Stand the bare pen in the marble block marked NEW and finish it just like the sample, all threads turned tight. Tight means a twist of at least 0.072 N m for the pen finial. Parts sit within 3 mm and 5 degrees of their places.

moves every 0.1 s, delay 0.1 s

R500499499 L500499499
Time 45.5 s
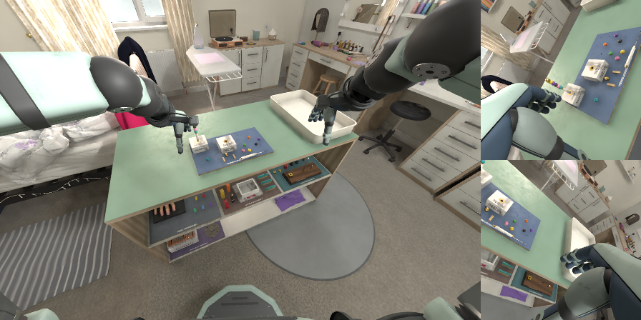C547 R551563336500600499500501600081t513490603i518589604m503590605r489590602e594520261 L459576344500600499500499400081t513510603i518411604m503411605r489410602e420512263

B503500497
B511499488
B522497475
B532495463
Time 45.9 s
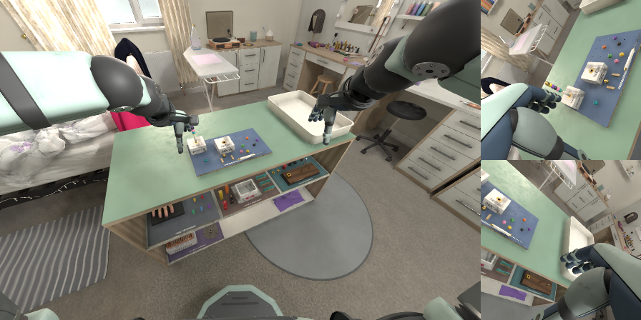C547 R551562336500600499500501600081t513490603i518589604m503590605r489590602e594520263 L460576345500600500500500400081t513510603i518411604m503411605r489410602e420512263

B541493453
B548492445
B552491440
B554491438
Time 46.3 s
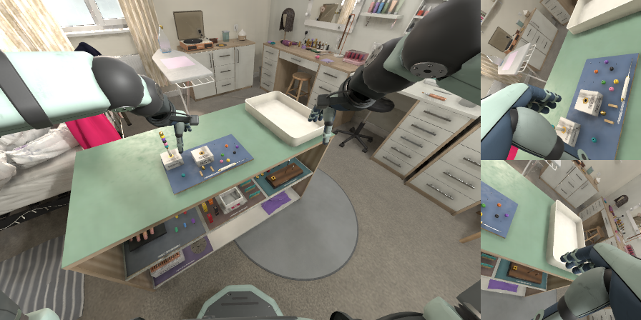C547 R551563336500600499500501600081t513490603i518589604m503590605r489590602e592520261 L460577344500600499500499400081t513510603i518411604m503411605r489410602e420512259

B553491439
R500499497 B550491442
L500499497 B545492449
B538494457
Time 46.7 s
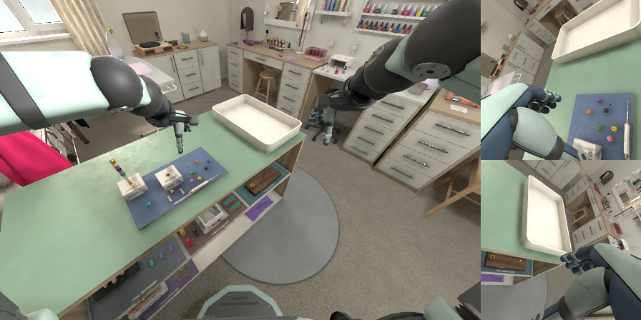C547 R551563336500600499500501600081t513490603i518589604m503590605r489590602e593520260 L459577344500600499500499400081t513510603i518411604m503411605r489410602e419512259

B528496467
B517498479
B507499492
hold
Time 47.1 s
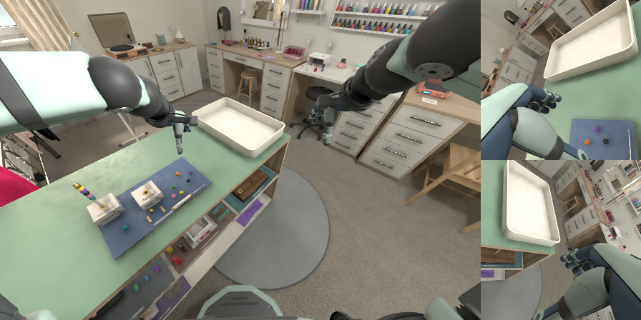C547 R551563335500600499500501600081t513490603i518589604m503590605r489590602e593520259 L459577343499600499500499400081t513510603i518411604m503411605r489410602e420511261

hold
hold
hold
hold
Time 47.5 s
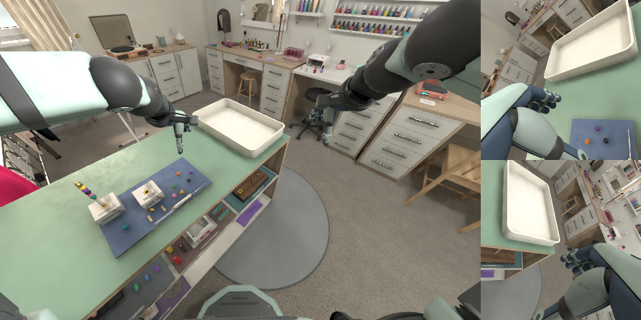C547 R551563336500600499500501600081t513490603i518589604m503590605r489590602e594520261 L459576344500600499500499400081t513510603i518411604m503411605r489410602e420512264

hold
hold
hold
hold
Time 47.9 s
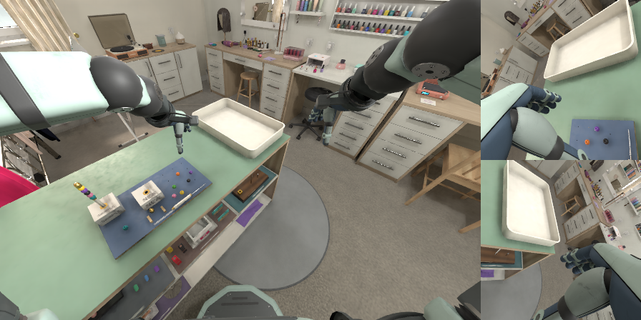C547 R551563336500600499500501600081t513490603i518589604m503590605r489590602e594520261 L459576344500600499500499400081t513510603i518411604m503411605r489410602e420512263

hold
Lm500501500
Li498500500m500516499r500509501
Li496500500m500537488r500536496
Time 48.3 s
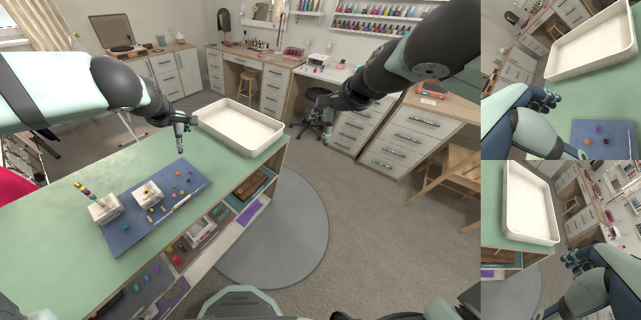C547 R551563336500600499500501600081t513490603i518589604m503590605r489590602e594520261 L459577344500600499500499400081t513510603i518411604m503411605r489410602e420512263

Li496500500m501548468r502554473
Li497500500m502537463r502545457
Lm502517472r502523461
hold
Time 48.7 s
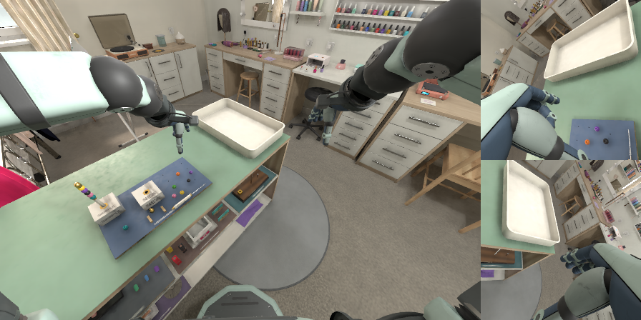C547 R551563336500600499500501600081t513490603i518589604m503590605r489590602e594520261 L459576344500600499500499400061t513510603i513411604m505462573r491466571e420512263

Lm500502494r500501493
Lm500500496r500499495
L498508498500497500500t500497501i500503501
L496522497500491500500t500493501i500507501
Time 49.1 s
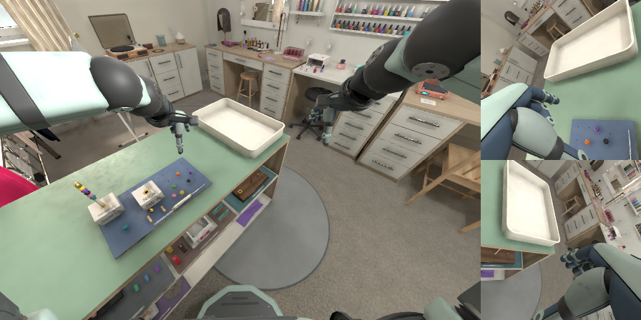C547 R551563336500600499500501600081t513490603i518589604m503590605r489590602e594520261 L459577344500600500500500400060t513511603i513411604m505464564r491467557e420512263

L493536495500486500500t500491499i500510498
L491544495500482500500t500489494i500510493
L490548494500481500500t500489489i500510489
L491550494501480500500t500489488i500509489
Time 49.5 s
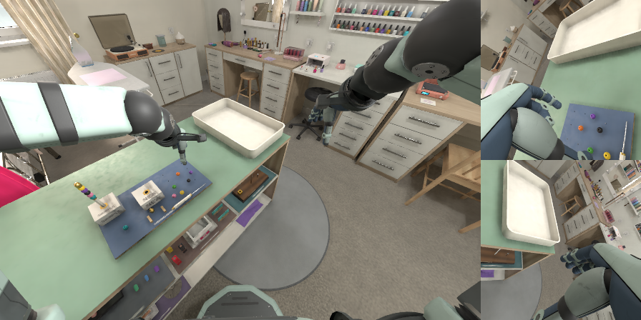C547 R551563336500600499500501600081t513490603i518589604m503590605r489590602e594520261 L456592342500600499522499402042t513499601i513424601m505463563r491466555e423514268

L490550494501480500500t500490491i500509493
L490549494500480500500t501490495i501510496
L490549494500480500500t501490498i501510499
L490549494501480500500t500495500i500505500e518528533
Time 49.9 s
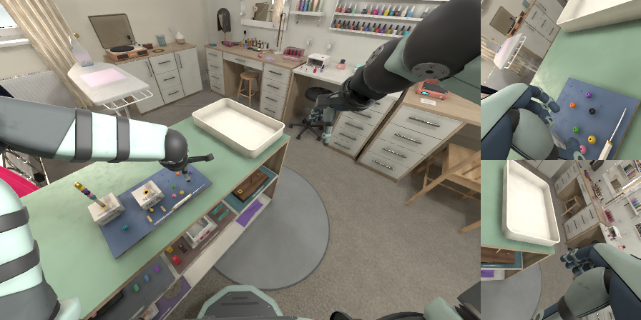C547 R551563336500600499500501600081t513490603i518589604m503590605r489590602e593520261 L452616340500600499552499415022t514485591i514438591m505463563r491466555e432521283

L491548495501481500500t500498500i500504500
L491546495500482500500
L493539495500486500500i500502500
L496530497501492500500t500498500
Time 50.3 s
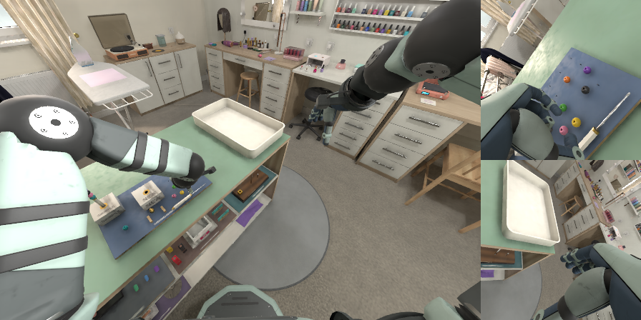C547 R551563336500600499500501600081t513490603i518589604m503590605r489590602e593520261 L449633338500600499570500429018t514482591i514441592m505463563r491466555e437531292

L498518498t500499499i500502499m500500499
L499508498t501492498i502509497m500500498r500500498
L499501499500500500500t501498500i500501500m500501500r501500500
Lt501495499i501503499m500500499
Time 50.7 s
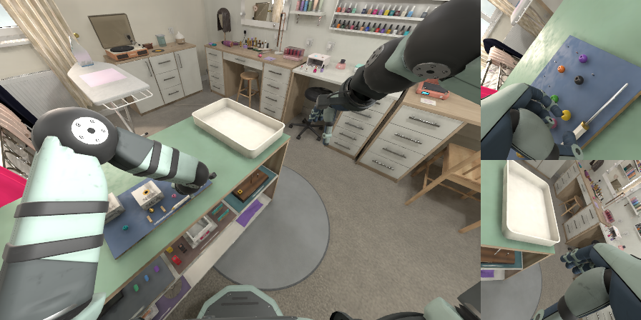C547 R551563336500600499500501600081t513490603i518589604m503590605r489590602e593520261 L448640338500600500573500432011t514478590i515446590m505463562r491466554e440537296

L500499499t500502501i499495502m500500501r500500501
L499505499
L498513499500502500500
L498518500
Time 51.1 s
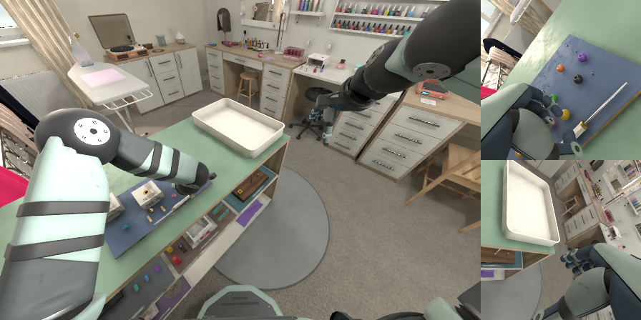C547 R551563336500600499500501600081t513490603i518589604m503590605r489590602e593520261 L448643338500600500573500431013t514479590i514442592m505463562r492466555e440539297

L499518500500502500500
L499516499
L499513499
L499508499
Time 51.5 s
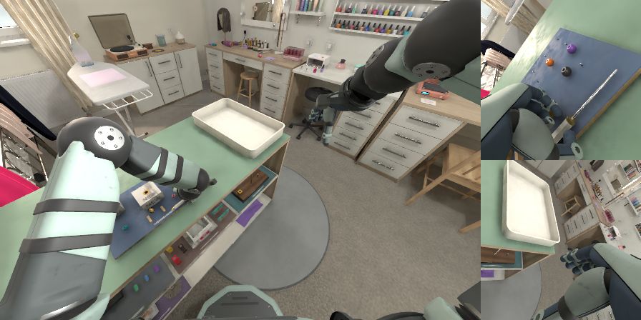C547 R551563336500600499500501600081t513490603i518589604m503590605r489590602e593520261 L447649338500600500572500430014t514479590i514442592m505463562r491466555e441543299

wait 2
L500502499
hold
Lt500496500i500503500
L500501499t500495500i500504500
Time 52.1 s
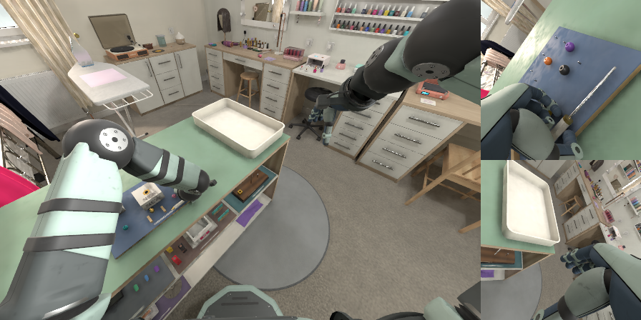C547 R551563336500600499500501600081t513490603i518589604m503590605r489590602e593520261 L447650338500600500572501430014t514479590i514443591m505463562r491466555e441545300

L500500499
Li500504501
Li500504501
Lt500498501i500504501
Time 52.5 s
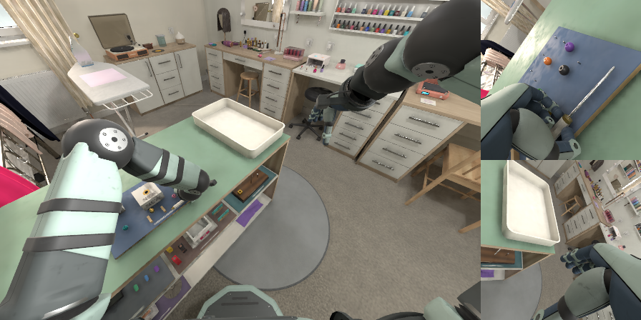C547 R551563336500600499500501600081t513490603i518589604m503590605r489590602e593520261 L447650338500600500572500430007t514475590i515447591m505463562r491466555e441545300

Lt500498500i500504500
Lt500497500i500505500
hold
Lt500501500i500501500
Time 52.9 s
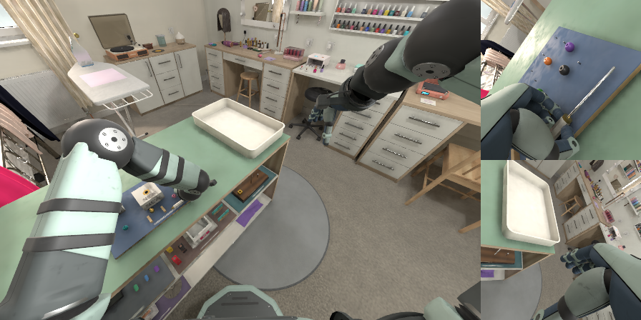C547 R551563336500600499500501600081t513490603i518589604m503590605r489590602e593520261 L447650338500600500572500430003t514473591i515451591m505463562r491466555e441545300

Lt501499499i501502499m500500499r500500499
Lt501498498i501503498m500500497r500500497
Lt501496498i501504498
Lm500500497
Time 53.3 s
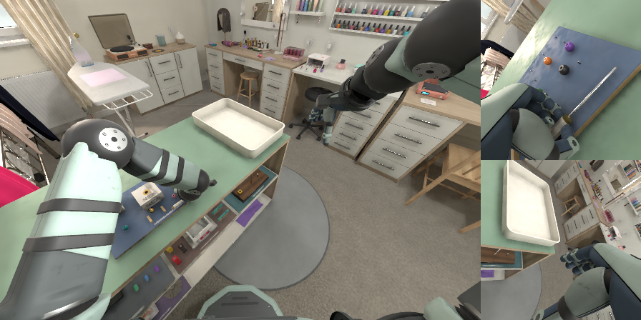C547 R551563336500600499500501600081t513490603i518589604m503590605r489590602e593520261 L447650338500600500572500430002t515473590i516452591m505463561r491466553e441545300

Li500503499m500500497r500500498
Lr500500498
Lm500500497r500500498
L500494498501499499500r500500498
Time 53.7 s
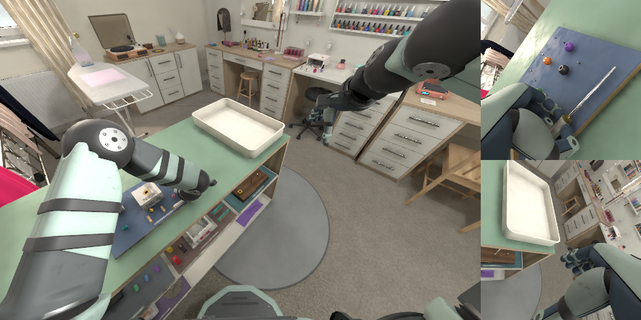C547 R551563336500600499500501600081t513490603i518589604m503590605r489590602e593520261 L447650338500600500572500430002t515472590i516452591m505463557r492466551e441545300

L499484498503496497500
L499478498507493495500i501504499m500499498r500499498
L499479498510489494500
L498482497511487493500
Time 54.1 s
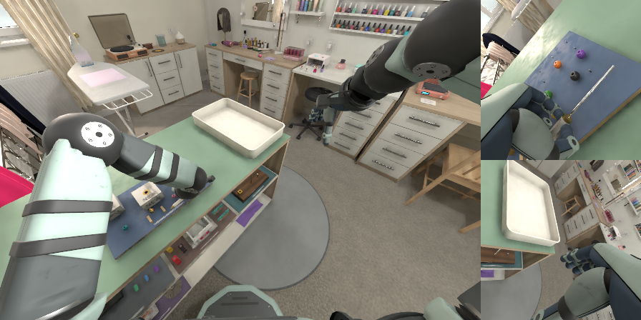C547 R551563336500600499500501600081t513490603i518589604m503590605r489590602e594520261 L447643338506599509578501438002t515472590i516453592m505462555r491465549e439539297

L498483497511487492500
L496484498511487493500
L494485498512486494500
L491487497513486496500
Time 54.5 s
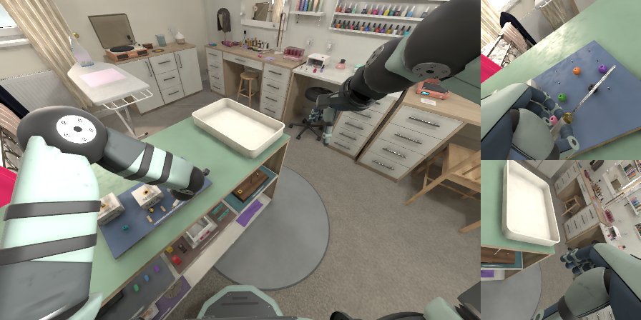C547 R551563336500600499500501600081t513490603i518589604m503590605r489590602e594520261 L447637338512596524588501452002t515472590i516453592m505462554r492465548e437536295

L488489497514487497500
L486491498514487498500
L485492498514487498500e513499501
L485492498514487498500e519498501
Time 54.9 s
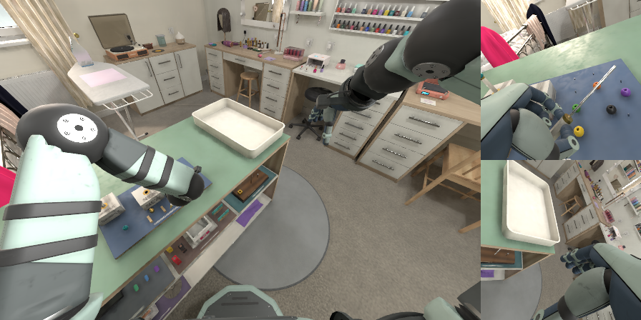C547 R551563336500600499500501600081t513490603i518589604m503590605r489590602e594520261 L441632338509588547596505473002t515472590i516453592m505462554r492465548e440535295

L486492498514487498500e524497500
L486492498514487498500e524499500
L485492498514487498500e526500499
L485491498514486498500e523503500
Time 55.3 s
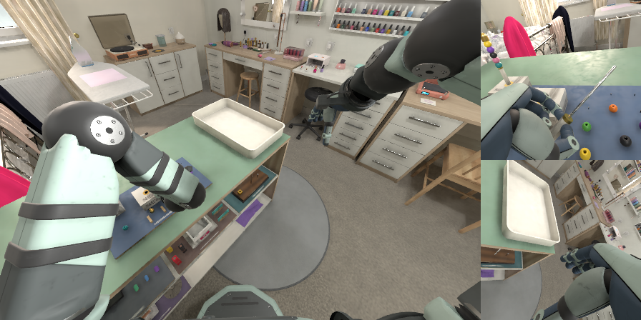C547 R551563336500600499500501600081t513490603i518589604m503590605r489590602e593520261 L435629339503578563599505490002t515472590i516453592m505462554r492465548e447534295

L485492498514486498500e520505501
L485492499514487499500e522507501
L485492499514487500500e522509502
L486492499514487502500t500497500i500504497r500499500
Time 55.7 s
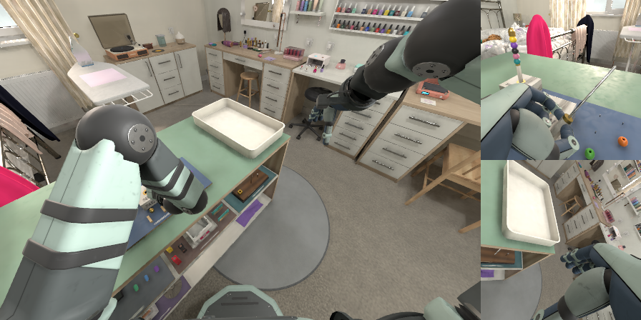C547 R551563336500600499500501600081t513490603i518589604m503590605r489590602e593520261 L429625339491564577599503510002t515472590i516453592m505462554r492465548e457536295

L486493498513486504500
L486493499513486505500
L486492499513487506500
L486492500513487506500
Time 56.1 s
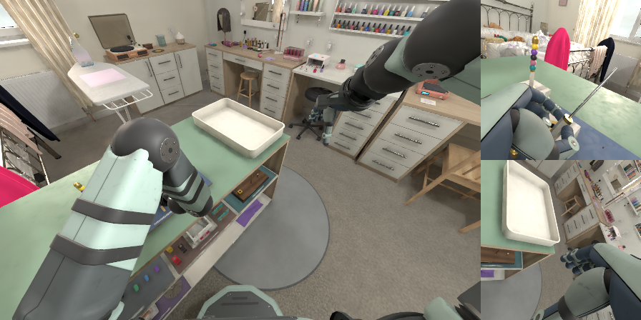C547 R551563336500600499500501600081t513490603i518589604m503590605r489590602e593520261 L422622339472547584595504530003t514473591i516453591m505462554r491464548e463542296

L486493500512487507500e515520504
L486493500512487507500e518520502
L486492500513487507500
L486492500513487506500e508521504
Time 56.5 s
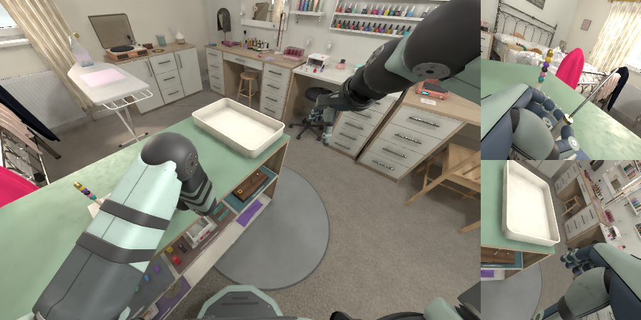C547 R551563336500600499500501600081t513490603i518589604m503590605r489590602e593520261 L416618340453528583588506548003t514473591i516453591m505462554r491464548e469550298

L485493500513487506500e509521503
L486493500512487506500e507522503
L487494500511488506500e502522504
L489497500509490505500e500521504
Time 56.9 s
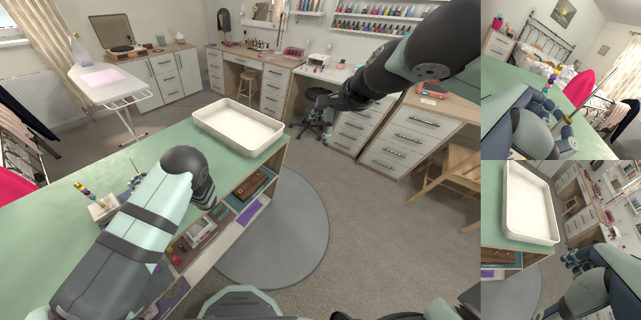C547 R551563336500600499500501600081t513490603i518589604m503590605r489590602e593520261 L410614340436509576576503564003t514473591i516453591m505462554r491464548e473558299

L492500500507493503500e501518503
L495502499504496502500e502513501
Lt501495498
L499500499500500500500
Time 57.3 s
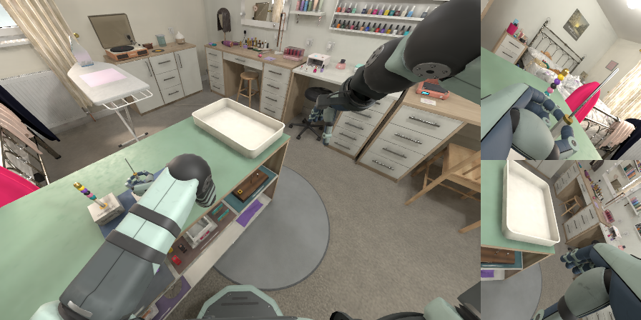C547 R551563336500600499500501600081t513490603i518589604m503590605r489590602e593520261 L407614340429499570570500571003t514473591i516453591m505462554r491464548e473565300

hold
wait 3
L499500498
hold
L499499498
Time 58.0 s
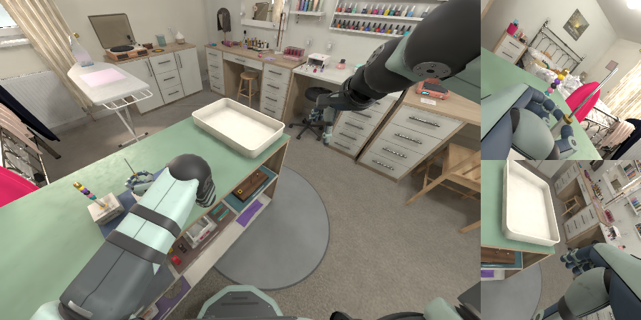C547 R551563336500600499500501600081t513490603i518589604m503590605r489590602e593520261 L407614340429500570570500571002t515473590i516453591m505462554r491464548e473565300

hold
hold
L497504499501502499500
L496508499501504499500
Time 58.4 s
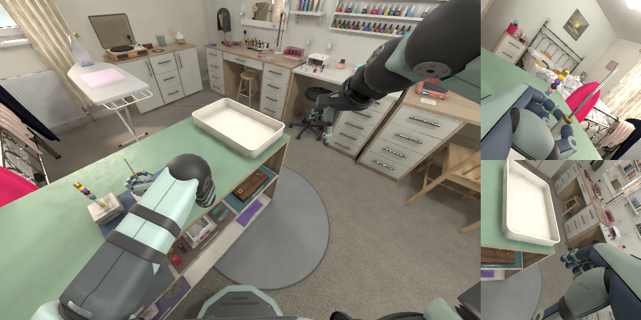C547 R551563336500600499500501600081t513490603i518589604m503590605r489590602e593520261 L407614340429500571571500571002t515473590i516453591m505462554r491464548e473565300

L497506498501503499500
hold
hold
L499507499500499500500
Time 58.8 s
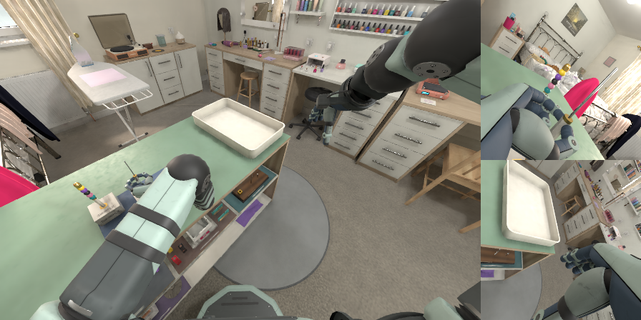C547 R551563336500600499500501600081t513490603i518589604m503590605r489590602e593520261 L406616340432500573573499568002t515472590i516453591m505462554r491464548e472566301

L498513498
L498516499
L498514499
L499513499
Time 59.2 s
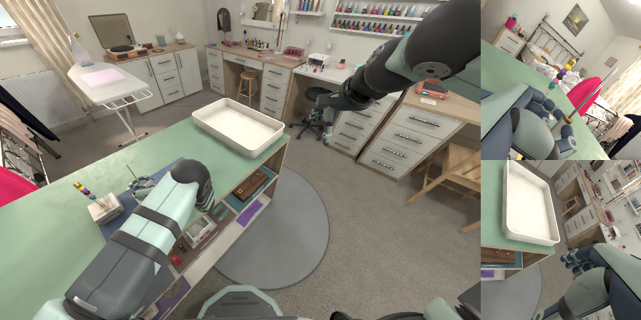C547 R551563336500600499500501600081t513490603i518589604m503590605r489590602e593520261 L406621340431500572572499569002t515472590i516453591m505462554r491464548e472570301

L499513499
L499513499
L499512499
L500507499
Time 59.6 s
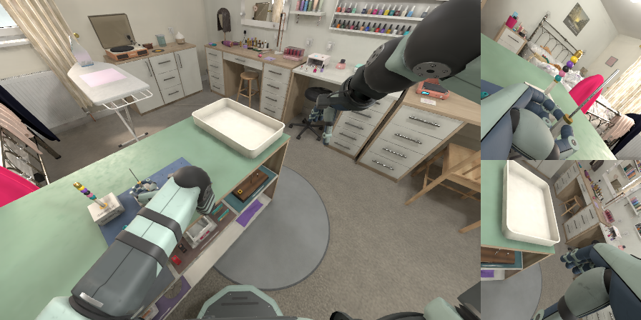C547 R551563336500600499500501600081t513490603i518589604m503590605r489590602e593520261 L405627340431499572572499569002t515472590i516453591m505462554r491464548e471576302

L500503499
hold
hold
L499501499499500500500t500498499i500502499
L499501499499500501500t499500500i500501500
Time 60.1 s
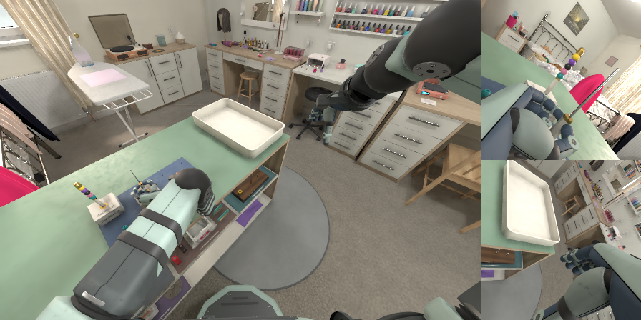C547 R551563336500600499500501600081t513490603i518589604m503590605r489590602e593520261 L405628340431500572572499569002t515472590i516453591m505462554r491464548e471578302

L499500499t500501500i500499500
L500499499500500499500t500501500
L501498496499500497500t500501500i500499500
L503497493497500496500t500501500i500499500
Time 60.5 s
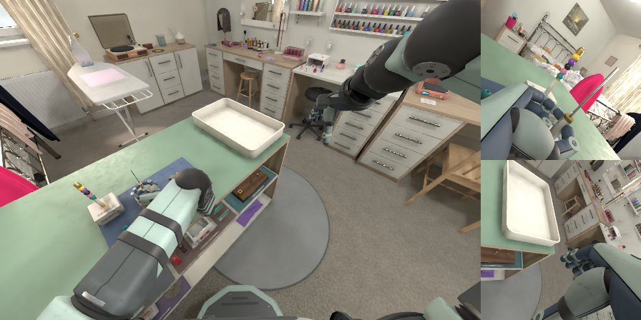C547 R551563336500600499500501600081t513490603i518589604m503590605r489590602e593520261 L406628339431502572572499569004t515474590i515451591m505462554r491464548e472576301

L504497492496500496500t500505500i499494499
L505496493495500496500t499508501i498490500m500501504r500501503
L506495493494500495500t499506501i499491500m500500505r500501504
L506494492493500493500t499502500m500500505r500501505e497475499
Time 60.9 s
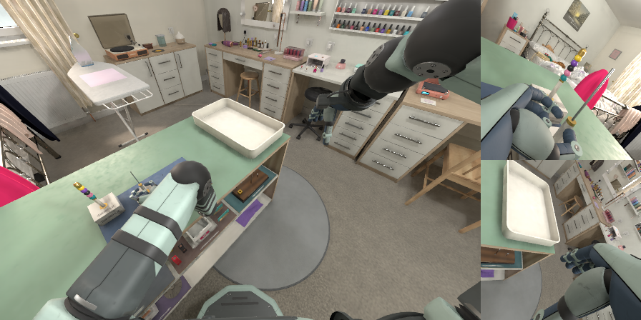C547 R551563336500600499500501600081t513490603i518589604m503590605r489590602e593520261 L408627337431510572573500569013t514479591i514444591m505463556r492465550e472571301

L508491490491500491500m500500505r500501504
L510488488489500490500r500501503
L511487487489500490500
L509488488490500490500r500500501
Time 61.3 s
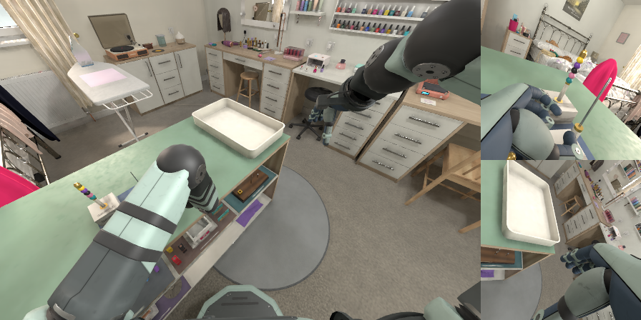C547 R551563336500600499500501600081t513490603i518589604m503590605r489590602e593520261 L412624333434528570573500569015t514480591i514441591m505463562r492466555e471558300

L506490491492499492500
L504493494495499494500
L502497497
L500499498499500499500
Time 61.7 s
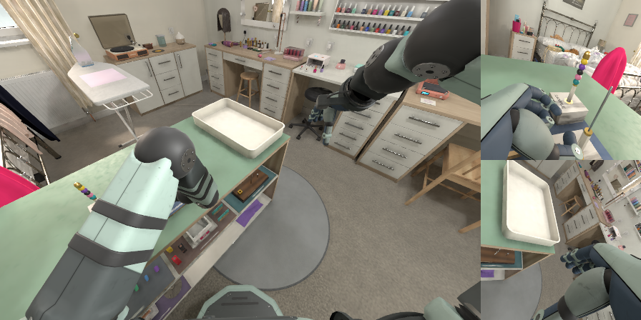C547 R551563336500600499500501600081t513490603i518589604m503590605r489590602e593520261 L415621330437541566572500569015t514480591i514441591m505463562r492466555e469546297

hold
hold
Lt500501501i500499502m500500501
Lt501505507i500493509m499500510
Lt500516513i501482514m498489529
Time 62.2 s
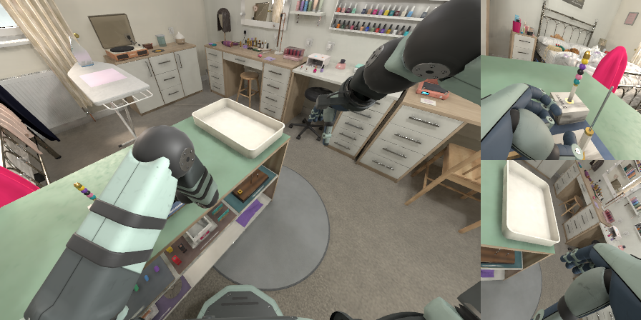C547 R551563336500600499500501600081t513490603i518589604m503590605r489590602e593520261 L415621329437542566572500569016t514480591i514440592m505463563r492466555e469545296

Lt502526512i503476511m499463540
Lt500525506i505479504m500451532
Lt498516500i505488499m501459515
Li503495499m502476502
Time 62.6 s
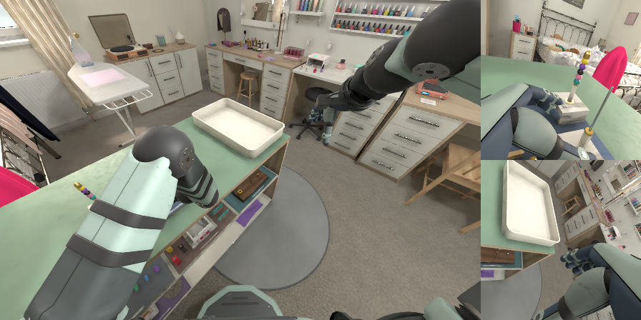C547 R551563336500600499500501600081t513490603i518589604m503590605r489590602e593520261 L415621329437542566572500569079t514508604i518413605m504420606r492466555e469545296

hold
hold
Lt500501500
hold
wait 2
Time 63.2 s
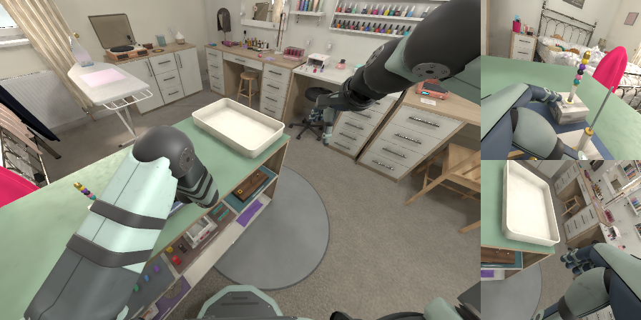C547 R551563336500600499500501600081t513490603i518589604m503590605r489590602e593520261 L415621329437542566572500569081t513511603i519411604m506411605r492466555e469545296

L498500497496503499500t500497501i500506501m500504500
L496501496492507498500t500493501i500510501m500508500
L495501495489510497500t500490501i500512500m500510500
L494502494487512497500t500489500i501511500m500511500
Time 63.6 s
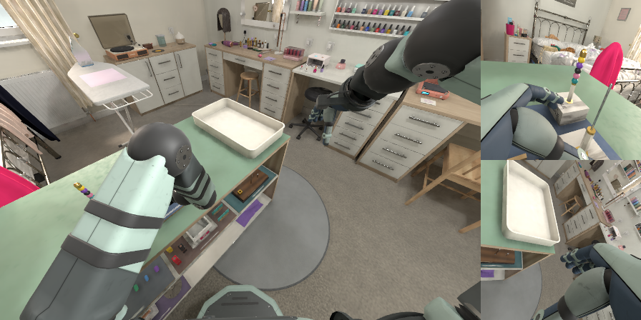C547 R551563336500600499500501600081t513490603i518589604m503590605r489590602e593520261 L414622329444550566578505562073t513504604i519421605m506418605r492466555e467542295

L494502493485512497500t500490500i501510500m500511500
L494502493485512497500t500489500i500510500m500511500
L494502494485512496500t500489500i500511500m500511500
L494502494486512496500t500488500i500505500m500511500
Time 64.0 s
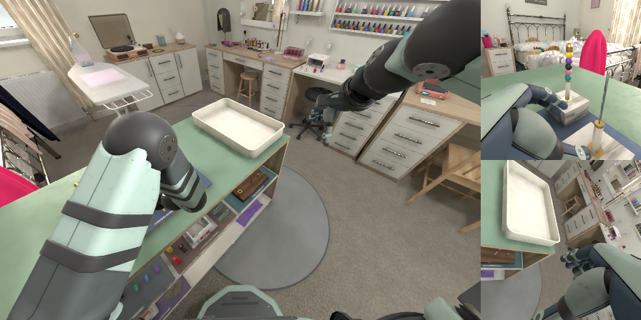C547 R551563336500600499500501600081t513490603i518589604m503590605r489590602e593520261 L413623326456564563587513547050t513494604i520432605m506429605r492466555e464538294

L494502494486512497500t500494500i500505500m500505500
L495502494486513497500t500497500i500503500m500505500
L495502495485513497500t500497500
L494502495485512496500t500496500i500502500
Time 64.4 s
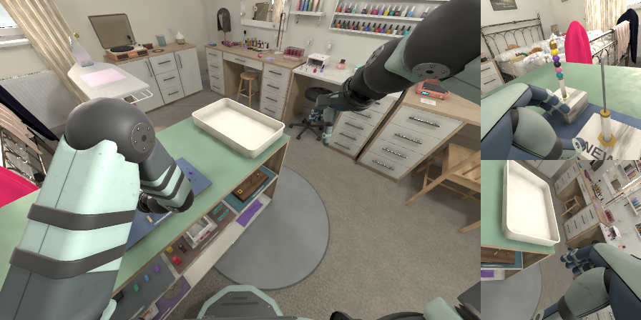C547 R551563336500600499500501600081t513490603i518589604m503590605r489590602e593520261 L411624324470578555595517528035t513485604i520438605m506437605r492466555e459532292

L494502495486512496500t501483497i499508499m500508498r500500498
L494502495486512497500t500499500i500501500m499500500r500500501
L495502495486512497500i500499500m500499500r500500501
L495503495485512497500m500496501
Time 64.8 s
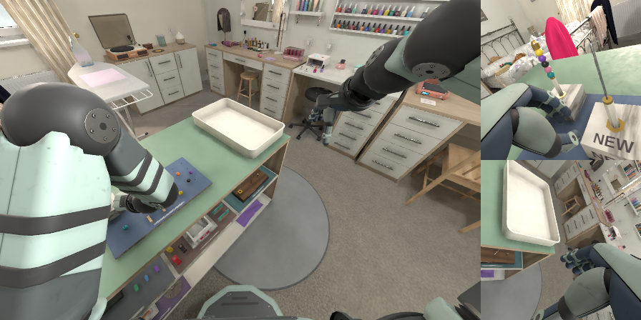C547 R551563336500600499500501600081t513490603i518589604m503590605r489590602e594520261 L409626322482589541598516507022t513477604i520442605m505442604r492466555e450526289

L495503495485513497500
L495502495485513496500i500499500
L495503495486512496500
L495503495486512497500
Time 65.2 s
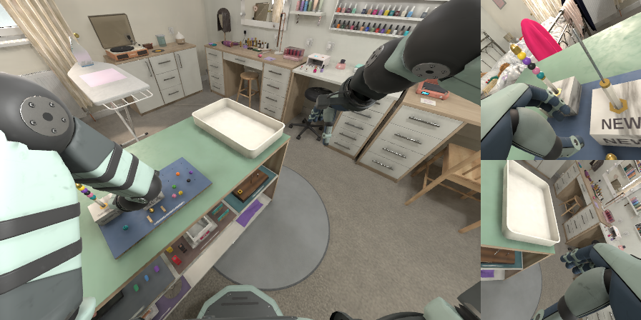C547 R551563336500600499500501600081t513490603i518589604m503590605r489590602e594520261 L408627320493597523598511486031t513482604i520439605m505439605r492466556e441522284

L495503495486513497500
L495503495487514497500
L494504494490516498500
L494504493493517499500e479499492
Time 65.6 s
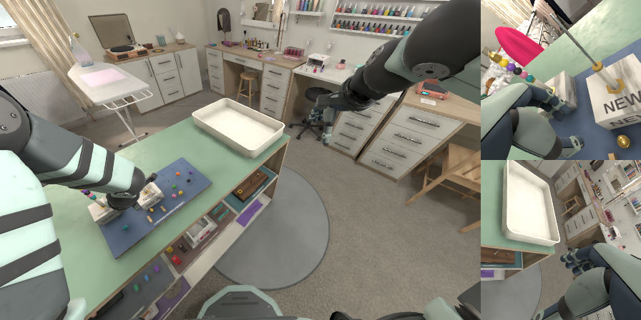C547 R551563336500600499500501600081t513490603i518589604m503590605r489590602e594520261 L406629318499600505594502466031t513483604i520439605m505439605r492466556e433519281

L495504491496518500500e477500491
L495504491499519500500e476500489
L494505491500520500500e474501487
L494505491500520500500e470502484
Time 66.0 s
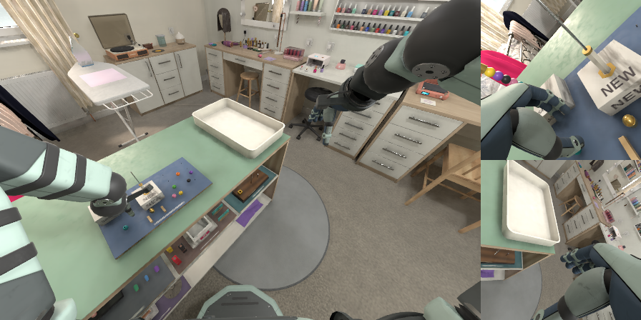C547 R551563336500600499500501600081t513490603i518589604m503590605r489590602e594520261 L404631315500600500582500442031t513483604i520439605m505439605r492466556e424519277

L495505491500519500500e467504481
L495505491500519500500e464506477
L495505491500519500500
L494505492500520500500
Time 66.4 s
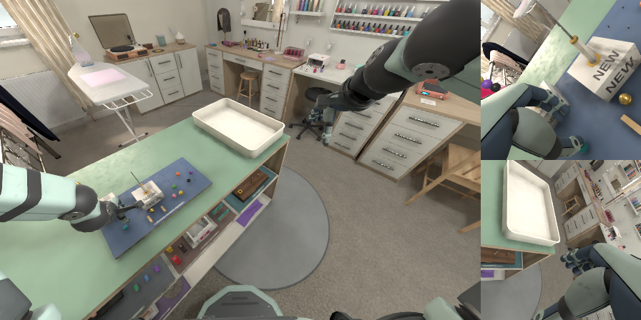C547 R551563336500600499500501600081t513490603i518589604m503590605r489590602e594520261 L401633311500600500562500422031t513483604i520439605m505439605r492466556e410520269

L495505492500520500500
L495505491500520500500e479507477
L495505491500520501500e491503487
L495504492500520501500e496501493
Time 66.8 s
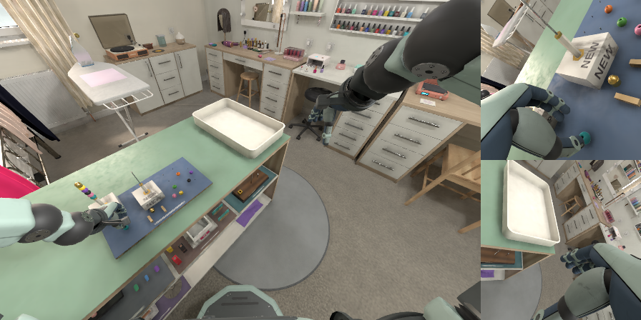C547 R551563336500600499500501600081t513490603i518589604m503590605r489590602e594520262 L399636308501600500538500408031t513483604i520439605m505439605r492466556e397524257

L496504492500519500500e495503496
L496504492500517500500e496503499
L496508494500512500500e497506507
L498511497500507500500e498508514
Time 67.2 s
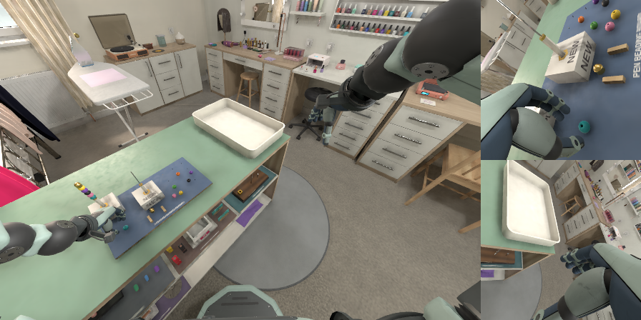C547 R551563336500600499500501600081t513490603i518589604m503590605r489590602e594520262 L397638306500600500513500401031t513483604i520439605m505439605r492466556e395525255

L500508498e499507511
L500503499e500503505
hold
hold
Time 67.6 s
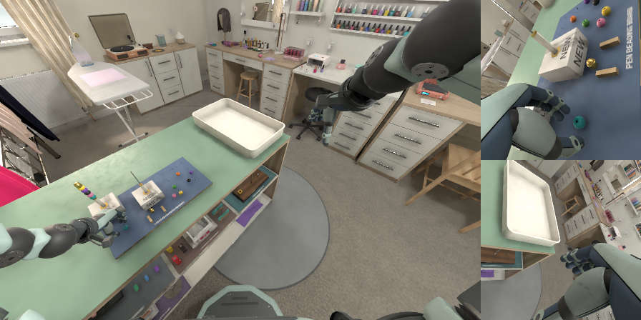C547 R551563336500600499500501600081t513490603i518589604m503590605r489590602e594520261 L397641305500600500509500400031t513483604i520439605m505439605r492466556e395527258

hold
hold
L501499499
L502499499
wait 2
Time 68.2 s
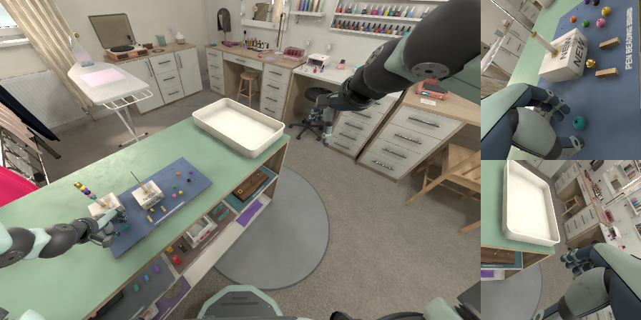C547 R551563336500600499500501600081t513490603i518589604m503590605r489590602e594520261 L397641305500600500510500400031t513483604i520439605m505439605r492466556e395527258

hold
L501505503
L501512506
L500514505
L500512502
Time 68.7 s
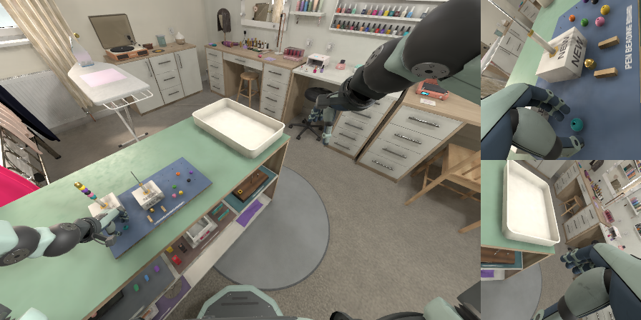C547 R551563336500600499500501600081t513490603i518589604m503590605r489590602e594520262 L397643307500600500510500400031t513483604i520439605m505439605r492466556e394529260

L501506499
hold
hold
L500501499
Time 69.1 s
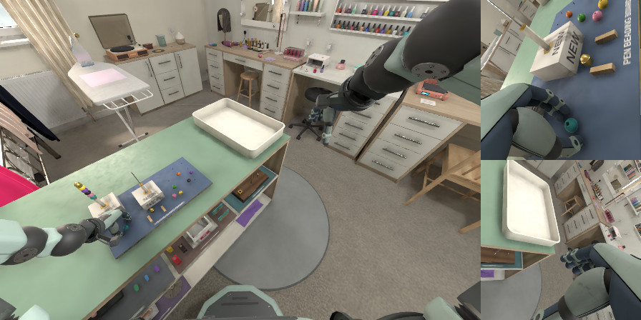C547 R551563336500600499500501600081t513490603i518589604m503590605r489590602e594520262 L397646307500600500510500400030t512482604i520439605m505439605r492466556e392532262

Lt500499500i500501500m500501500
L501500498t500495500i500504500m500505500
L501499498
Li500504500m500505500
Lt500496500i500504500m500505500
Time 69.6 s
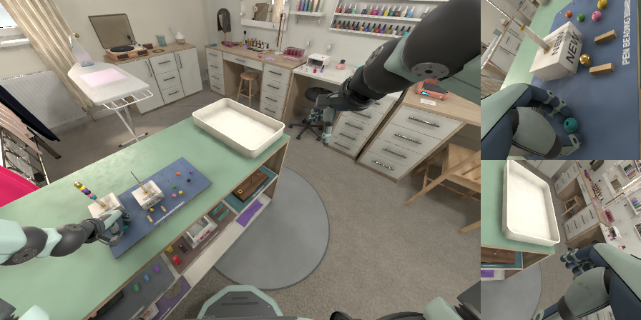C547 R551563336500600499500501600081t513490603i518589604m503590605r489590602e594520262 L397646307500600500510500400023t512479604i520442605m505443605r492466556e393532262

Lt500496500i500504500m500505500
Li500504500m500505500
Lt500496500i500505500m500505500
Lt500496500i500505500m500505500
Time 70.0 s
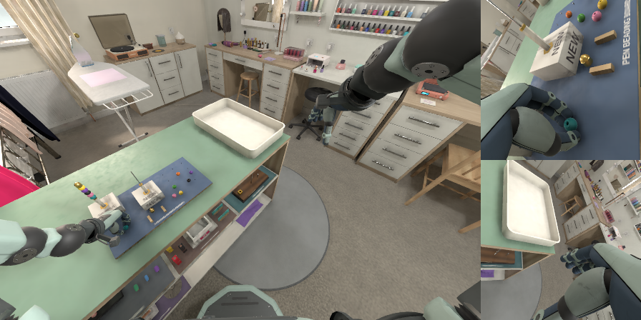C547 R551563336500600499500501600081t513490603i518589604m503590605r489590602e594520261 L397646307500600500510500400015t512475604i520447605m505449605r492466556e393532262

Lt500496500i500505500m500505500
Lt501500500i500499500m500505500
Lt501496499i499502499m500501499r500500499
Lt501494498i499503499r500500498
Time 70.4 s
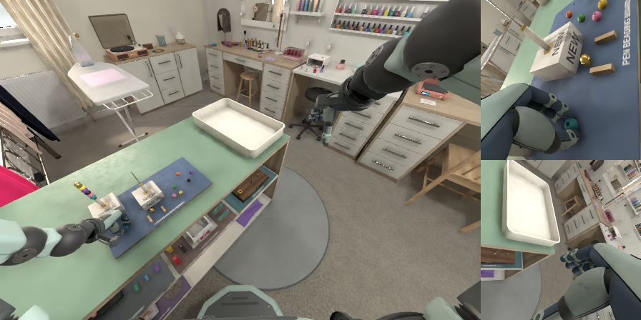C547 R551563336500600499500501600081t513490603i518589604m503590605r489590602e594520261 L397646307500600500510500400011t513475605i520449606m505453606r492466556e393531262

Lt500493498i499504499m500500499
Li500504499m500501499r500500497
Lm500502499
hold
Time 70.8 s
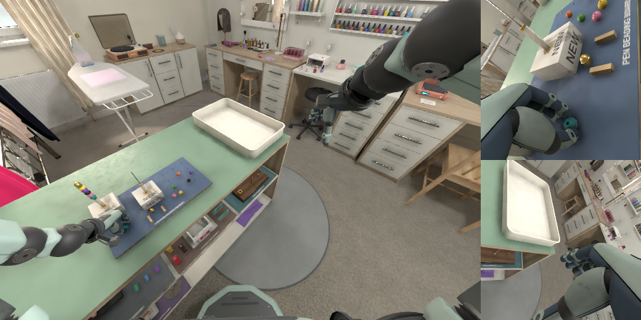C547 R551563336500600499500501600081t513490603i518589604m503590605r489590602e594520261 L397646307500600500510500400010t512473604i520449606m505452605r492466553e393532262

hold
L501484499
L501468500r500499499e524471497
L502456506501499501500e545461506
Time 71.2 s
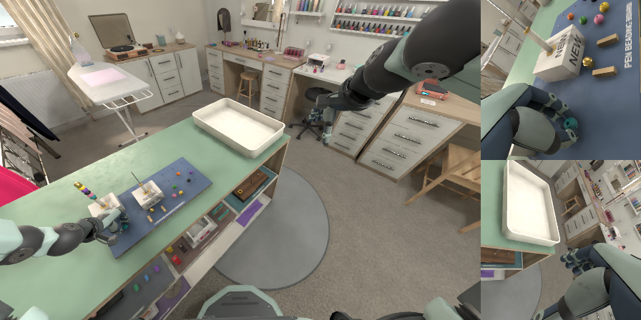C547 R551563336500600499500501600081t513490603i518589604m503590605r489590602e594520261 L398642307500600500510500400010t512473604i521449606m506452605r492466552e394530261

L505452513e560462516
L509452523500499500500e562468516
L511455531e552476507
L511457534500499500500
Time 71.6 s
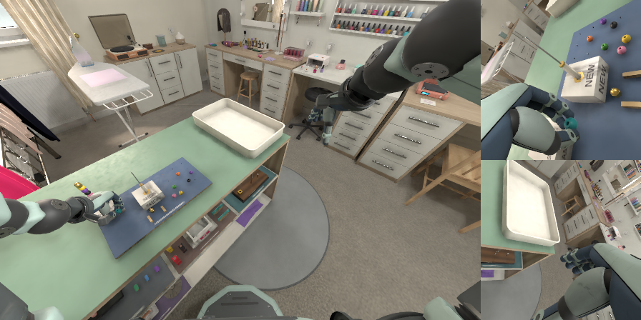C547 R551563336500600499500501600081t513490603i518589604m503590605r489590602e593520261 L400621316500600500511500401010t512473604i521449606m506452605r492465551e420512264

L510458533
L510457533501499500500
L510458533
L510460532500499500500
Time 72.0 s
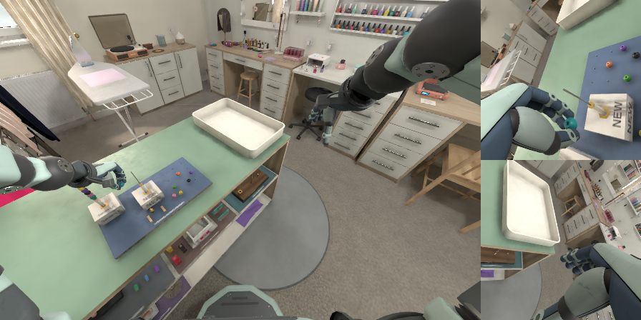C547 R551563336500600499500501600081t513490603i518589604m503590605r489590602e594520261 L404606329500600500512500401010t512473604i521449606m506452605r492465551e431508263

L509467528500499500500
L506487518
L502507508
L500511502
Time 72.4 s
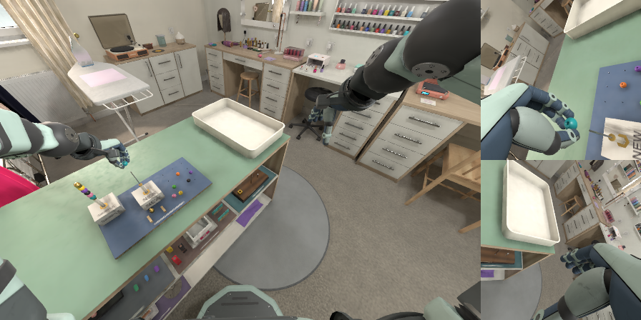C547 R551563336500600499500501600081t513490603i518589604m503590605r489590602e593520261 L407596339500600500513500401010t512473604i521449606m506452605r492465551e437507263

hold
L500500498500499500500
hold
hold
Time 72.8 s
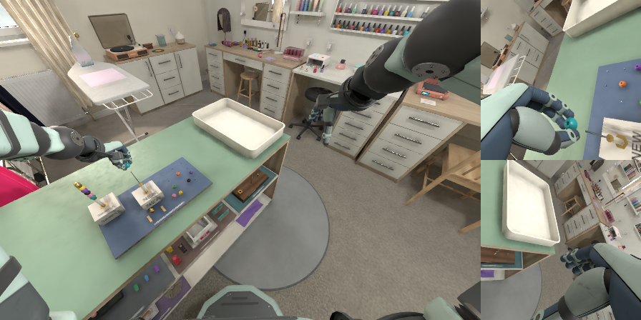C547 R551563336500600499500501600081t513490603i518589604m503590605r489590602e594520261 L408598339500600500514500401010t512473604i521449606m506452605r492465551e437508265

L500502498501500497500
L500506497501500495500
L499507496501500494500
L499507496500500494500
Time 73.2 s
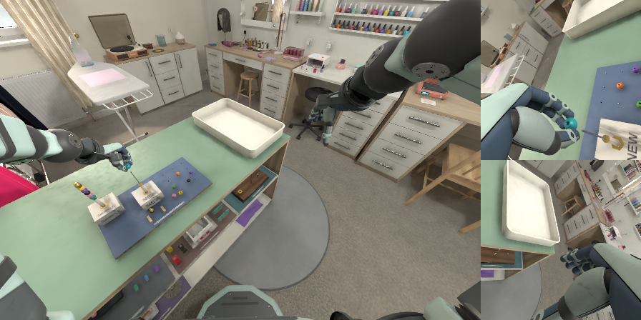C547 R551563336500600499500501600081t513490603i518589604m503590605r489590602e594520261 L408600338504600501514500401010t512473604i521449606m506452605r492465551e434508264

L500507496500500495500
L501508497
L501509498
L500508499500500499500t502495499i499505499m500501500
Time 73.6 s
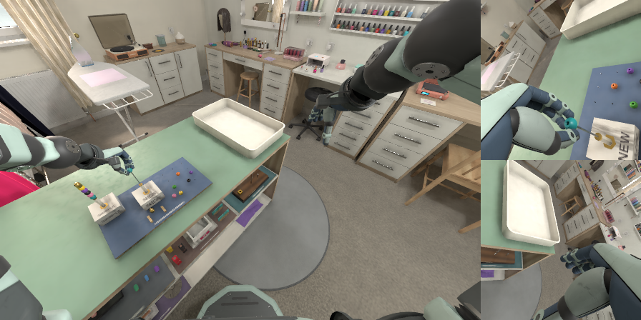C547 R551563336500600499500501600081t513490603i518589604m503590605r489590602e594520261 L408603337510599500514499401010t512473604i521449606m506452605r492465551e430509265

L500504500
hold
hold
hold
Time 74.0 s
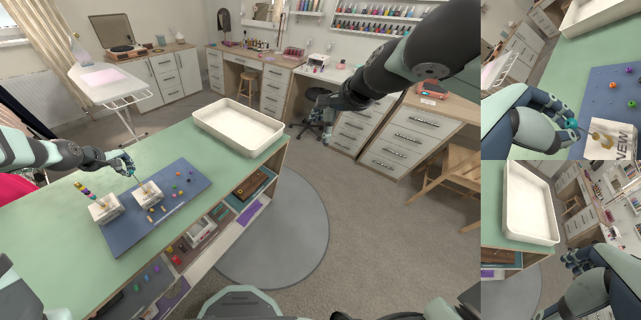C547 R551563336500600499500501600081t513490603i518589604m503590605r489590602e594520261 L408605337511599500514499401010t513474605i521450606m506452605r492465551e429510266

L500509499
L499519499
L498524500
L498524500
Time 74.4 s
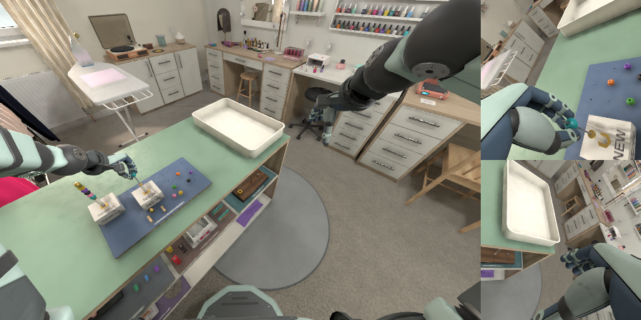C547 R551563336500600499500501600081t513490603i518589604m503590605r489590602e594520261 L408610338511599500514499401010t513474605i521450606m506452605r492465551e427512268

L499521499
L500516499
L500508499
hold
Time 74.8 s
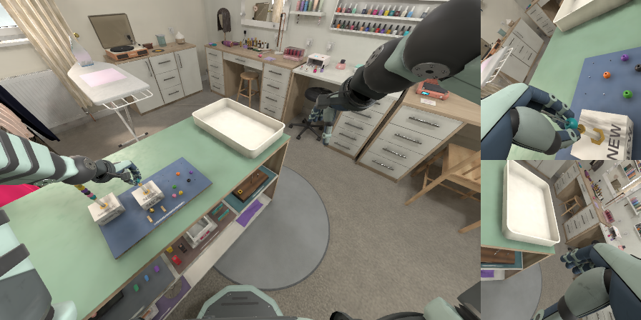C547 R551563336500600499500501600081t513490603i518589604m503590605r489590602e594520261 L407618338511599500514499401010t513474605i521450606m506452605r492465551e425516273

hold
L500500499t500496499i499503499
Lt500499500i500501500
L500501499t500501500i500499500m500499500
L500498499
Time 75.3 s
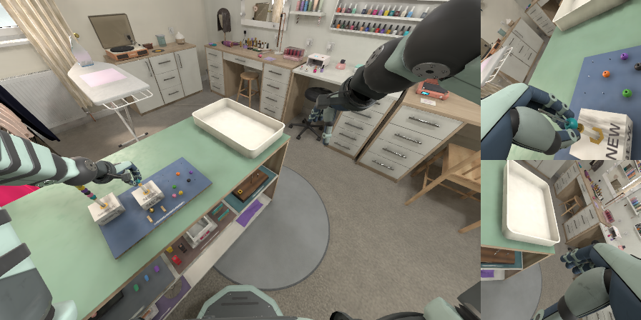C547 R551563336500600499500501600081t513490603i518589604m503590605r489590602e594520261 L407619338511599500514499401010t513474605i520449606m506452605r492465551e424517274

L500485499500498501500t500501500i500499500m500498500
L501468499501495501500t500501500i500499500m500498500
L502456498500490501500t500503500i500497500m500496500
L505453498500486502500t500506500i500493500m500492500r500500501
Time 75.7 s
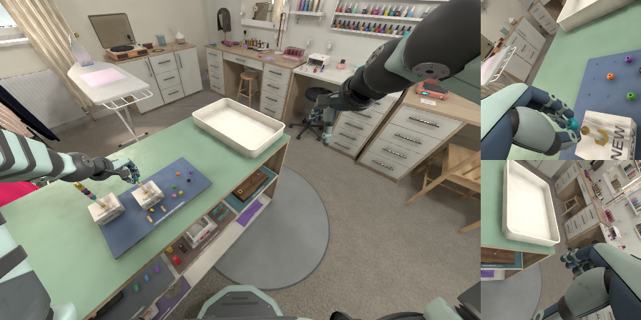C547 R551563336500600499500501600081t513490603i518589604m503590605r489590602e594520261 L407613338510599501517499402013t513475605i521448606m506451605r492465551e428513270

L513467499500483503500t500508500i499491499m500489500r500501503
L522489500499482502500t500506500
L530514501499483502500t500502500r500501503
L534530501499484502500
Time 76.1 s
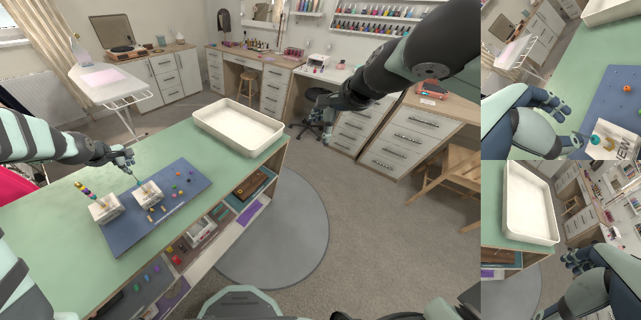C547 R551563336500600499500501600081t513490603i518589604m503590605r489590602e593520262 L412600338507600503540500408029t513482605i520440605m506441605r492466553e443507265

L536538500499485502500
L536540499499485502500e532520524
L531543499499485502500e515522527
L523546499499484501500e501525532
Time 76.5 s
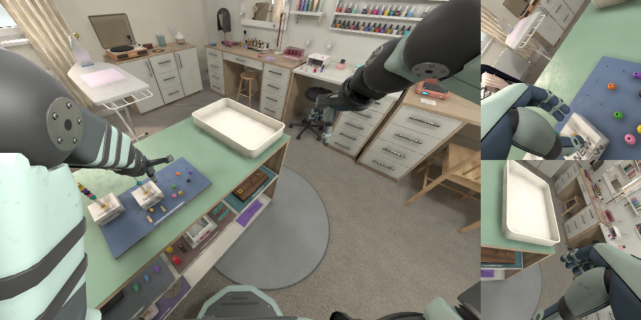C547 R551563336500600499500501600081t513490603i518589604m503590605r489590602e593520261 L426615338503600502559500419031t513482605i520439605m506439605r492466555e459514273

L512547500499485501500e493529536
L504545500499487501500e496533534
L500536500499491501500
L499525499
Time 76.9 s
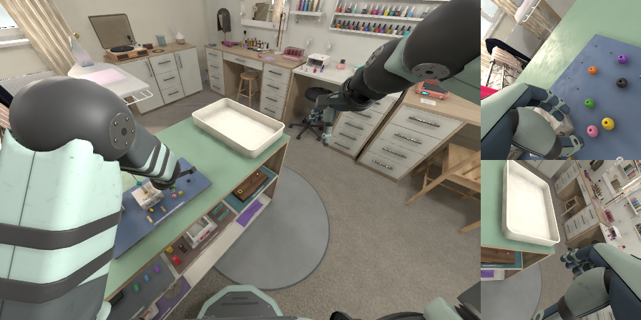C547 R551563336500600499500501600081t513490603i518589604m503590605r489590602e594520261 L433636337500600500576500435031t513482605i520439605m506439605r492466555e459528288

L499512498
L499503498
hold
hold
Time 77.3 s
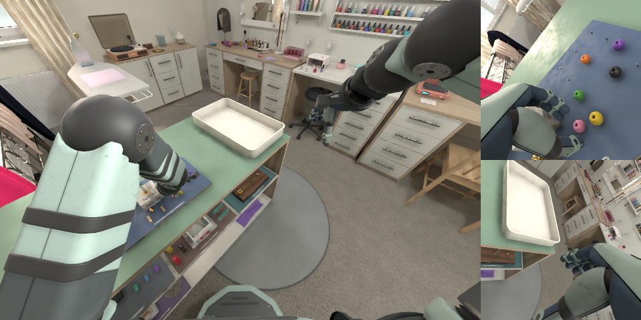C547 R551563336500600499500501600081t513490603i518589604m503590605r489590602e593520261 L433641337500600500577500436031t513482605i520439605m506439605r492466555e459530290

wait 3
L499499499
hold
hold
L497506500
L496513501
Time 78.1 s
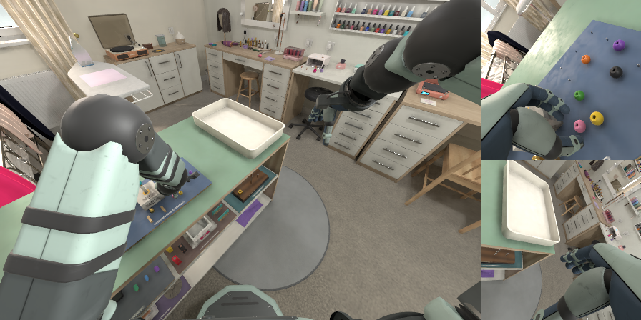C547 R551563336500600499500501600081t513490603i518589604m503590605r489590602e593520261 L433641337500600500577500436031t513482605i520439605m506439605r492466555e459530290

L497515500500499500500
L498512500
L499507499
hold
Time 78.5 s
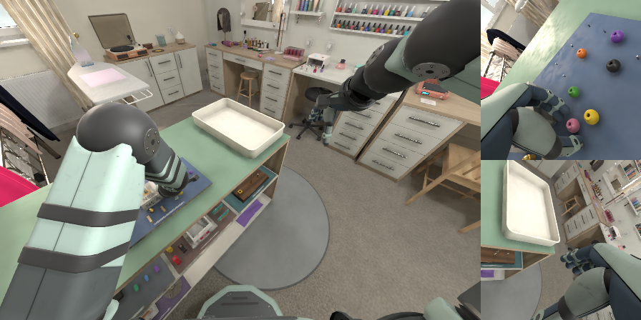C547 R551563336500600499500501600081t513490603i518589604m503590605r489590602e594520261 L432646338500600500577500437031t513482605i520439605m506439605r492466555e459535293

hold
hold
L501500499t500497500i500501500m500502500
L502499499t500493500i500504500m500505500
L502499499
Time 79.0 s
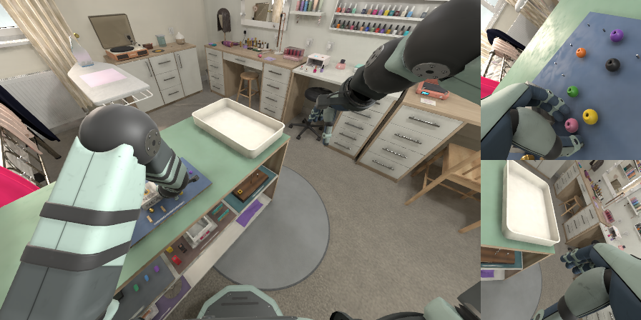C547 R551563336500600499500501600081t513490603i518589604m503590605r489590602e593520261 L432646338500600500577500437030t513482605i520439605m506439605r492466555e459535294

Lt500494500i500504500m500505500
Lt500495500i500504500m500505500
Lt500495500i500504500m500505500
Lt500495500i500504500m500505500
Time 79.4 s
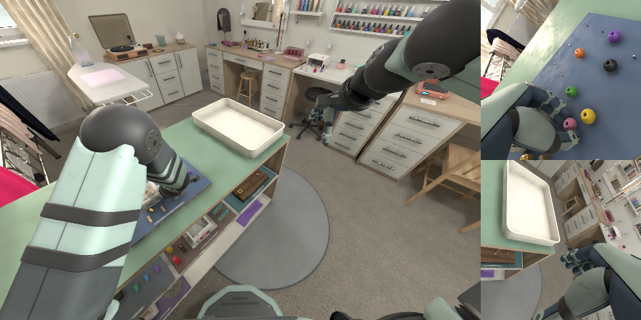C547 R551563336500600499500501600081t513490603i518589604m503590605r489590602e593520261 L432646338500600500577500437018t513475605i520443605m506445605r492466555e459535294

Lt500495500i500504500m500505500
Lt500499500i500504500m500505500
Lt500496499i500501500m500501499
Lt500494498m500501499r500500498
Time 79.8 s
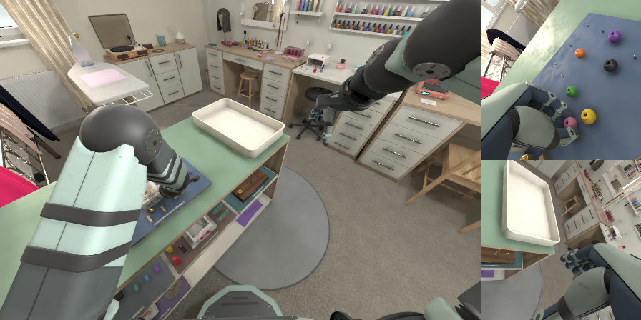C547 R551563336500600499500501600081t513490603i518589604m503590605r489590602e593520261 L432646338500600500577500437011t513472605i520447605m506450606r492466555e459535294

Lt500491498i500502500m499502499
Li500503499m499504499r500500497
Lt500494499
L500491499
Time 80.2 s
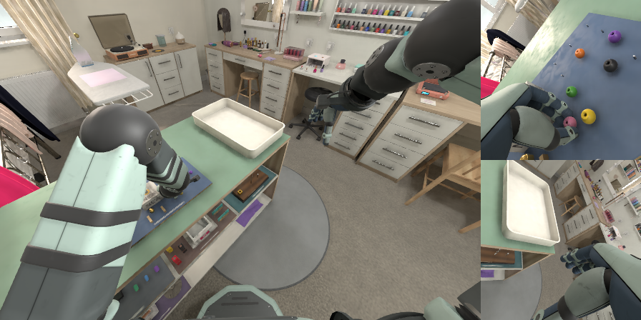C547 R551563336500600499500501600081t513490603i518589604m503590605r489590602e593520261 L432646338500600500577500437010t513470605i520446606m505449606r492466553e459535294

L500476499500501500500
L499460499t501494498i499503499r500499499
L498449499500502500500
L492445503500503500500
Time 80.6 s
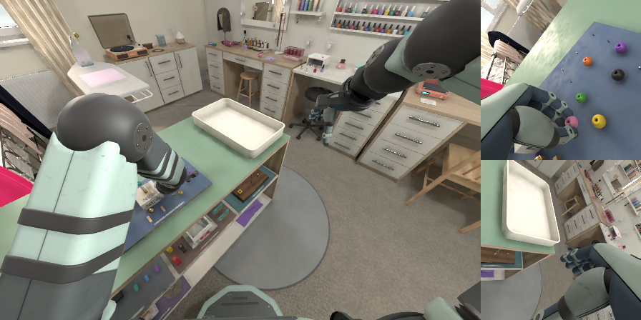C547 R551563336500600499500501600081t513490603i518589604m503590605r489590602e593520261 L432637338500600500577500436007t512469605i521447605m505452605r492466552e459528288

L482448510500503500500
L471454513500502499500i499504499m501500500
L463459512500502499500
L460463503500503500500
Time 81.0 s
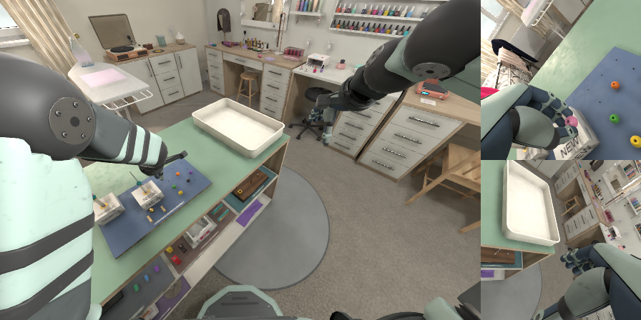C547 R551563336500600499500501600081t513490603i518589604m503590605r489590602e593520261 L426616342500600500574500433007t513469605i520446605m505452605r492465551e453516277

L461466490500503500500
L468471483500502500500
L477479483
L486487489
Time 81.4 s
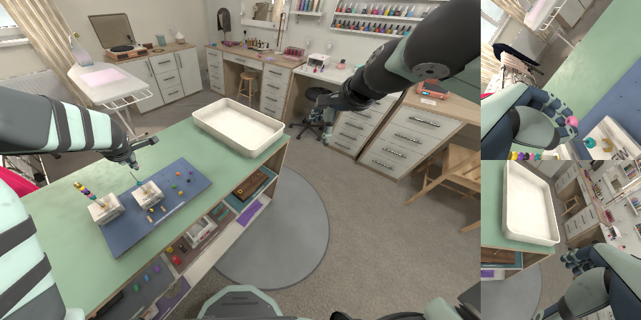C547 R551563336500600499500501600081t513490603i518589604m503590605r489590602e594520261 L411602340500600500572500430007t513469605i520446605m506452605r492465551e443509268

L494494495
hold
hold
hold
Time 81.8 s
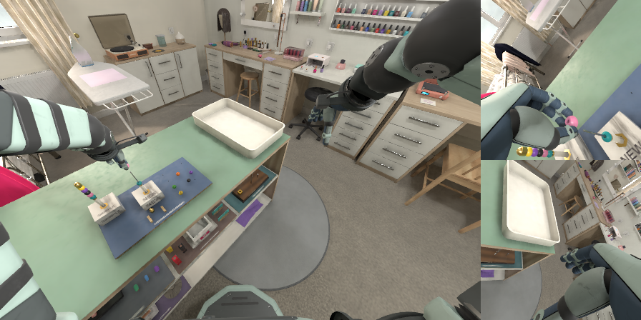C547 R551563336500600499500501600081t513490603i518589604m503590605r489590602e594520261 L407599338500600500572500430007t513469605i520446605m506452605r492465551e441508265

hold
hold
hold
hold
L502504496
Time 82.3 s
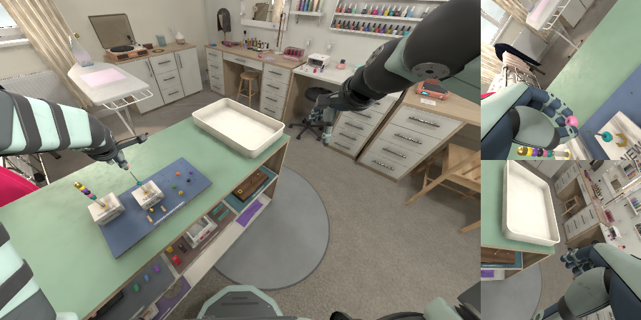C547 R551563336500600499500501600081t513490603i518589604m503590605r489590602e594520261 L407599338500600500572500430007t513469605i520446605m506452605r492465551e441508265

L503509494
L503510495
L501509497
L500508498
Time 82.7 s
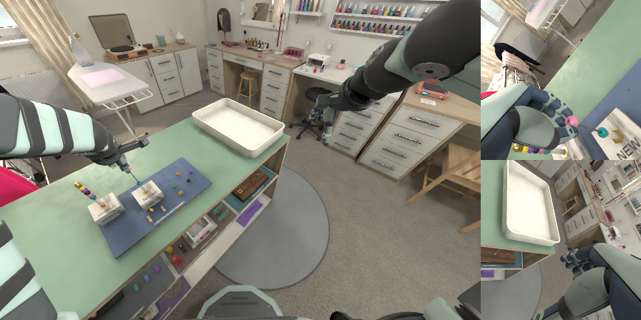C547 R551563336500600499500501600081t513490603i518589604m503590605r489590602e594520261 L408602336500600500572500430007t513469605i520446605m506452605r492465551e442508266

L500507499
L500504499500501500500t502496499
hold
hold
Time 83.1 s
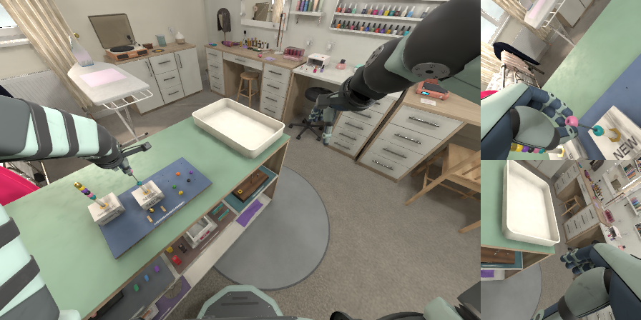C547 R551563336500600499500501600081t513490603i518589604m503590605r489590602e594520261 L408604336500600500571500430007t513469605i520446605m506452605r492465551e441509267

L500499499
L500500499
L500508500
L499516500
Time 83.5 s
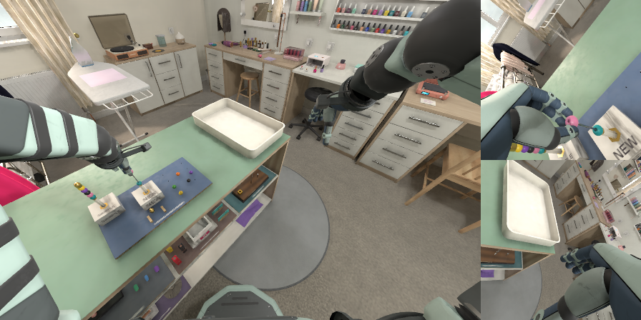C547 R551563336500600499500501600081t513490603i518589604m503590605r489590602e594520261 L408604336500600500571500430007t514469605i520446605m506452605r492465551e441509267

L499522501
L499522501
L499519501
L499514500
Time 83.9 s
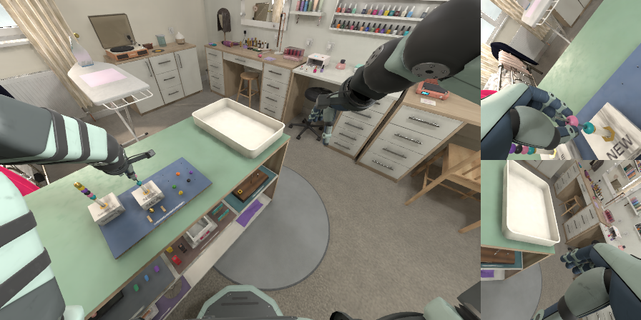C547 R551563336500600499500501600081t513490603i518589604m503590605r489590602e594520261 L408613337500600500571500430007t514469605i520446605m506452605r492465551e440512273

L499508499
hold
hold
hold
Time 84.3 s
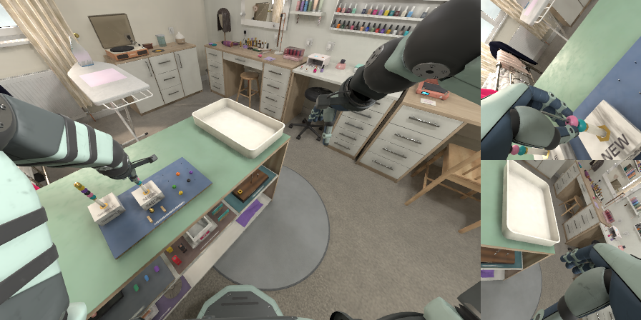C547 R551563336500600499500501600081t513490603i518589604m503590605r489590602e594520261 L407617337500600500571500430007t514469605i520446605m506452605r492465551e439514275

L500500499t500498499i500502499
Lt500501500i500501500
L500501499i500499500m500499500
L500498499
L500484499t500501500i500498500m500498500
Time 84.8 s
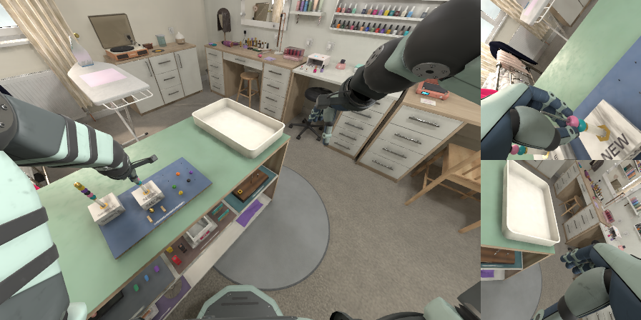C547 R551563336500600499500501600081t513490603i518589604m503590605r489590602e594520261 L407617337500600500571500430009t513470605i520446606m506452605r492465551e439514276

L502470501m500498500
L510474512t500505500i500495500m500494500
L520490524t500510500i500492500m500491500r500501502
L527511533t500511500i500491500m500490500r500501503
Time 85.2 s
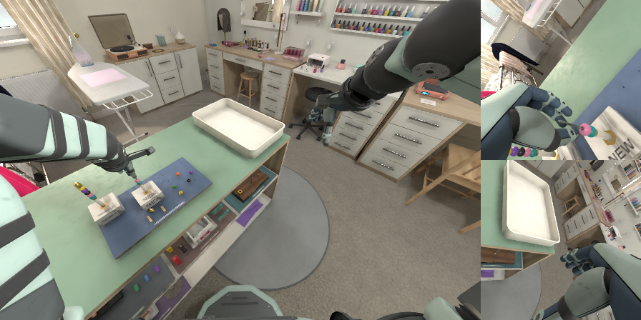C547 R551563336500600499500501600081t513490603i518589604m503590605r489590602e594520262 L410608341500600500571500430015t513473605i520442606m506447605r492465551e443512274

L531525534i500495500r500501503
L535531528t499504500i500499500r500500503
L539531521i500502500
L543530513i500503500
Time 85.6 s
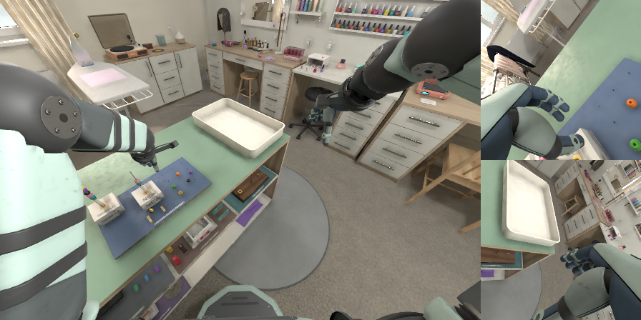C547 R551563336500600499500501600081t513490603i518589604m503590605r489590602e593520261 L422617352500600499571499430032t513482605i520436606m506439605r492466554e449520282

L544530508
L539532505
L530534503
L516531501e503524516
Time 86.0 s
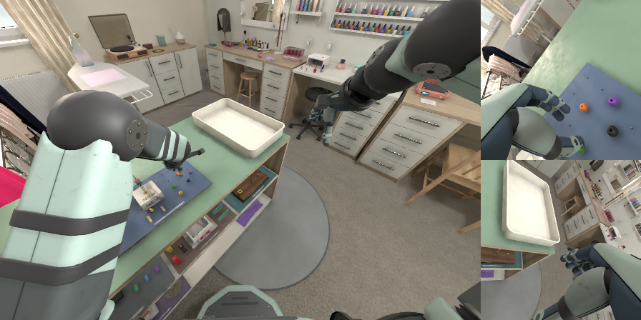C547 R551563336500600499500501600081t513490603i518589604m503590605r489590602e593520261 L439630356500600500571500430031t512483605i520438606m506439605r492466556e459530290

L505524500e495519513
L499513499
hold
hold
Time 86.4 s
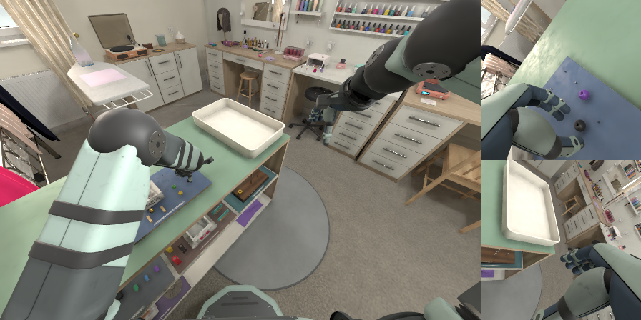C547 R551563336500600499500501600081t513490603i518589604m503590605r489590602e594520261 L444640357500600500571500430031t512483605i520439606m506439605r492466556e460537295

hold
L498506500
L497513501
L497515501
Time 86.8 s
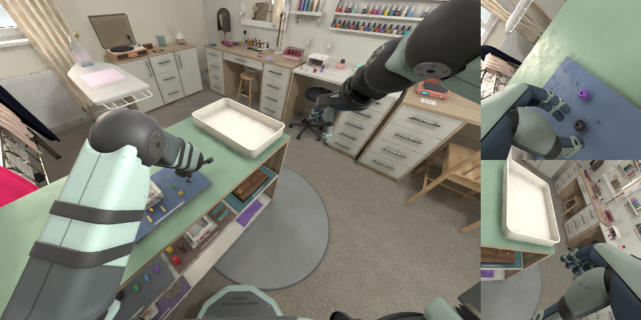C547 R551563336500600499500501600081t513490603i518589604m503590605r489590602e593520261 L444641357500600500571500430031t512483605i520439606m506439605r492466556e459538295

L499512500
L500506499
hold
L499500499
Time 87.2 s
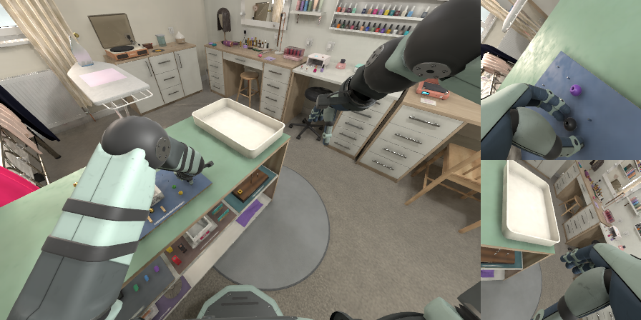C547 R551563336500600499500501600081t513490603i518589604m503590605r489590602e593520261 L443646357500600500571500430031t512483605i520439606m506439605r492466556e459542297

hold
L499500499
Lt500500499
Lt500495500i500504500m500503500
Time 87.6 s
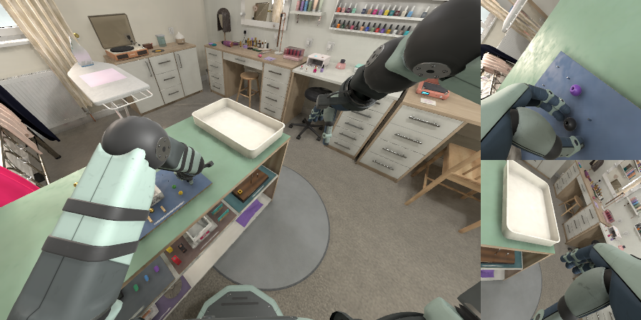C547 R551563336500600499500501600081t513490603i518589604m503590605r489590602e593520261 L443646357500600500571500430031t512483605i520439606m506439605r492466556e459542297

L499499500t500494500i500506500m500505500
L498498500t500495500
Lt500494500i500506500m500505500
Lt500495500i500506500m500505500
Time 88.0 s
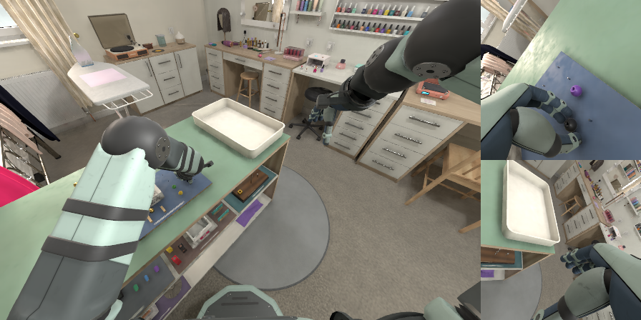C547 R551563336500600499500501600081t513490603i518589604m503590605r489590602e593520261 L443646358500600500571500430022t512478605i520444606m506443605r492466556e459542297

Li500506500m500505500
Lt500495500i500506500m500505500
Lt500495500i499506500m500505500
Lt500499499i499501499m500505500
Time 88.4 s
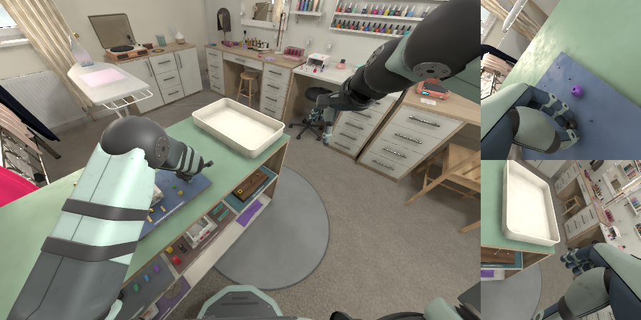C547 R551563336500600499500501600081t513490603i518589604m503590605r489590602e593520261 L443646358500600500571500430012t512474605i521450606m506449605r492466556e459542297

Lm500505500
Lt501497499i500502499m500501500
Lt501491498i500506499m499501499r500500499
Lr500500498
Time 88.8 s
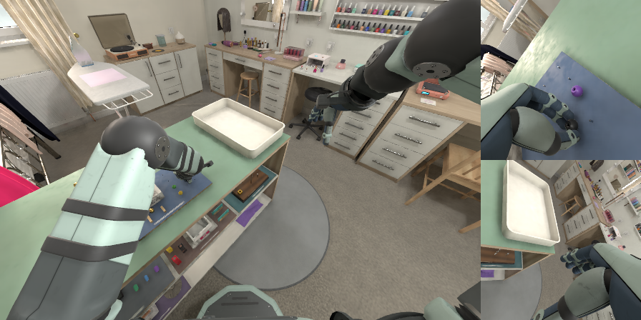C547 R551563336500600499500501600081t513490603i518589604m503590605r489590602e593520261 L443646358500600500571500430010t512474605i520450606m506452606r492466556e459542297

hold
Lr500500497
Lt501494499
hold
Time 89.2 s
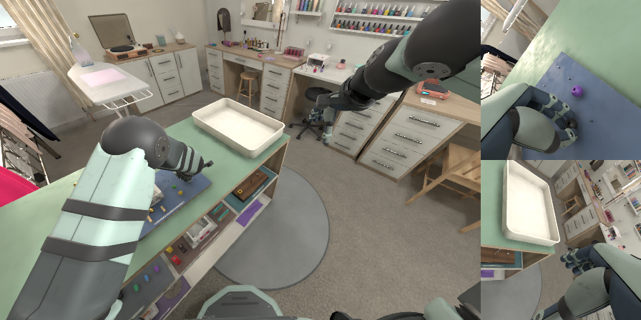C547 R551563336500600499500501600081t513490603i518589604m503590605r489590602e593520261 L443646358500600500571500430008t511472604i521450606m505452605r492466553e459542297

hold
hold
hold
hold
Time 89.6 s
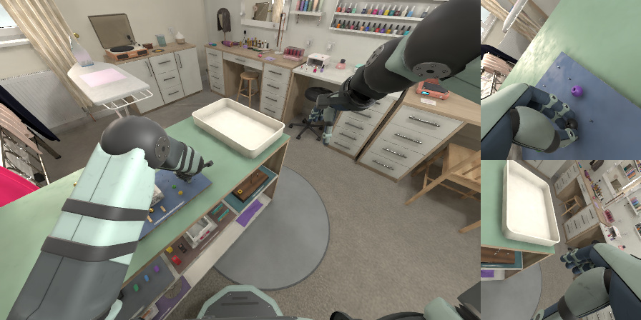C547 R551563336500600499500501600081t513490603i518589604m503590605r489590602e593520261 L443646358500600500571500430008t511472605i521450606m505453605r492466552e459542297

L499501500
hold
hold
Lt503494498i498506498r500499499
L499498499
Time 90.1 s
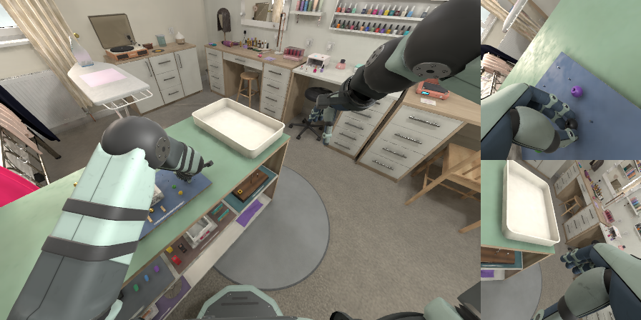C547 R551563336500600499500501600081t513490603i518589604m503590605r489590602e593520261 L443646358500600500571500430008t511472605i521451606m505453605r492466552e459542298

L500485499
L499470498
L496456496501501500500
L492450494500502500500
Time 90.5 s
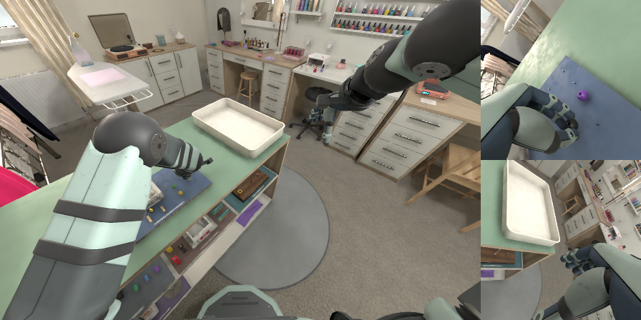C547 R551563336500600499500501600081t513490603i518589604m503590605r489590602e593520261 L443640357500600500571500430008t512472605i521451606m505453605r492465551e459537295

L481453488500502500500
L470460482500502500500
L464466478500502500500
L461468477500502500500
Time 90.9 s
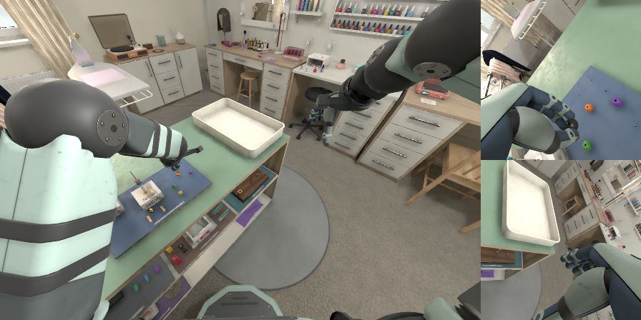C547 R551563336500600499500501600081t513490603i518589604m503590605r489590602e593520261 L434620353500600501569501427008t512472604i521451606m505453605r492465551e451520282

L460469476500502500500
L461469476499502500500
L463470477499502500500
L466473480500502500500
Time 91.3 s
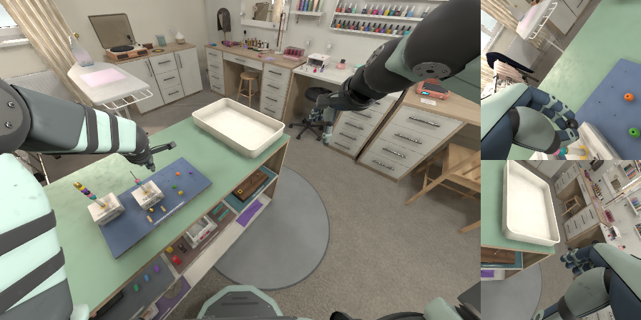C547 R551563336500600499500501600081t513490603i518589604m503590605r489590602e594520261 L418607343500600500567500425008t512472604i521451606m505453605r492465551e440510270

L473479484
L482485488500501500500
L491492493
hold
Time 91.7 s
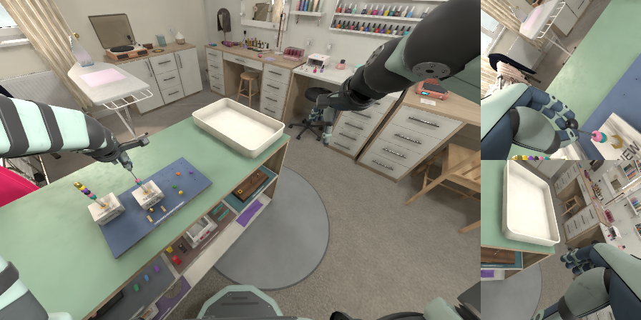C547 R551563336500600499500501600081t513490603i518589604m503590605r489590602e594520261 L408599338500600500565500424008t512472604i521451606m505453605r492465551e436507263

hold
hold
hold
hold
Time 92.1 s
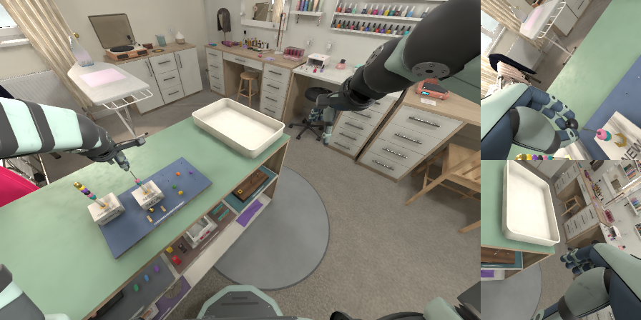C547 R551563336500600499500501600081t513490603i518589604m503590605r489590602e594520261 L407599338500600500565500424008t512472604i521451606m505453605r492465551e435507262

L500499499
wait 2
L500504499
L501509499
L501510499
L500508499
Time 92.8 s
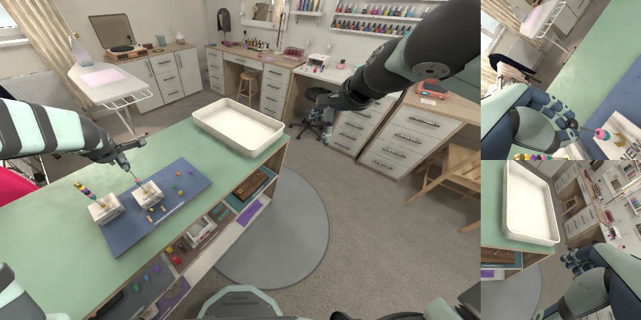C547 R551563336500600499500501600081t513490603i518589604m503590605r489590602e594520261 L408601338500600500565500424008t512472604i521451606m505453605r492465551e435508264

L500506499
L500505499
L500503499
hold
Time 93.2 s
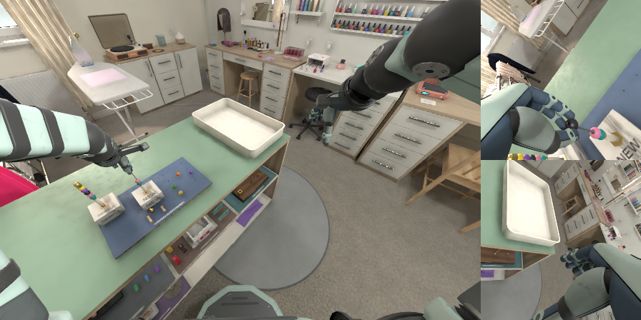C547 R551563336500600499500501600081t513490603i518589604m503590605r489590602e594520261 L408603338500600500565500424008t512472604i521451606m505453605r492465551e435509265

L500500499
hold
L500501499
L500510499
L500519498
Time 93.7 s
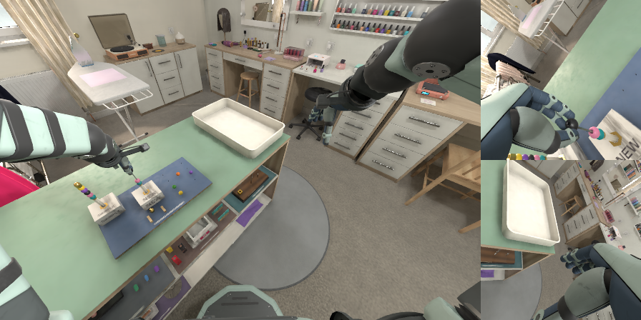C547 R551563336500600499500501600081t513490603i518589604m503590605r489590602e594520261 L408604338500600500565500424008t512472604i521451606m505453605r492465551e435509266

L500522498
L500519499
L500511499
hold
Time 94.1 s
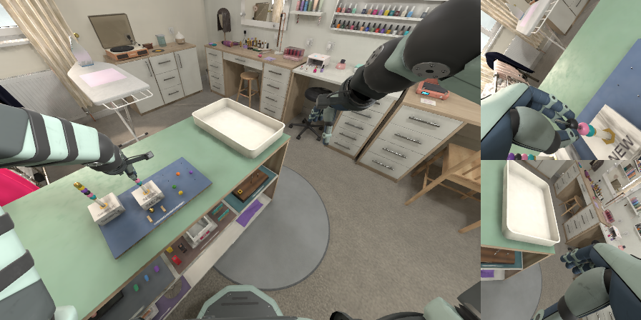C547 R551563336500600499500501600081t513490603i518589604m503590605r489590602e594520261 L408612338500600500565500424008t512472604i521451606m505453605r492465551e434512271

hold
hold
L499500499t501496500i499505499
L499501499t500499500i500502500
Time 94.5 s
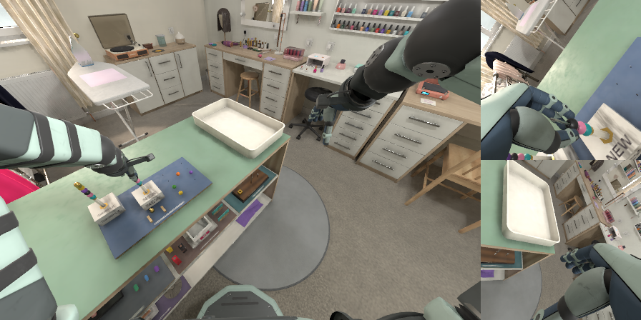C547 R551563336500600499500501600081t513490603i518589604m503590605r489590602e594520261 L408613338500600500565500424008t512472604i521451606m505453605r492465551e434512272

L500501499t500501500i500499500m500499500
L500498499
L500486499500503500500i500499499m500498500
L502475501500506500500t500501500i500499500m500498500
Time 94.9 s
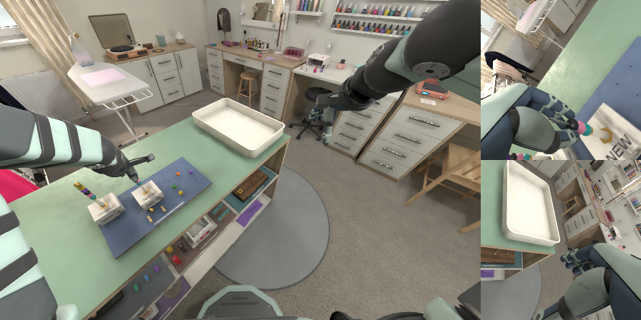C547 R551563336500600499500501600081t513490603i518589604m503590605r489590602e594520261 L408613337500600500565500424011t511474605i521449606m505452605r492465551e433512272

L513483510500511500500t500503500i500497500m500496500
L524500520500515500500t501506499i499492499m500493500r500500501
L532514528500517500500t501509499i499490499m500490500r500501503
L534519531500517500500t501507500m500491501r500501504
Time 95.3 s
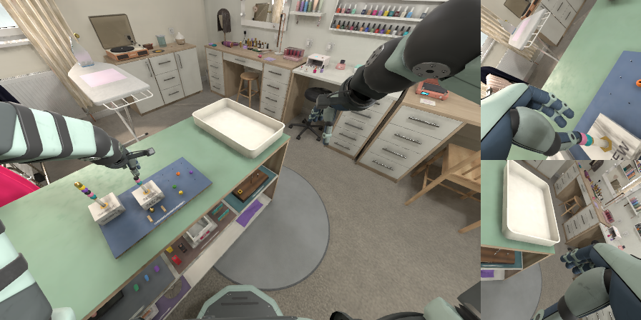C547 R551563336500600499500501600081t513490603i518589604m503590605r489590602e594520262 L413608342500600500553500415017t511476605i521446606m505448605r492465551e434511270

L534520531500516500500t501504500
L534520529500517500500i500499500
L535520529501517500500r500500501
L535520529501517500500
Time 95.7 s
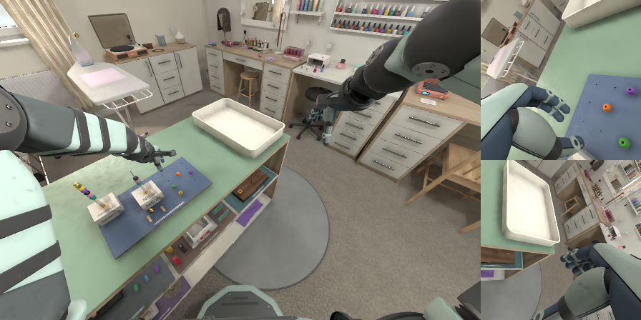C547 R551563336500600499500501600081t513490603i518589604m503590605r489590602e594520261 L427617354500600499531499405031t513483604i520439605m505439606r492466555e437518280

L533522528500517500500
L529525525500517500500
L518531516501516500500
L508535507501514499500
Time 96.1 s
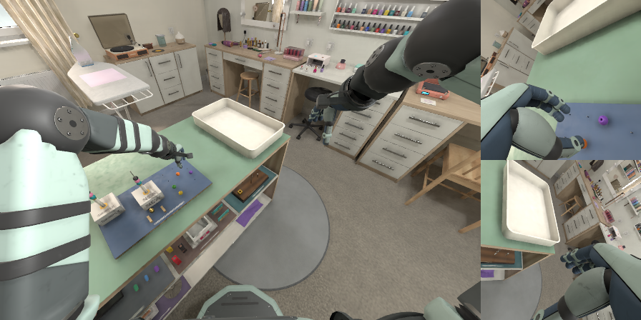C547 R551563336500600499500501600081t513490603i518589604m503590605r489590602e593520261 L442628367500600499504499400031t513483604i520439605m505439606r492466555e439531292

L501531501500509499500
L499523499500505500500
L500511499
L500503499501500500500
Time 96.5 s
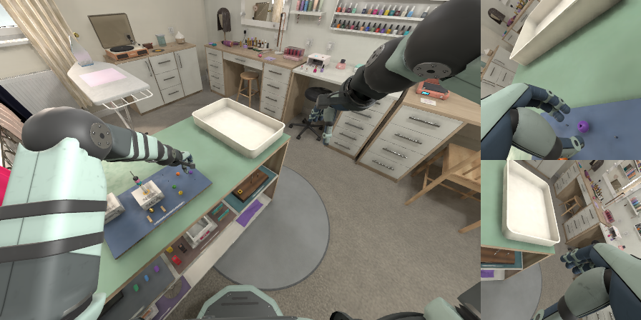C547 R551563336500600499500501600081t513490603i518589604m503590605r489590602e594520261 L444639368500600499492499400031t513483604i520439605m505439606r492466555e438538296

hold
hold
L500507500
L500513502
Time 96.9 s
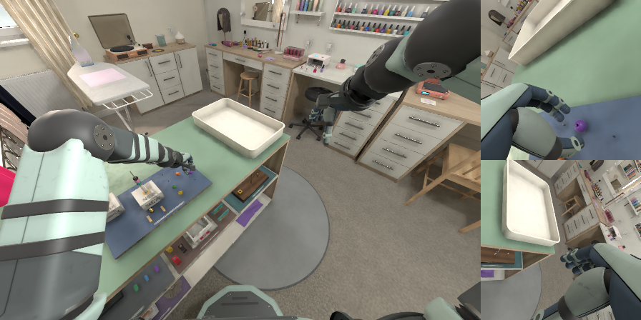C547 R551563336500600499500501600081t513490603i518589604m503590605r489590602e594520261 L443640368500600500492500400031t513483604i520439605m505439606r492466555e438538297

L500515502
L500512501
L500507499
hold
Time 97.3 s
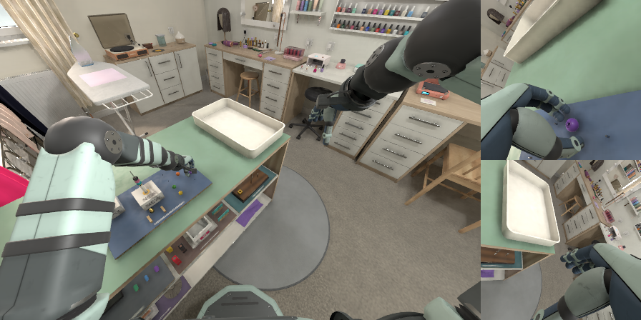C547 R551563336500600499500501600081t513490603i518589604m503590605r489590602e594520261 L444646369500600500492500400031t513483604i520439605m505439606r492466555e438543299

hold
L499499500t500497500i500503500m501504499
Lt500496500i500505500m500506499
L499499500t500496500
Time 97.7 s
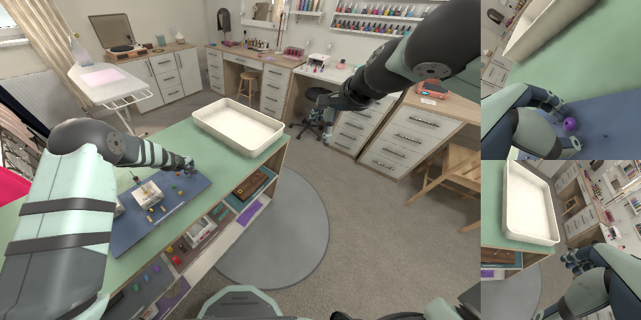C547 R551563336500600499500501600081t513490603i518589604m503590605r489590602e594520261 L443646370500600500492500400027t513481604i520441605m505442605r492466555e438544299

Lt500496500i500505500m500505500
Lt500497500i500505500m500504500
Lt500497500i500505500m500504500
Lt500497500i500505500m500504500
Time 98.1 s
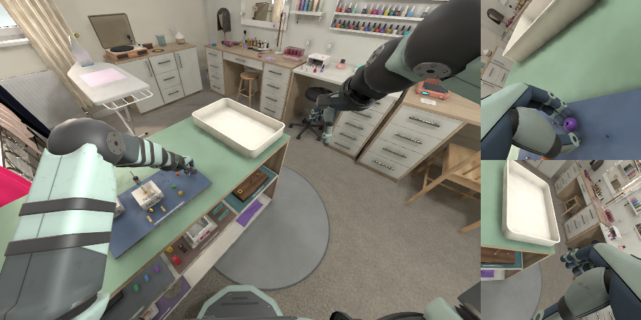C547 R551563336500600499500501600081t513490603i518589604m503590605r489590602e594520261 L443646370500600500492500400018t513477604i520446605m505447605r492466555e438544299

Lt500497500i500505500m500504500
Lt500496500i500505500m500504500
Lt500498500m500504500
Lt500501500i499500499m500504500
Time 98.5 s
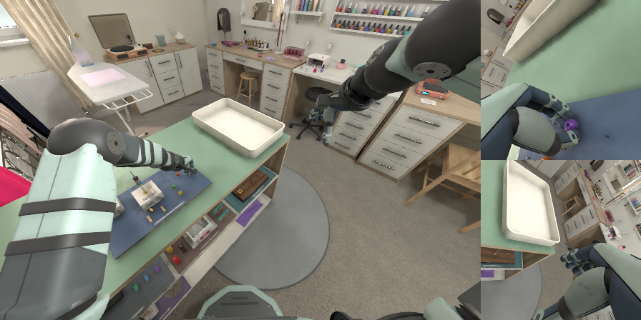C547 R551563336500600499500501600081t513490603i518589604m503590605r489590602e594520261 L443646370500600500492500400011t513475604i521450606m505452605r492466555e438544299

Li499500499m500504500
hold
Lt500493499i500504500m500500499r500500499
Lr500500498
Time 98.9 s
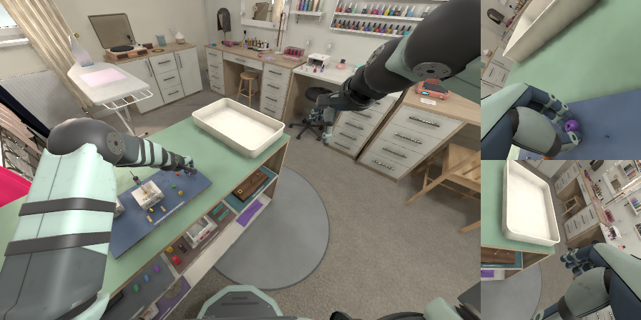C547 R551563336500600499500501600081t513490603i518589604m503590605r489590602e594520261 L443646370500600500492500400011t513477605i520451605m505455605r492466555e438544299

hold
Lm500501500r500500498
Lt501496499r500500498
Li499504498
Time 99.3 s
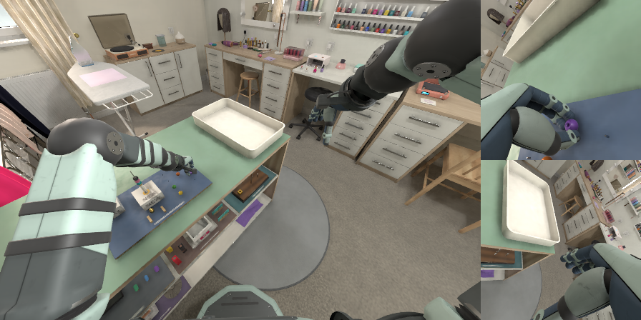C547 R551563336500600499500501600081t513490603i518589604m503590605r489590602e594520261 L443646370500600500492500400010t512475605i521451606m505453605r492466553e438543299

L500498499m500502499r500499498
L500486499
L500472499
L498459497500501500500
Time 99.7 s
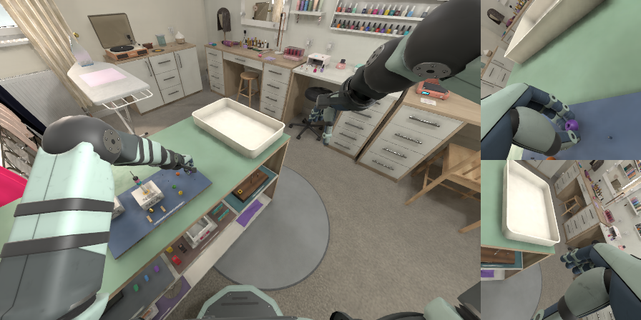C547 R551563336500600499500501600081t513490603i518589604m503590605r489590602e594520261 L444643369500600500492500400010t512475605i520452605m505454605r492465551e438542298

L495453494
L486455487
L477462478500501500500
L470469472
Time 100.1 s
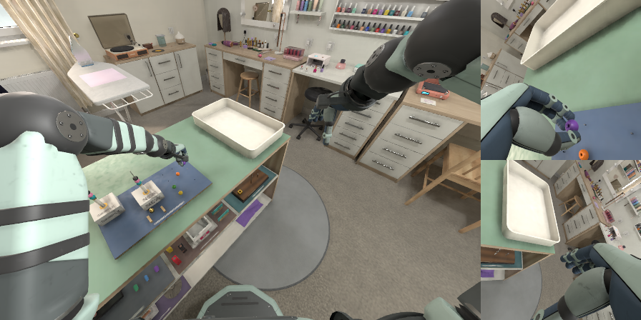C547 R551563336500600499500501600081t513490603i518589604m503590605r489590602e593520261 L439625366500600500491500400010t512475605i520452605m505454605r492465551e436530291

L468472470
L467473470499501500500
L467473470
L467474469500501500500t502495499m500501500
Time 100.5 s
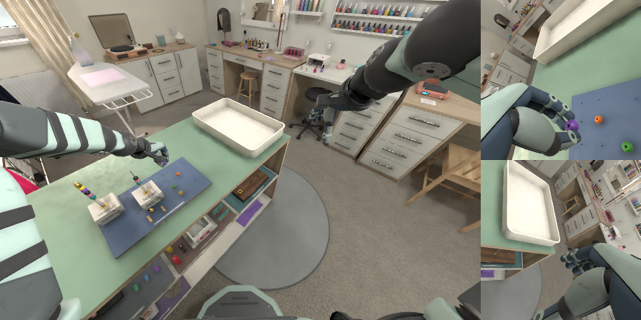C547 R551563336500600499500501600081t513490603i518589604m503590605r489590602e594520261 L424611353500600500490500401010t512475605i520452605m505454605r492465551e426517275

L468474469
L470476471500501500500
L473478474
L479483480
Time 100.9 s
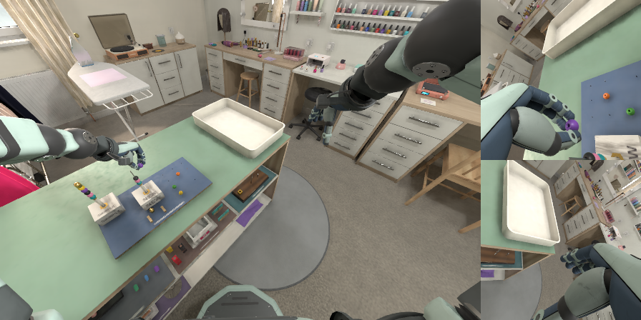C547 R551563336500600499500501600081t513490603i518589604m503590605r489590602e594520261 L412601342500600501488501401010t513475605i520452605m505454605r492465551e420511261

L486487486
L493493492
hold
hold
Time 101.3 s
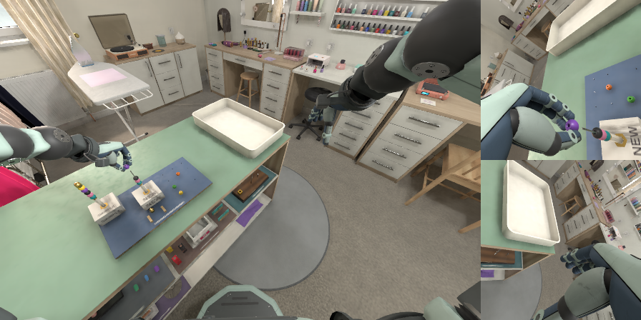C547 R551563336500600499500501600081t513490603i518589604m503590605r489590602e594520261 L408598338500600500488500401010t513475605i520452605m505454605r492465551e419510257

hold
L500505500
L500510501
L500512501
L500509501
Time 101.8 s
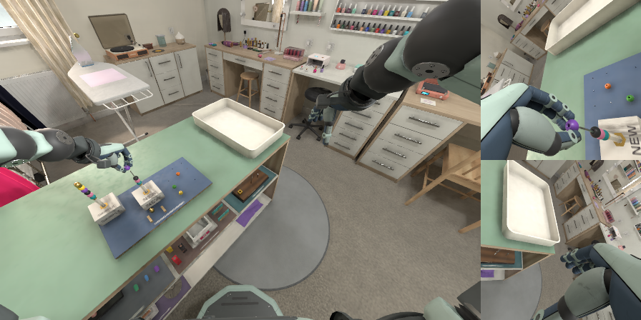C547 R551563336500600499500501600081t513490603i518589604m503590605r489590602e594520261 L408600339500600500488500401010t513475605i520452605m505454605r492465551e418511259

L500507500
L501506499
hold
hold
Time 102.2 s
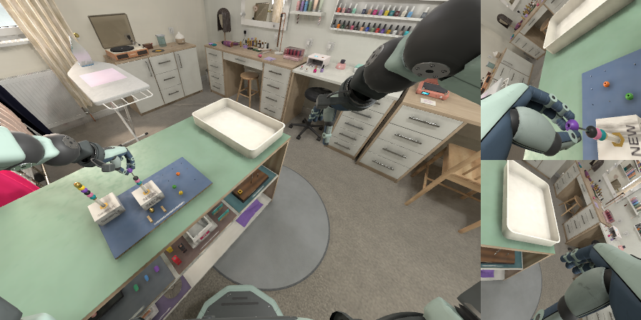C547 R551563336500600499500501600081t513490603i518589604m503590605r489590602e594520261 L408604339500600500488500401010t513475605i520452605m505454605r492465551e417512261

L500500499
hold
L500501499
L500506498
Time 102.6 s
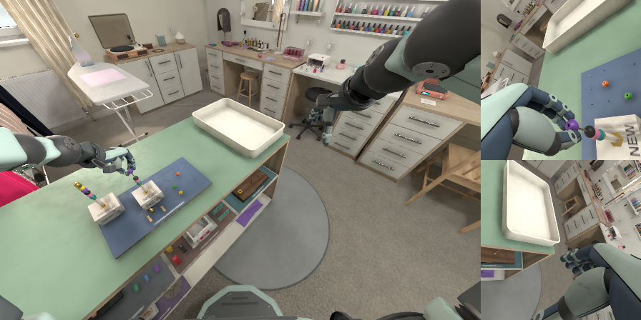C547 R551563336500600499500501600081t513490603i518589604m503590605r489590602e594520261 L408605339500600500488500401010t513475605i520452605m505454605r492465551e417512261

L500512497
L500513497
L500510498
L500506498
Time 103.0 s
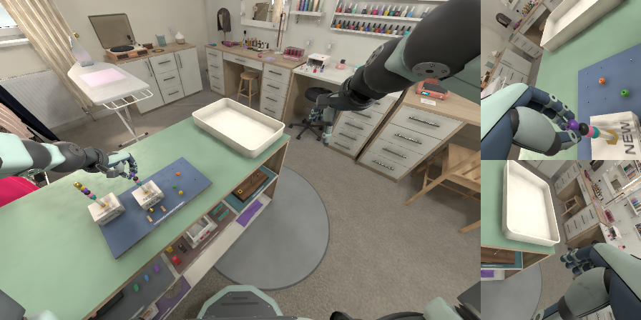C547 R551563336500600499500501600081t513490603i518589604m503590605r489590602e594520261 L408609338500600500488500401010t513475605i520452605m505454605r492465551e416513262

hold
hold
hold
Lt501497500i499502500m500500499
L500500500t500499500i500501500m500501500
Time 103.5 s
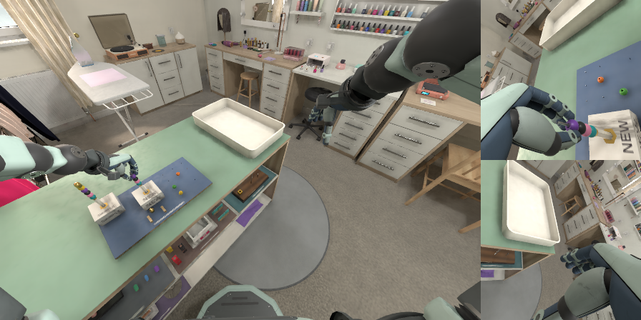C547 R551563336500600499500501600081t513490603i518589604m503590605r489590602e594520261 L407610338500600500488500401010t513475605i520452605m505454605r492465551e415514263

Lt500501500i500499500m500499500
L502500499
L510496500500501500500t500501500i500499500m500498500
L521493501t500502500i500498500m500498500
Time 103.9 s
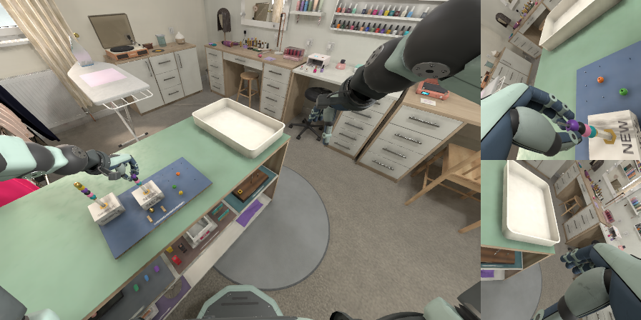C547 R551563336500600499500501600081t513490603i518589604m503590605r489590602e594520261 L408611338500600500488500401012t513477605i520450606m505453605r492465551e415514264

L536498503500501500500t500505500i500495500m500494500
L547508504500501500500t500507500i500490500m500488500r500501502
L552516505t500507500i500490500m500488500r500501503
L549521505500501500500t500503499r500501504
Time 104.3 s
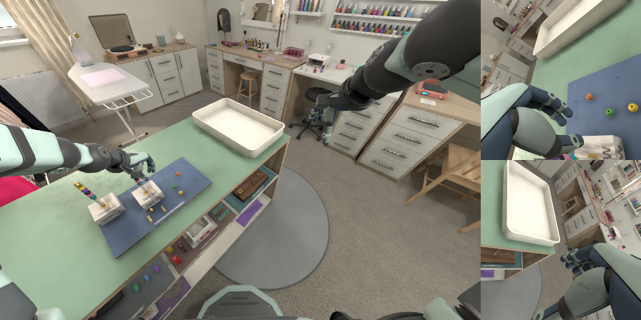C547 R551563336500600499500501600081t513490603i518589604m503590605r489590602e594520261 L426613340500600500487500401028t513483605i520442606m505443605r492466552e425512268

L537531504500502500500t500500499
L524542502
L512547501500501499500t500499500
L504545500
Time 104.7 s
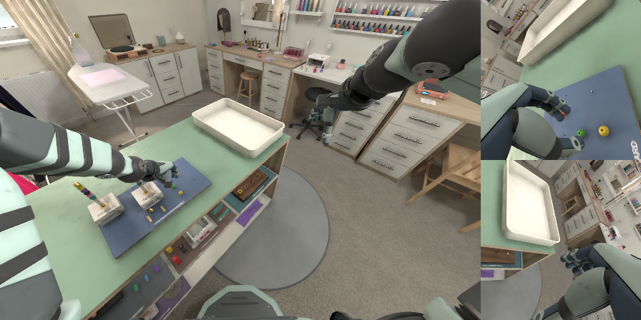C547 R551563336500600499500501600081t513490603i518589604m503590605r489590602e593520261 L438626341500600500485499401031t513483604i520439606m505439605r492466555e430517277

L500536499501501500500
L499525498
L499512498
L500503499
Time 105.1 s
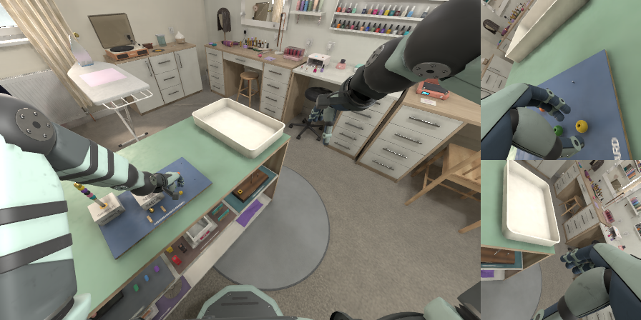C547 R551563336500600499500501600081t513490603i518589604m503590605r489590602e594520261 L438640341500600500484500401031t513483604i520439606m505439605r492466555e429527287

hold
L500500499
L500501499
L500506501
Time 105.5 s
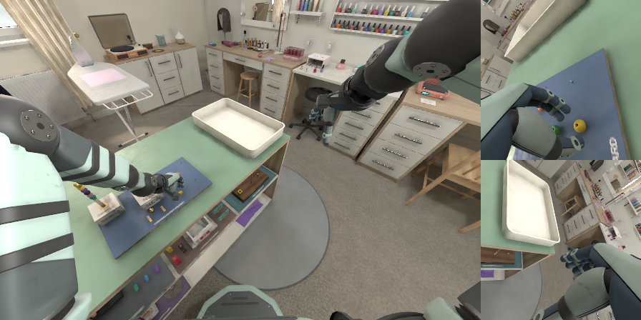C547 R551563336500600499500501600081t513490603i518589604m503590605r489590602e594520261 L438641341500600500484500401031t513483604i520439606m505439605r492466555e428528288

L500512503
L500514503
L500512501
L500507499
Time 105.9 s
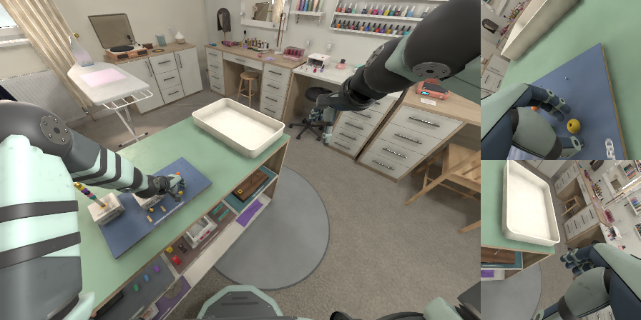C547 R551563336500600499500501600081t513490603i518589604m503590605r489590602e594520261 L438646342500600500484500401031t513483604i520439606m505439605r492466555e428533291

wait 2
Li499500500
Lt500499500i499503500m500502500
L499500498t500496500i500506500m500505500
L499499498
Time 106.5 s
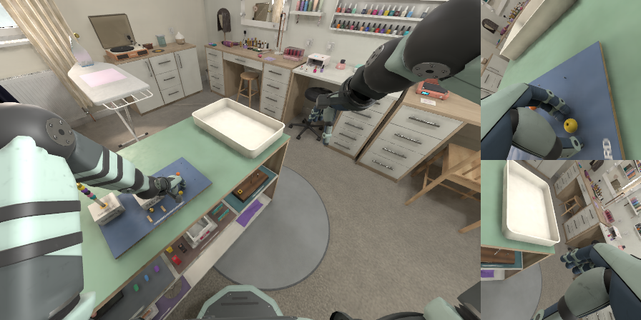C547 R551563336500600499500501600081t513490603i518589604m503590605r489590602e593520261 L438646343500600500484500401031t512483604i520439606m505439605r492466555e428533292

L499499498t500496500i500506500m500505500
Lt500496500i500506500m500505500
Lt500496500i500506500m500505500
Lt500496500i500507499m500505500
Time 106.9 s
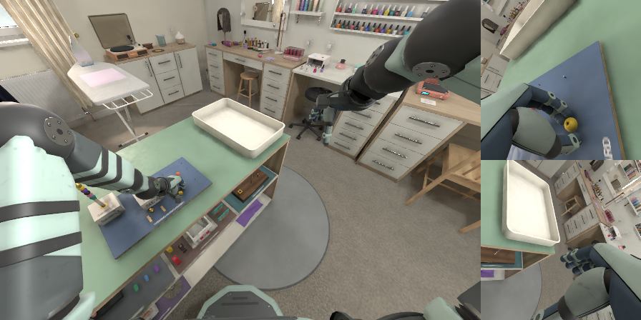C547 R551563336500600499500501600081t513490603i518589604m503590605r489590602e594520261 L438646342500600500484500401020t513478604i520446606m505445605r492466555e428533291

Lt500496500i500507499m500505500
Lt500496500i500506500m500505500
Lt500501500i499500500m500505500
Lm500505500
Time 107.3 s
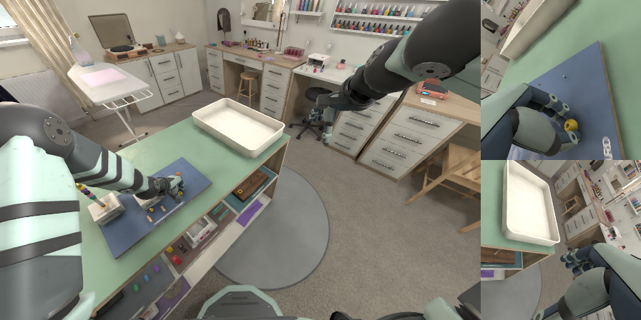C547 R551563336500600499500501600081t513490603i518589604m503590605r489590602e594520261 L438646342500600500484500401011t512476605i521452606m505451605r492466555e428533291

Lt500497499i499504499m500501499
Lt501492498i500506499r500500499
Lr500500498
Li499504499
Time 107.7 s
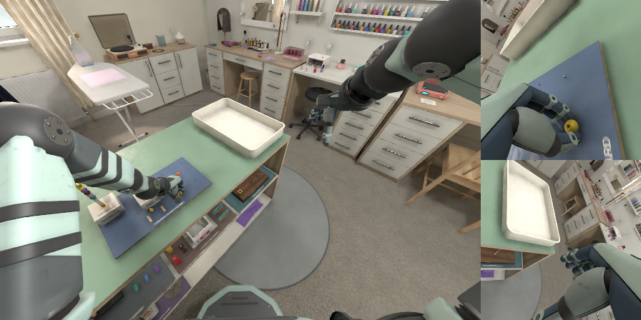C547 R551563336500600499500501600081t513490603i518589604m503590605r489590602e594520261 L438646342500600500484500401011t512476604i520453606m505454605r492466555e428533291

Lt501494499m500501500r500500498
Lr500499498
hold
hold
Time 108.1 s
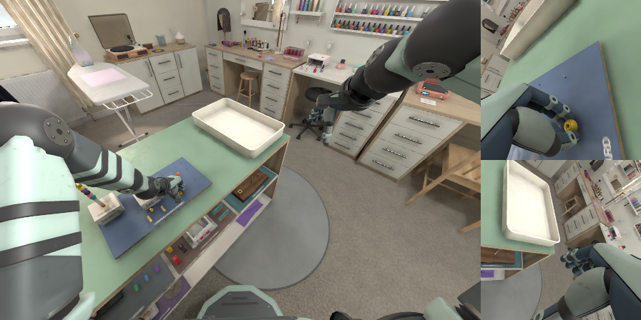C547 R551563336500600499500501600081t513490603i518589604m503590605r489590602e594520261 L438646342500600500484500401010t512475604i520453606m505453605r492466552e428533291

L500486499500502500500
L500471499500504500500
L500458499500507500500
L500452498500510500500
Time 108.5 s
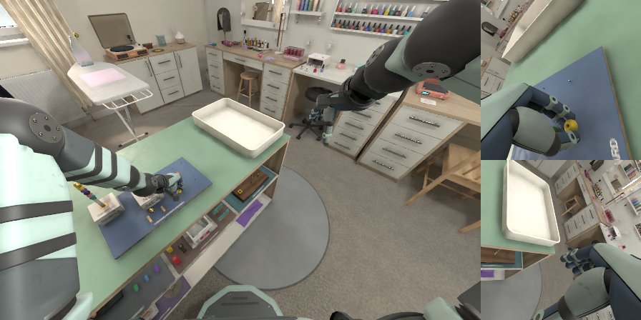C547 R551563336500600499500501600081t513490603i518589604m503590605r489590602e594520261 L438640342500600500481500402010t512475604i520452606m505453605r492465552e428529288

L496449498500512500500
L489450497500512500500
L478455497500512500500
L469461496499512500500
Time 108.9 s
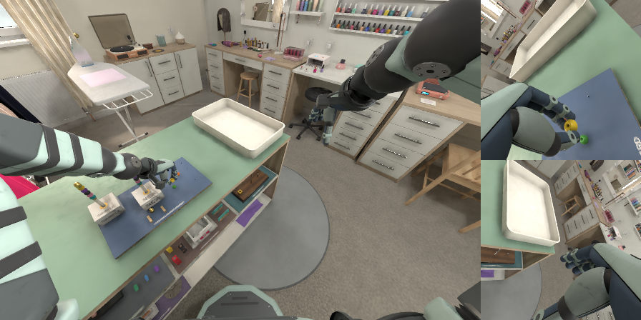C547 R551563336500600499500501600081t513490603i518589604m503590605r489590602e593520261 L436620342500600500466500406010t512475604i520452606m505453605r492465552e426517275

L461468494499512499500
L457473494500512499500
L458477494500511500500
L462479494500510500500
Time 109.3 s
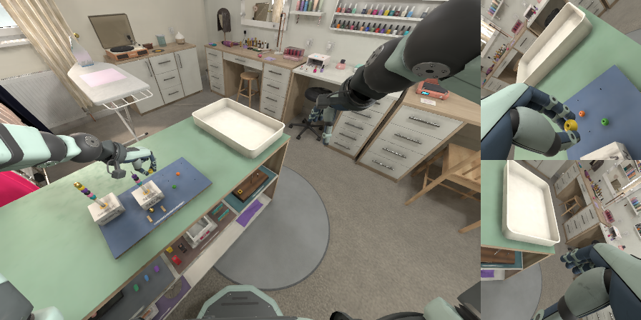C547 R551563336500600499500501600081t513490603i518589604m503590605r489590602e594520261 L419605340501600500448501415010t512475604i520452606m505453605r492465552e414515264

L471484495500507500500
L480489497500505500500
L490494498
hold
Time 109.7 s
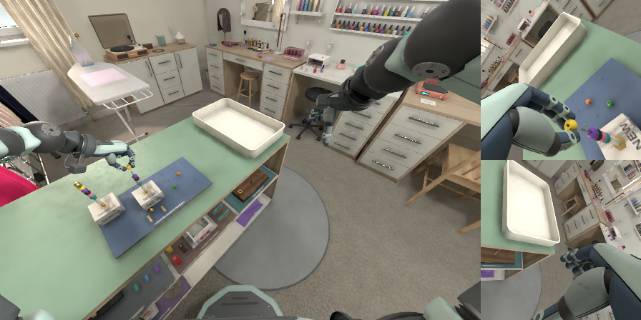C547 R551563336500600499500501600081t513490603i518589604m503590605r489590602e594520261 L408599339501600500440501420010t512475604i520452606m505453605r492465552e410517262

hold
L501499499
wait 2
L502501499498500502500
L504503498496500502500t503495499i499505498r500500499
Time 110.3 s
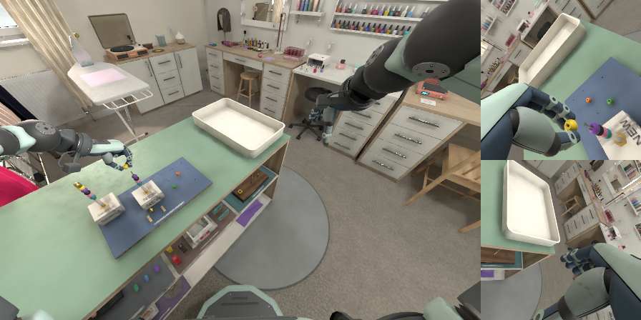C547 R551563336500600499500501600081t513490603i518589604m503590605r489590602e594520261 L407599339501600500440500420010t512475604i520452606m505453605r492465552e409517262

L505504498495500502500
L504505498496500502500
L503506499497500502500
L502507499498500501500
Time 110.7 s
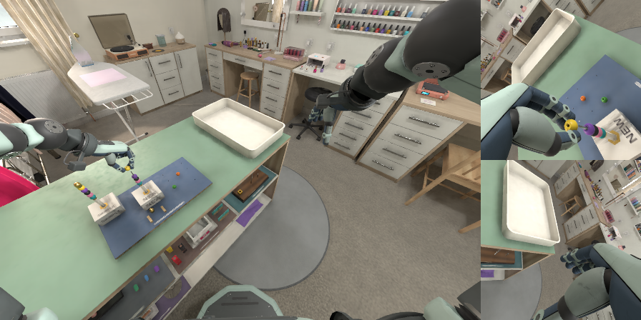C547 R551563336500600499500501600081t513490603i518589604m503590605r489590602e594520261 L408601338497600494440494420010t513475605i521453606m505453605r492465551e412516264

L501507499
L501507498
hold
L500501499t500494499
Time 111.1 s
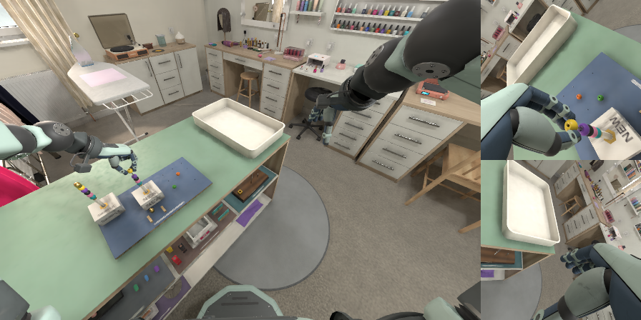C547 R551563336500600499500501600081t513490603i518589604m503590605r489590602e594520261 L409604338496600492440492420010t513475605i521453606m505453605r492465551e412517266

hold
hold
L499503499
L497507499
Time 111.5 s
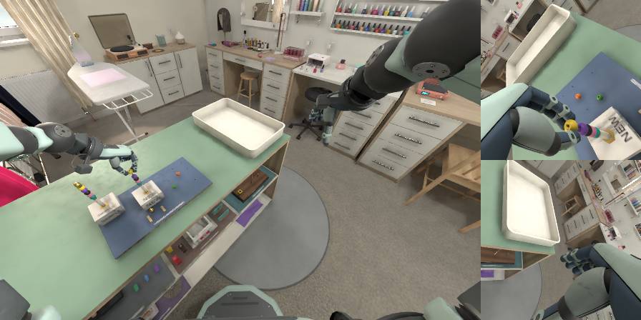C547 R551563336500600499500501600081t513490603i518589604m503590605r489590602e594520261 L409604338496600492440492420009t512475605i520453606m505453605r492465551e412518267

L497506499
hold
L501500499
hold
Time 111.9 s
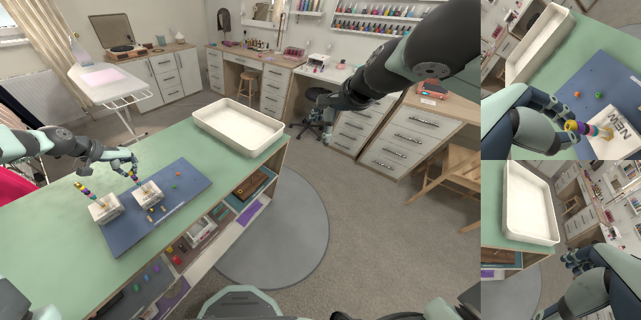C547 R551563336500600499500501600081t513490603i518589604m503590605r489590602e594520261 L408607338497600492440492420009t512475605i520453606m505453605r492465551e411519267

hold
hold
hold
Lt501497500i500502500
L500500499t501500500i500501500m500501500
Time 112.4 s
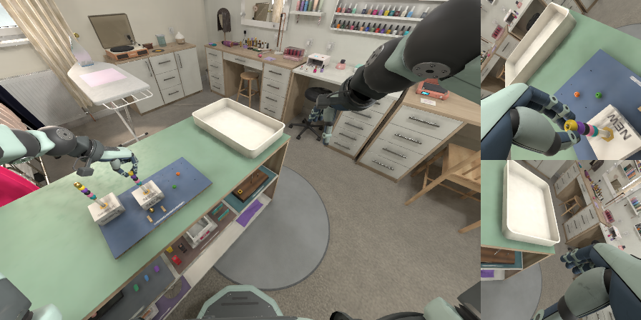C547 R551563336500600499500501600081t513490603i518589604m503590605r489590602e594520261 L408607338496600492440492420009t512475605i520453606m505453605r492465551e411519267

Lt500501500i500499500m500499500
L501499499
L503494498500496500500t500501500i500499500m500498500
L506488497501492500500i500498500m500498500
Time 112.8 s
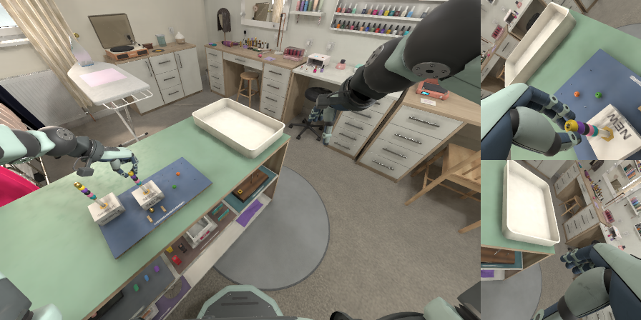C547 R551563336500600499500501600081t513490603i518589604m503590605r489590602e594520261 L408607338496600492440492420012t512477605i521452606m505453605r492465551e411519267

L509490496502487500500t500505500i500495500m500494500
L511495495503483500500t500507499i499489499m500490500r500501502
L512499495503481499500t501505499i499491499m500491500r500501503
L512500496503481499500t501501499r500501504
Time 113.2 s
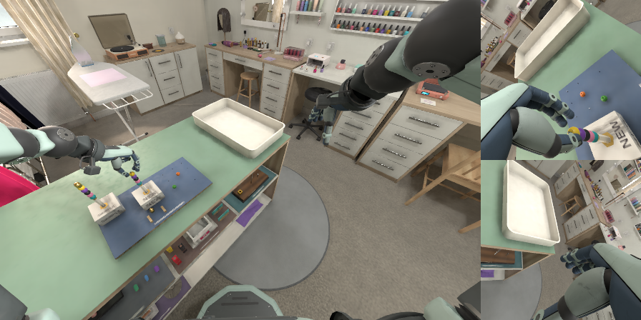C547 R551563336500600499500501600081t513490603i518589604m503590605r489590602e594520261 L411604337498600494455494411021t512480605i521447606m506447605r492466551e415514263

L512501496502481499500t501498500r500500503
L512500495502482499500
L511500494503482500500
L509499493503481500500
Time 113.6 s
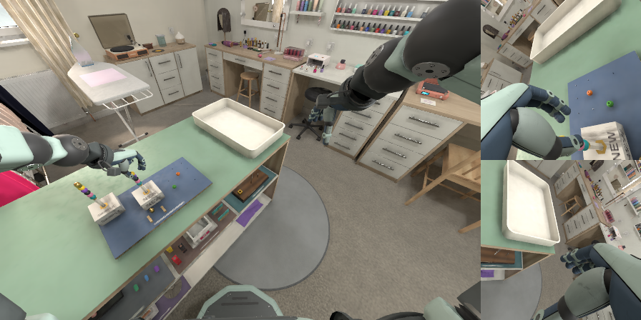C547 R551563336500600499500501600081t513490603i518589604m503590605r489590602e594520261 L416604336501600497481497402027t513481604i520441605m506442605r492466555e422510260

L506500491502481500500i500501500
L503500491501481499500
L500500489500481500500
L498500488500481500500
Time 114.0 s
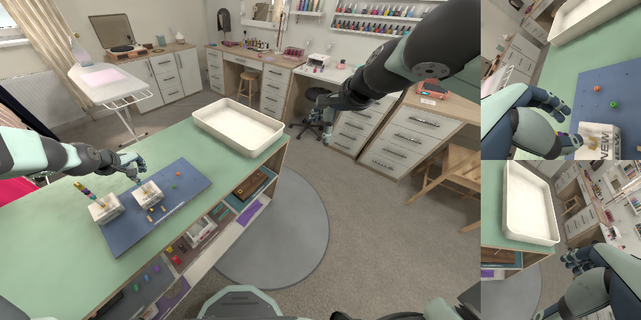C547 R551563336500600499500501600081t513490603i518589604m503590605r489590602e593520261 L419605333501600500508500400026t513480604i520441605m506442605r492466555e429507258

L497500487500481500500
L496500487500481500500
L496501487500481500500
L496501488500481500500
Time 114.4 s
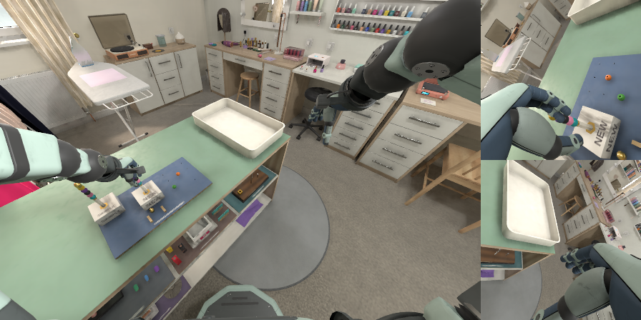C547 R551563336500600499500501600081t513490603i518589604m503590605r489590602e594520261 L417605328501600500536500407026t513480604i520442605m506442605r492466555e438505257

L497503489500481500500
L497504491500481500500
L498507494500481500500
L499509496500480500500
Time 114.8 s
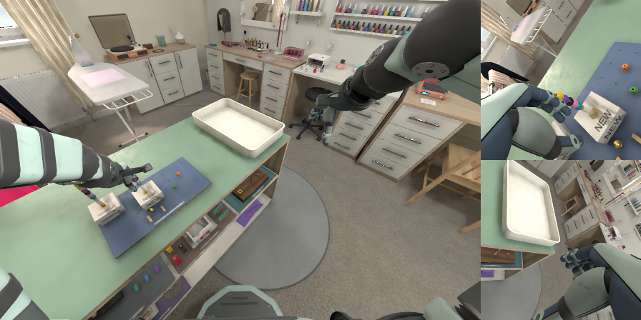C547 R551563336500600499500501600081t513490603i518589604m503590605r489590602e593520261 L416606324501600501560500420026t513480604i520442605m506442605r492466555e446505259

L500511498500480500500
L500512499500481500500
L500513499500481500500
L499512499500481500500
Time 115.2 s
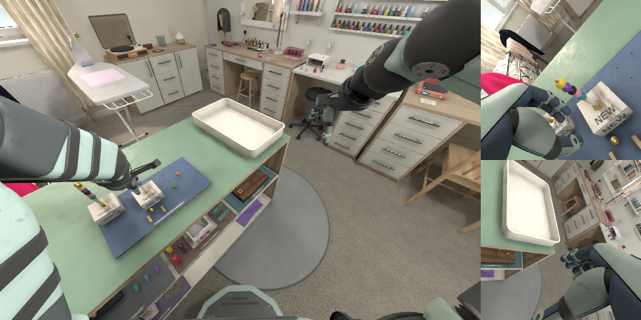C547 R551563336500600499500501600081t513490603i518589604m503590605r489590602e593520261 L416611323500600501580500440026t513480604i520442605m506442605r492466555e454508265

L499512499500481500500
L499512499500481500500
L500512499500481500500e499511518
L500512499500481500500e492511518
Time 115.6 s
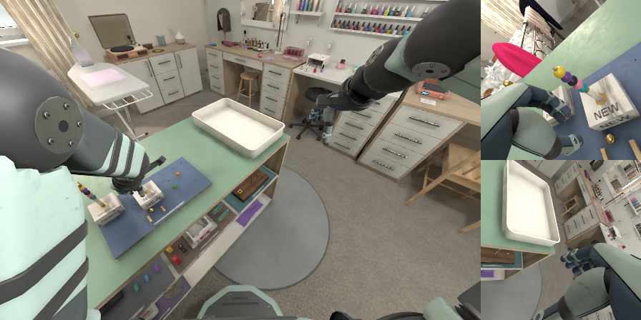C547 R551563336500600499500501600081t513490603i518589604m503590605r489590602e593520261 L415616323500600501593500464026t513480604i520442605m506442605r492466555e459513272

L499513499500481500500e493512518
L499513499500481500500
L500512499500481500500
L500512499500481500500
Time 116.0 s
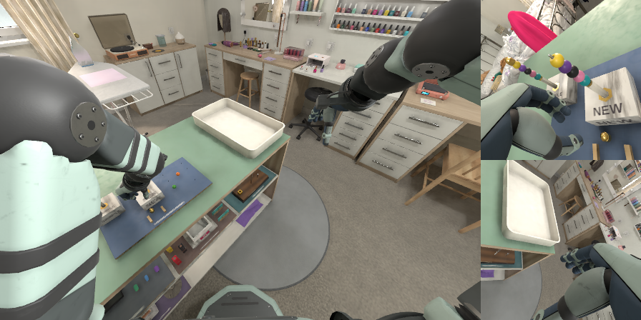C547 R551563336500600499500501600081t513490603i518589604m503590605r489590602e594520261 L416622323500600501600500491026t513480604i520442605m506442605r492466555e457518279

L500512499500481499500
L499512499500481499500
L499513499500481500500
L499513499500481500500
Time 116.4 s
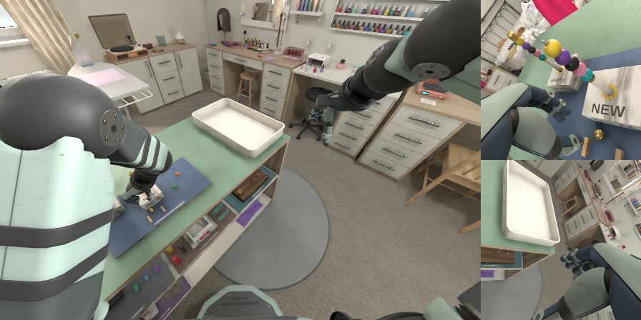C547 R551563336500600499500501600081t513490603i518589604m503590605r489590602e594520261 L415627323500600501597500523026t513480604i520442605m506442605r492466555e455525287

L500512499500482500500
L499511499500484500500
L499513499500489500500
L499514499500493500500
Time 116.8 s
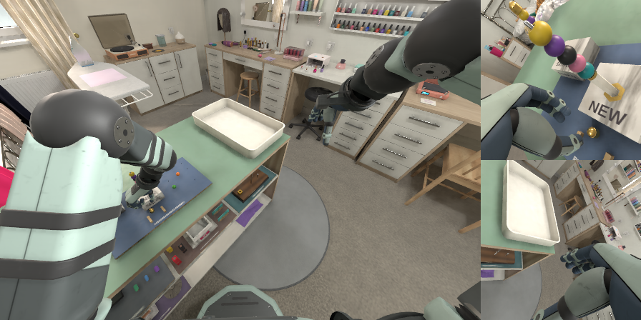C547 R551563336500600499500501600081t513490603i518589604m503590605r489590602e594520261 L416632323500600500590500544026t513480604i520442605m506442605r492466555e452529291

L500509499
L500503499
hold
hold
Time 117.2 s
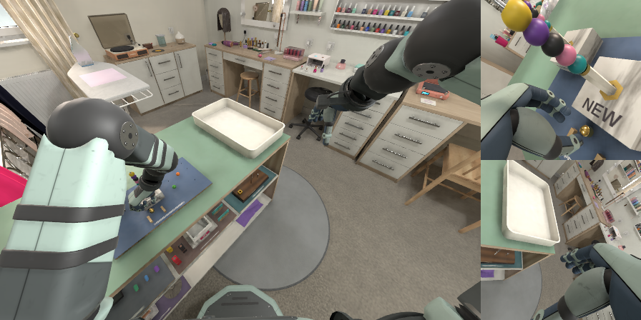C547 R551563336500600499500501600081t513490603i518589604m503590605r489590602e594520261 L415636323499600500587500550026t513480604i520442605m506442605r492466555e451533293

L500509497500502500500
L499518495500503500500
L499521496500503500500
L499517498
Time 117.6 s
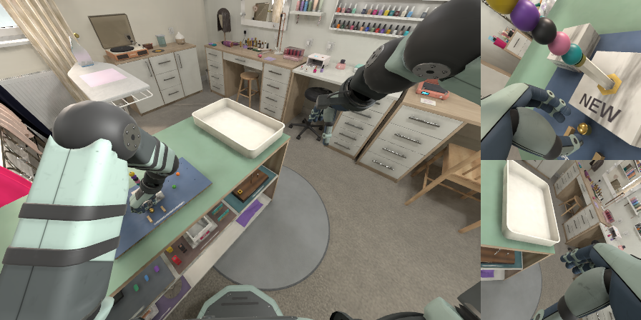C547 R551563336500600499500501600081t513490603i518589604m503590605r489590602e594520261 L415640322499600500588500548026t513480604i520442605m506442605r492466555e451535295

L500514499
L500512499
hold
L500502499
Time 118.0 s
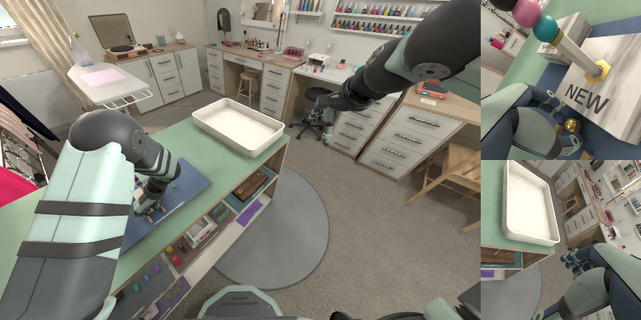C547 R551563336500600499500501600081t513490603i518589604m503590605r489590602e594520261 L415646322499600500588501547026t512481604i520442605m505442605r492466555e450539297

hold
hold
L500500500t500497500i500503500m500503500
L500499500t500496500i500504500m500505500
L500498500t500496500i500505500
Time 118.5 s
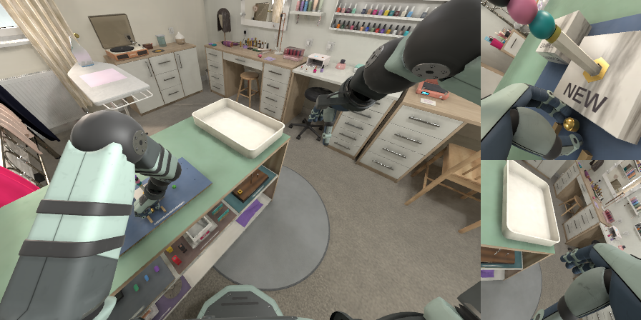C547 R551563336500600499500501600081t513490603i518589604m503590605r489590602e593520261 L415646322500600500589500547022t513479604i520444605m505444605r492466555e450539298

Lt500496500i500505500m500505500
Lt500496500i500505500m500505500
Li500505500m500505500
Lt500496500i500505500m500505500
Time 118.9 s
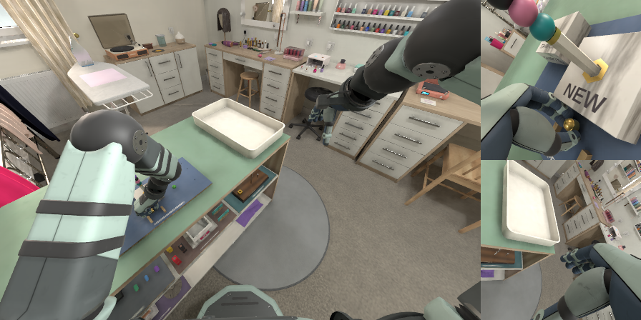C547 R551563336500600499500501600081t513490603i518589604m503590605r489590602e594520261 L416646322499600500589500547012t513475604i520449605m506450605r492466555e451539297

Lt500501500i500500499m500505500
Li500499500m500505500
Lm500505500
Lt500495499i500502500m500500499
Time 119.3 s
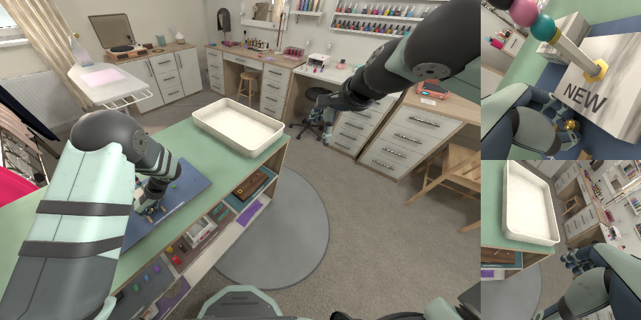C547 R551563336500600499500501600081t513490603i518589604m503590605r489590602e594520261 L416646322499600500589500547011t513476605i520449605m506454606r492466555e451539297

Lt500493499i499504499m500500499r500500499
Lm500500499r500500498
Lt501496499
Lr500500498
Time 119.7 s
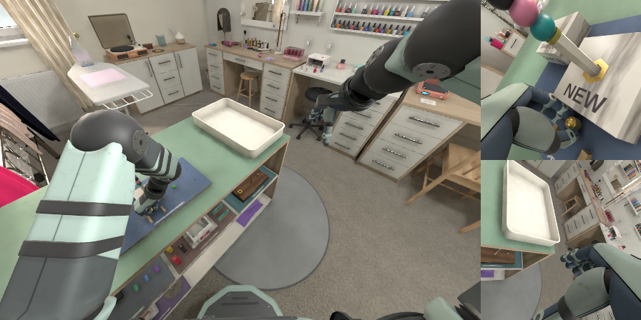C547 R551563336500600499500501600081t513490603i518589604m503590605r489590602e594520261 L416646322499600500589500547008t512473604i520450606m506455605r492466554e451539297

Lr500500498
hold
L499498499
L500486499
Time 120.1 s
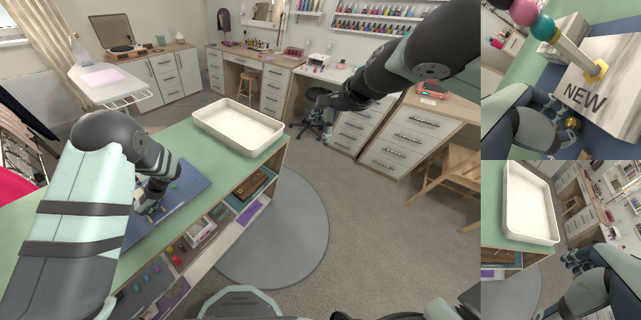C547 R551563336500600499500501600081t513490603i518589604m503590605r489590602e594520261 L416646322499600500589500547008t512473604i520450606m506456604r492466552e451539297

L500471499500501500500
L500458499500503500500
L499451499500505500500
L499447499500506500500
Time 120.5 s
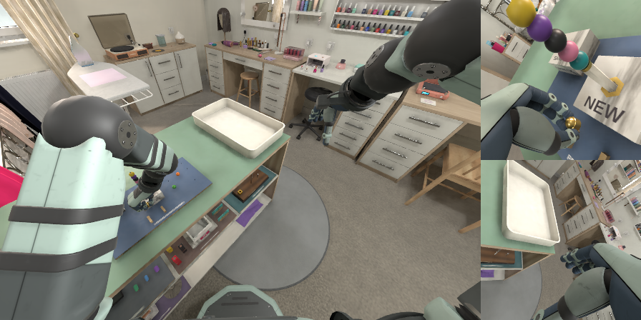C547 R551563336500600499500501600081t513490603i518589604m503590605r489590602e594520261 L415630322499600500590500543008t512473604i520450606m506456604r492466552e452528290

L498447501500506500500
L494450509500507500500
L490454518500507500500
L486462526500507499500
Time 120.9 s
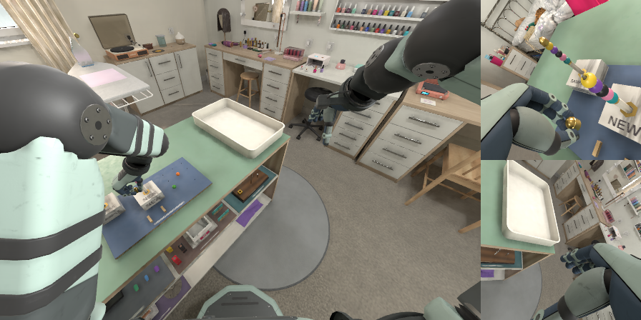C547 R551563336500600499500501600081t513490603i518589604m503590605r489590602e593520261 L414612325499600500594500535008t512473604i520450606m506456604r492466552e455519282

L484470529499506500500
L486479524499505500500
L490486517500503500500
L495492508
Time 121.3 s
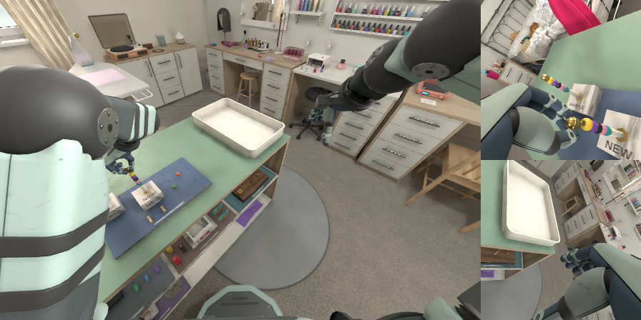C547 R551563336500600499500501600081t513490603i518589604m503590605r489590602e594520261 L409600336500600499596500527008t512473604i520450606m506456604r492466552e457520281

hold
hold
hold
hold
hold
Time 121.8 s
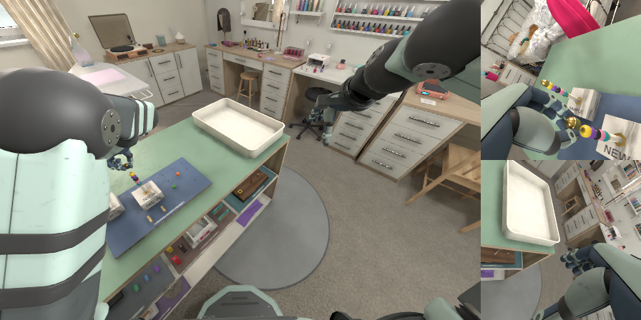C547 R551563336500600499500501600081t513490603i518589604m503590605r489590602e594520261 L408599337500600500596500527008t512473604i520450606m506456604r492466552e456521282

L499500499
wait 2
L500506495
L500512492
L500513494
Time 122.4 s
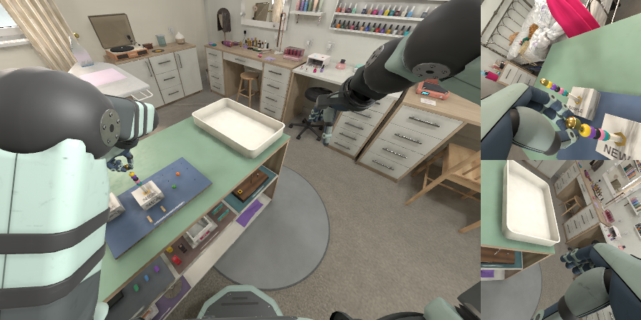C547 R551563336500600499500501600081t513490603i518589604m503590605r489590602e593520261 L408601336500600500596500527008t512473604i520450606m506456604r492466552e456521282

L500510497
L500505499
L500502499
hold
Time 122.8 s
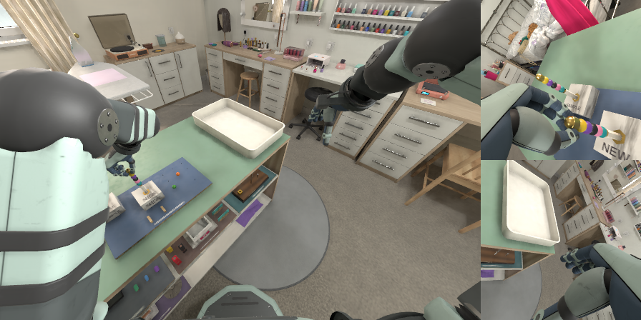C547 R551563336500600499500501600081t513490603i518589604m503590605r489590602e593520261 L408604336500600500596500527007t512473604i520450605m506456604r492466552e455521283

hold
L499500500500508500500
L498500501500518500500
L497499501500534500500i500503499r500499499e501486483
L497499499500547500500
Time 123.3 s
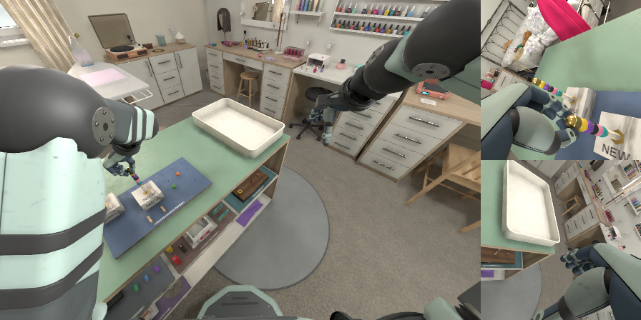C547 R551563336500600499500501600081t513490603i518589604m503590605r489590602e594520261 L408605336500600500599500515006t513472604i520451605m506456604r492466552e455520281

L498499499501553500500
L498499500501555500500t500498500i500501500
L498500501500555500500
L498500501500555500500t500498500i500501500
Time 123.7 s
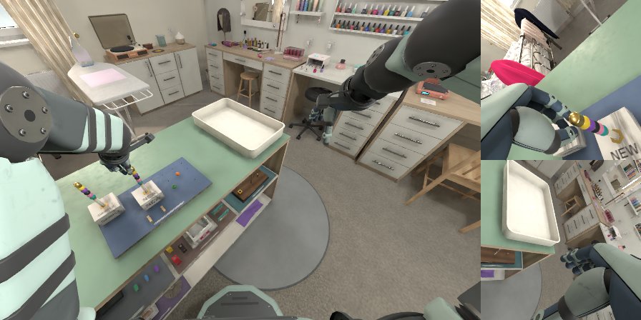C547 R551563336500600499500501600081t513490603i518589604m503590605r489590602e593520261 L407604337500600500578500438003t513469603i520452605m506456604r492465551e446510269

L499500501501545500500t500497499i500502499m499502499r500500499
L500500500501524500500t500497499i500503499
L501499499
Lm500501500r500500499
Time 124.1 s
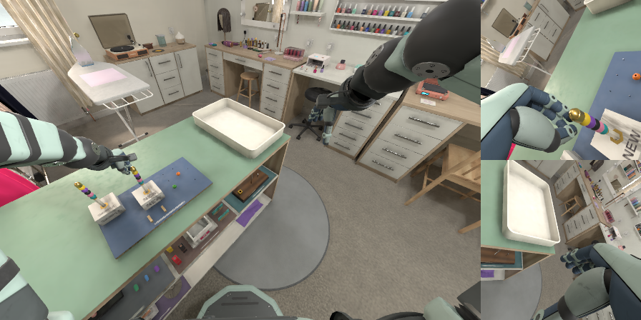C547 R551563336500600499500501600081t513490603i518589604m503590605r489590602e594520261 L407605337500600500538500408000t513467603i520453604m505457604r492465550e435508265

L502499499
hold
L500499499
Lt500499500
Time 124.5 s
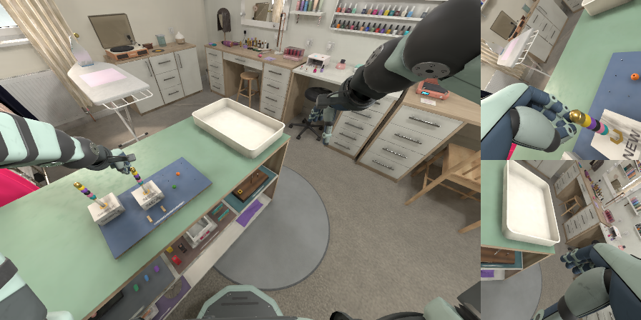C547 R551563336500600499500501600081t513490603i518589604m503590605r489590602e594520261 L406604337500600500538500407000t513466603i520454604m505458604r492465549e434508264

hold
hold
hold
Lt500501500i500499500m500498500
Lt500507501i500494501m501492501r500501503
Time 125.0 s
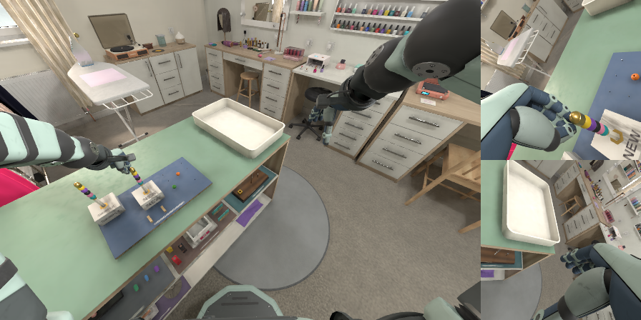C547 R551563336500600499500501600081t513490603i518589604m503590605r489590602e594520261 L406604337500600500538500408000t513466603i520454604m505458604r492465549e434508264

Lt499512501i501489501m500486501r500501505
Lt500512502i501489501m500486502
Lt500508501i500492500m500491501r500500504
Li499497500
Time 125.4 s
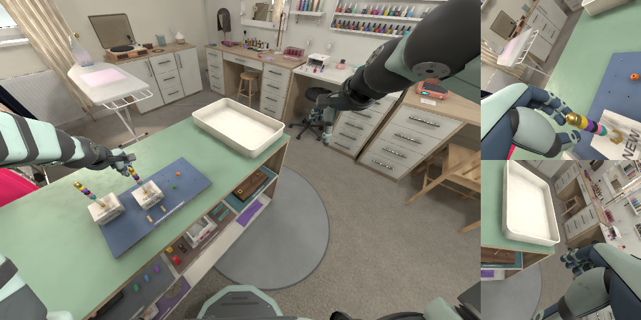C547 R551563336500600499500501600081t513490603i518589604m503590605r489590602e594520261 L407604337500600500538500408020t513477604i521444605m505444605r492466554e434508264

hold
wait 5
L502499499
L505499500
L507498501
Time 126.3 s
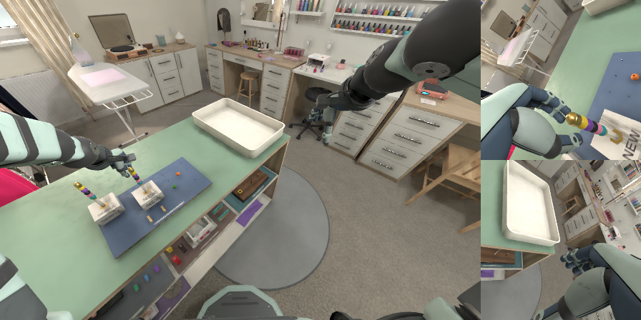C547 R551563336500600499500501600081t513490603i518589604m503590605r489590602e594520261 L407604337500600500538500408024t513479605i520442605m505442606r492466555e434508264

L507498502
L505498501
L502499500
hold
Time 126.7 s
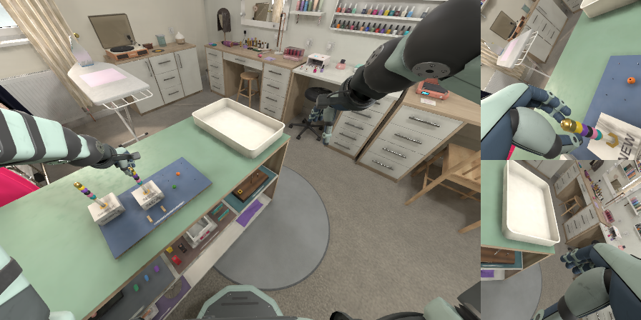C547 R551563336500600499500501600081t513490603i518589604m503590605r489590602e593520261 L409604338500600500538500408024t513479605i520442605m505442606r492466555e436508265

hold
L499499499500501500500t500497500i500502500m500503500
L499499500t500494500i500505500m500506500
L499499500500502500500
Lt500495500i500505500m500506500
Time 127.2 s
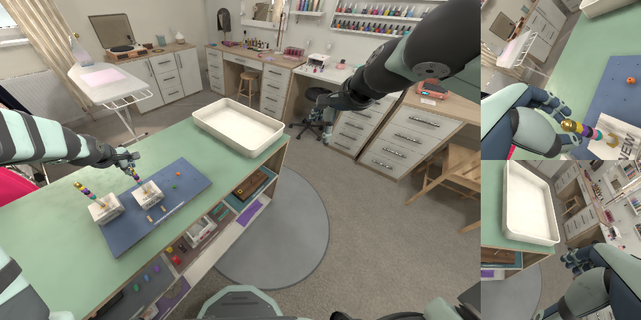C547 R551563336500600499500501600081t513490603i518589604m503590605r489590602e594520261 L409604338500600500537500407018t513476605i520445605m505446606r492466555e436508265

L500500499501502500500t500496500i500505500m500506500
L500500499501503500500t500496500i500505500m500506500
L498500498500509500500t499500500i500505500m500501499
L497500498500514500500t500497499i500501500m500502499
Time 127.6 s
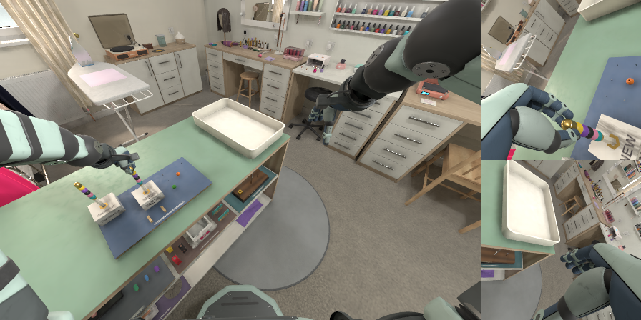C547 R551563336500600499500501600081t513490603i518589604m503590605r489590602e594520261 L409604339500600501534501406011t513473605i520449606m505450606r492466555e435508264

L497500498500512500500t500492498i500502499m500504498r500500499
L497499498500508500500t501488496i499503498m500506498r500500497
L498499498500506500500t500490497m500505498
L499499499500506500500
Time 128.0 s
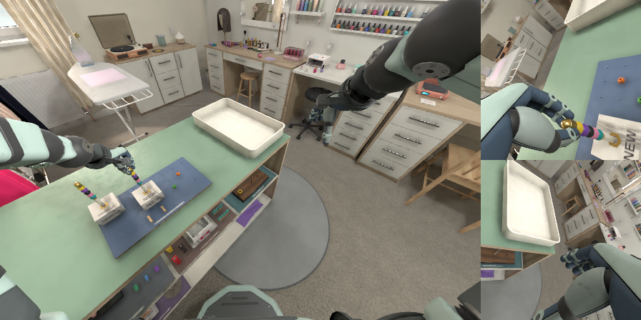C547 R551563336500600499500501600081t513490603i518589604m503590605r489590602e594520261 L408604338500600500518500402008t513472605i520450605m506451606r492466554e429509263

L500499499500506500500t500492498r500500498
L499500499500509500500r500500498
L499500498500523500500
L499500498500535500500r500500498
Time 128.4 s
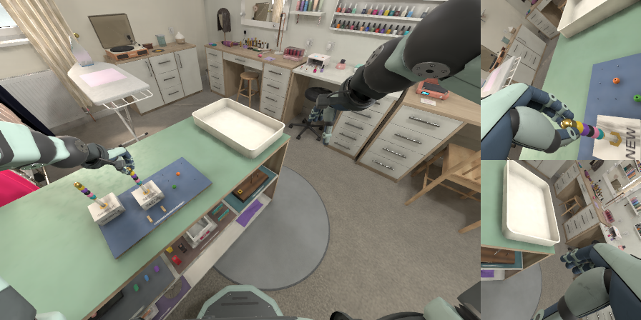C547 R551563336500600499500501600081t513490603i518589604m503590605r489590602e594520261 L408604338500600500508500400008t513472605i520450605m506451606r492466552e426509263

L499500499501533500500
L499500499501523500500
L501500499500517500500r500499498
L501500499500515500500
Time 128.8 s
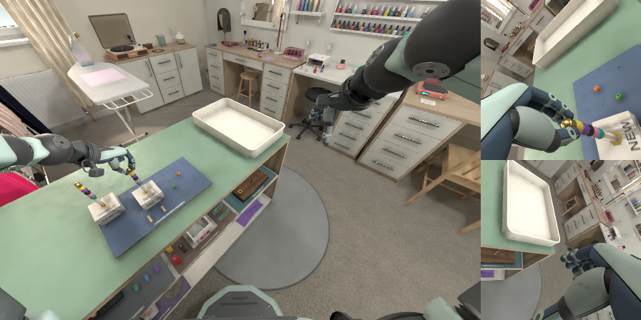C547 R551563336500600499500501600081t513490603i518589604m503590605r489590602e594520261 L408604338500600501464501407008t514472605i520450605m506451605r492466550e415514263

L501500499500515500500
L500500498500518500500
L500500499500529500500t499492497r500499499
L500500499500540500500
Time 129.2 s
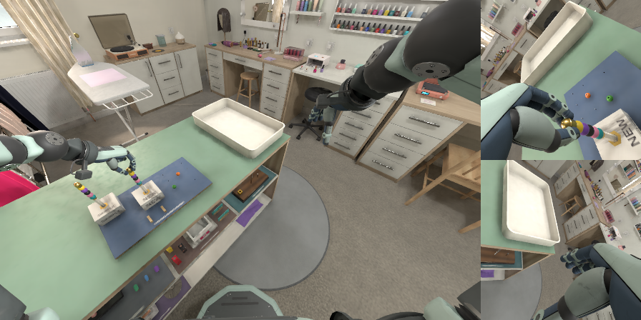C547 R551563336500600499500501600081t513490603i518589604m503590605r489590602e594520261 L408604338500600501445501416008t514472605i520450605m506451605r492465548e412517264

L500500499500546500500
L500500499500547500500t499491497
L501500499500547500500t499490497i499505499m499505498
L501500498500543501500t499489497m499506498
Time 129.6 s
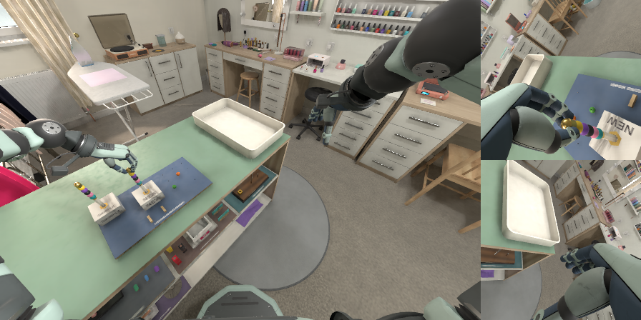C547 R551563336500600499500501600081t513490603i518589604m503590605r489590602e594520261 L408604338501600501404501473008t514472604i520450605m506451605r492464547e401533275

L500500498500527501500
L500500498499510500500
L501500498499502500500i499506498
hold
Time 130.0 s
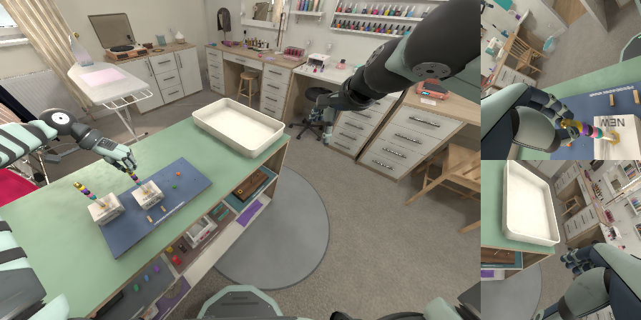C547 R551563336500600499500501600081t513490603i518589604m503590605r489590602e594520261 L407604338501600501400501506007t514471604i520450606m505452606r492464547e399539278

hold
L502500499500520500500
L501500499500541500500e501530520
L499500499500550500500
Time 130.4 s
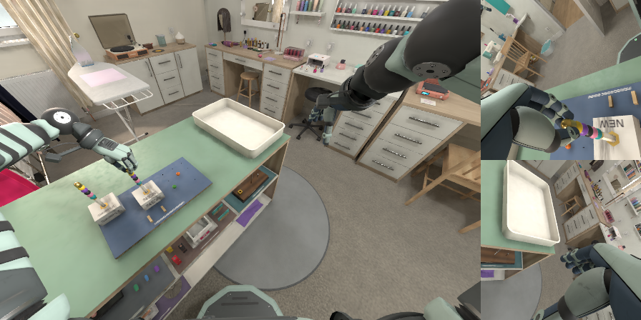C547 R551563336500600499500501600081t513490603i518589604m503590605r489590602e594520261 L408604338500600500401500516007t514471605i519450605m505452606r492464547e398542280

L501500499500551500500e520517526
L502500499500552501500t498489496e528506525
L503499498500552501500e533496522
L502499498500552501500e536490519
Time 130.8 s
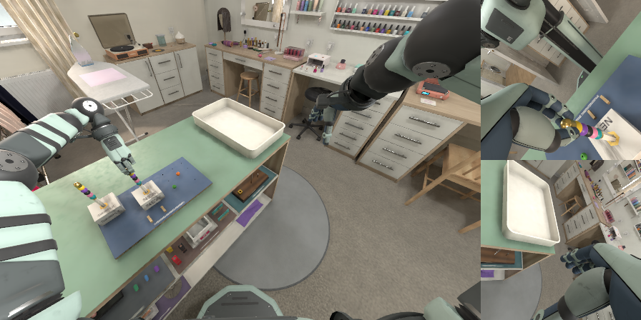C547 R551563336500600499500501600081t513490603i518589604m503590605r489590602e594520261 L407604338501600500437500578007t514471605i519451605m505452606r492464547e405550289

L501499499500551501500e539485515
L501499499500551501500t498490497i500504498m500504498e538486512
L501499499500548501500t498492498i500503499m500503499e536489510
L501498499500531500500m500504498
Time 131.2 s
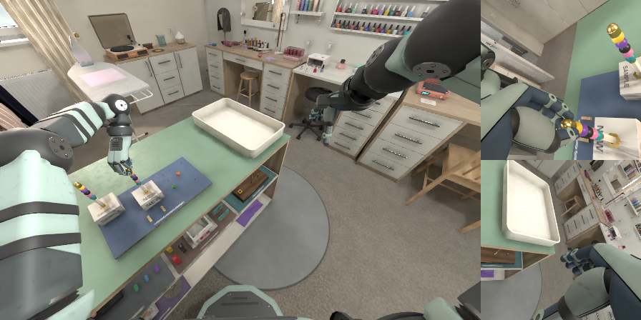C547 R551563336500600499500501600081t513490603i518589604m503590605r489590602e594520261 L407604338500600500507500600007t513471604i520451605m505452606r492464547e420544295

L500499498t499491497i499504499
Lt500490497m500505498
L499499498
L500499498500500500500
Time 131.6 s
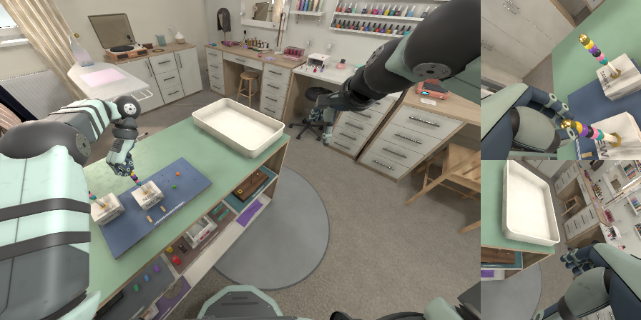C547 R551563336500600499500501600081t513490603i518589604m503590605r489590602e594520261 L408604338501600500534500594008t512471605i520451605m505451606r492464547e425542296

hold
Lt500495498i500502499m500503498
L500499499500499500500t500501500i500501500m500501500
L500499499500497500500i500499500m500499500
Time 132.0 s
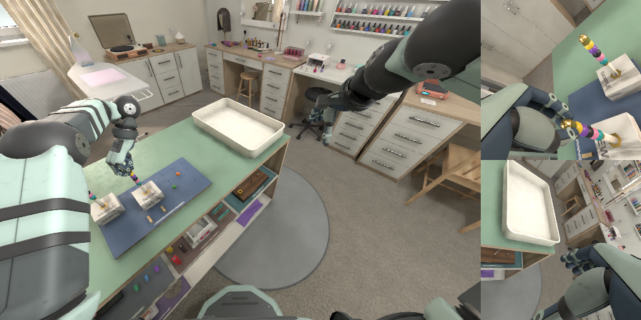C547 R551563336500600499500501600081t513490603i518589604m503590605r489590602e594520261 L408604338501600500534500594008t513472604i520451605m505451606r492464547e425542296

L500499499500496500500
L500499498501484500500t499500500i500498500m500498500
L500500498501464500500t500501500
L500500498500450500500t500505500i500495500m500494500
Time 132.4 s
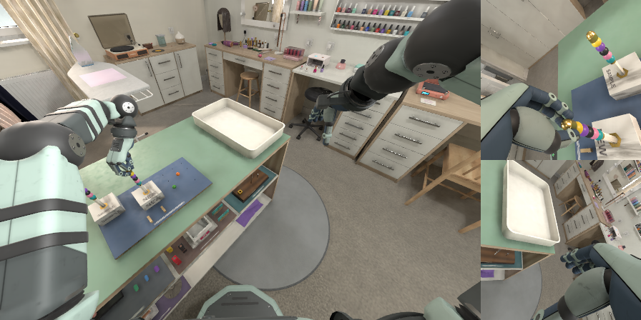C547 R551563336500600499500501600081t513490603i518589604m503590605r489590602e594520261 L407604338500600500517500599012t512473605i520449605m505449606r492464547e424542295

L500500498500445500500t500506500i500493500m500492500r500501504
L500500498500444500500i500495500m500494499r500502505
L500499499500444499500t500502500r500502506
L500499498500444499500r500501504
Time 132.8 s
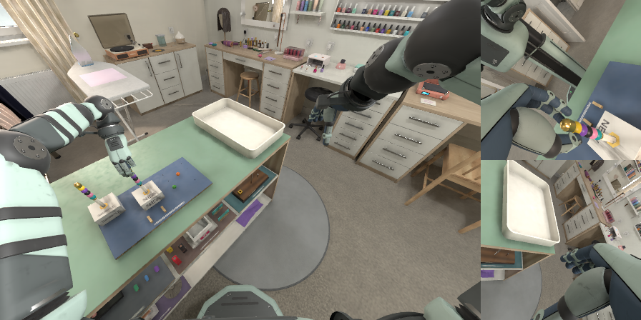C547 R551563336500600499500501600081t513490603i518589604m503590605r489590602e594520261 L408604338500600500441500581023t512479605i520443605m505443605r492466551e412543290

L500499498500444500500r500500503
L501499498500445500500r500500502
L501499499500445500500
L501499499500444500500
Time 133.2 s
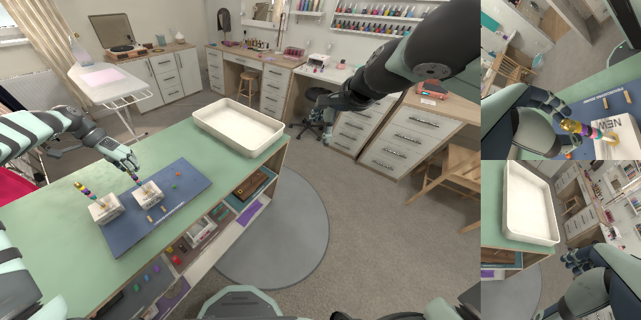C547 R551563336500600499500501600081t513490603i518589604m503590605r489590602e594520261 L408604338501600500401501513024t512479605i520443605m505442605r492466555e400537277

L500499499501444500500e476492453
L501499499501445500500
L501500499500445500500
L501499500500444500500
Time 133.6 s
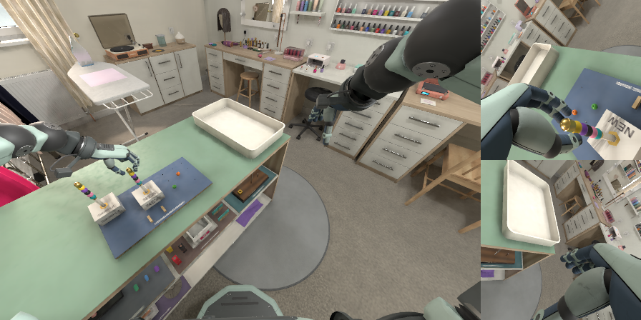C547 R551563336500600499500501600081t513490603i518589604m503590605r489590602e594520261 L408604338501600500422500437024t512479605i520443605m505442605r492466555e390533258

L500499500500444500500
L500499500500444500500e508487494
L501499500500444501500
L501498500500444501500
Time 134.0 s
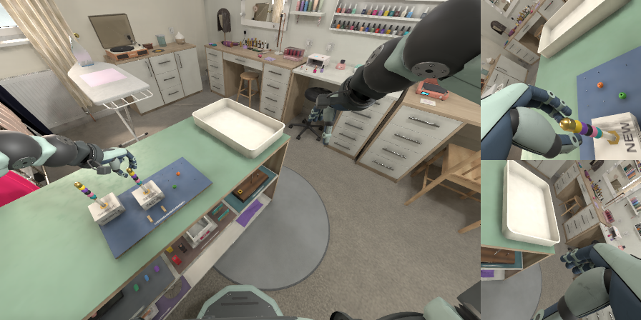C547 R551563336500600499500501600081t513490603i518589604m503590605r489590602e594520262 L408604338501600499502499400024t512479605i520443605m505442605r492466555e392527251

L501498500501444500500
L501498500501444500500
L501499500500444500500
L501499500500444500500
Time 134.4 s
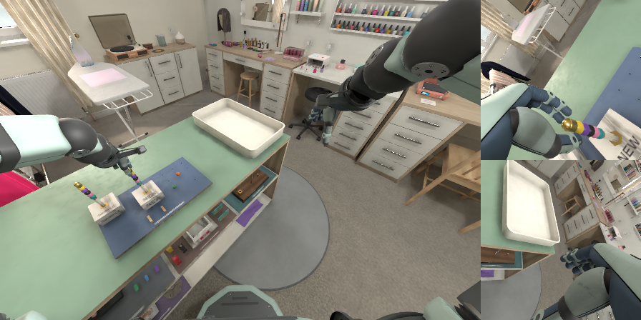C547 R551563336500600499500501600081t513490603i518589604m503590605r489590602e594520261 L407604338500600500566500425024t512479605i520443605m505442605r492466555e406519261

L500499499500444500500
L500499498500443500500e548515544
L500500498500443500500e555519541
L500499500501456500500e548518531
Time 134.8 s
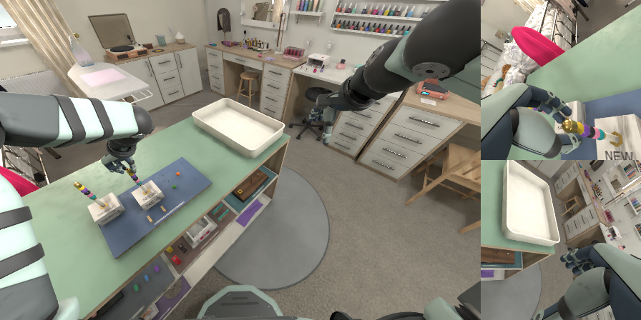C547 R551563336500600499500501600081t513490603i518589604m503590605r489590602e594520261 L407604338501600499600499497024t512479605i520443605m505442605r492466555e427520279

L501498500501478500500
hold
hold
hold
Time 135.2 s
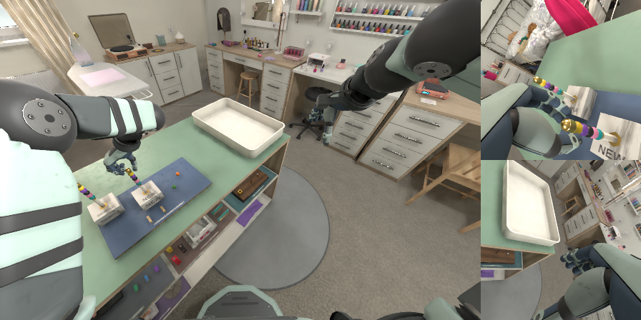C547 R551563336500600499500501600081t513490603i518589604m503590605r489590602e593520261 L408604338500600500596500527024t512479605i520443605m505442605r492466555e439524286

hold
L500500500500501500500t500497500i500502500m501501500
L500499500500502500500t500494500i500505500m501505500
L499499499500502500500i500505500
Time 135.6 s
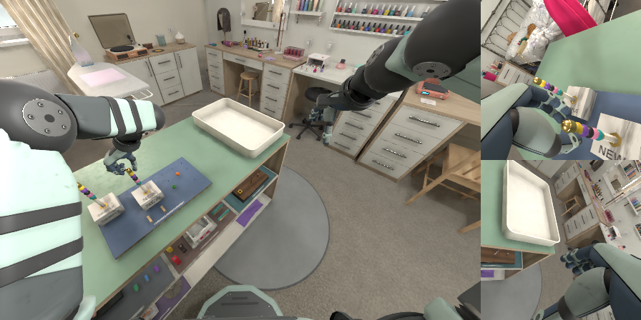C547 R551563336500600499500501600081t513490603i518589604m503590605r489590602e593520261 L407604338500600500597500526020t512477605i520445605m505443605r492466555e439524286

L499500499500502500500t500494500i500506500m500505500
L500500499500502500500t500495500i500506500m500505500
L500500499500503500500t500495500i500506500m500505500
L500500498500508500500t500500499i500506500m499500500
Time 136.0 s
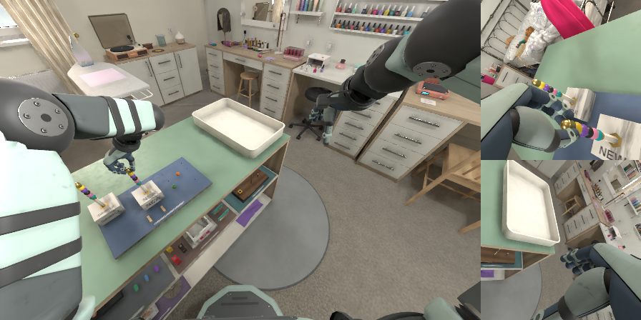C547 R551563336500600499500501600081t513490603i518589604m503590605r489590602e594520261 L407604338500600500597500523010t512472605i521451606m506449606r492466555e439523286

L501500498500514500500t501494498i499502499m499501499
L501500498500517500500t501490496i499502498m499503498r500500499
L501500498500521500500t501487496i499502498m500505498r500500497
L500500499500532500500t500491498
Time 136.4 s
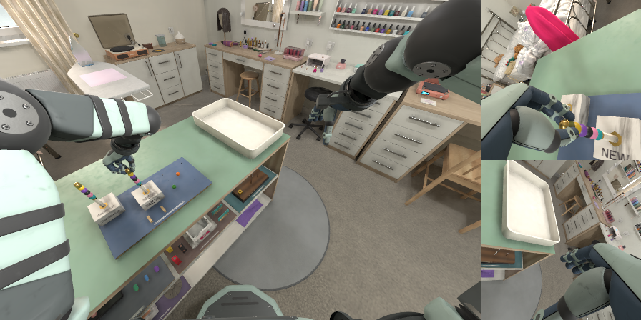C547 R551563336500600499500501600081t513490603i518589604m503590605r489590602e594520261 L408604338500600500600500503008t513470604i520452605m505448605r492466555e437520282

L499500499501545500500t500493498
L499500498501552500500t499493498r500500498
L500500498501553500500t499492497i499503499m500506498r500500498
L500500499500553500500t499491497i499504499r500500498
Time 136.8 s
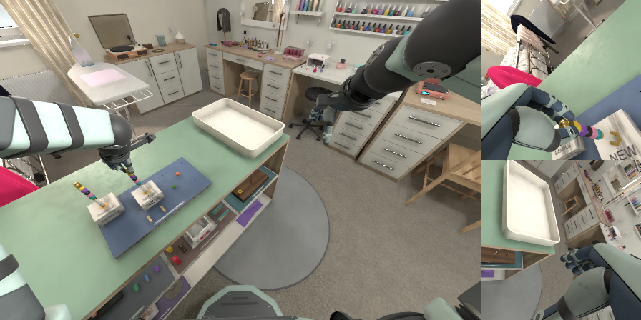C547 R551563336500600499500501600081t513490603i518589604m503590605r489590602e593520261 L408604338500600500581500442007t513470604i520452605m505448605r492466552e426514271

L499500499500553500500t499490497r500500498
L499501499500553500500m500507497r500500498
L499501499500553500500r500499498
L500500499500554500500e461524484
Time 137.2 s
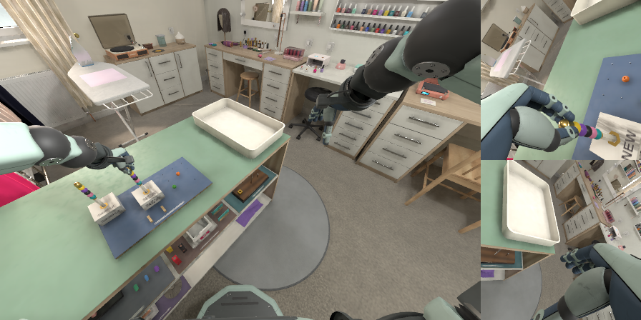C547 R551563336500600499500501600081t513490603i518589604m503590605r489590602e594520261 L408604338500600500519500402006t513470604i520453605m505448605r492466549e407515256

L500501499500554500500
L499501499501554500500t499489496r500499499
L499500499501554500500
L500500499500553501500
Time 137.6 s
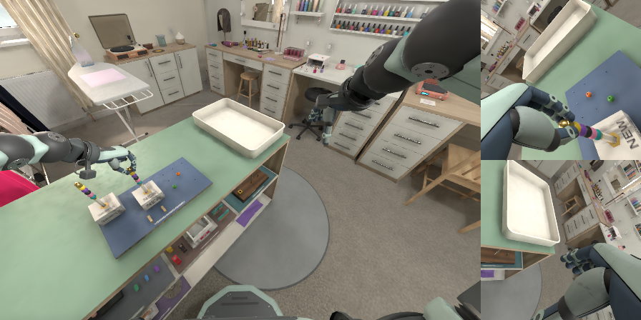C547 R551563336500600499500501600081t513490603i518589604m503590605r489590602e594520262 L408604338501600501444501417006t513470604i520453605m505449605r492465548e395524253

L500500499500553501500
L501500499500553501500
L501500499500551500500
L501500499499540500500
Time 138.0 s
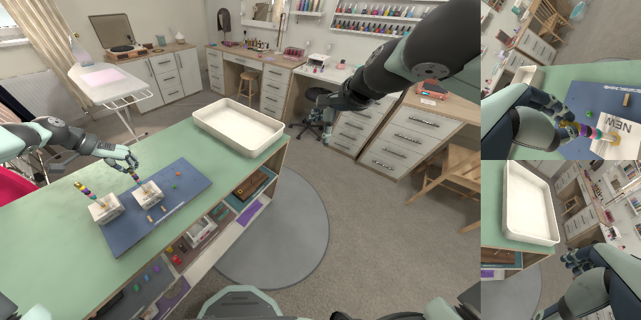C547 R551563336500600499500501600081t513490603i518589604m503590605r489590602e594520261 L408604338501600501401501487006t513470604i520453605m505448605r492465547e397533269

L501500499499527501500
L502500498500519501500
L502500498500517500500
L501500499499517500500
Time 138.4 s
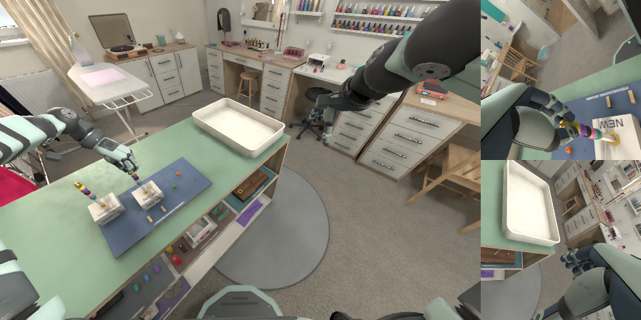C547 R551563336500600499500501600081t513490603i518589604m503590605r489590602e594520261 L408604338501600501402501518006t513470604i520453605m505448605r492465547e399536275

L501500500499520501500
L501500499500532501500
L502500499500545500500t498490497r500499499
L502500499500551500500
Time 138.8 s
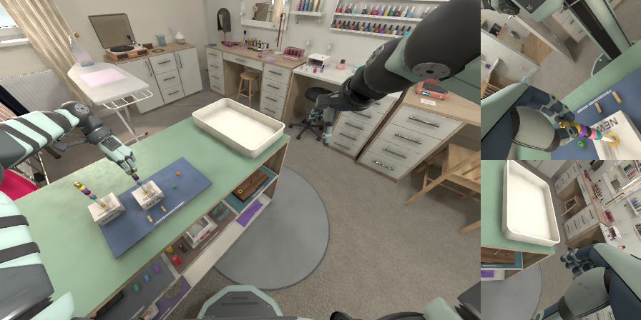C547 R551563336500600499500501600081t513490603i518589604m503590605r489590602e594520261 L408604338501600500421501562006t513470604i520453605m505448605r492464547e404543285

L501500499500553501500e530510526
L501499499500553501500
L502499498500554501500e534497517
L501499499500553501500
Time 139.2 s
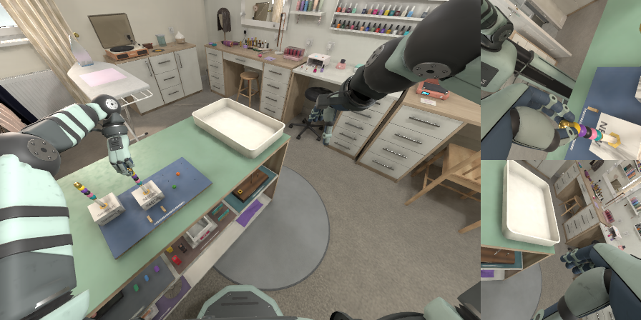C547 R551563336500600499500501600081t513490603i518589604m503590605r489590602e594520261 L408604338501600500477500597007t512470605i520454605m505448605r492464547e413545292

L501499499500550501500e533493510
L501499498500532500500
hold
hold
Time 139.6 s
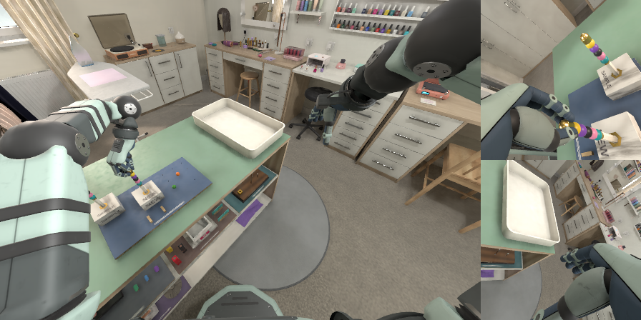C547 R551563336500600499500501600081t513490603i518589604m503590605r489590602e593520261 L408604338500600500534500594007t512470605i520454605m505448605r492464547e425542296

hold
hold
hold
hold
L501499498
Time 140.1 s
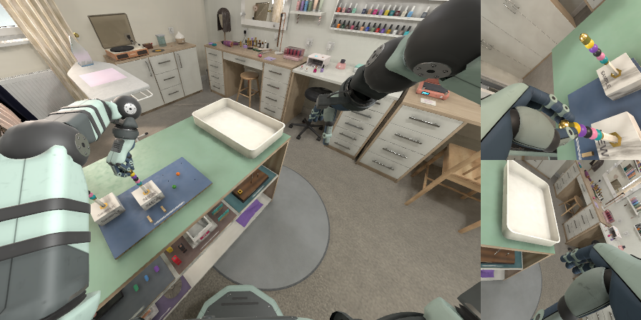C547 R551563336500600499500501600081t513490603i518589604m503590605r489590602e594520261 L408604338500600500533500594006t512470605i520454605m505448605r492464547e425542296

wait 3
Lt500495498i500501499m500504498
L500498498500499500500t499500500i500501500m500501500
L500498498500497500500t500501500i500499500m500499500
L500499499500492500500
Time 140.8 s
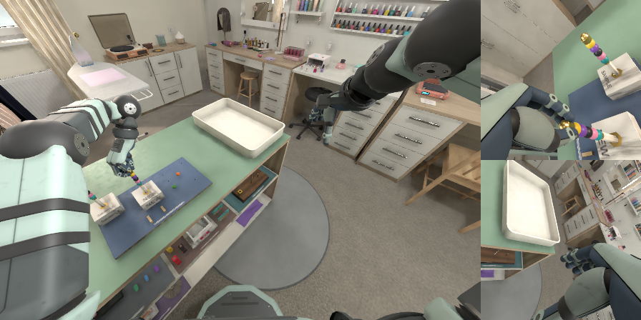C547 R551563336500600499500501600081t513490603i518589604m503590605r489590602e594520261 L408604338500600500532500595008t512471605i520453605m505448606r492464547e425542296

L500499499500474500500t500501500i500498500m500499500
L500500498500456500500i500498500m500499500
L500500498500446500500t500505500i500494500m500495500
L500500498500444500500t501506499i500492500m500493499r500501504
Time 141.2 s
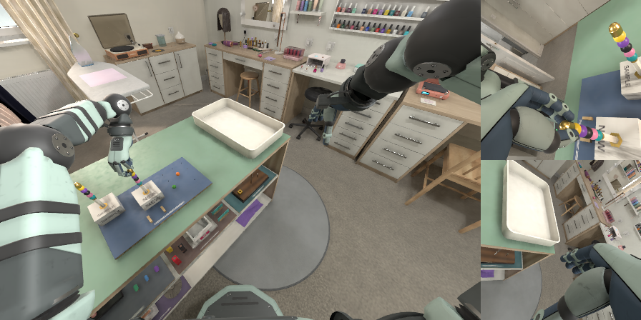C547 R551563336500600499500501600081t513490603i518589604m503590605r489590602e594520261 L408604338500600500488500599012t511473605i520451605m505446606r492464547e420543294

L500499498500444499500t501506500m500495500
L500499498501444499500t501503500i500495501m500498500r500501504
L500499498500444500500m500501500r500501505
L501499498500445500500i500499500m500502500
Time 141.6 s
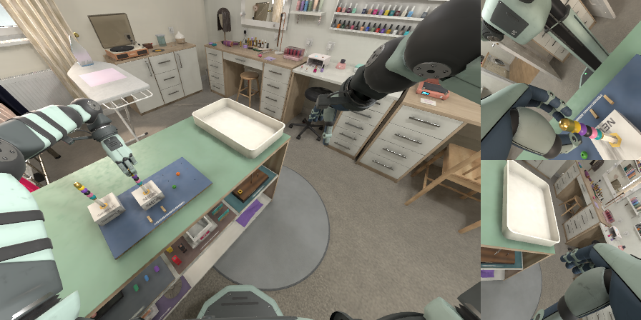C547 R551563336500600499500501600081t513490603i518589604m503590605r489590602e594520261 L408604338501600500419501559024t512479605i520443605m505440605r492465551e407541286

L501499499500445500500m500502500r500501504
L501499499500445500500
L500500499500444500500
L501499499501444500500e478493454
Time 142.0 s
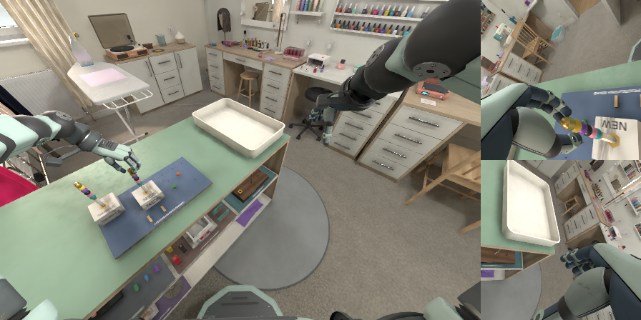C547 R551563336500600499500501600081t513490603i518589604m503590605r489590602e594520261 L408604338500600499401500483023t512479605i520443605m505442605r492466555e397534270

L501499499501444500500
L501499499500445500500
L500499500500445500500
L501499500500444500500
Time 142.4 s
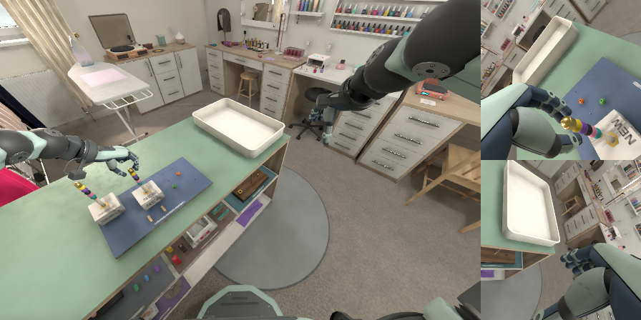C547 R551563336500600499500501600081t513490603i518589604m503590605r489590602e594520261 L408604338501600500445500417023t512479605i520443605m505442605r492466555e389531253

L501499500500444500500
L501498500500444501500
L500498500500444501500
L501498500501444500500
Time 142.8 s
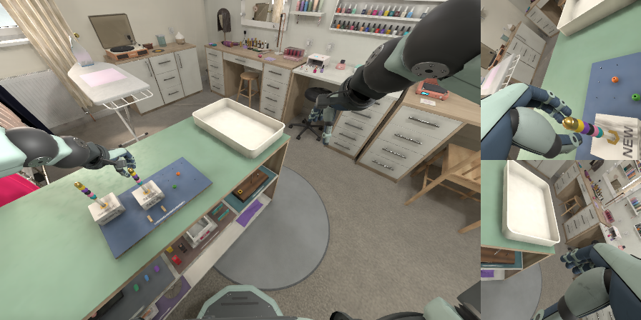C547 R551563336500600499500501600081t513490603i518589604m503590605r489590602e594520262 L408604338500600499522499402023t512479605i520443605m505442605r492466555e395524252

L501499500501444500500
L500499500500444500500e552495547
L501499499500443500500
L500499499500443500500
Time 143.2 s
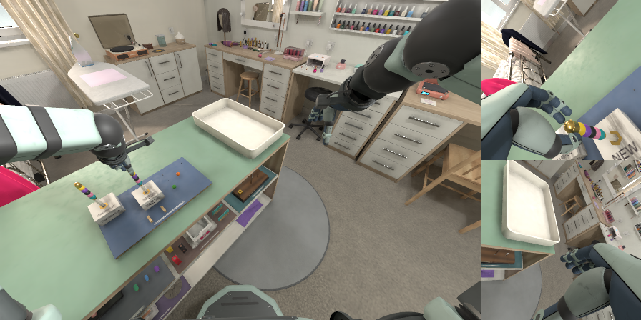C547 R551563336500600499500501600081t513490603i518589604m503590605r489590602e593520261 L408604338500600500586500448023t512479605i520443605m505442605r492466555e416516268

L500500499500444500500e548518542
L500500499500448500500e551521537
L501499499501466500500
L501498499
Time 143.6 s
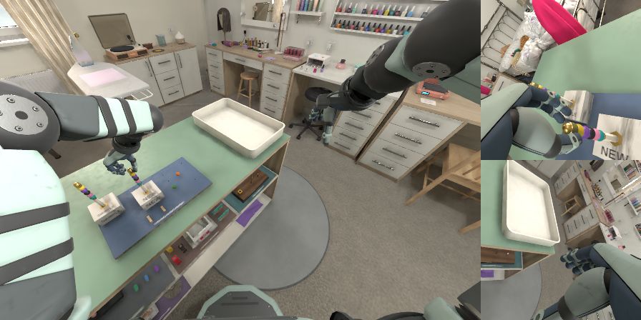C547 R551563336500600499500501600081t513490603i518589604m503590605r489590602e593520261 L408604338500600500598500522023t512479605i520443605m505442605r492466555e436523284

hold
hold
hold
hold
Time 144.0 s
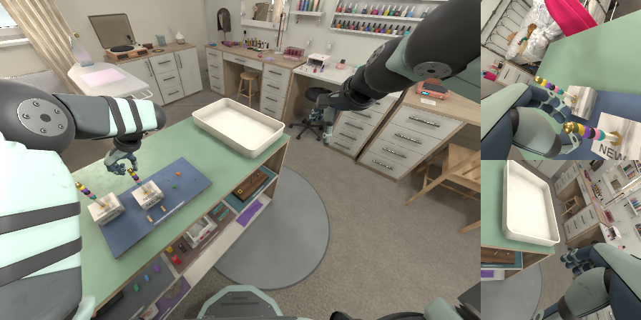C547 R551563336500600499500501600081t513490603i518589604m503590605r489590602e594520261 L408603338500600500596500527023t512479605i520443605m505442605r492466555e439524286

L500500500
L499500500
L499500499
hold
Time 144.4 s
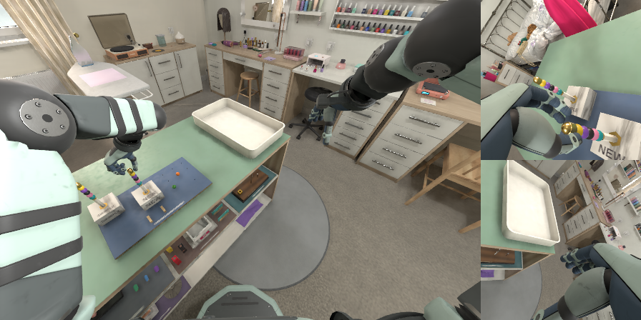C547 R551563336500600499500501600081t513490603i518589604m503590605r489590602e593520261 L408604338500600500596500526023t512479605i520443605m505442605r492466555e439524286

L500500499
hold
L501500499t500496500i500503500m500504500
L502499498500501500500t500495500i500504500m500505500
Lt500495500i500504500m500505500
L501499498500502500500t500495500i500504500m500505500
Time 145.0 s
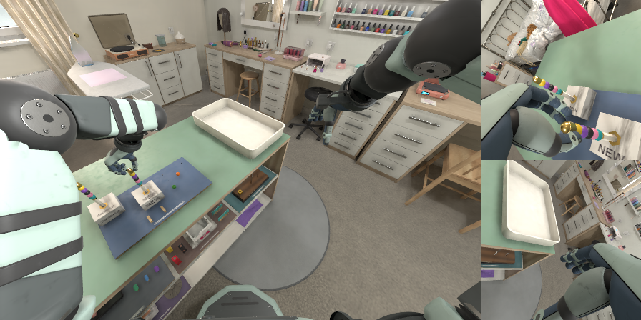C547 R551563336500600499500501600081t513490603i518589604m503590605r489590602e594520261 L408604338500600500597500526018t513476605i520445605m505445605r492466555e439524286

L500500498500502500500t500495500i500504500m500505500
L500500499500502500500t500495500i500504500m500506500
L499500499500505500500t500500499i500505500m500500499
L499501499500512500500t500500499i500505500
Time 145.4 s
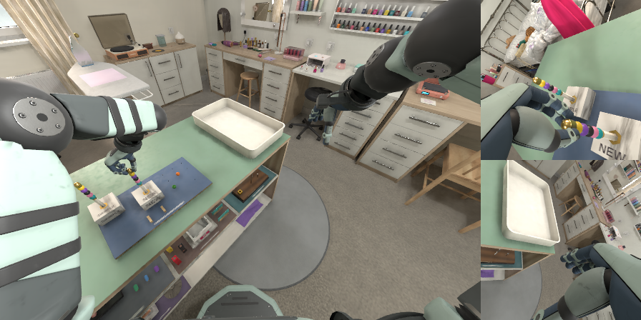C547 R551563336500600499500501600081t513490603i518589604m503590605r489590602e593520261 L409604338500600500597500523010t513473605i520449605m505450606r492466555e438524286

L498501498500516500500t500493498i499501499m500504498
L498500498500518500500t501488497i499501499m500506498r500500498
L498500499500525500500
L499500499500539500500i499503499r500500497
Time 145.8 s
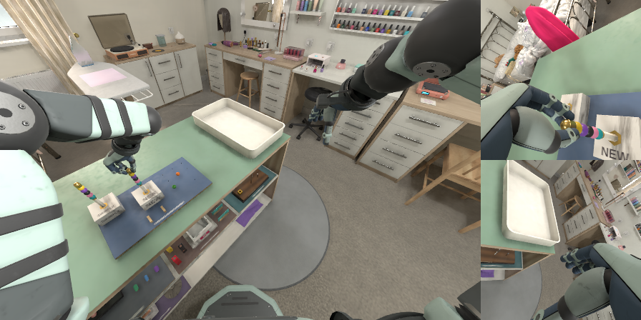C547 R551563336500600499500501600081t513490603i518589604m503590605r489590602e594520261 L408604338500600500600500503009t513472605i520451605m505450605r492466555e435520282

L499500499501549500500m499506498
L500500498501553500500t499491497i499505498r500500498
L499500498500553500500t499490497m500507498r500500498
L499500499500553500500t499489496r500500498
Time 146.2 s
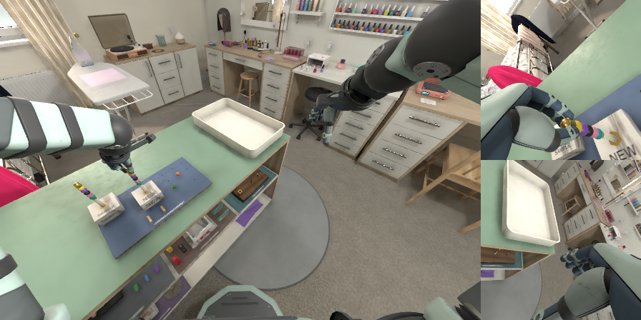C547 R551563336500600499500501600081t513490603i518589604m503590605r489590602e593520261 L408604338500600500581500442008t514471604i520450605m505450605r492466552e423513269

L499501499500553500500t498488496i499505498r500500498
L500501499500553500500r500500498
L500500499500553500500r500500498
L499500499500554500500m499507497r500499498
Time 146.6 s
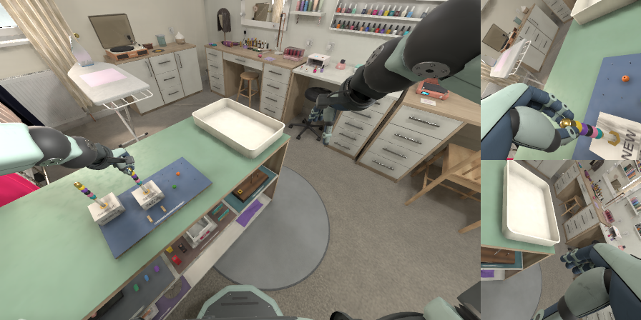C547 R551563336500600499500501600081t513490603i518589604m503590605r489590602e594520261 L408604338500600500519500402007t514471604i520451605m506450606r492466550e404517254

L499501499500554500500
L500501499500554500500
L500500499500554500500
L500500499500554500500r499499499
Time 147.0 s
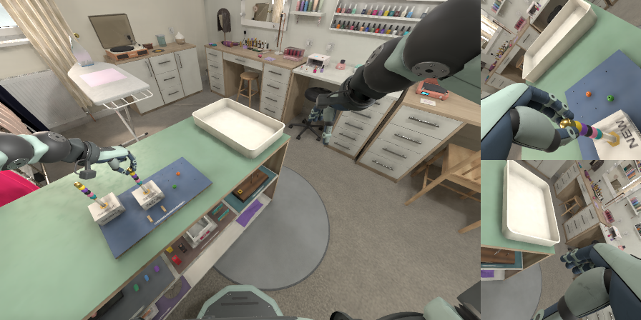C547 R551563336500600499500501600081t513490603i518589604m503590605r489590602e594520262 L408604338500600500445500417007t513471604i520451605m505451606r492465548e394525254

L500500499500553500500
L501500499500553501500
L501500498500553501500
L501500498500554501500
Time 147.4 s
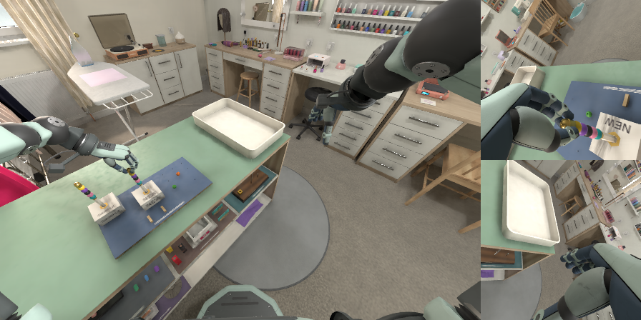C547 R551563336500600499500501600081t513490603i518589604m503590605r489590602e594520261 L408604338501600501402501479007t513471604i520451605m505451606r491464547e396532268

L501500499500554500500
L502500499499553501500
L502500499499553501500
L503500499500553501500e527516529
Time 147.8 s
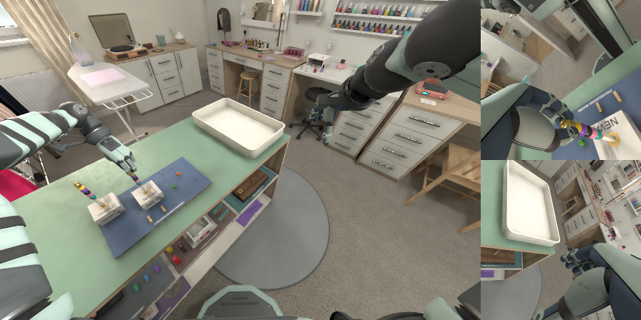C547 R551563336500600499500501600081t513490603i518589604m503590605r489590602e594520261 L408604337501600501416500554007t513471604i520451605m505451606r491464547e403542283

L502500499500553501500e531507524
L502499499500553501500
L502499499499545501500t498488496e530497514
L501499499499532500500t497489497i499504499
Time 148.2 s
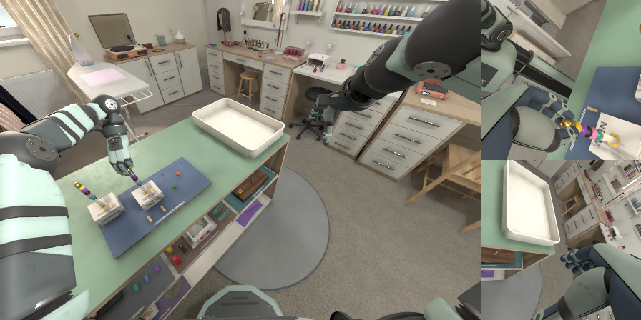C547 R551563336500600499500501600081t513490603i518589604m503590605r489590602e594520261 L408604338501600500477500597007t513471604i520451605m505451606r491464547e415545293

L501499498500522500500t497491497m500506498
L500499498500518500500t498492497i500503499m500505498
L500499498500517500500
L501500499500517500500
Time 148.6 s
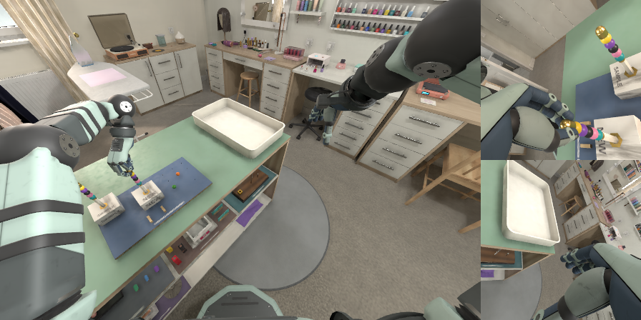C547 R551563336500600499500501600081t513490603i518589604m503590605r489590602e594520261 L408604338501600499516500599008t512471605i520451605m505450606r491464547e422543295

L501499498500513500500
hold
L500499498501502500500
hold
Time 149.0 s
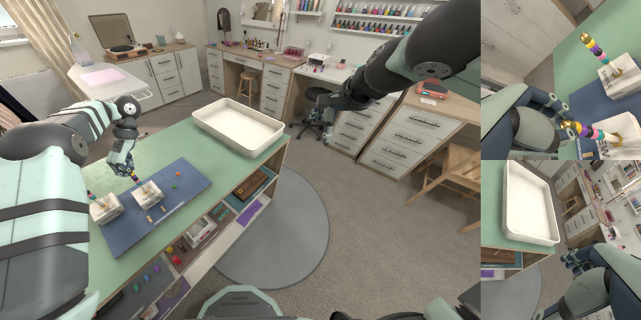C547 R551563336500600499500501600081t513490603i518589604m503590605r489590602e594520261 L408604337501600499533501594008t512471604i520451605m505450606r491464547e424543296

Lt499490497m500506497
hold
Lt500490497i499503499
Lm500507497
Lt500489497
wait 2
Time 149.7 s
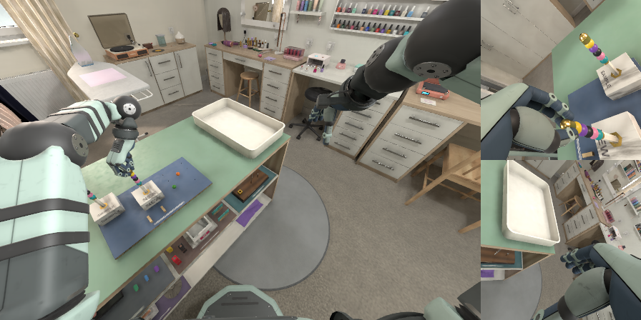C547 R551563336500600499500501600081t513490603i518589604m503590605r489590602e594520261 L408604337501600500534500594007t512471605i520451605m505450606r491464547e424543296

L500499498500499500500t500495499i500502500m500504499
L500498498500498500500t500500499i500501500m500501500
L501499498500497500500t500501500i500499500m500499500
L501499498500492500500
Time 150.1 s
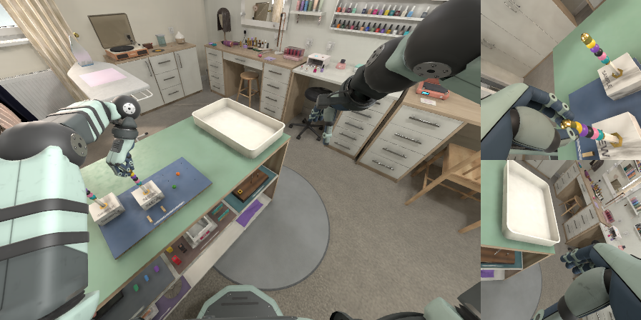C547 R551563336500600499500501600081t513490603i518589604m503590605r489590602e594520261 L408604337501600500532500595009t512472605i520451605m505450606r491464547e424542295

L500499499500474500500t500501500i500498500m500499500
L500500499500456500500i500498500m500499500
L499500498500446500500t500505500i500494500m500494500
L499500498500444500500t500507499i500493500m500494499r500501504
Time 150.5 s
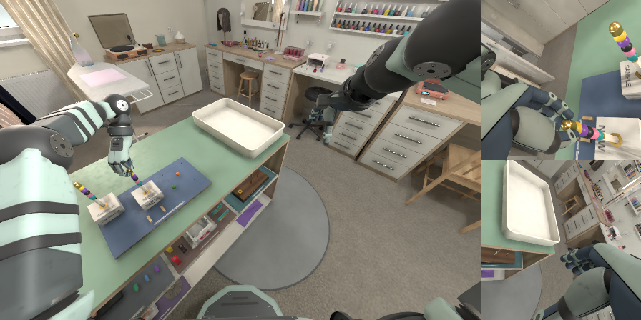C547 R551563336500600499500501600081t513490603i518589604m503590605r489590602e594520261 L408604337501600499488501599013t512474605i520449605m505448606r491464547e419543294

L500500498500444500500t501505499
L501499498500445500500t501502500i500498500r501501504
L501499498501445500500r501501505
L501499498501444500500
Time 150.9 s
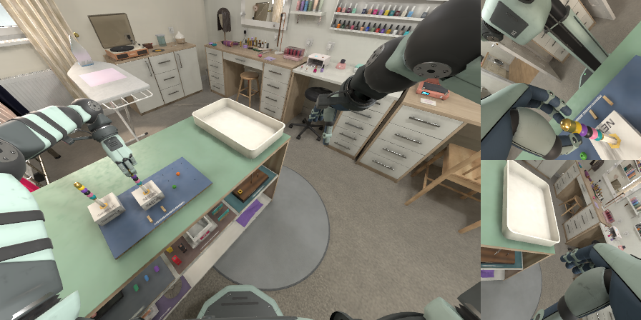C547 R551563336500600499500501600081t513490603i518589604m503590605r489590602e594520261 L408604337500600499420501560024t513479604i520443605m505443605r491465551e407541286

L500499498500444499500r500501504
L500499499500445499500m501500500
L501499499500445500500e478488456
L501499499500444500500
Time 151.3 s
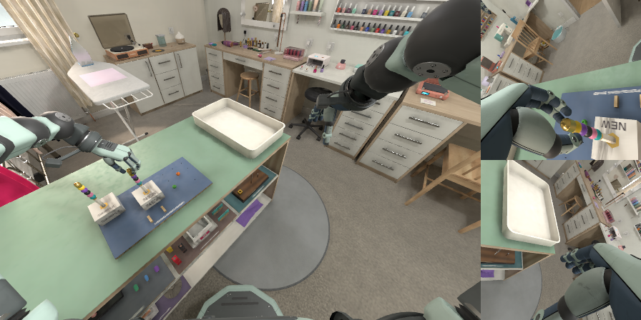C547 R551563336500600499500501600081t513490603i518589604m503590605r489590602e594520261 L408604337501600500401501483023t513479605i520443605m505443605r492466555e397534270

L501499499500444500500
L500499500500445500500
L501499500500445500500
L501499500500444501500
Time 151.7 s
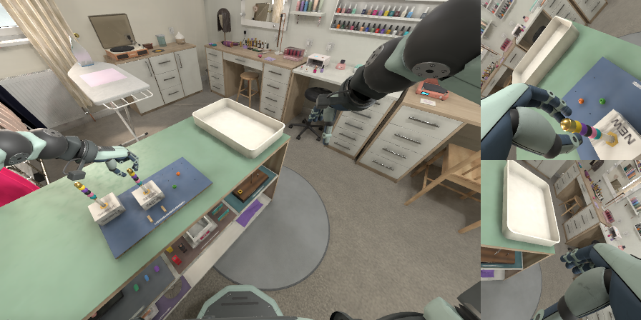C547 R551563336500600499500501600081t513490603i518589604m503590605r489590602e594520261 L408604338501600499444500417023t513479605i520443605m506443605r492466556e390531253

L501499500500444501500
L501498500501444501500
L501499499501444500500
L500498500500444500500
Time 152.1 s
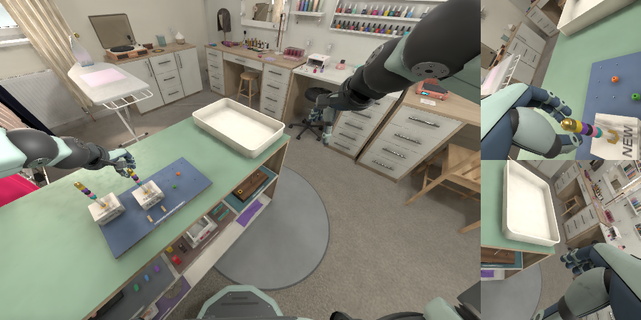C547 R551563336500600499500501600081t513490603i518589604m503590605r489590602e594520262 L408604337500600500532500405023t513479605i520443605m506443605r492466556e401520255

L500498500500444500500
L501499500500444500500e552496547
L501499500501443500500
L500499499501443500500
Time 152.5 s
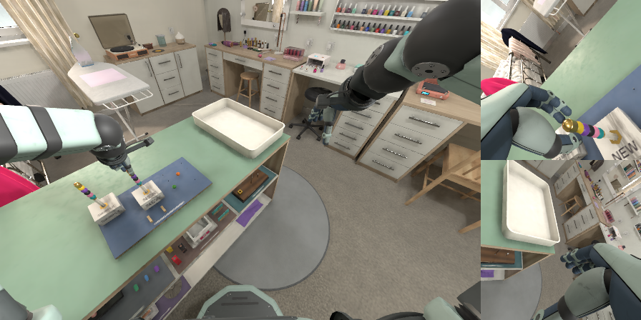C547 R551563336500600499500501600081t513490603i518589604m503590605r489590602e593520261 L408604337500600499585500448023t513479605i520443605m506443605r492466556e417516268

L500500499500444500500e544520543
L500500499500448500500e547523538
L501499499500466500500
hold
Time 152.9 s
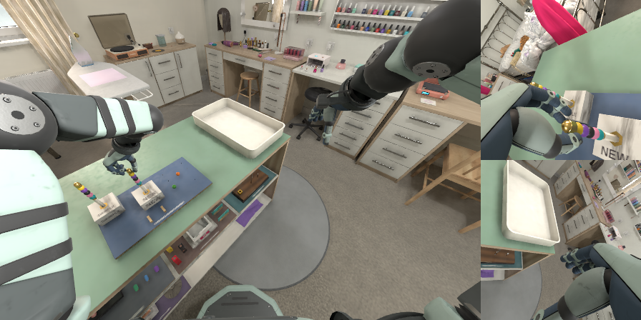C547 R551563336500600499500501600081t513490603i518589604m503590605r489590602e594519261 L408604337500600500598500522023t513479605i520443605m506443605r492466556e436522284

hold
hold
hold
hold
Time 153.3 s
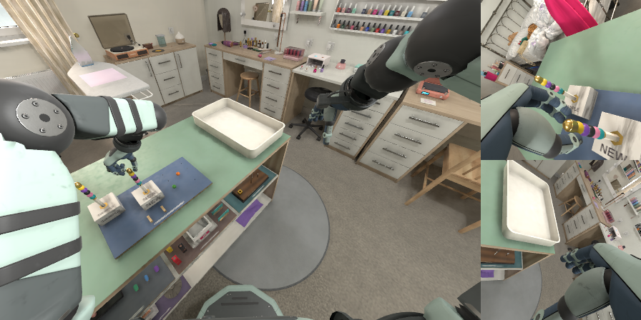C547 R551562336500600499500501600081t513490603i518589604m503590605r489590602e594520261 L408603337500600500596500527023t513479605i520443605m506443605r492466556e439524286

L500500501
L499500500
L499500499
hold
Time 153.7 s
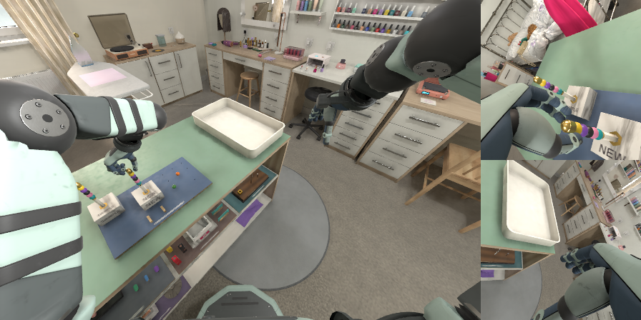C547 R551563336500600499500501600081t513490603i518589604m503590605r489590602e593520261 L408604338500600500596500526023t513479605i520443605m506443605r492466556e439524286

hold
hold
Lt500496500i500502500m500504500
L500500498500501500500t500494500i500504500m500505500
L500500498500502500500m500505500
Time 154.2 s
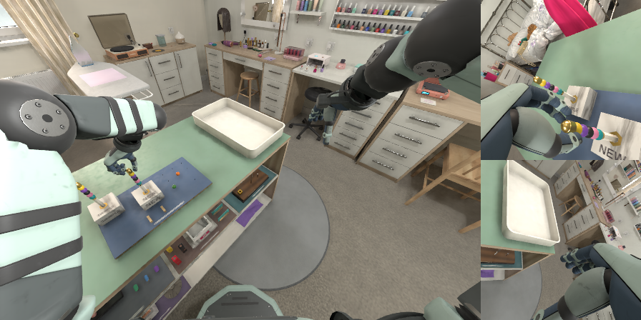C547 R551563336500600499500501600081t513490603i518589604m503590605r489590602e593520261 L408604338500600500597500526020t513477605i520444605m506444605r492466556e438524287

Lt500495500i500504500m500505500
L499500498501502500500t500495500i500504500m500505500
L499500499501503500500t500495500i500504500m500505500
L500500499500509500500t500500499i500504500m500500499
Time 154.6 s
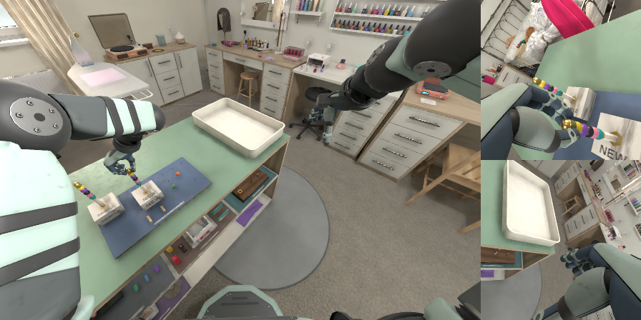C547 R551563336500600499500501600081t513490603i518589604m503590605r489590602e593520261 L408604337500600500597500523011t513473605i520449605m506449606r492466556e438524286

L501500499500514500500i500504500
L500500499500517500500t500496499i499500500m499502499
L499500499500520500500t500491498i499501499m499505499r500500499
L499500499500532500500t500488497i499502499m499506499r500500497
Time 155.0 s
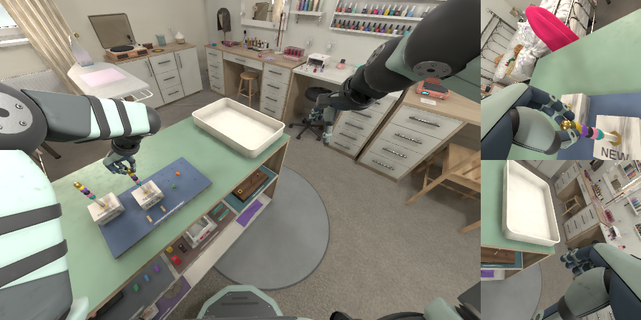C547 R551563336500600499500501600081t513490603i518589604m503590605r489590602e593520261 L408604337500600500600500499010t513472605i520450605m505449605r492466555e434519281

L500500499500545500500t500491498m500505499
L500500498500552500500t499491498m500506498
L499500498500553500500t499491497i499503499m500507497r500500498
L499501499500553499500t499489497i499504499r500500498
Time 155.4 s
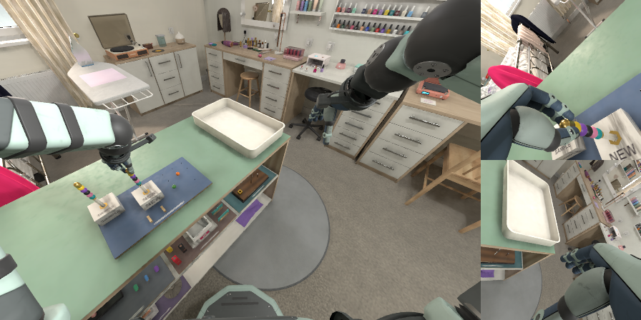C547 R551563336500600499500501600081t513490603i518589604m503590605r489590602e593520261 L408604338500600500576500434008t514471605i520451605m505449606r492466552e421513267

L499501499500553499500t499488496r500500498
L499501499501553500500m500508497r500500498
L499501499501551500500i499504498r500500498
L500500499500540500500r500500498
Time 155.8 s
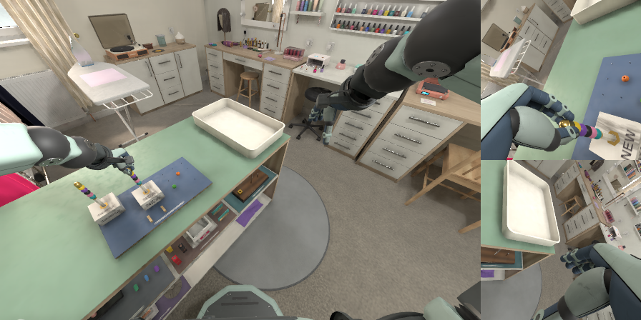C547 R551563336500600499500501600081t513490603i518589604m503590605r489590602e594520261 L408604338500600500519500402007t514470605i520452605m505450606r492466550e405516255

L500500499500527500500
L500500500500519500500
L500500499500517500500t498488496r500499499
L500501498500518500500
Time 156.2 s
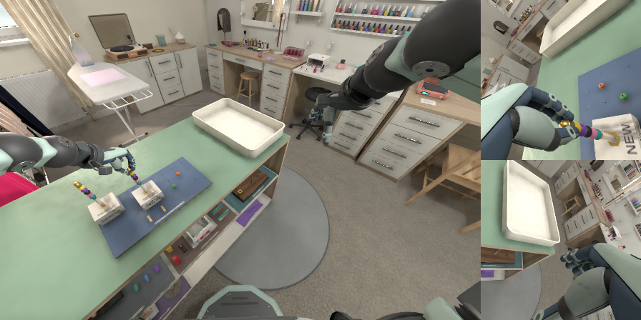C547 R551563336500600499500501600081t513490603i518589604m503590605r489590602e594520261 L408604338501600501480501402007t514471605i519452604m505450606r492466549e397522251

L500500498500518500500
L500500499500517500500
L500501499500517500500t498488496i500503499m500507497r500499499
L500500499500518500500
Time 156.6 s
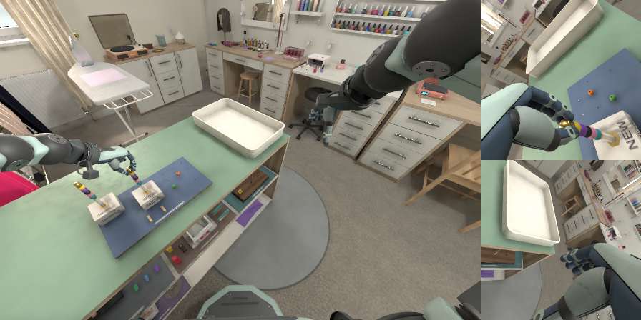C547 R551563336500600499500501600081t513490603i518589604m503590605r489590602e594520261 L408604338501600501456501410007t513470605i519452604m505450606r492465548e395524252

L500500499500518500500
L500500499500517500500
L500500499500520500500
L501500499500532501500
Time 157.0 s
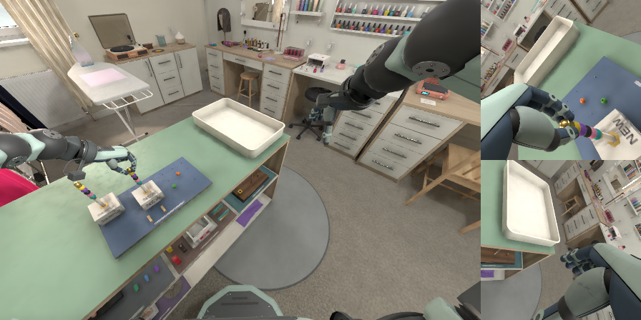C547 R551563336500600499500501600081t513490603i518589604m503590605r489590602e594520261 L408604338501600501434501425007t513470605i520452604m506449606r492465547e394526254

L501501499500542501500
L500501499499537500500
L500500499499526500500
L501500499500519500500
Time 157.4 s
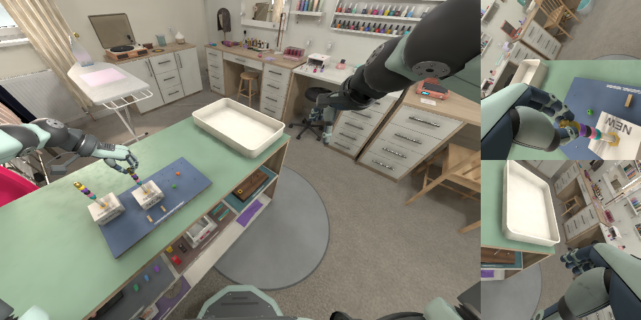C547 R551563336500600499500501600081t513490603i518589604m503590605r489590602e594520261 L408604338501600500406501467007t513470605i520452604m506449606r492465547e395530264

L501500499500518500500
L501500499500517500500
L501500499500519500500
L501500499500531501500m499509496r500499500
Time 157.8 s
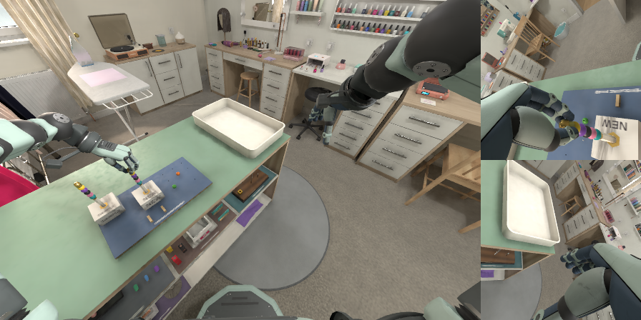C547 R551563336500600499500501600081t513490603i518589604m503590605r489590602e594520261 L408604338501600500400501496007t513470605i520452604m506449606r492465547e397534271

L501500499500545501500
L501500500500552501500
L501500499500553501500e523521536
L502500499500553501500
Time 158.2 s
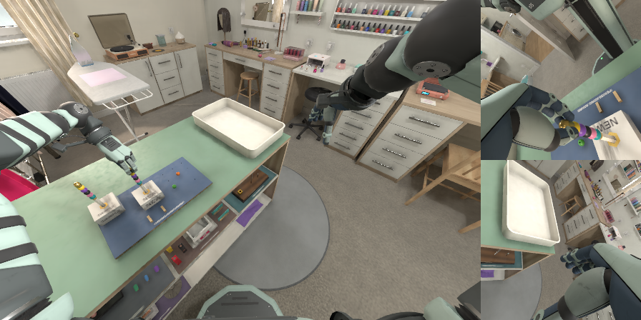C547 R551563336500600499500501600081t513490603i518589604m503590605r489590602e594520261 L408604338501600501416500553007t513470605i520453604m505449606r492464547e402540282

L502500499499554500500
L502500499499554501500e532506522
L502499499500553501500
L502499499500553501500e537492513
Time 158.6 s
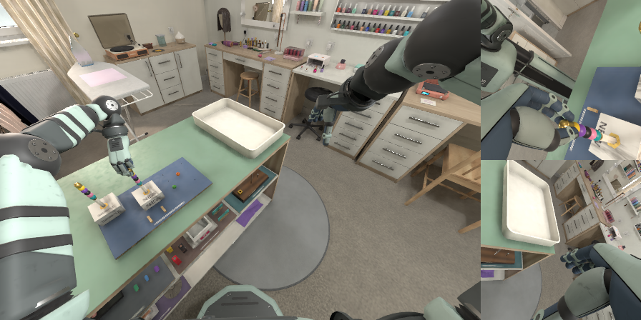C547 R551563336500600499500501600081t513490603i518589604m503590605r489590602e594520261 L408604338500600500477500597007t513470605i520453604m505449606r492464547e413545292

L501499498500550500500
L501498498500532500500
L501499498500512500500
hold
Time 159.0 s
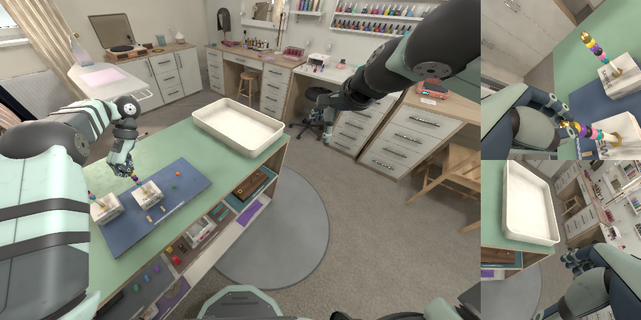C547 R551563336500600499500501600081t513490603i518589604m503590605r489590602e593520261 L408604337500600500534500594007t513470605i520453604m505449606r492464547e425542296

hold
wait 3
L501499498
hold
hold
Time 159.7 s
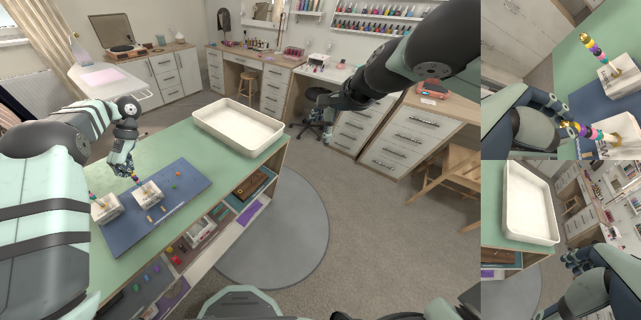C547 R551563336500600499500501600081t513490603i518589604m503590605r489590602e594520261 L408604337500600499533500594007t513470605i520453604m505449606r492464547e426542296

L500499498
hold
Lt499494498i500501500m500505498
L500498498500499500500t500499500i500501500m500501500
L500498498500498500500t500501500i500499500m500499500
L500499498500496500500
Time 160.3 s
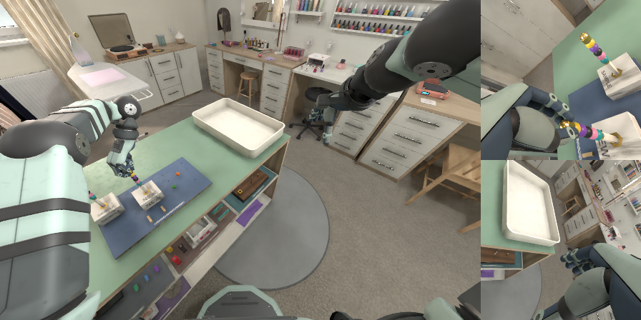C547 R551563336500600499500501600081t513490603i518589604m503590605r489590602e594520261 L408604337500600499533500594008t513471605i520452605m505449606r492464547e426542296

L501499498500484500500t500501500i500498500m500499500
L501500499501464500500i500498500m500499500
L500500499501450500500t500505499i500494500m500495499
L499500498500445500500t500508499i500491500m500494499r500501504
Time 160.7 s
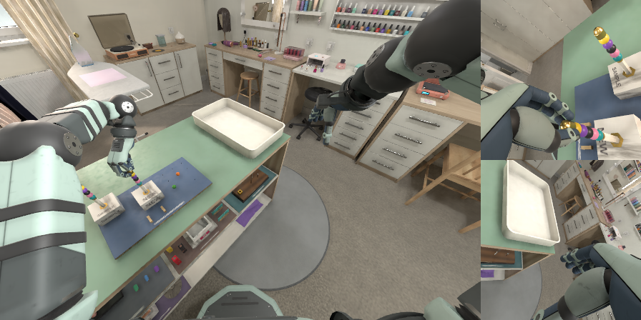C547 R551563336500600499500501600081t513490603i518589604m503590605r489590602e593520261 L408604337500600500508500600011t513473605i520451605m505447606r492464547e421542294

L499500498500444499500t500506500i500493501m500496500r500502505
L500499498500444499500t500503500r500502506
L500499498500444500500m501500500r500501504
L501499498500445500500r500501503
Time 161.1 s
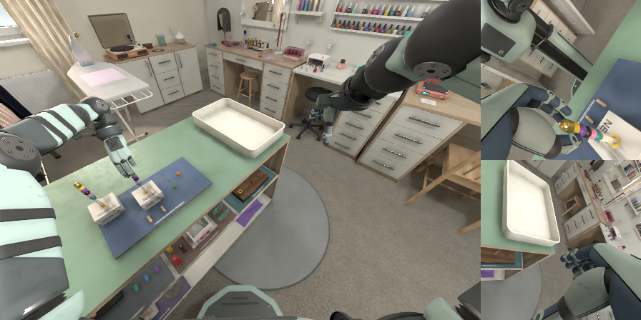C547 R551563336500600499500501600081t513490603i518589604m503590605r489590602e594520261 L408604337501600500433501574024t513479605i520442605m505442606r492465552e409541287

L501499498500445500500r500500502
L501499499500445500500
L500499499500444500500r500500501
L501499499501444500500
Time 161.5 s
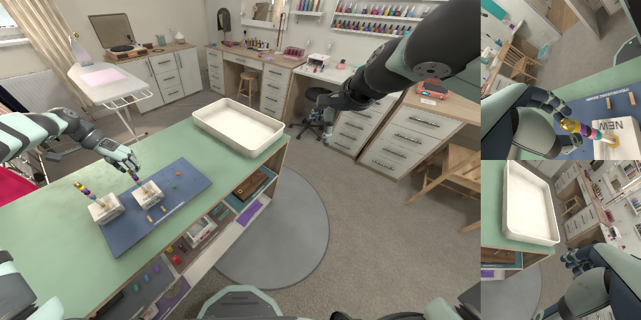C547 R551563336500600499500501600081t513490603i518589604m503590605r489590602e594520261 L408604337500600499400500503024t513479604i520442605m506443605r492466555e398535272

L501499499501444500500e481494456
L501499499500444500500
L500499500500445500500
L500499500500445500500
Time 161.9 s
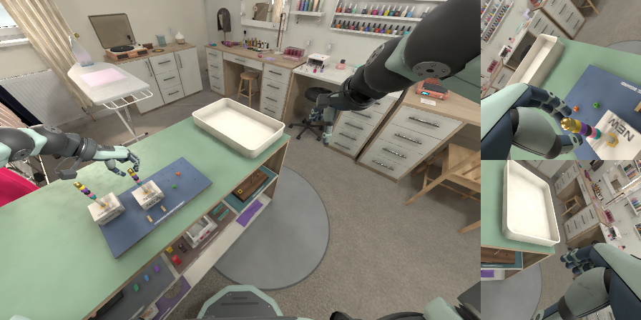C547 R551563336500600499500501600081t513490603i518589604m503590605r489590602e594520261 L408604337501600500429500429024t513479604i520442605m506442605r492466555e390531254

L501499500500444500500
L501499500500444501500
L501499500501444501500
L501498500501444500500
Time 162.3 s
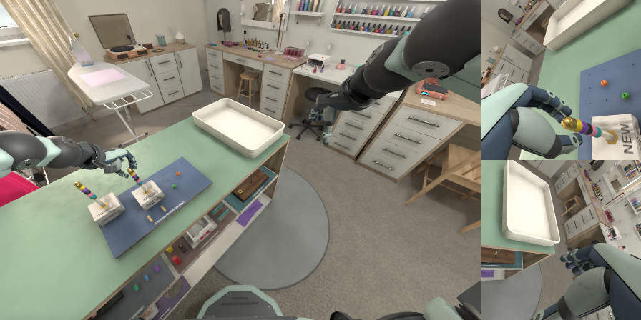C547 R551563336500600499500501600081t513490603i518589604m503590605r489590602e594520262 L408604337501600499502499400024t513479604i520442605m506442605r492466555e394524251

L501498500500444500500
L501499500500444500500
L501499500501443500500e550500547
L500499499501443500500
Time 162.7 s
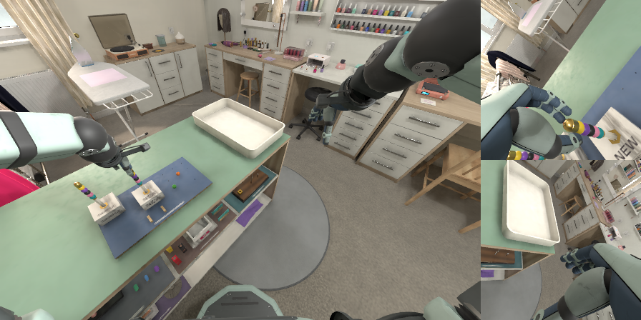C547 R551563336500600499500501600081t513490603i518589604m503590605r489590602e593520261 L408604337500600499573500432024t513479604i520442605m506442605r492466555e415516266

L500499499500443500500
L500500498500444500500e547522541
L501500499500456500500e542520531
L500499500500478500500
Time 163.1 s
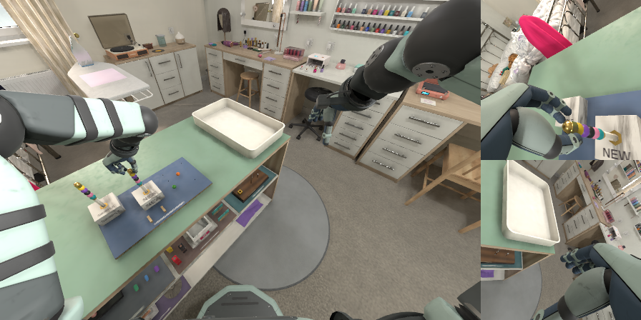C547 R551563336500600499500501600081t513490603i518589604m503590605r489590602e594520261 L408604337500600500600500508024t513479604i520442605m506442605r492466555e433522283

hold
L498499497
hold
L500499499t500496500i500504500m500504500
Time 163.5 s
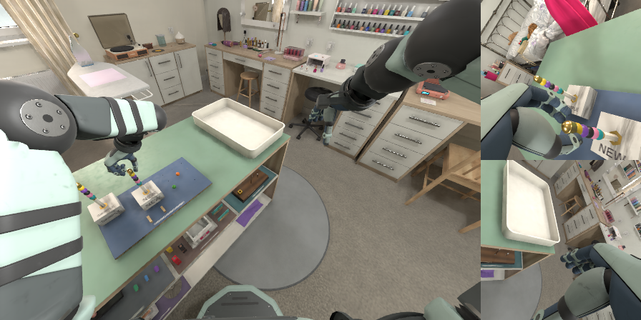C547 R551563336500600499500501600081t513490603i518589604m503590605r489590602e594520261 L408604337500600500596500527024t513479604i520442605m506442605r492466555e439524287

L501499499500501500500t500495500i500506500m500505500
L501499498500502500500t500495500m500505500
Lt500496500i500506500m500505500
L499500498500502500500t500496500i500506500m500505500
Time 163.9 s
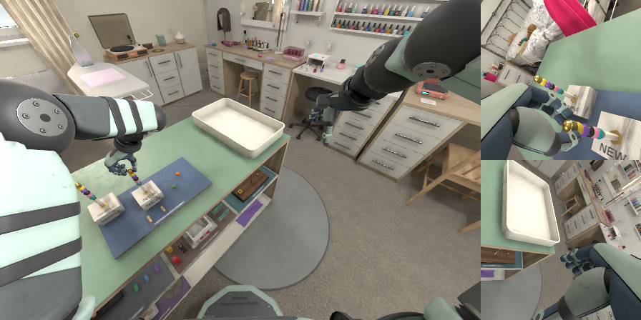C547 R551563336500600499500501600081t513490603i518589604m503590605r489590602e593520261 L408604337500600500597500526015t513475604i520447606m506447605r492466555e438524286

L499500499500502500500t500496500i500506500m500506500
L499500499500506500500t500501500i499501500m500506500
L499501499500512500500t500497499i499503499m499502499
L499501499501516500500t501490497i499505498m499503498r500500499
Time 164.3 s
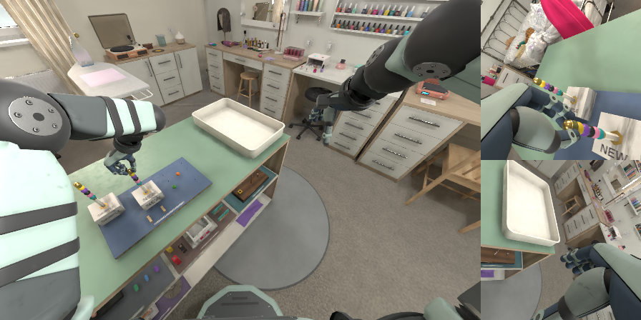C547 R551563336500600499500501600081t513490603i518589604m503590605r489590602e594520261 L408604337500600499598500521010t513474605i521451606m506452606r492466555e438523285

L499500499501518500500t501486496i499506498r500500497
L498500499500526500500t501488496
L498500499500539500500t500489497m500504498
L499500499500549500500i498506498r500500498
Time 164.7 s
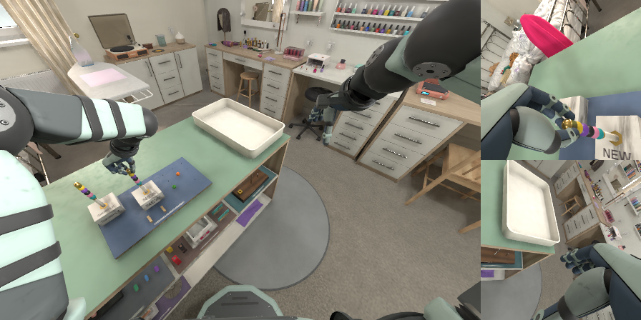C547 R551563336500600499500501600081t513490603i518589604m503590605r489590602e594520261 L408604337500600500600500492007t513472604i520452606m505452605r492466553e433518279

L500500498500552500500t500489497i498507498m500505498r500500498
L500500498500553500500t500487496i498508497r500500498
L499501499500553499500t500486495i498509497m500506497r500500498
L499501499500553499500r500500498
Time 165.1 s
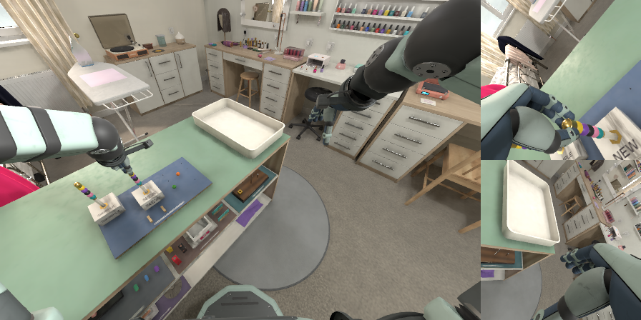C547 R551563336500600499500501600081t513490603i518589604m503590605r489590602e594520261 L408604337500600500569500428007t513472604i520452606m505452605r492466551e418513264

L499501499500553500500r500500498
L499501499501554500500r500499498
L499501499500554500500
L499500498500546500500
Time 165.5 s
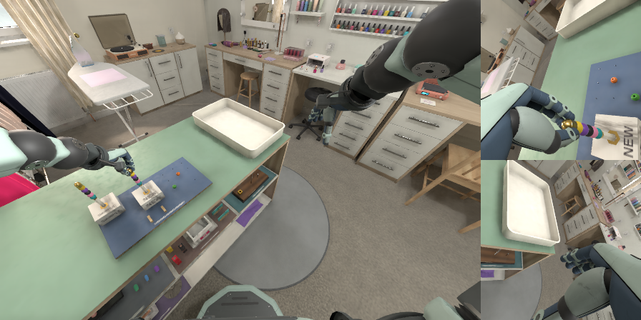C547 R551563336500600499500501600081t513490603i518589604m503590605r489590602e594520262 L408604338500600500499500400007t513472604i520452606m505452605r492466549e399520252

L500501498500532500500
L500501499500522500500r500499499
L500500498500518501500
L500500498500517501500
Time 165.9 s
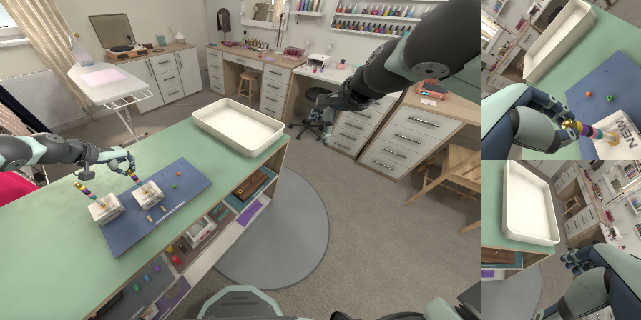C547 R551563336500600499500501600081t513490603i518589604m503590605r489590602e594520261 L408604338501600501447501415007t513472604i520452606m505452605r492465547e394525253

L500500499499517500500
L500501499499525500500
L500500499500539500500
L500500499500549500500
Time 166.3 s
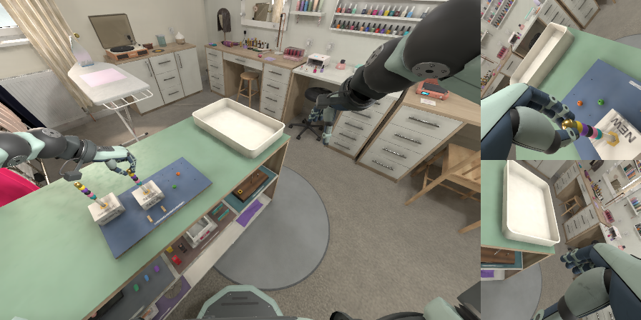C547 R551563336500600499500501600081t513490603i518589604m503590605r489590602e594520261 L408604337501600500427501432007t513472604i520452606m505452605r492464547e394527256

L500500499500553501500
L500500499500554501500
L501500499500554501500
L501500499500553501500
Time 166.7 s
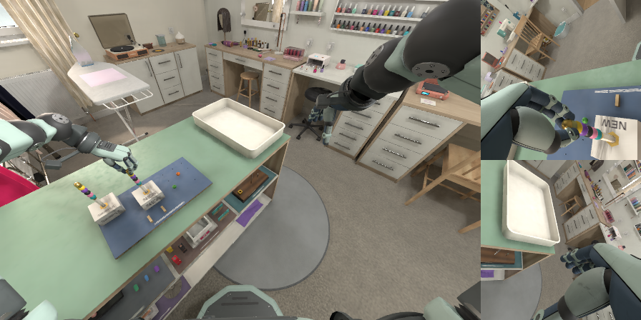C547 R551563336500600499500501600081t513490603i518589604m503590605r489590602e594520261 L408604337501600501400501499007t513472604i520452606m505452605r492464547e397534272

L501500499500553501500
L501500499499553501500t499486495m500505498e526520534
L502500499499554501500
L502500499500554501500
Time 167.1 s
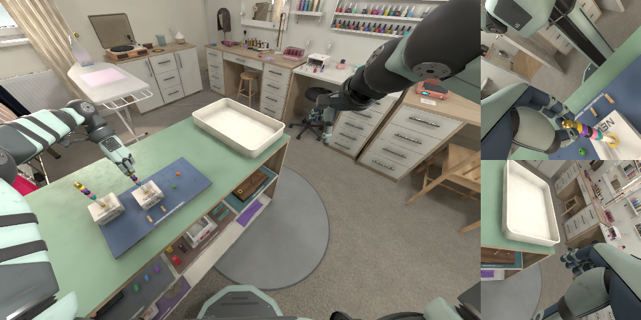C547 R551563336500600499500501600081t513490603i518589604m503590605r489590602e594520261 L407604337501600500427500569007t512472604i520452606m505452605r492464547e406543286

L502500499500553501500e531502519
L501499499500553501500
L501499499500553501500e536493513
L501499498500542500500
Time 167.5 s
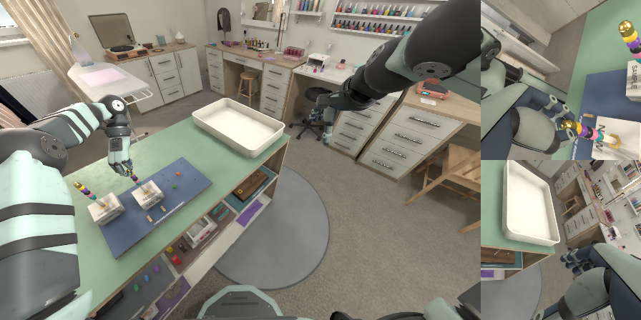C547 R551563336500600499500501600081t513490603i518589604m503590605r489590602e594520261 L408604337500600500496500600007t511472604i520452606m505452605r492464547e418544294

L502499498499521500500
hold
L499499499500500500500
Lt502487496i499508497m500507497
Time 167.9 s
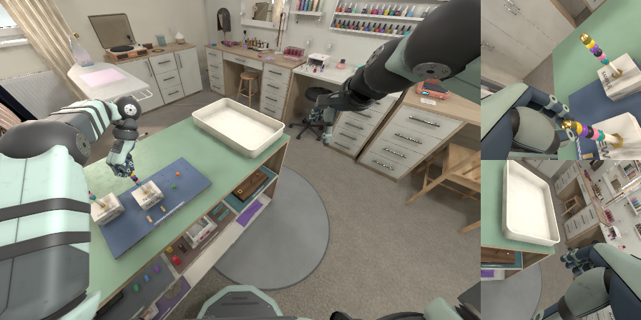C547 R551563336500600499500501600081t513490603i518589604m503590605r489590602e594520261 L408604337500600499534501594007t511472604i520452606m505451606r492464547e425542296

hold
hold
L501499498501499500500t501493498i499504499m499503499
L500499498501498500500t499500500i499500500m499500500
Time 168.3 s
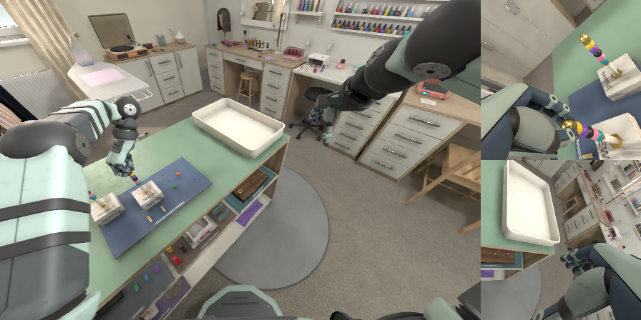C547 R551563336500600499500501600081t513490603i518589604m503590605r489590602e594520261 L408604337500600499534501594007t511472604i521453606m506452605r492464547e425542296

L500499498500497500500i499499500m500499500
L500499498500492500500t500501500i499499500
L500500499500474500500i500499500m500499500
L500500499500455500500t500501500i500499500m500498500
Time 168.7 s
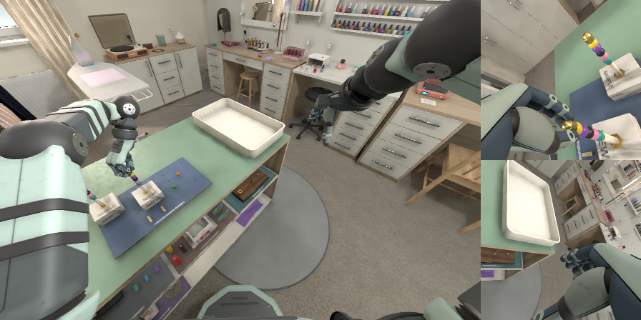C547 R551563336500600499500501600081t513490603i518589604m503590605r489590602e594520261 L408604337500600500528500596010t511473605i520451606m505450606r492464547e424542295

L500500498500445499500t500504499i500495499m500494499
L499500498501443499500t501508500i500490499m500492500r500501504
L500499498500443500500t502507500i500492499m500494500r500502505
L500499498500443500500t502503500i500496500r500502507
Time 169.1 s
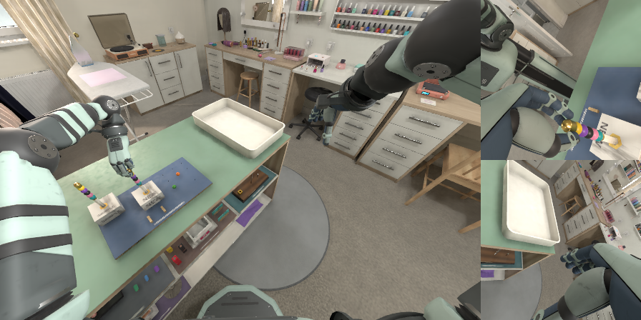C547 R551563336500600499500501600081t513490603i518589604m503590605r489590602e594520261 L408604337501600500457500590018t511477604i520447605m505445605r492464548e413542291

L501499498500443500500t501499500
L501499499500443500500r500500503
L500499499500443499500r500500502
L500499499501443499500
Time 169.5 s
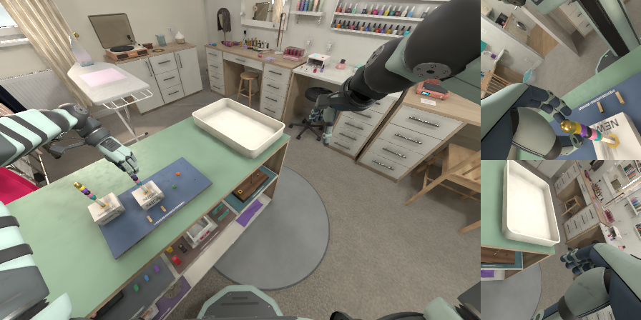C547 R551563336500600499500501600081t513490603i518589604m503590605r489590602e594520261 L408604337500600500404500529025t512480604i520442605m505442606r492466554e401537278

L501499499500444500500e477489453
L501499499500443500500
L501500499500443500500
L501500499500443500500
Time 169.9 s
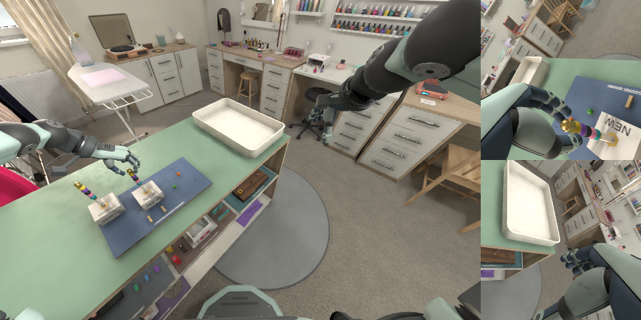C547 R551563336500600499500501600081t513490603i518589604m503590605r489590602e594520261 L408604337501600500414501450024t513479604i520443605m505442606r492467555e391532259

L501499500500443500500
L500498500500443501500
L500498500500443501500
L501498500500443500500
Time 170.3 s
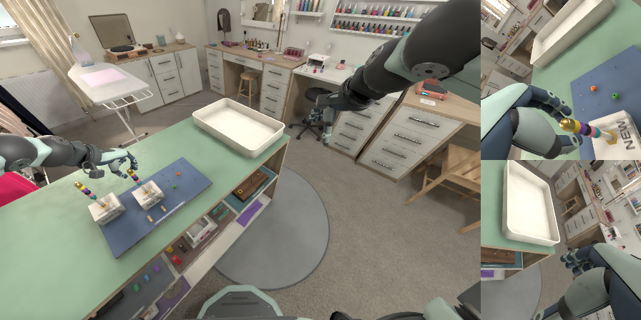C547 R551563336500600499500501600081t513490603i518589604m503590605r489590602e594520262 L408604337501600500479500402024t513479604i520443605m505442606r492467555e390528249

L501499500500443500500
L501499500500443500500
L501499500501442500500
L501498500501446500500
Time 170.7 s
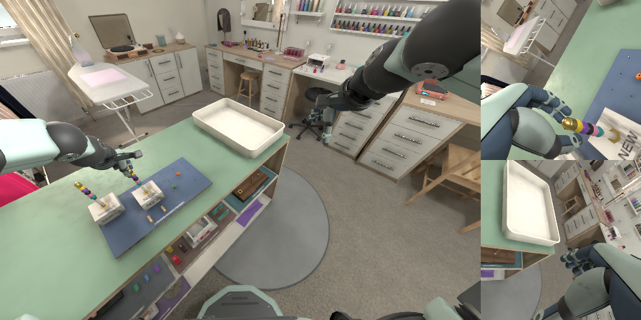C547 R551563336500600499500501600081t513490603i518589604m503590605r489590602e594520261 L408604337500600499557499418024t513479604i520443605m505442606r492467555e407518261

L501499499501465500500
L501499499500486500500
L499500498
hold
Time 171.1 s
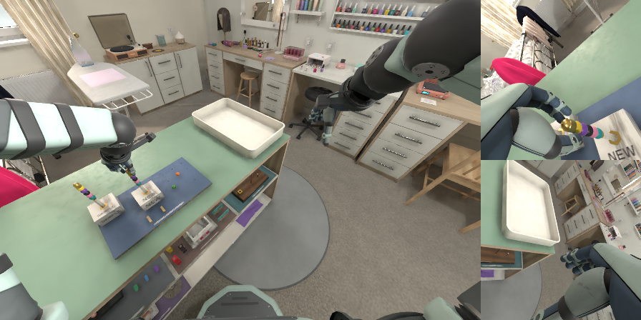C547 R551563336500600499500501600081t513490603i518589604m503590605r489590602e593520261 L408604337500600500590500457024t513479604i520443605m505442606r492467555e421517272

hold
hold
L500499500
L499499500
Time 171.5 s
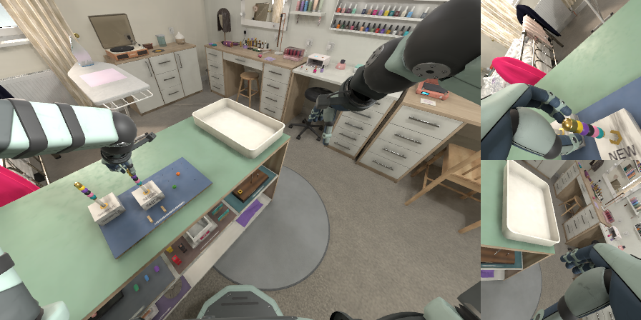C547 R551563336500600499500501600081t513490603i518589604m503590605r489590602e594520261 L408604337500600500590500457024t513479604i520443605m505442606r492467555e421517272

hold
hold
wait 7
L501499499t500497500i500503500m500504500
L502499499500501500500t500495500i500505500m500506500
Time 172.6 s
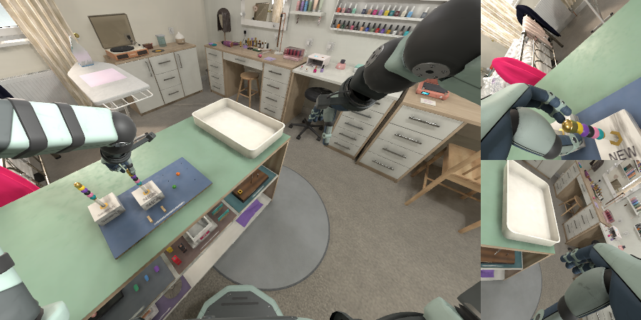C547 R551563336500600499500501600081t513490603i518589604m503590605r489590602e594520261 L407604337500600500590500457024t513479604i520443605m505442606r492467555e421517272

L501499499500502500500i500505500
L500500499500502500500t500496500i500505500m500506500
L500500499500502500500t500496500i500505500m500506500
L500500499500502500500t500496500i500505500m500506500
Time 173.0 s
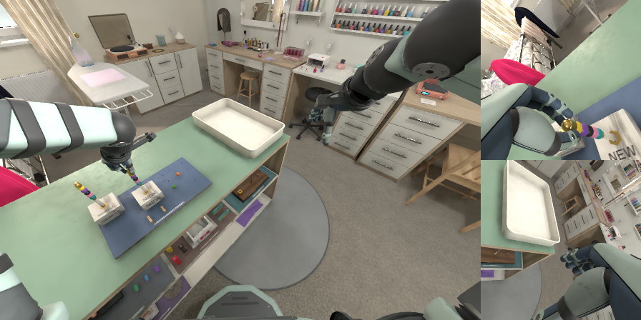C547 R551563336500600499500501600081t513490603i518589604m503590605r489590602e594520261 L408604337500600500589500455014t513474604i520448605m505448606r492467555e421517272

L500500500500502500500t500501500i500506500m500501499
L500500500500503500500t500498500i500501500m500502499
L500500500501507500500t501490497i499504498m500505497r500500499
L500500500501513500500t502482494i498505497m500508497r500500497e487502492
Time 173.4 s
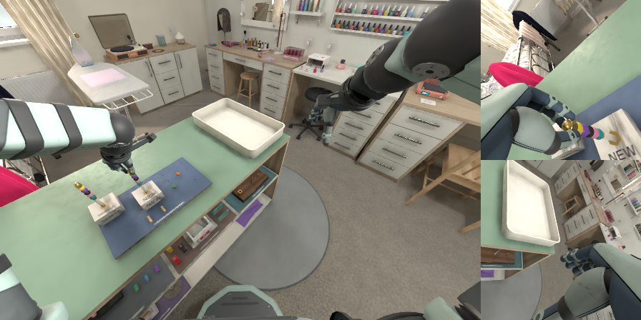C547 R551563336500600499500501600081t513490603i518589604m503590605r489590602e594520261 L408604338500600500588500452010t513475605i521452606m505451606r492467555e421517272

L500500500500520500500t501484495
L499499499500527500500i498507498
L499500499500530500500r500500498
L500500499500531500500i499508497r500500498
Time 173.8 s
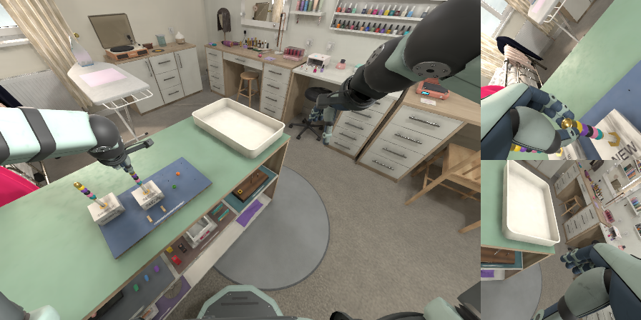C547 R551563336500600499500501600081t513490603i518589604m503590605r489590602e594520261 L408604338500600500572500430007t513472604i520451605m506452606r492466553e413517266

L501500499500531500500r500500498
L500500499501531500500
L500500499500531500500m499508497r500500498
L500500498500531500500e474517484
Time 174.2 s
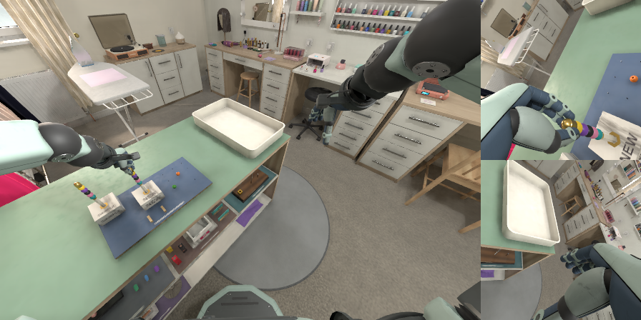C547 R551563336500600499500501600081t513490603i518589604m503590605r489590602e594520261 L408604338500600500534500406007t513472604i521452605m506452605r492466551e401520256

L500500499500531500500
L500500499500531500500i498507498r500499498
L501500499500531500500
L501500498500531500500t500484494
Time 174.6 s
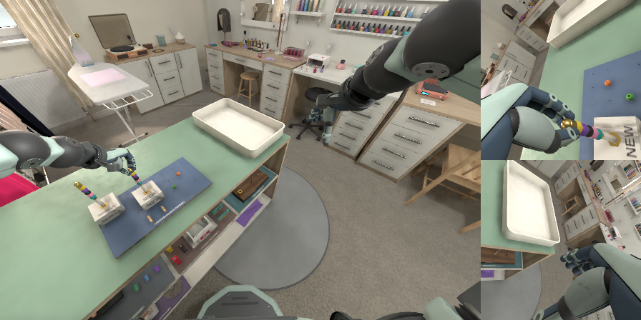C547 R551563336500600499500501600081t513490603i518589604m503590605r489590602e594520261 L408604338500600500485500401007t514472604i521452605m505453606r492466548e391528250

L500500499501531500500t500482494i498509497m499508496r500499499
L500500499501530500500t500482493i498509496
L500500499500530500500t500481492i498510496m500509495
L501500499500531501500r499499500
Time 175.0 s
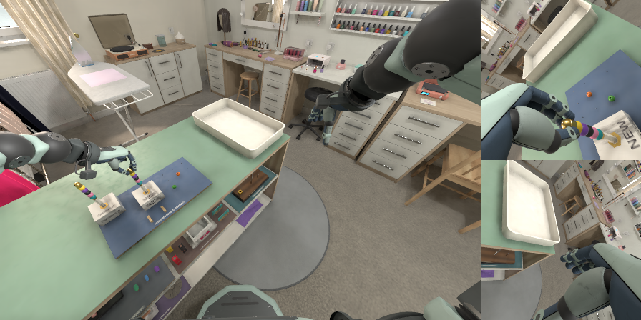C547 R551563336500600499500501600081t513490603i518589604m503590605r489590602e594520261 L408604338501600501448501414006t514471604i520452606m505453606r492465547e389530252

L501500499500531501500t500483493i498509496m500508496
L501500498500531500500t500481493i497510496m499509496
L500500498500531500500
L500499499500529500500t499481493
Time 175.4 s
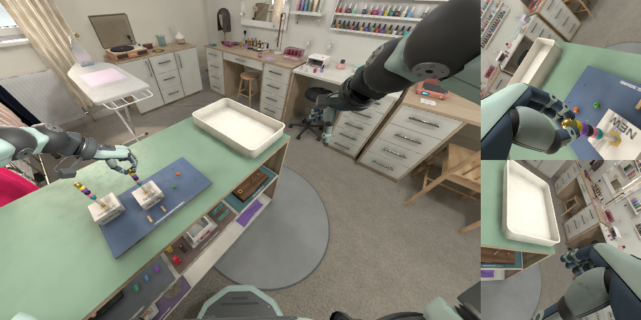C547 R551563336500600499500501600081t513490603i518589604m503590605r489590602e594520261 L408604338500600500416501446006t514471604i521452605m505453605r491464547e391532259

L501499499500522500500m499508496
L501500499500515500500
L501500498500511500500
L500499498500510500500
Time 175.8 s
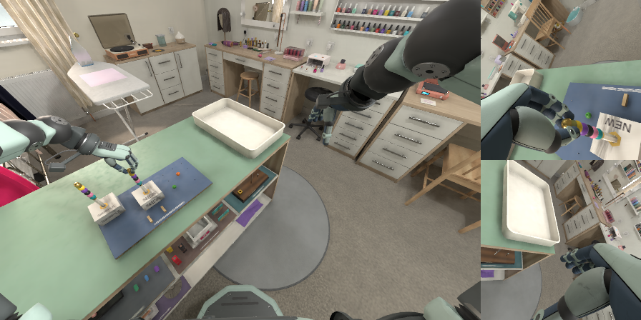C547 R551563336500600499500501600081t513490603i518589604m503590605r489590602e594520261 L408604338501600500403501476006t515471604i520451605m504454605r491464547e394533266

L500499499500510500500
L501500499500509500500
L501500499500506501500t497482493
hold
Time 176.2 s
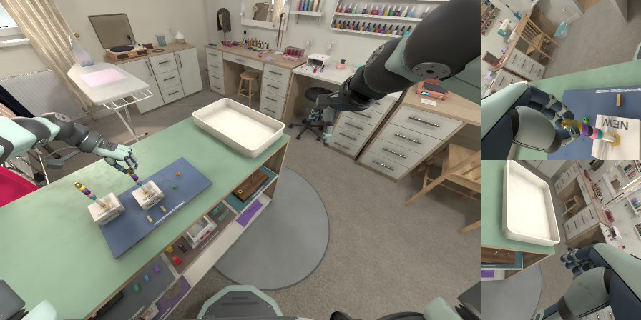C547 R551563336500600499500501600081t513490603i518589604m503590605r489590602e594520261 L408604338501600500401501490006t515471604i520451605m504454605r491464547e396534270

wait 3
Lt496482493
hold
hold
L501499499500490500500
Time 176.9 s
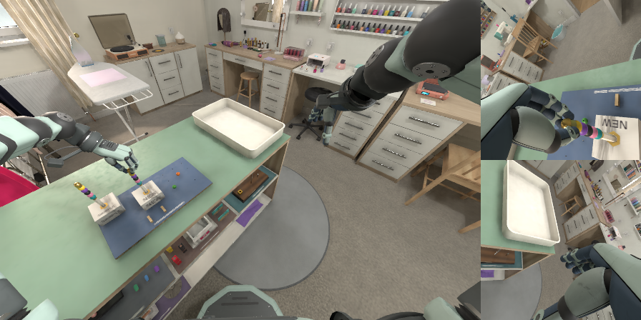C547 R551563336500600499500501600081t513490603i518589604m503590605r489590602e594520261 L408604338500600500400500492006t514471604i520451605m504454605r491464547e396534270

L501499499500479500500t495485494i499509497m501505498
L500500498500474499500t495488495i499507497m501504498
L500500498500474500500t497490496i499506498m501504498e489499479
L500500499500474500500t499492497i499505498
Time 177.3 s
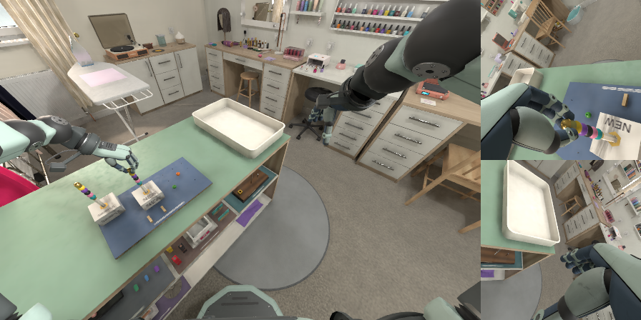C547 R551563336500600499500501600081t513490603i518589604m503590605r489590602e594520261 L408604338501600500405501468007t511471604i520452605m505452606r491464547e394533265

L501499499500476500500t500493498i499503499m500504499
L501499499500485500500t501493498
Lt502493499
L500500499
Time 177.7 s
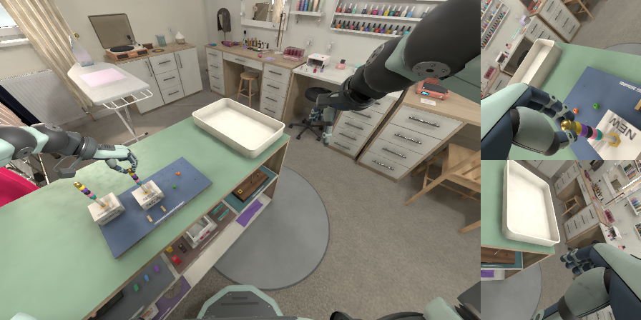C547 R551563336500600499500501600081t513490603i518589604m503590605r489590602e594520261 L408604338501600500420501440008t509472604i520452605m506451606r491464547e390532257

Lt502493498r501500501
L500500499500500500500t502493498i500502499
Lt503494498
L501500499r500501501
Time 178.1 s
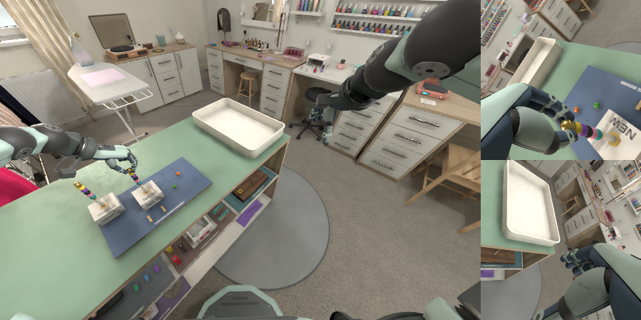C547 R551563336500600499500501600081t513490603i518589604m503590605r489590602e594520261 L408604338501600500420501440008t510473604i520452605m506451606r492464548e390532257

L501500499500499500500i499502500
L502499499500498500500
L501499499500497500500
L501500498t502494499
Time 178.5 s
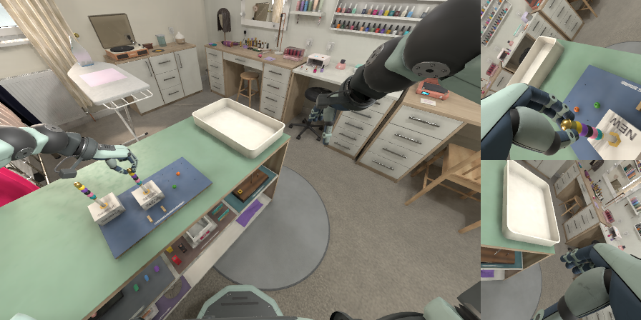C547 R551563336500600499500501600081t513490603i518589604m503590605r489590602e594520261 L408604338501600500421501439008t511473604i520452605m506452606r492465549e390532257

L501500498
hold
hold
Lt501497499i500501499m500502499
Lt500500499i500501500m500501500
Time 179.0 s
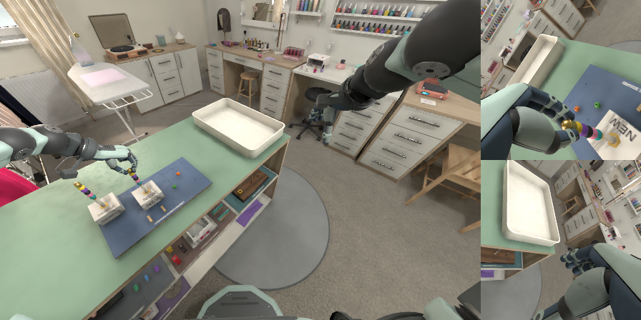C547 R551563336500600499500501600081t513490603i518589604m503590605r489590602e594520261 L408604338501600500422501437009t512474604i520452605m506452606r492465549e390532257

Lt500501500i500499500m500499500
hold
Lt500501500i500498500m500498500
Lt500501500m500498500
Lt500505500i500494500m500494500
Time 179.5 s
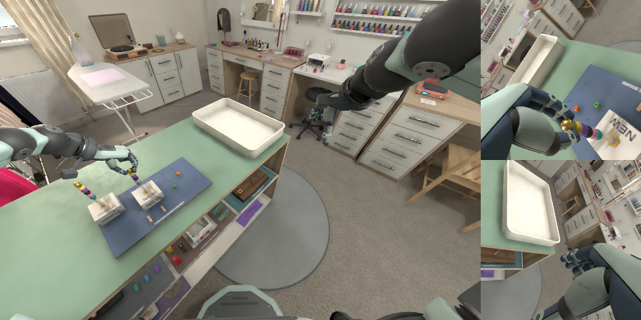C547 R551563336500600499500501600081t513490603i518589604m503590605r489590602e594520261 L408604338501600500422501437012t512475604i520450606m506450606r492465549e390532257

Lt501507500i500492500m500490499r500501503
Lt501505500m500492499r500501505
Lt501501500m500496499
Lr500500504
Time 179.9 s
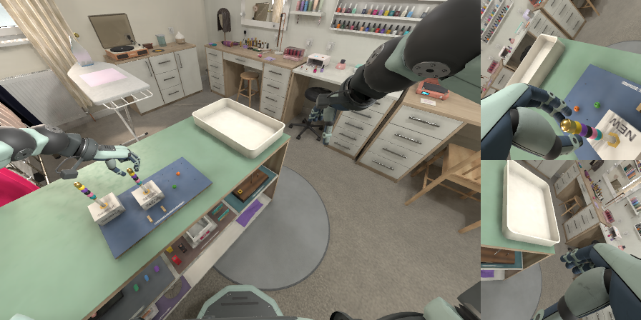C547 R551563336500600499500501600081t513490603i518589604m503590605r489590602e594520261 L408604338501600500422501437026t512481604i520442606m506442605r492466552e390532257

hold
L501493499
L501483499
L501474499500496500500
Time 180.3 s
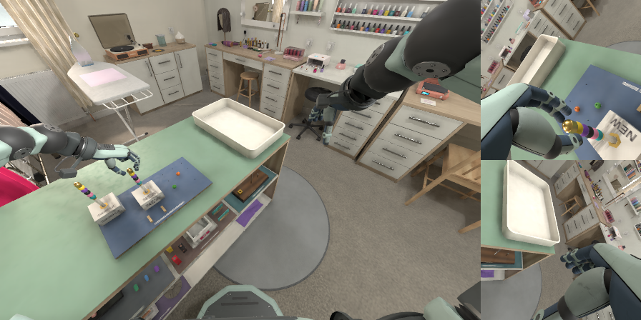C547 R551563336500600499500501600081t513490603i518589604m503590605r489590602e594520261 L408603338501600500422501437025t513479604i520442606m506442605r492466555e390532256

L501470499500490500500
L501471498500487500500
L500474498500487500500
L500479499500489500500
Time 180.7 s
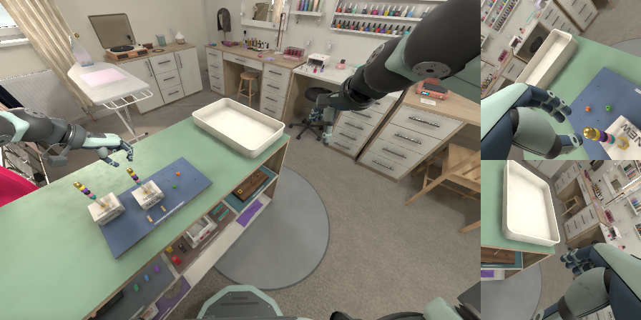C547 R551563336500600499500501600081t513490603i518589604m503590605r489590602e594520261 L408591338501600500432501427025t513479604i520442606m506442605r492466555e392527252

L501484500500491500500
L501490499500494501500
hold
hold
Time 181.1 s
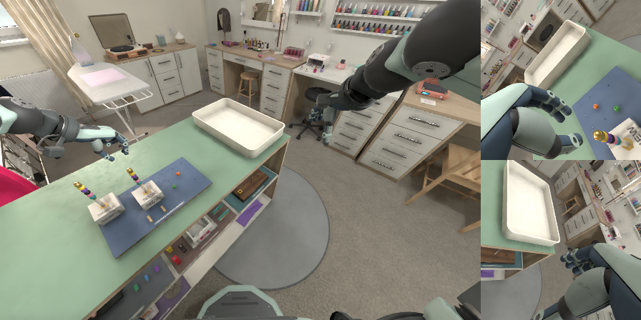C547 R551563336500600499500501600081t513490603i518589604m503590605r489590602e594520261 L408585338500600500440500420025t513479604i520442606m506442605r492466555e393524249

hold
hold
hold
hold
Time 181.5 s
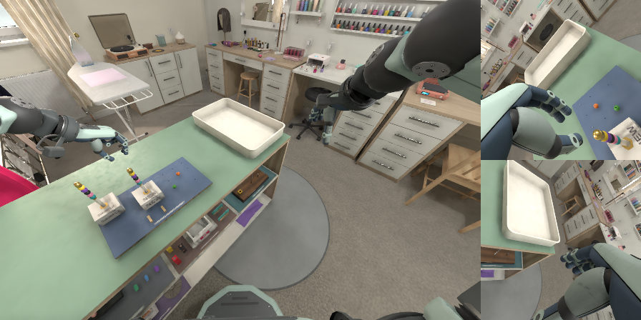C547 R551563336500600499500501600081t513490603i518589604m503590605r489590602e594520261 L408586338500600500440500420025t513479604i520442606m506442605r492466555e394524249

hold
hold
L501499499
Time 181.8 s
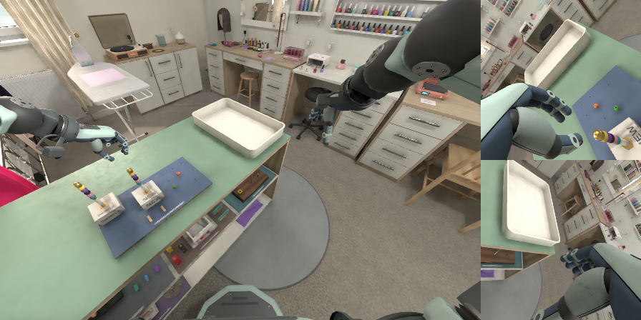C547 R551563336500600499500501600081t513490603i518589604m503590605r489590602e594520261 L408586338500600500440500420025t513479604i520442606m506442605r492466555e394524249

hold
hold
hold
hold
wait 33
done
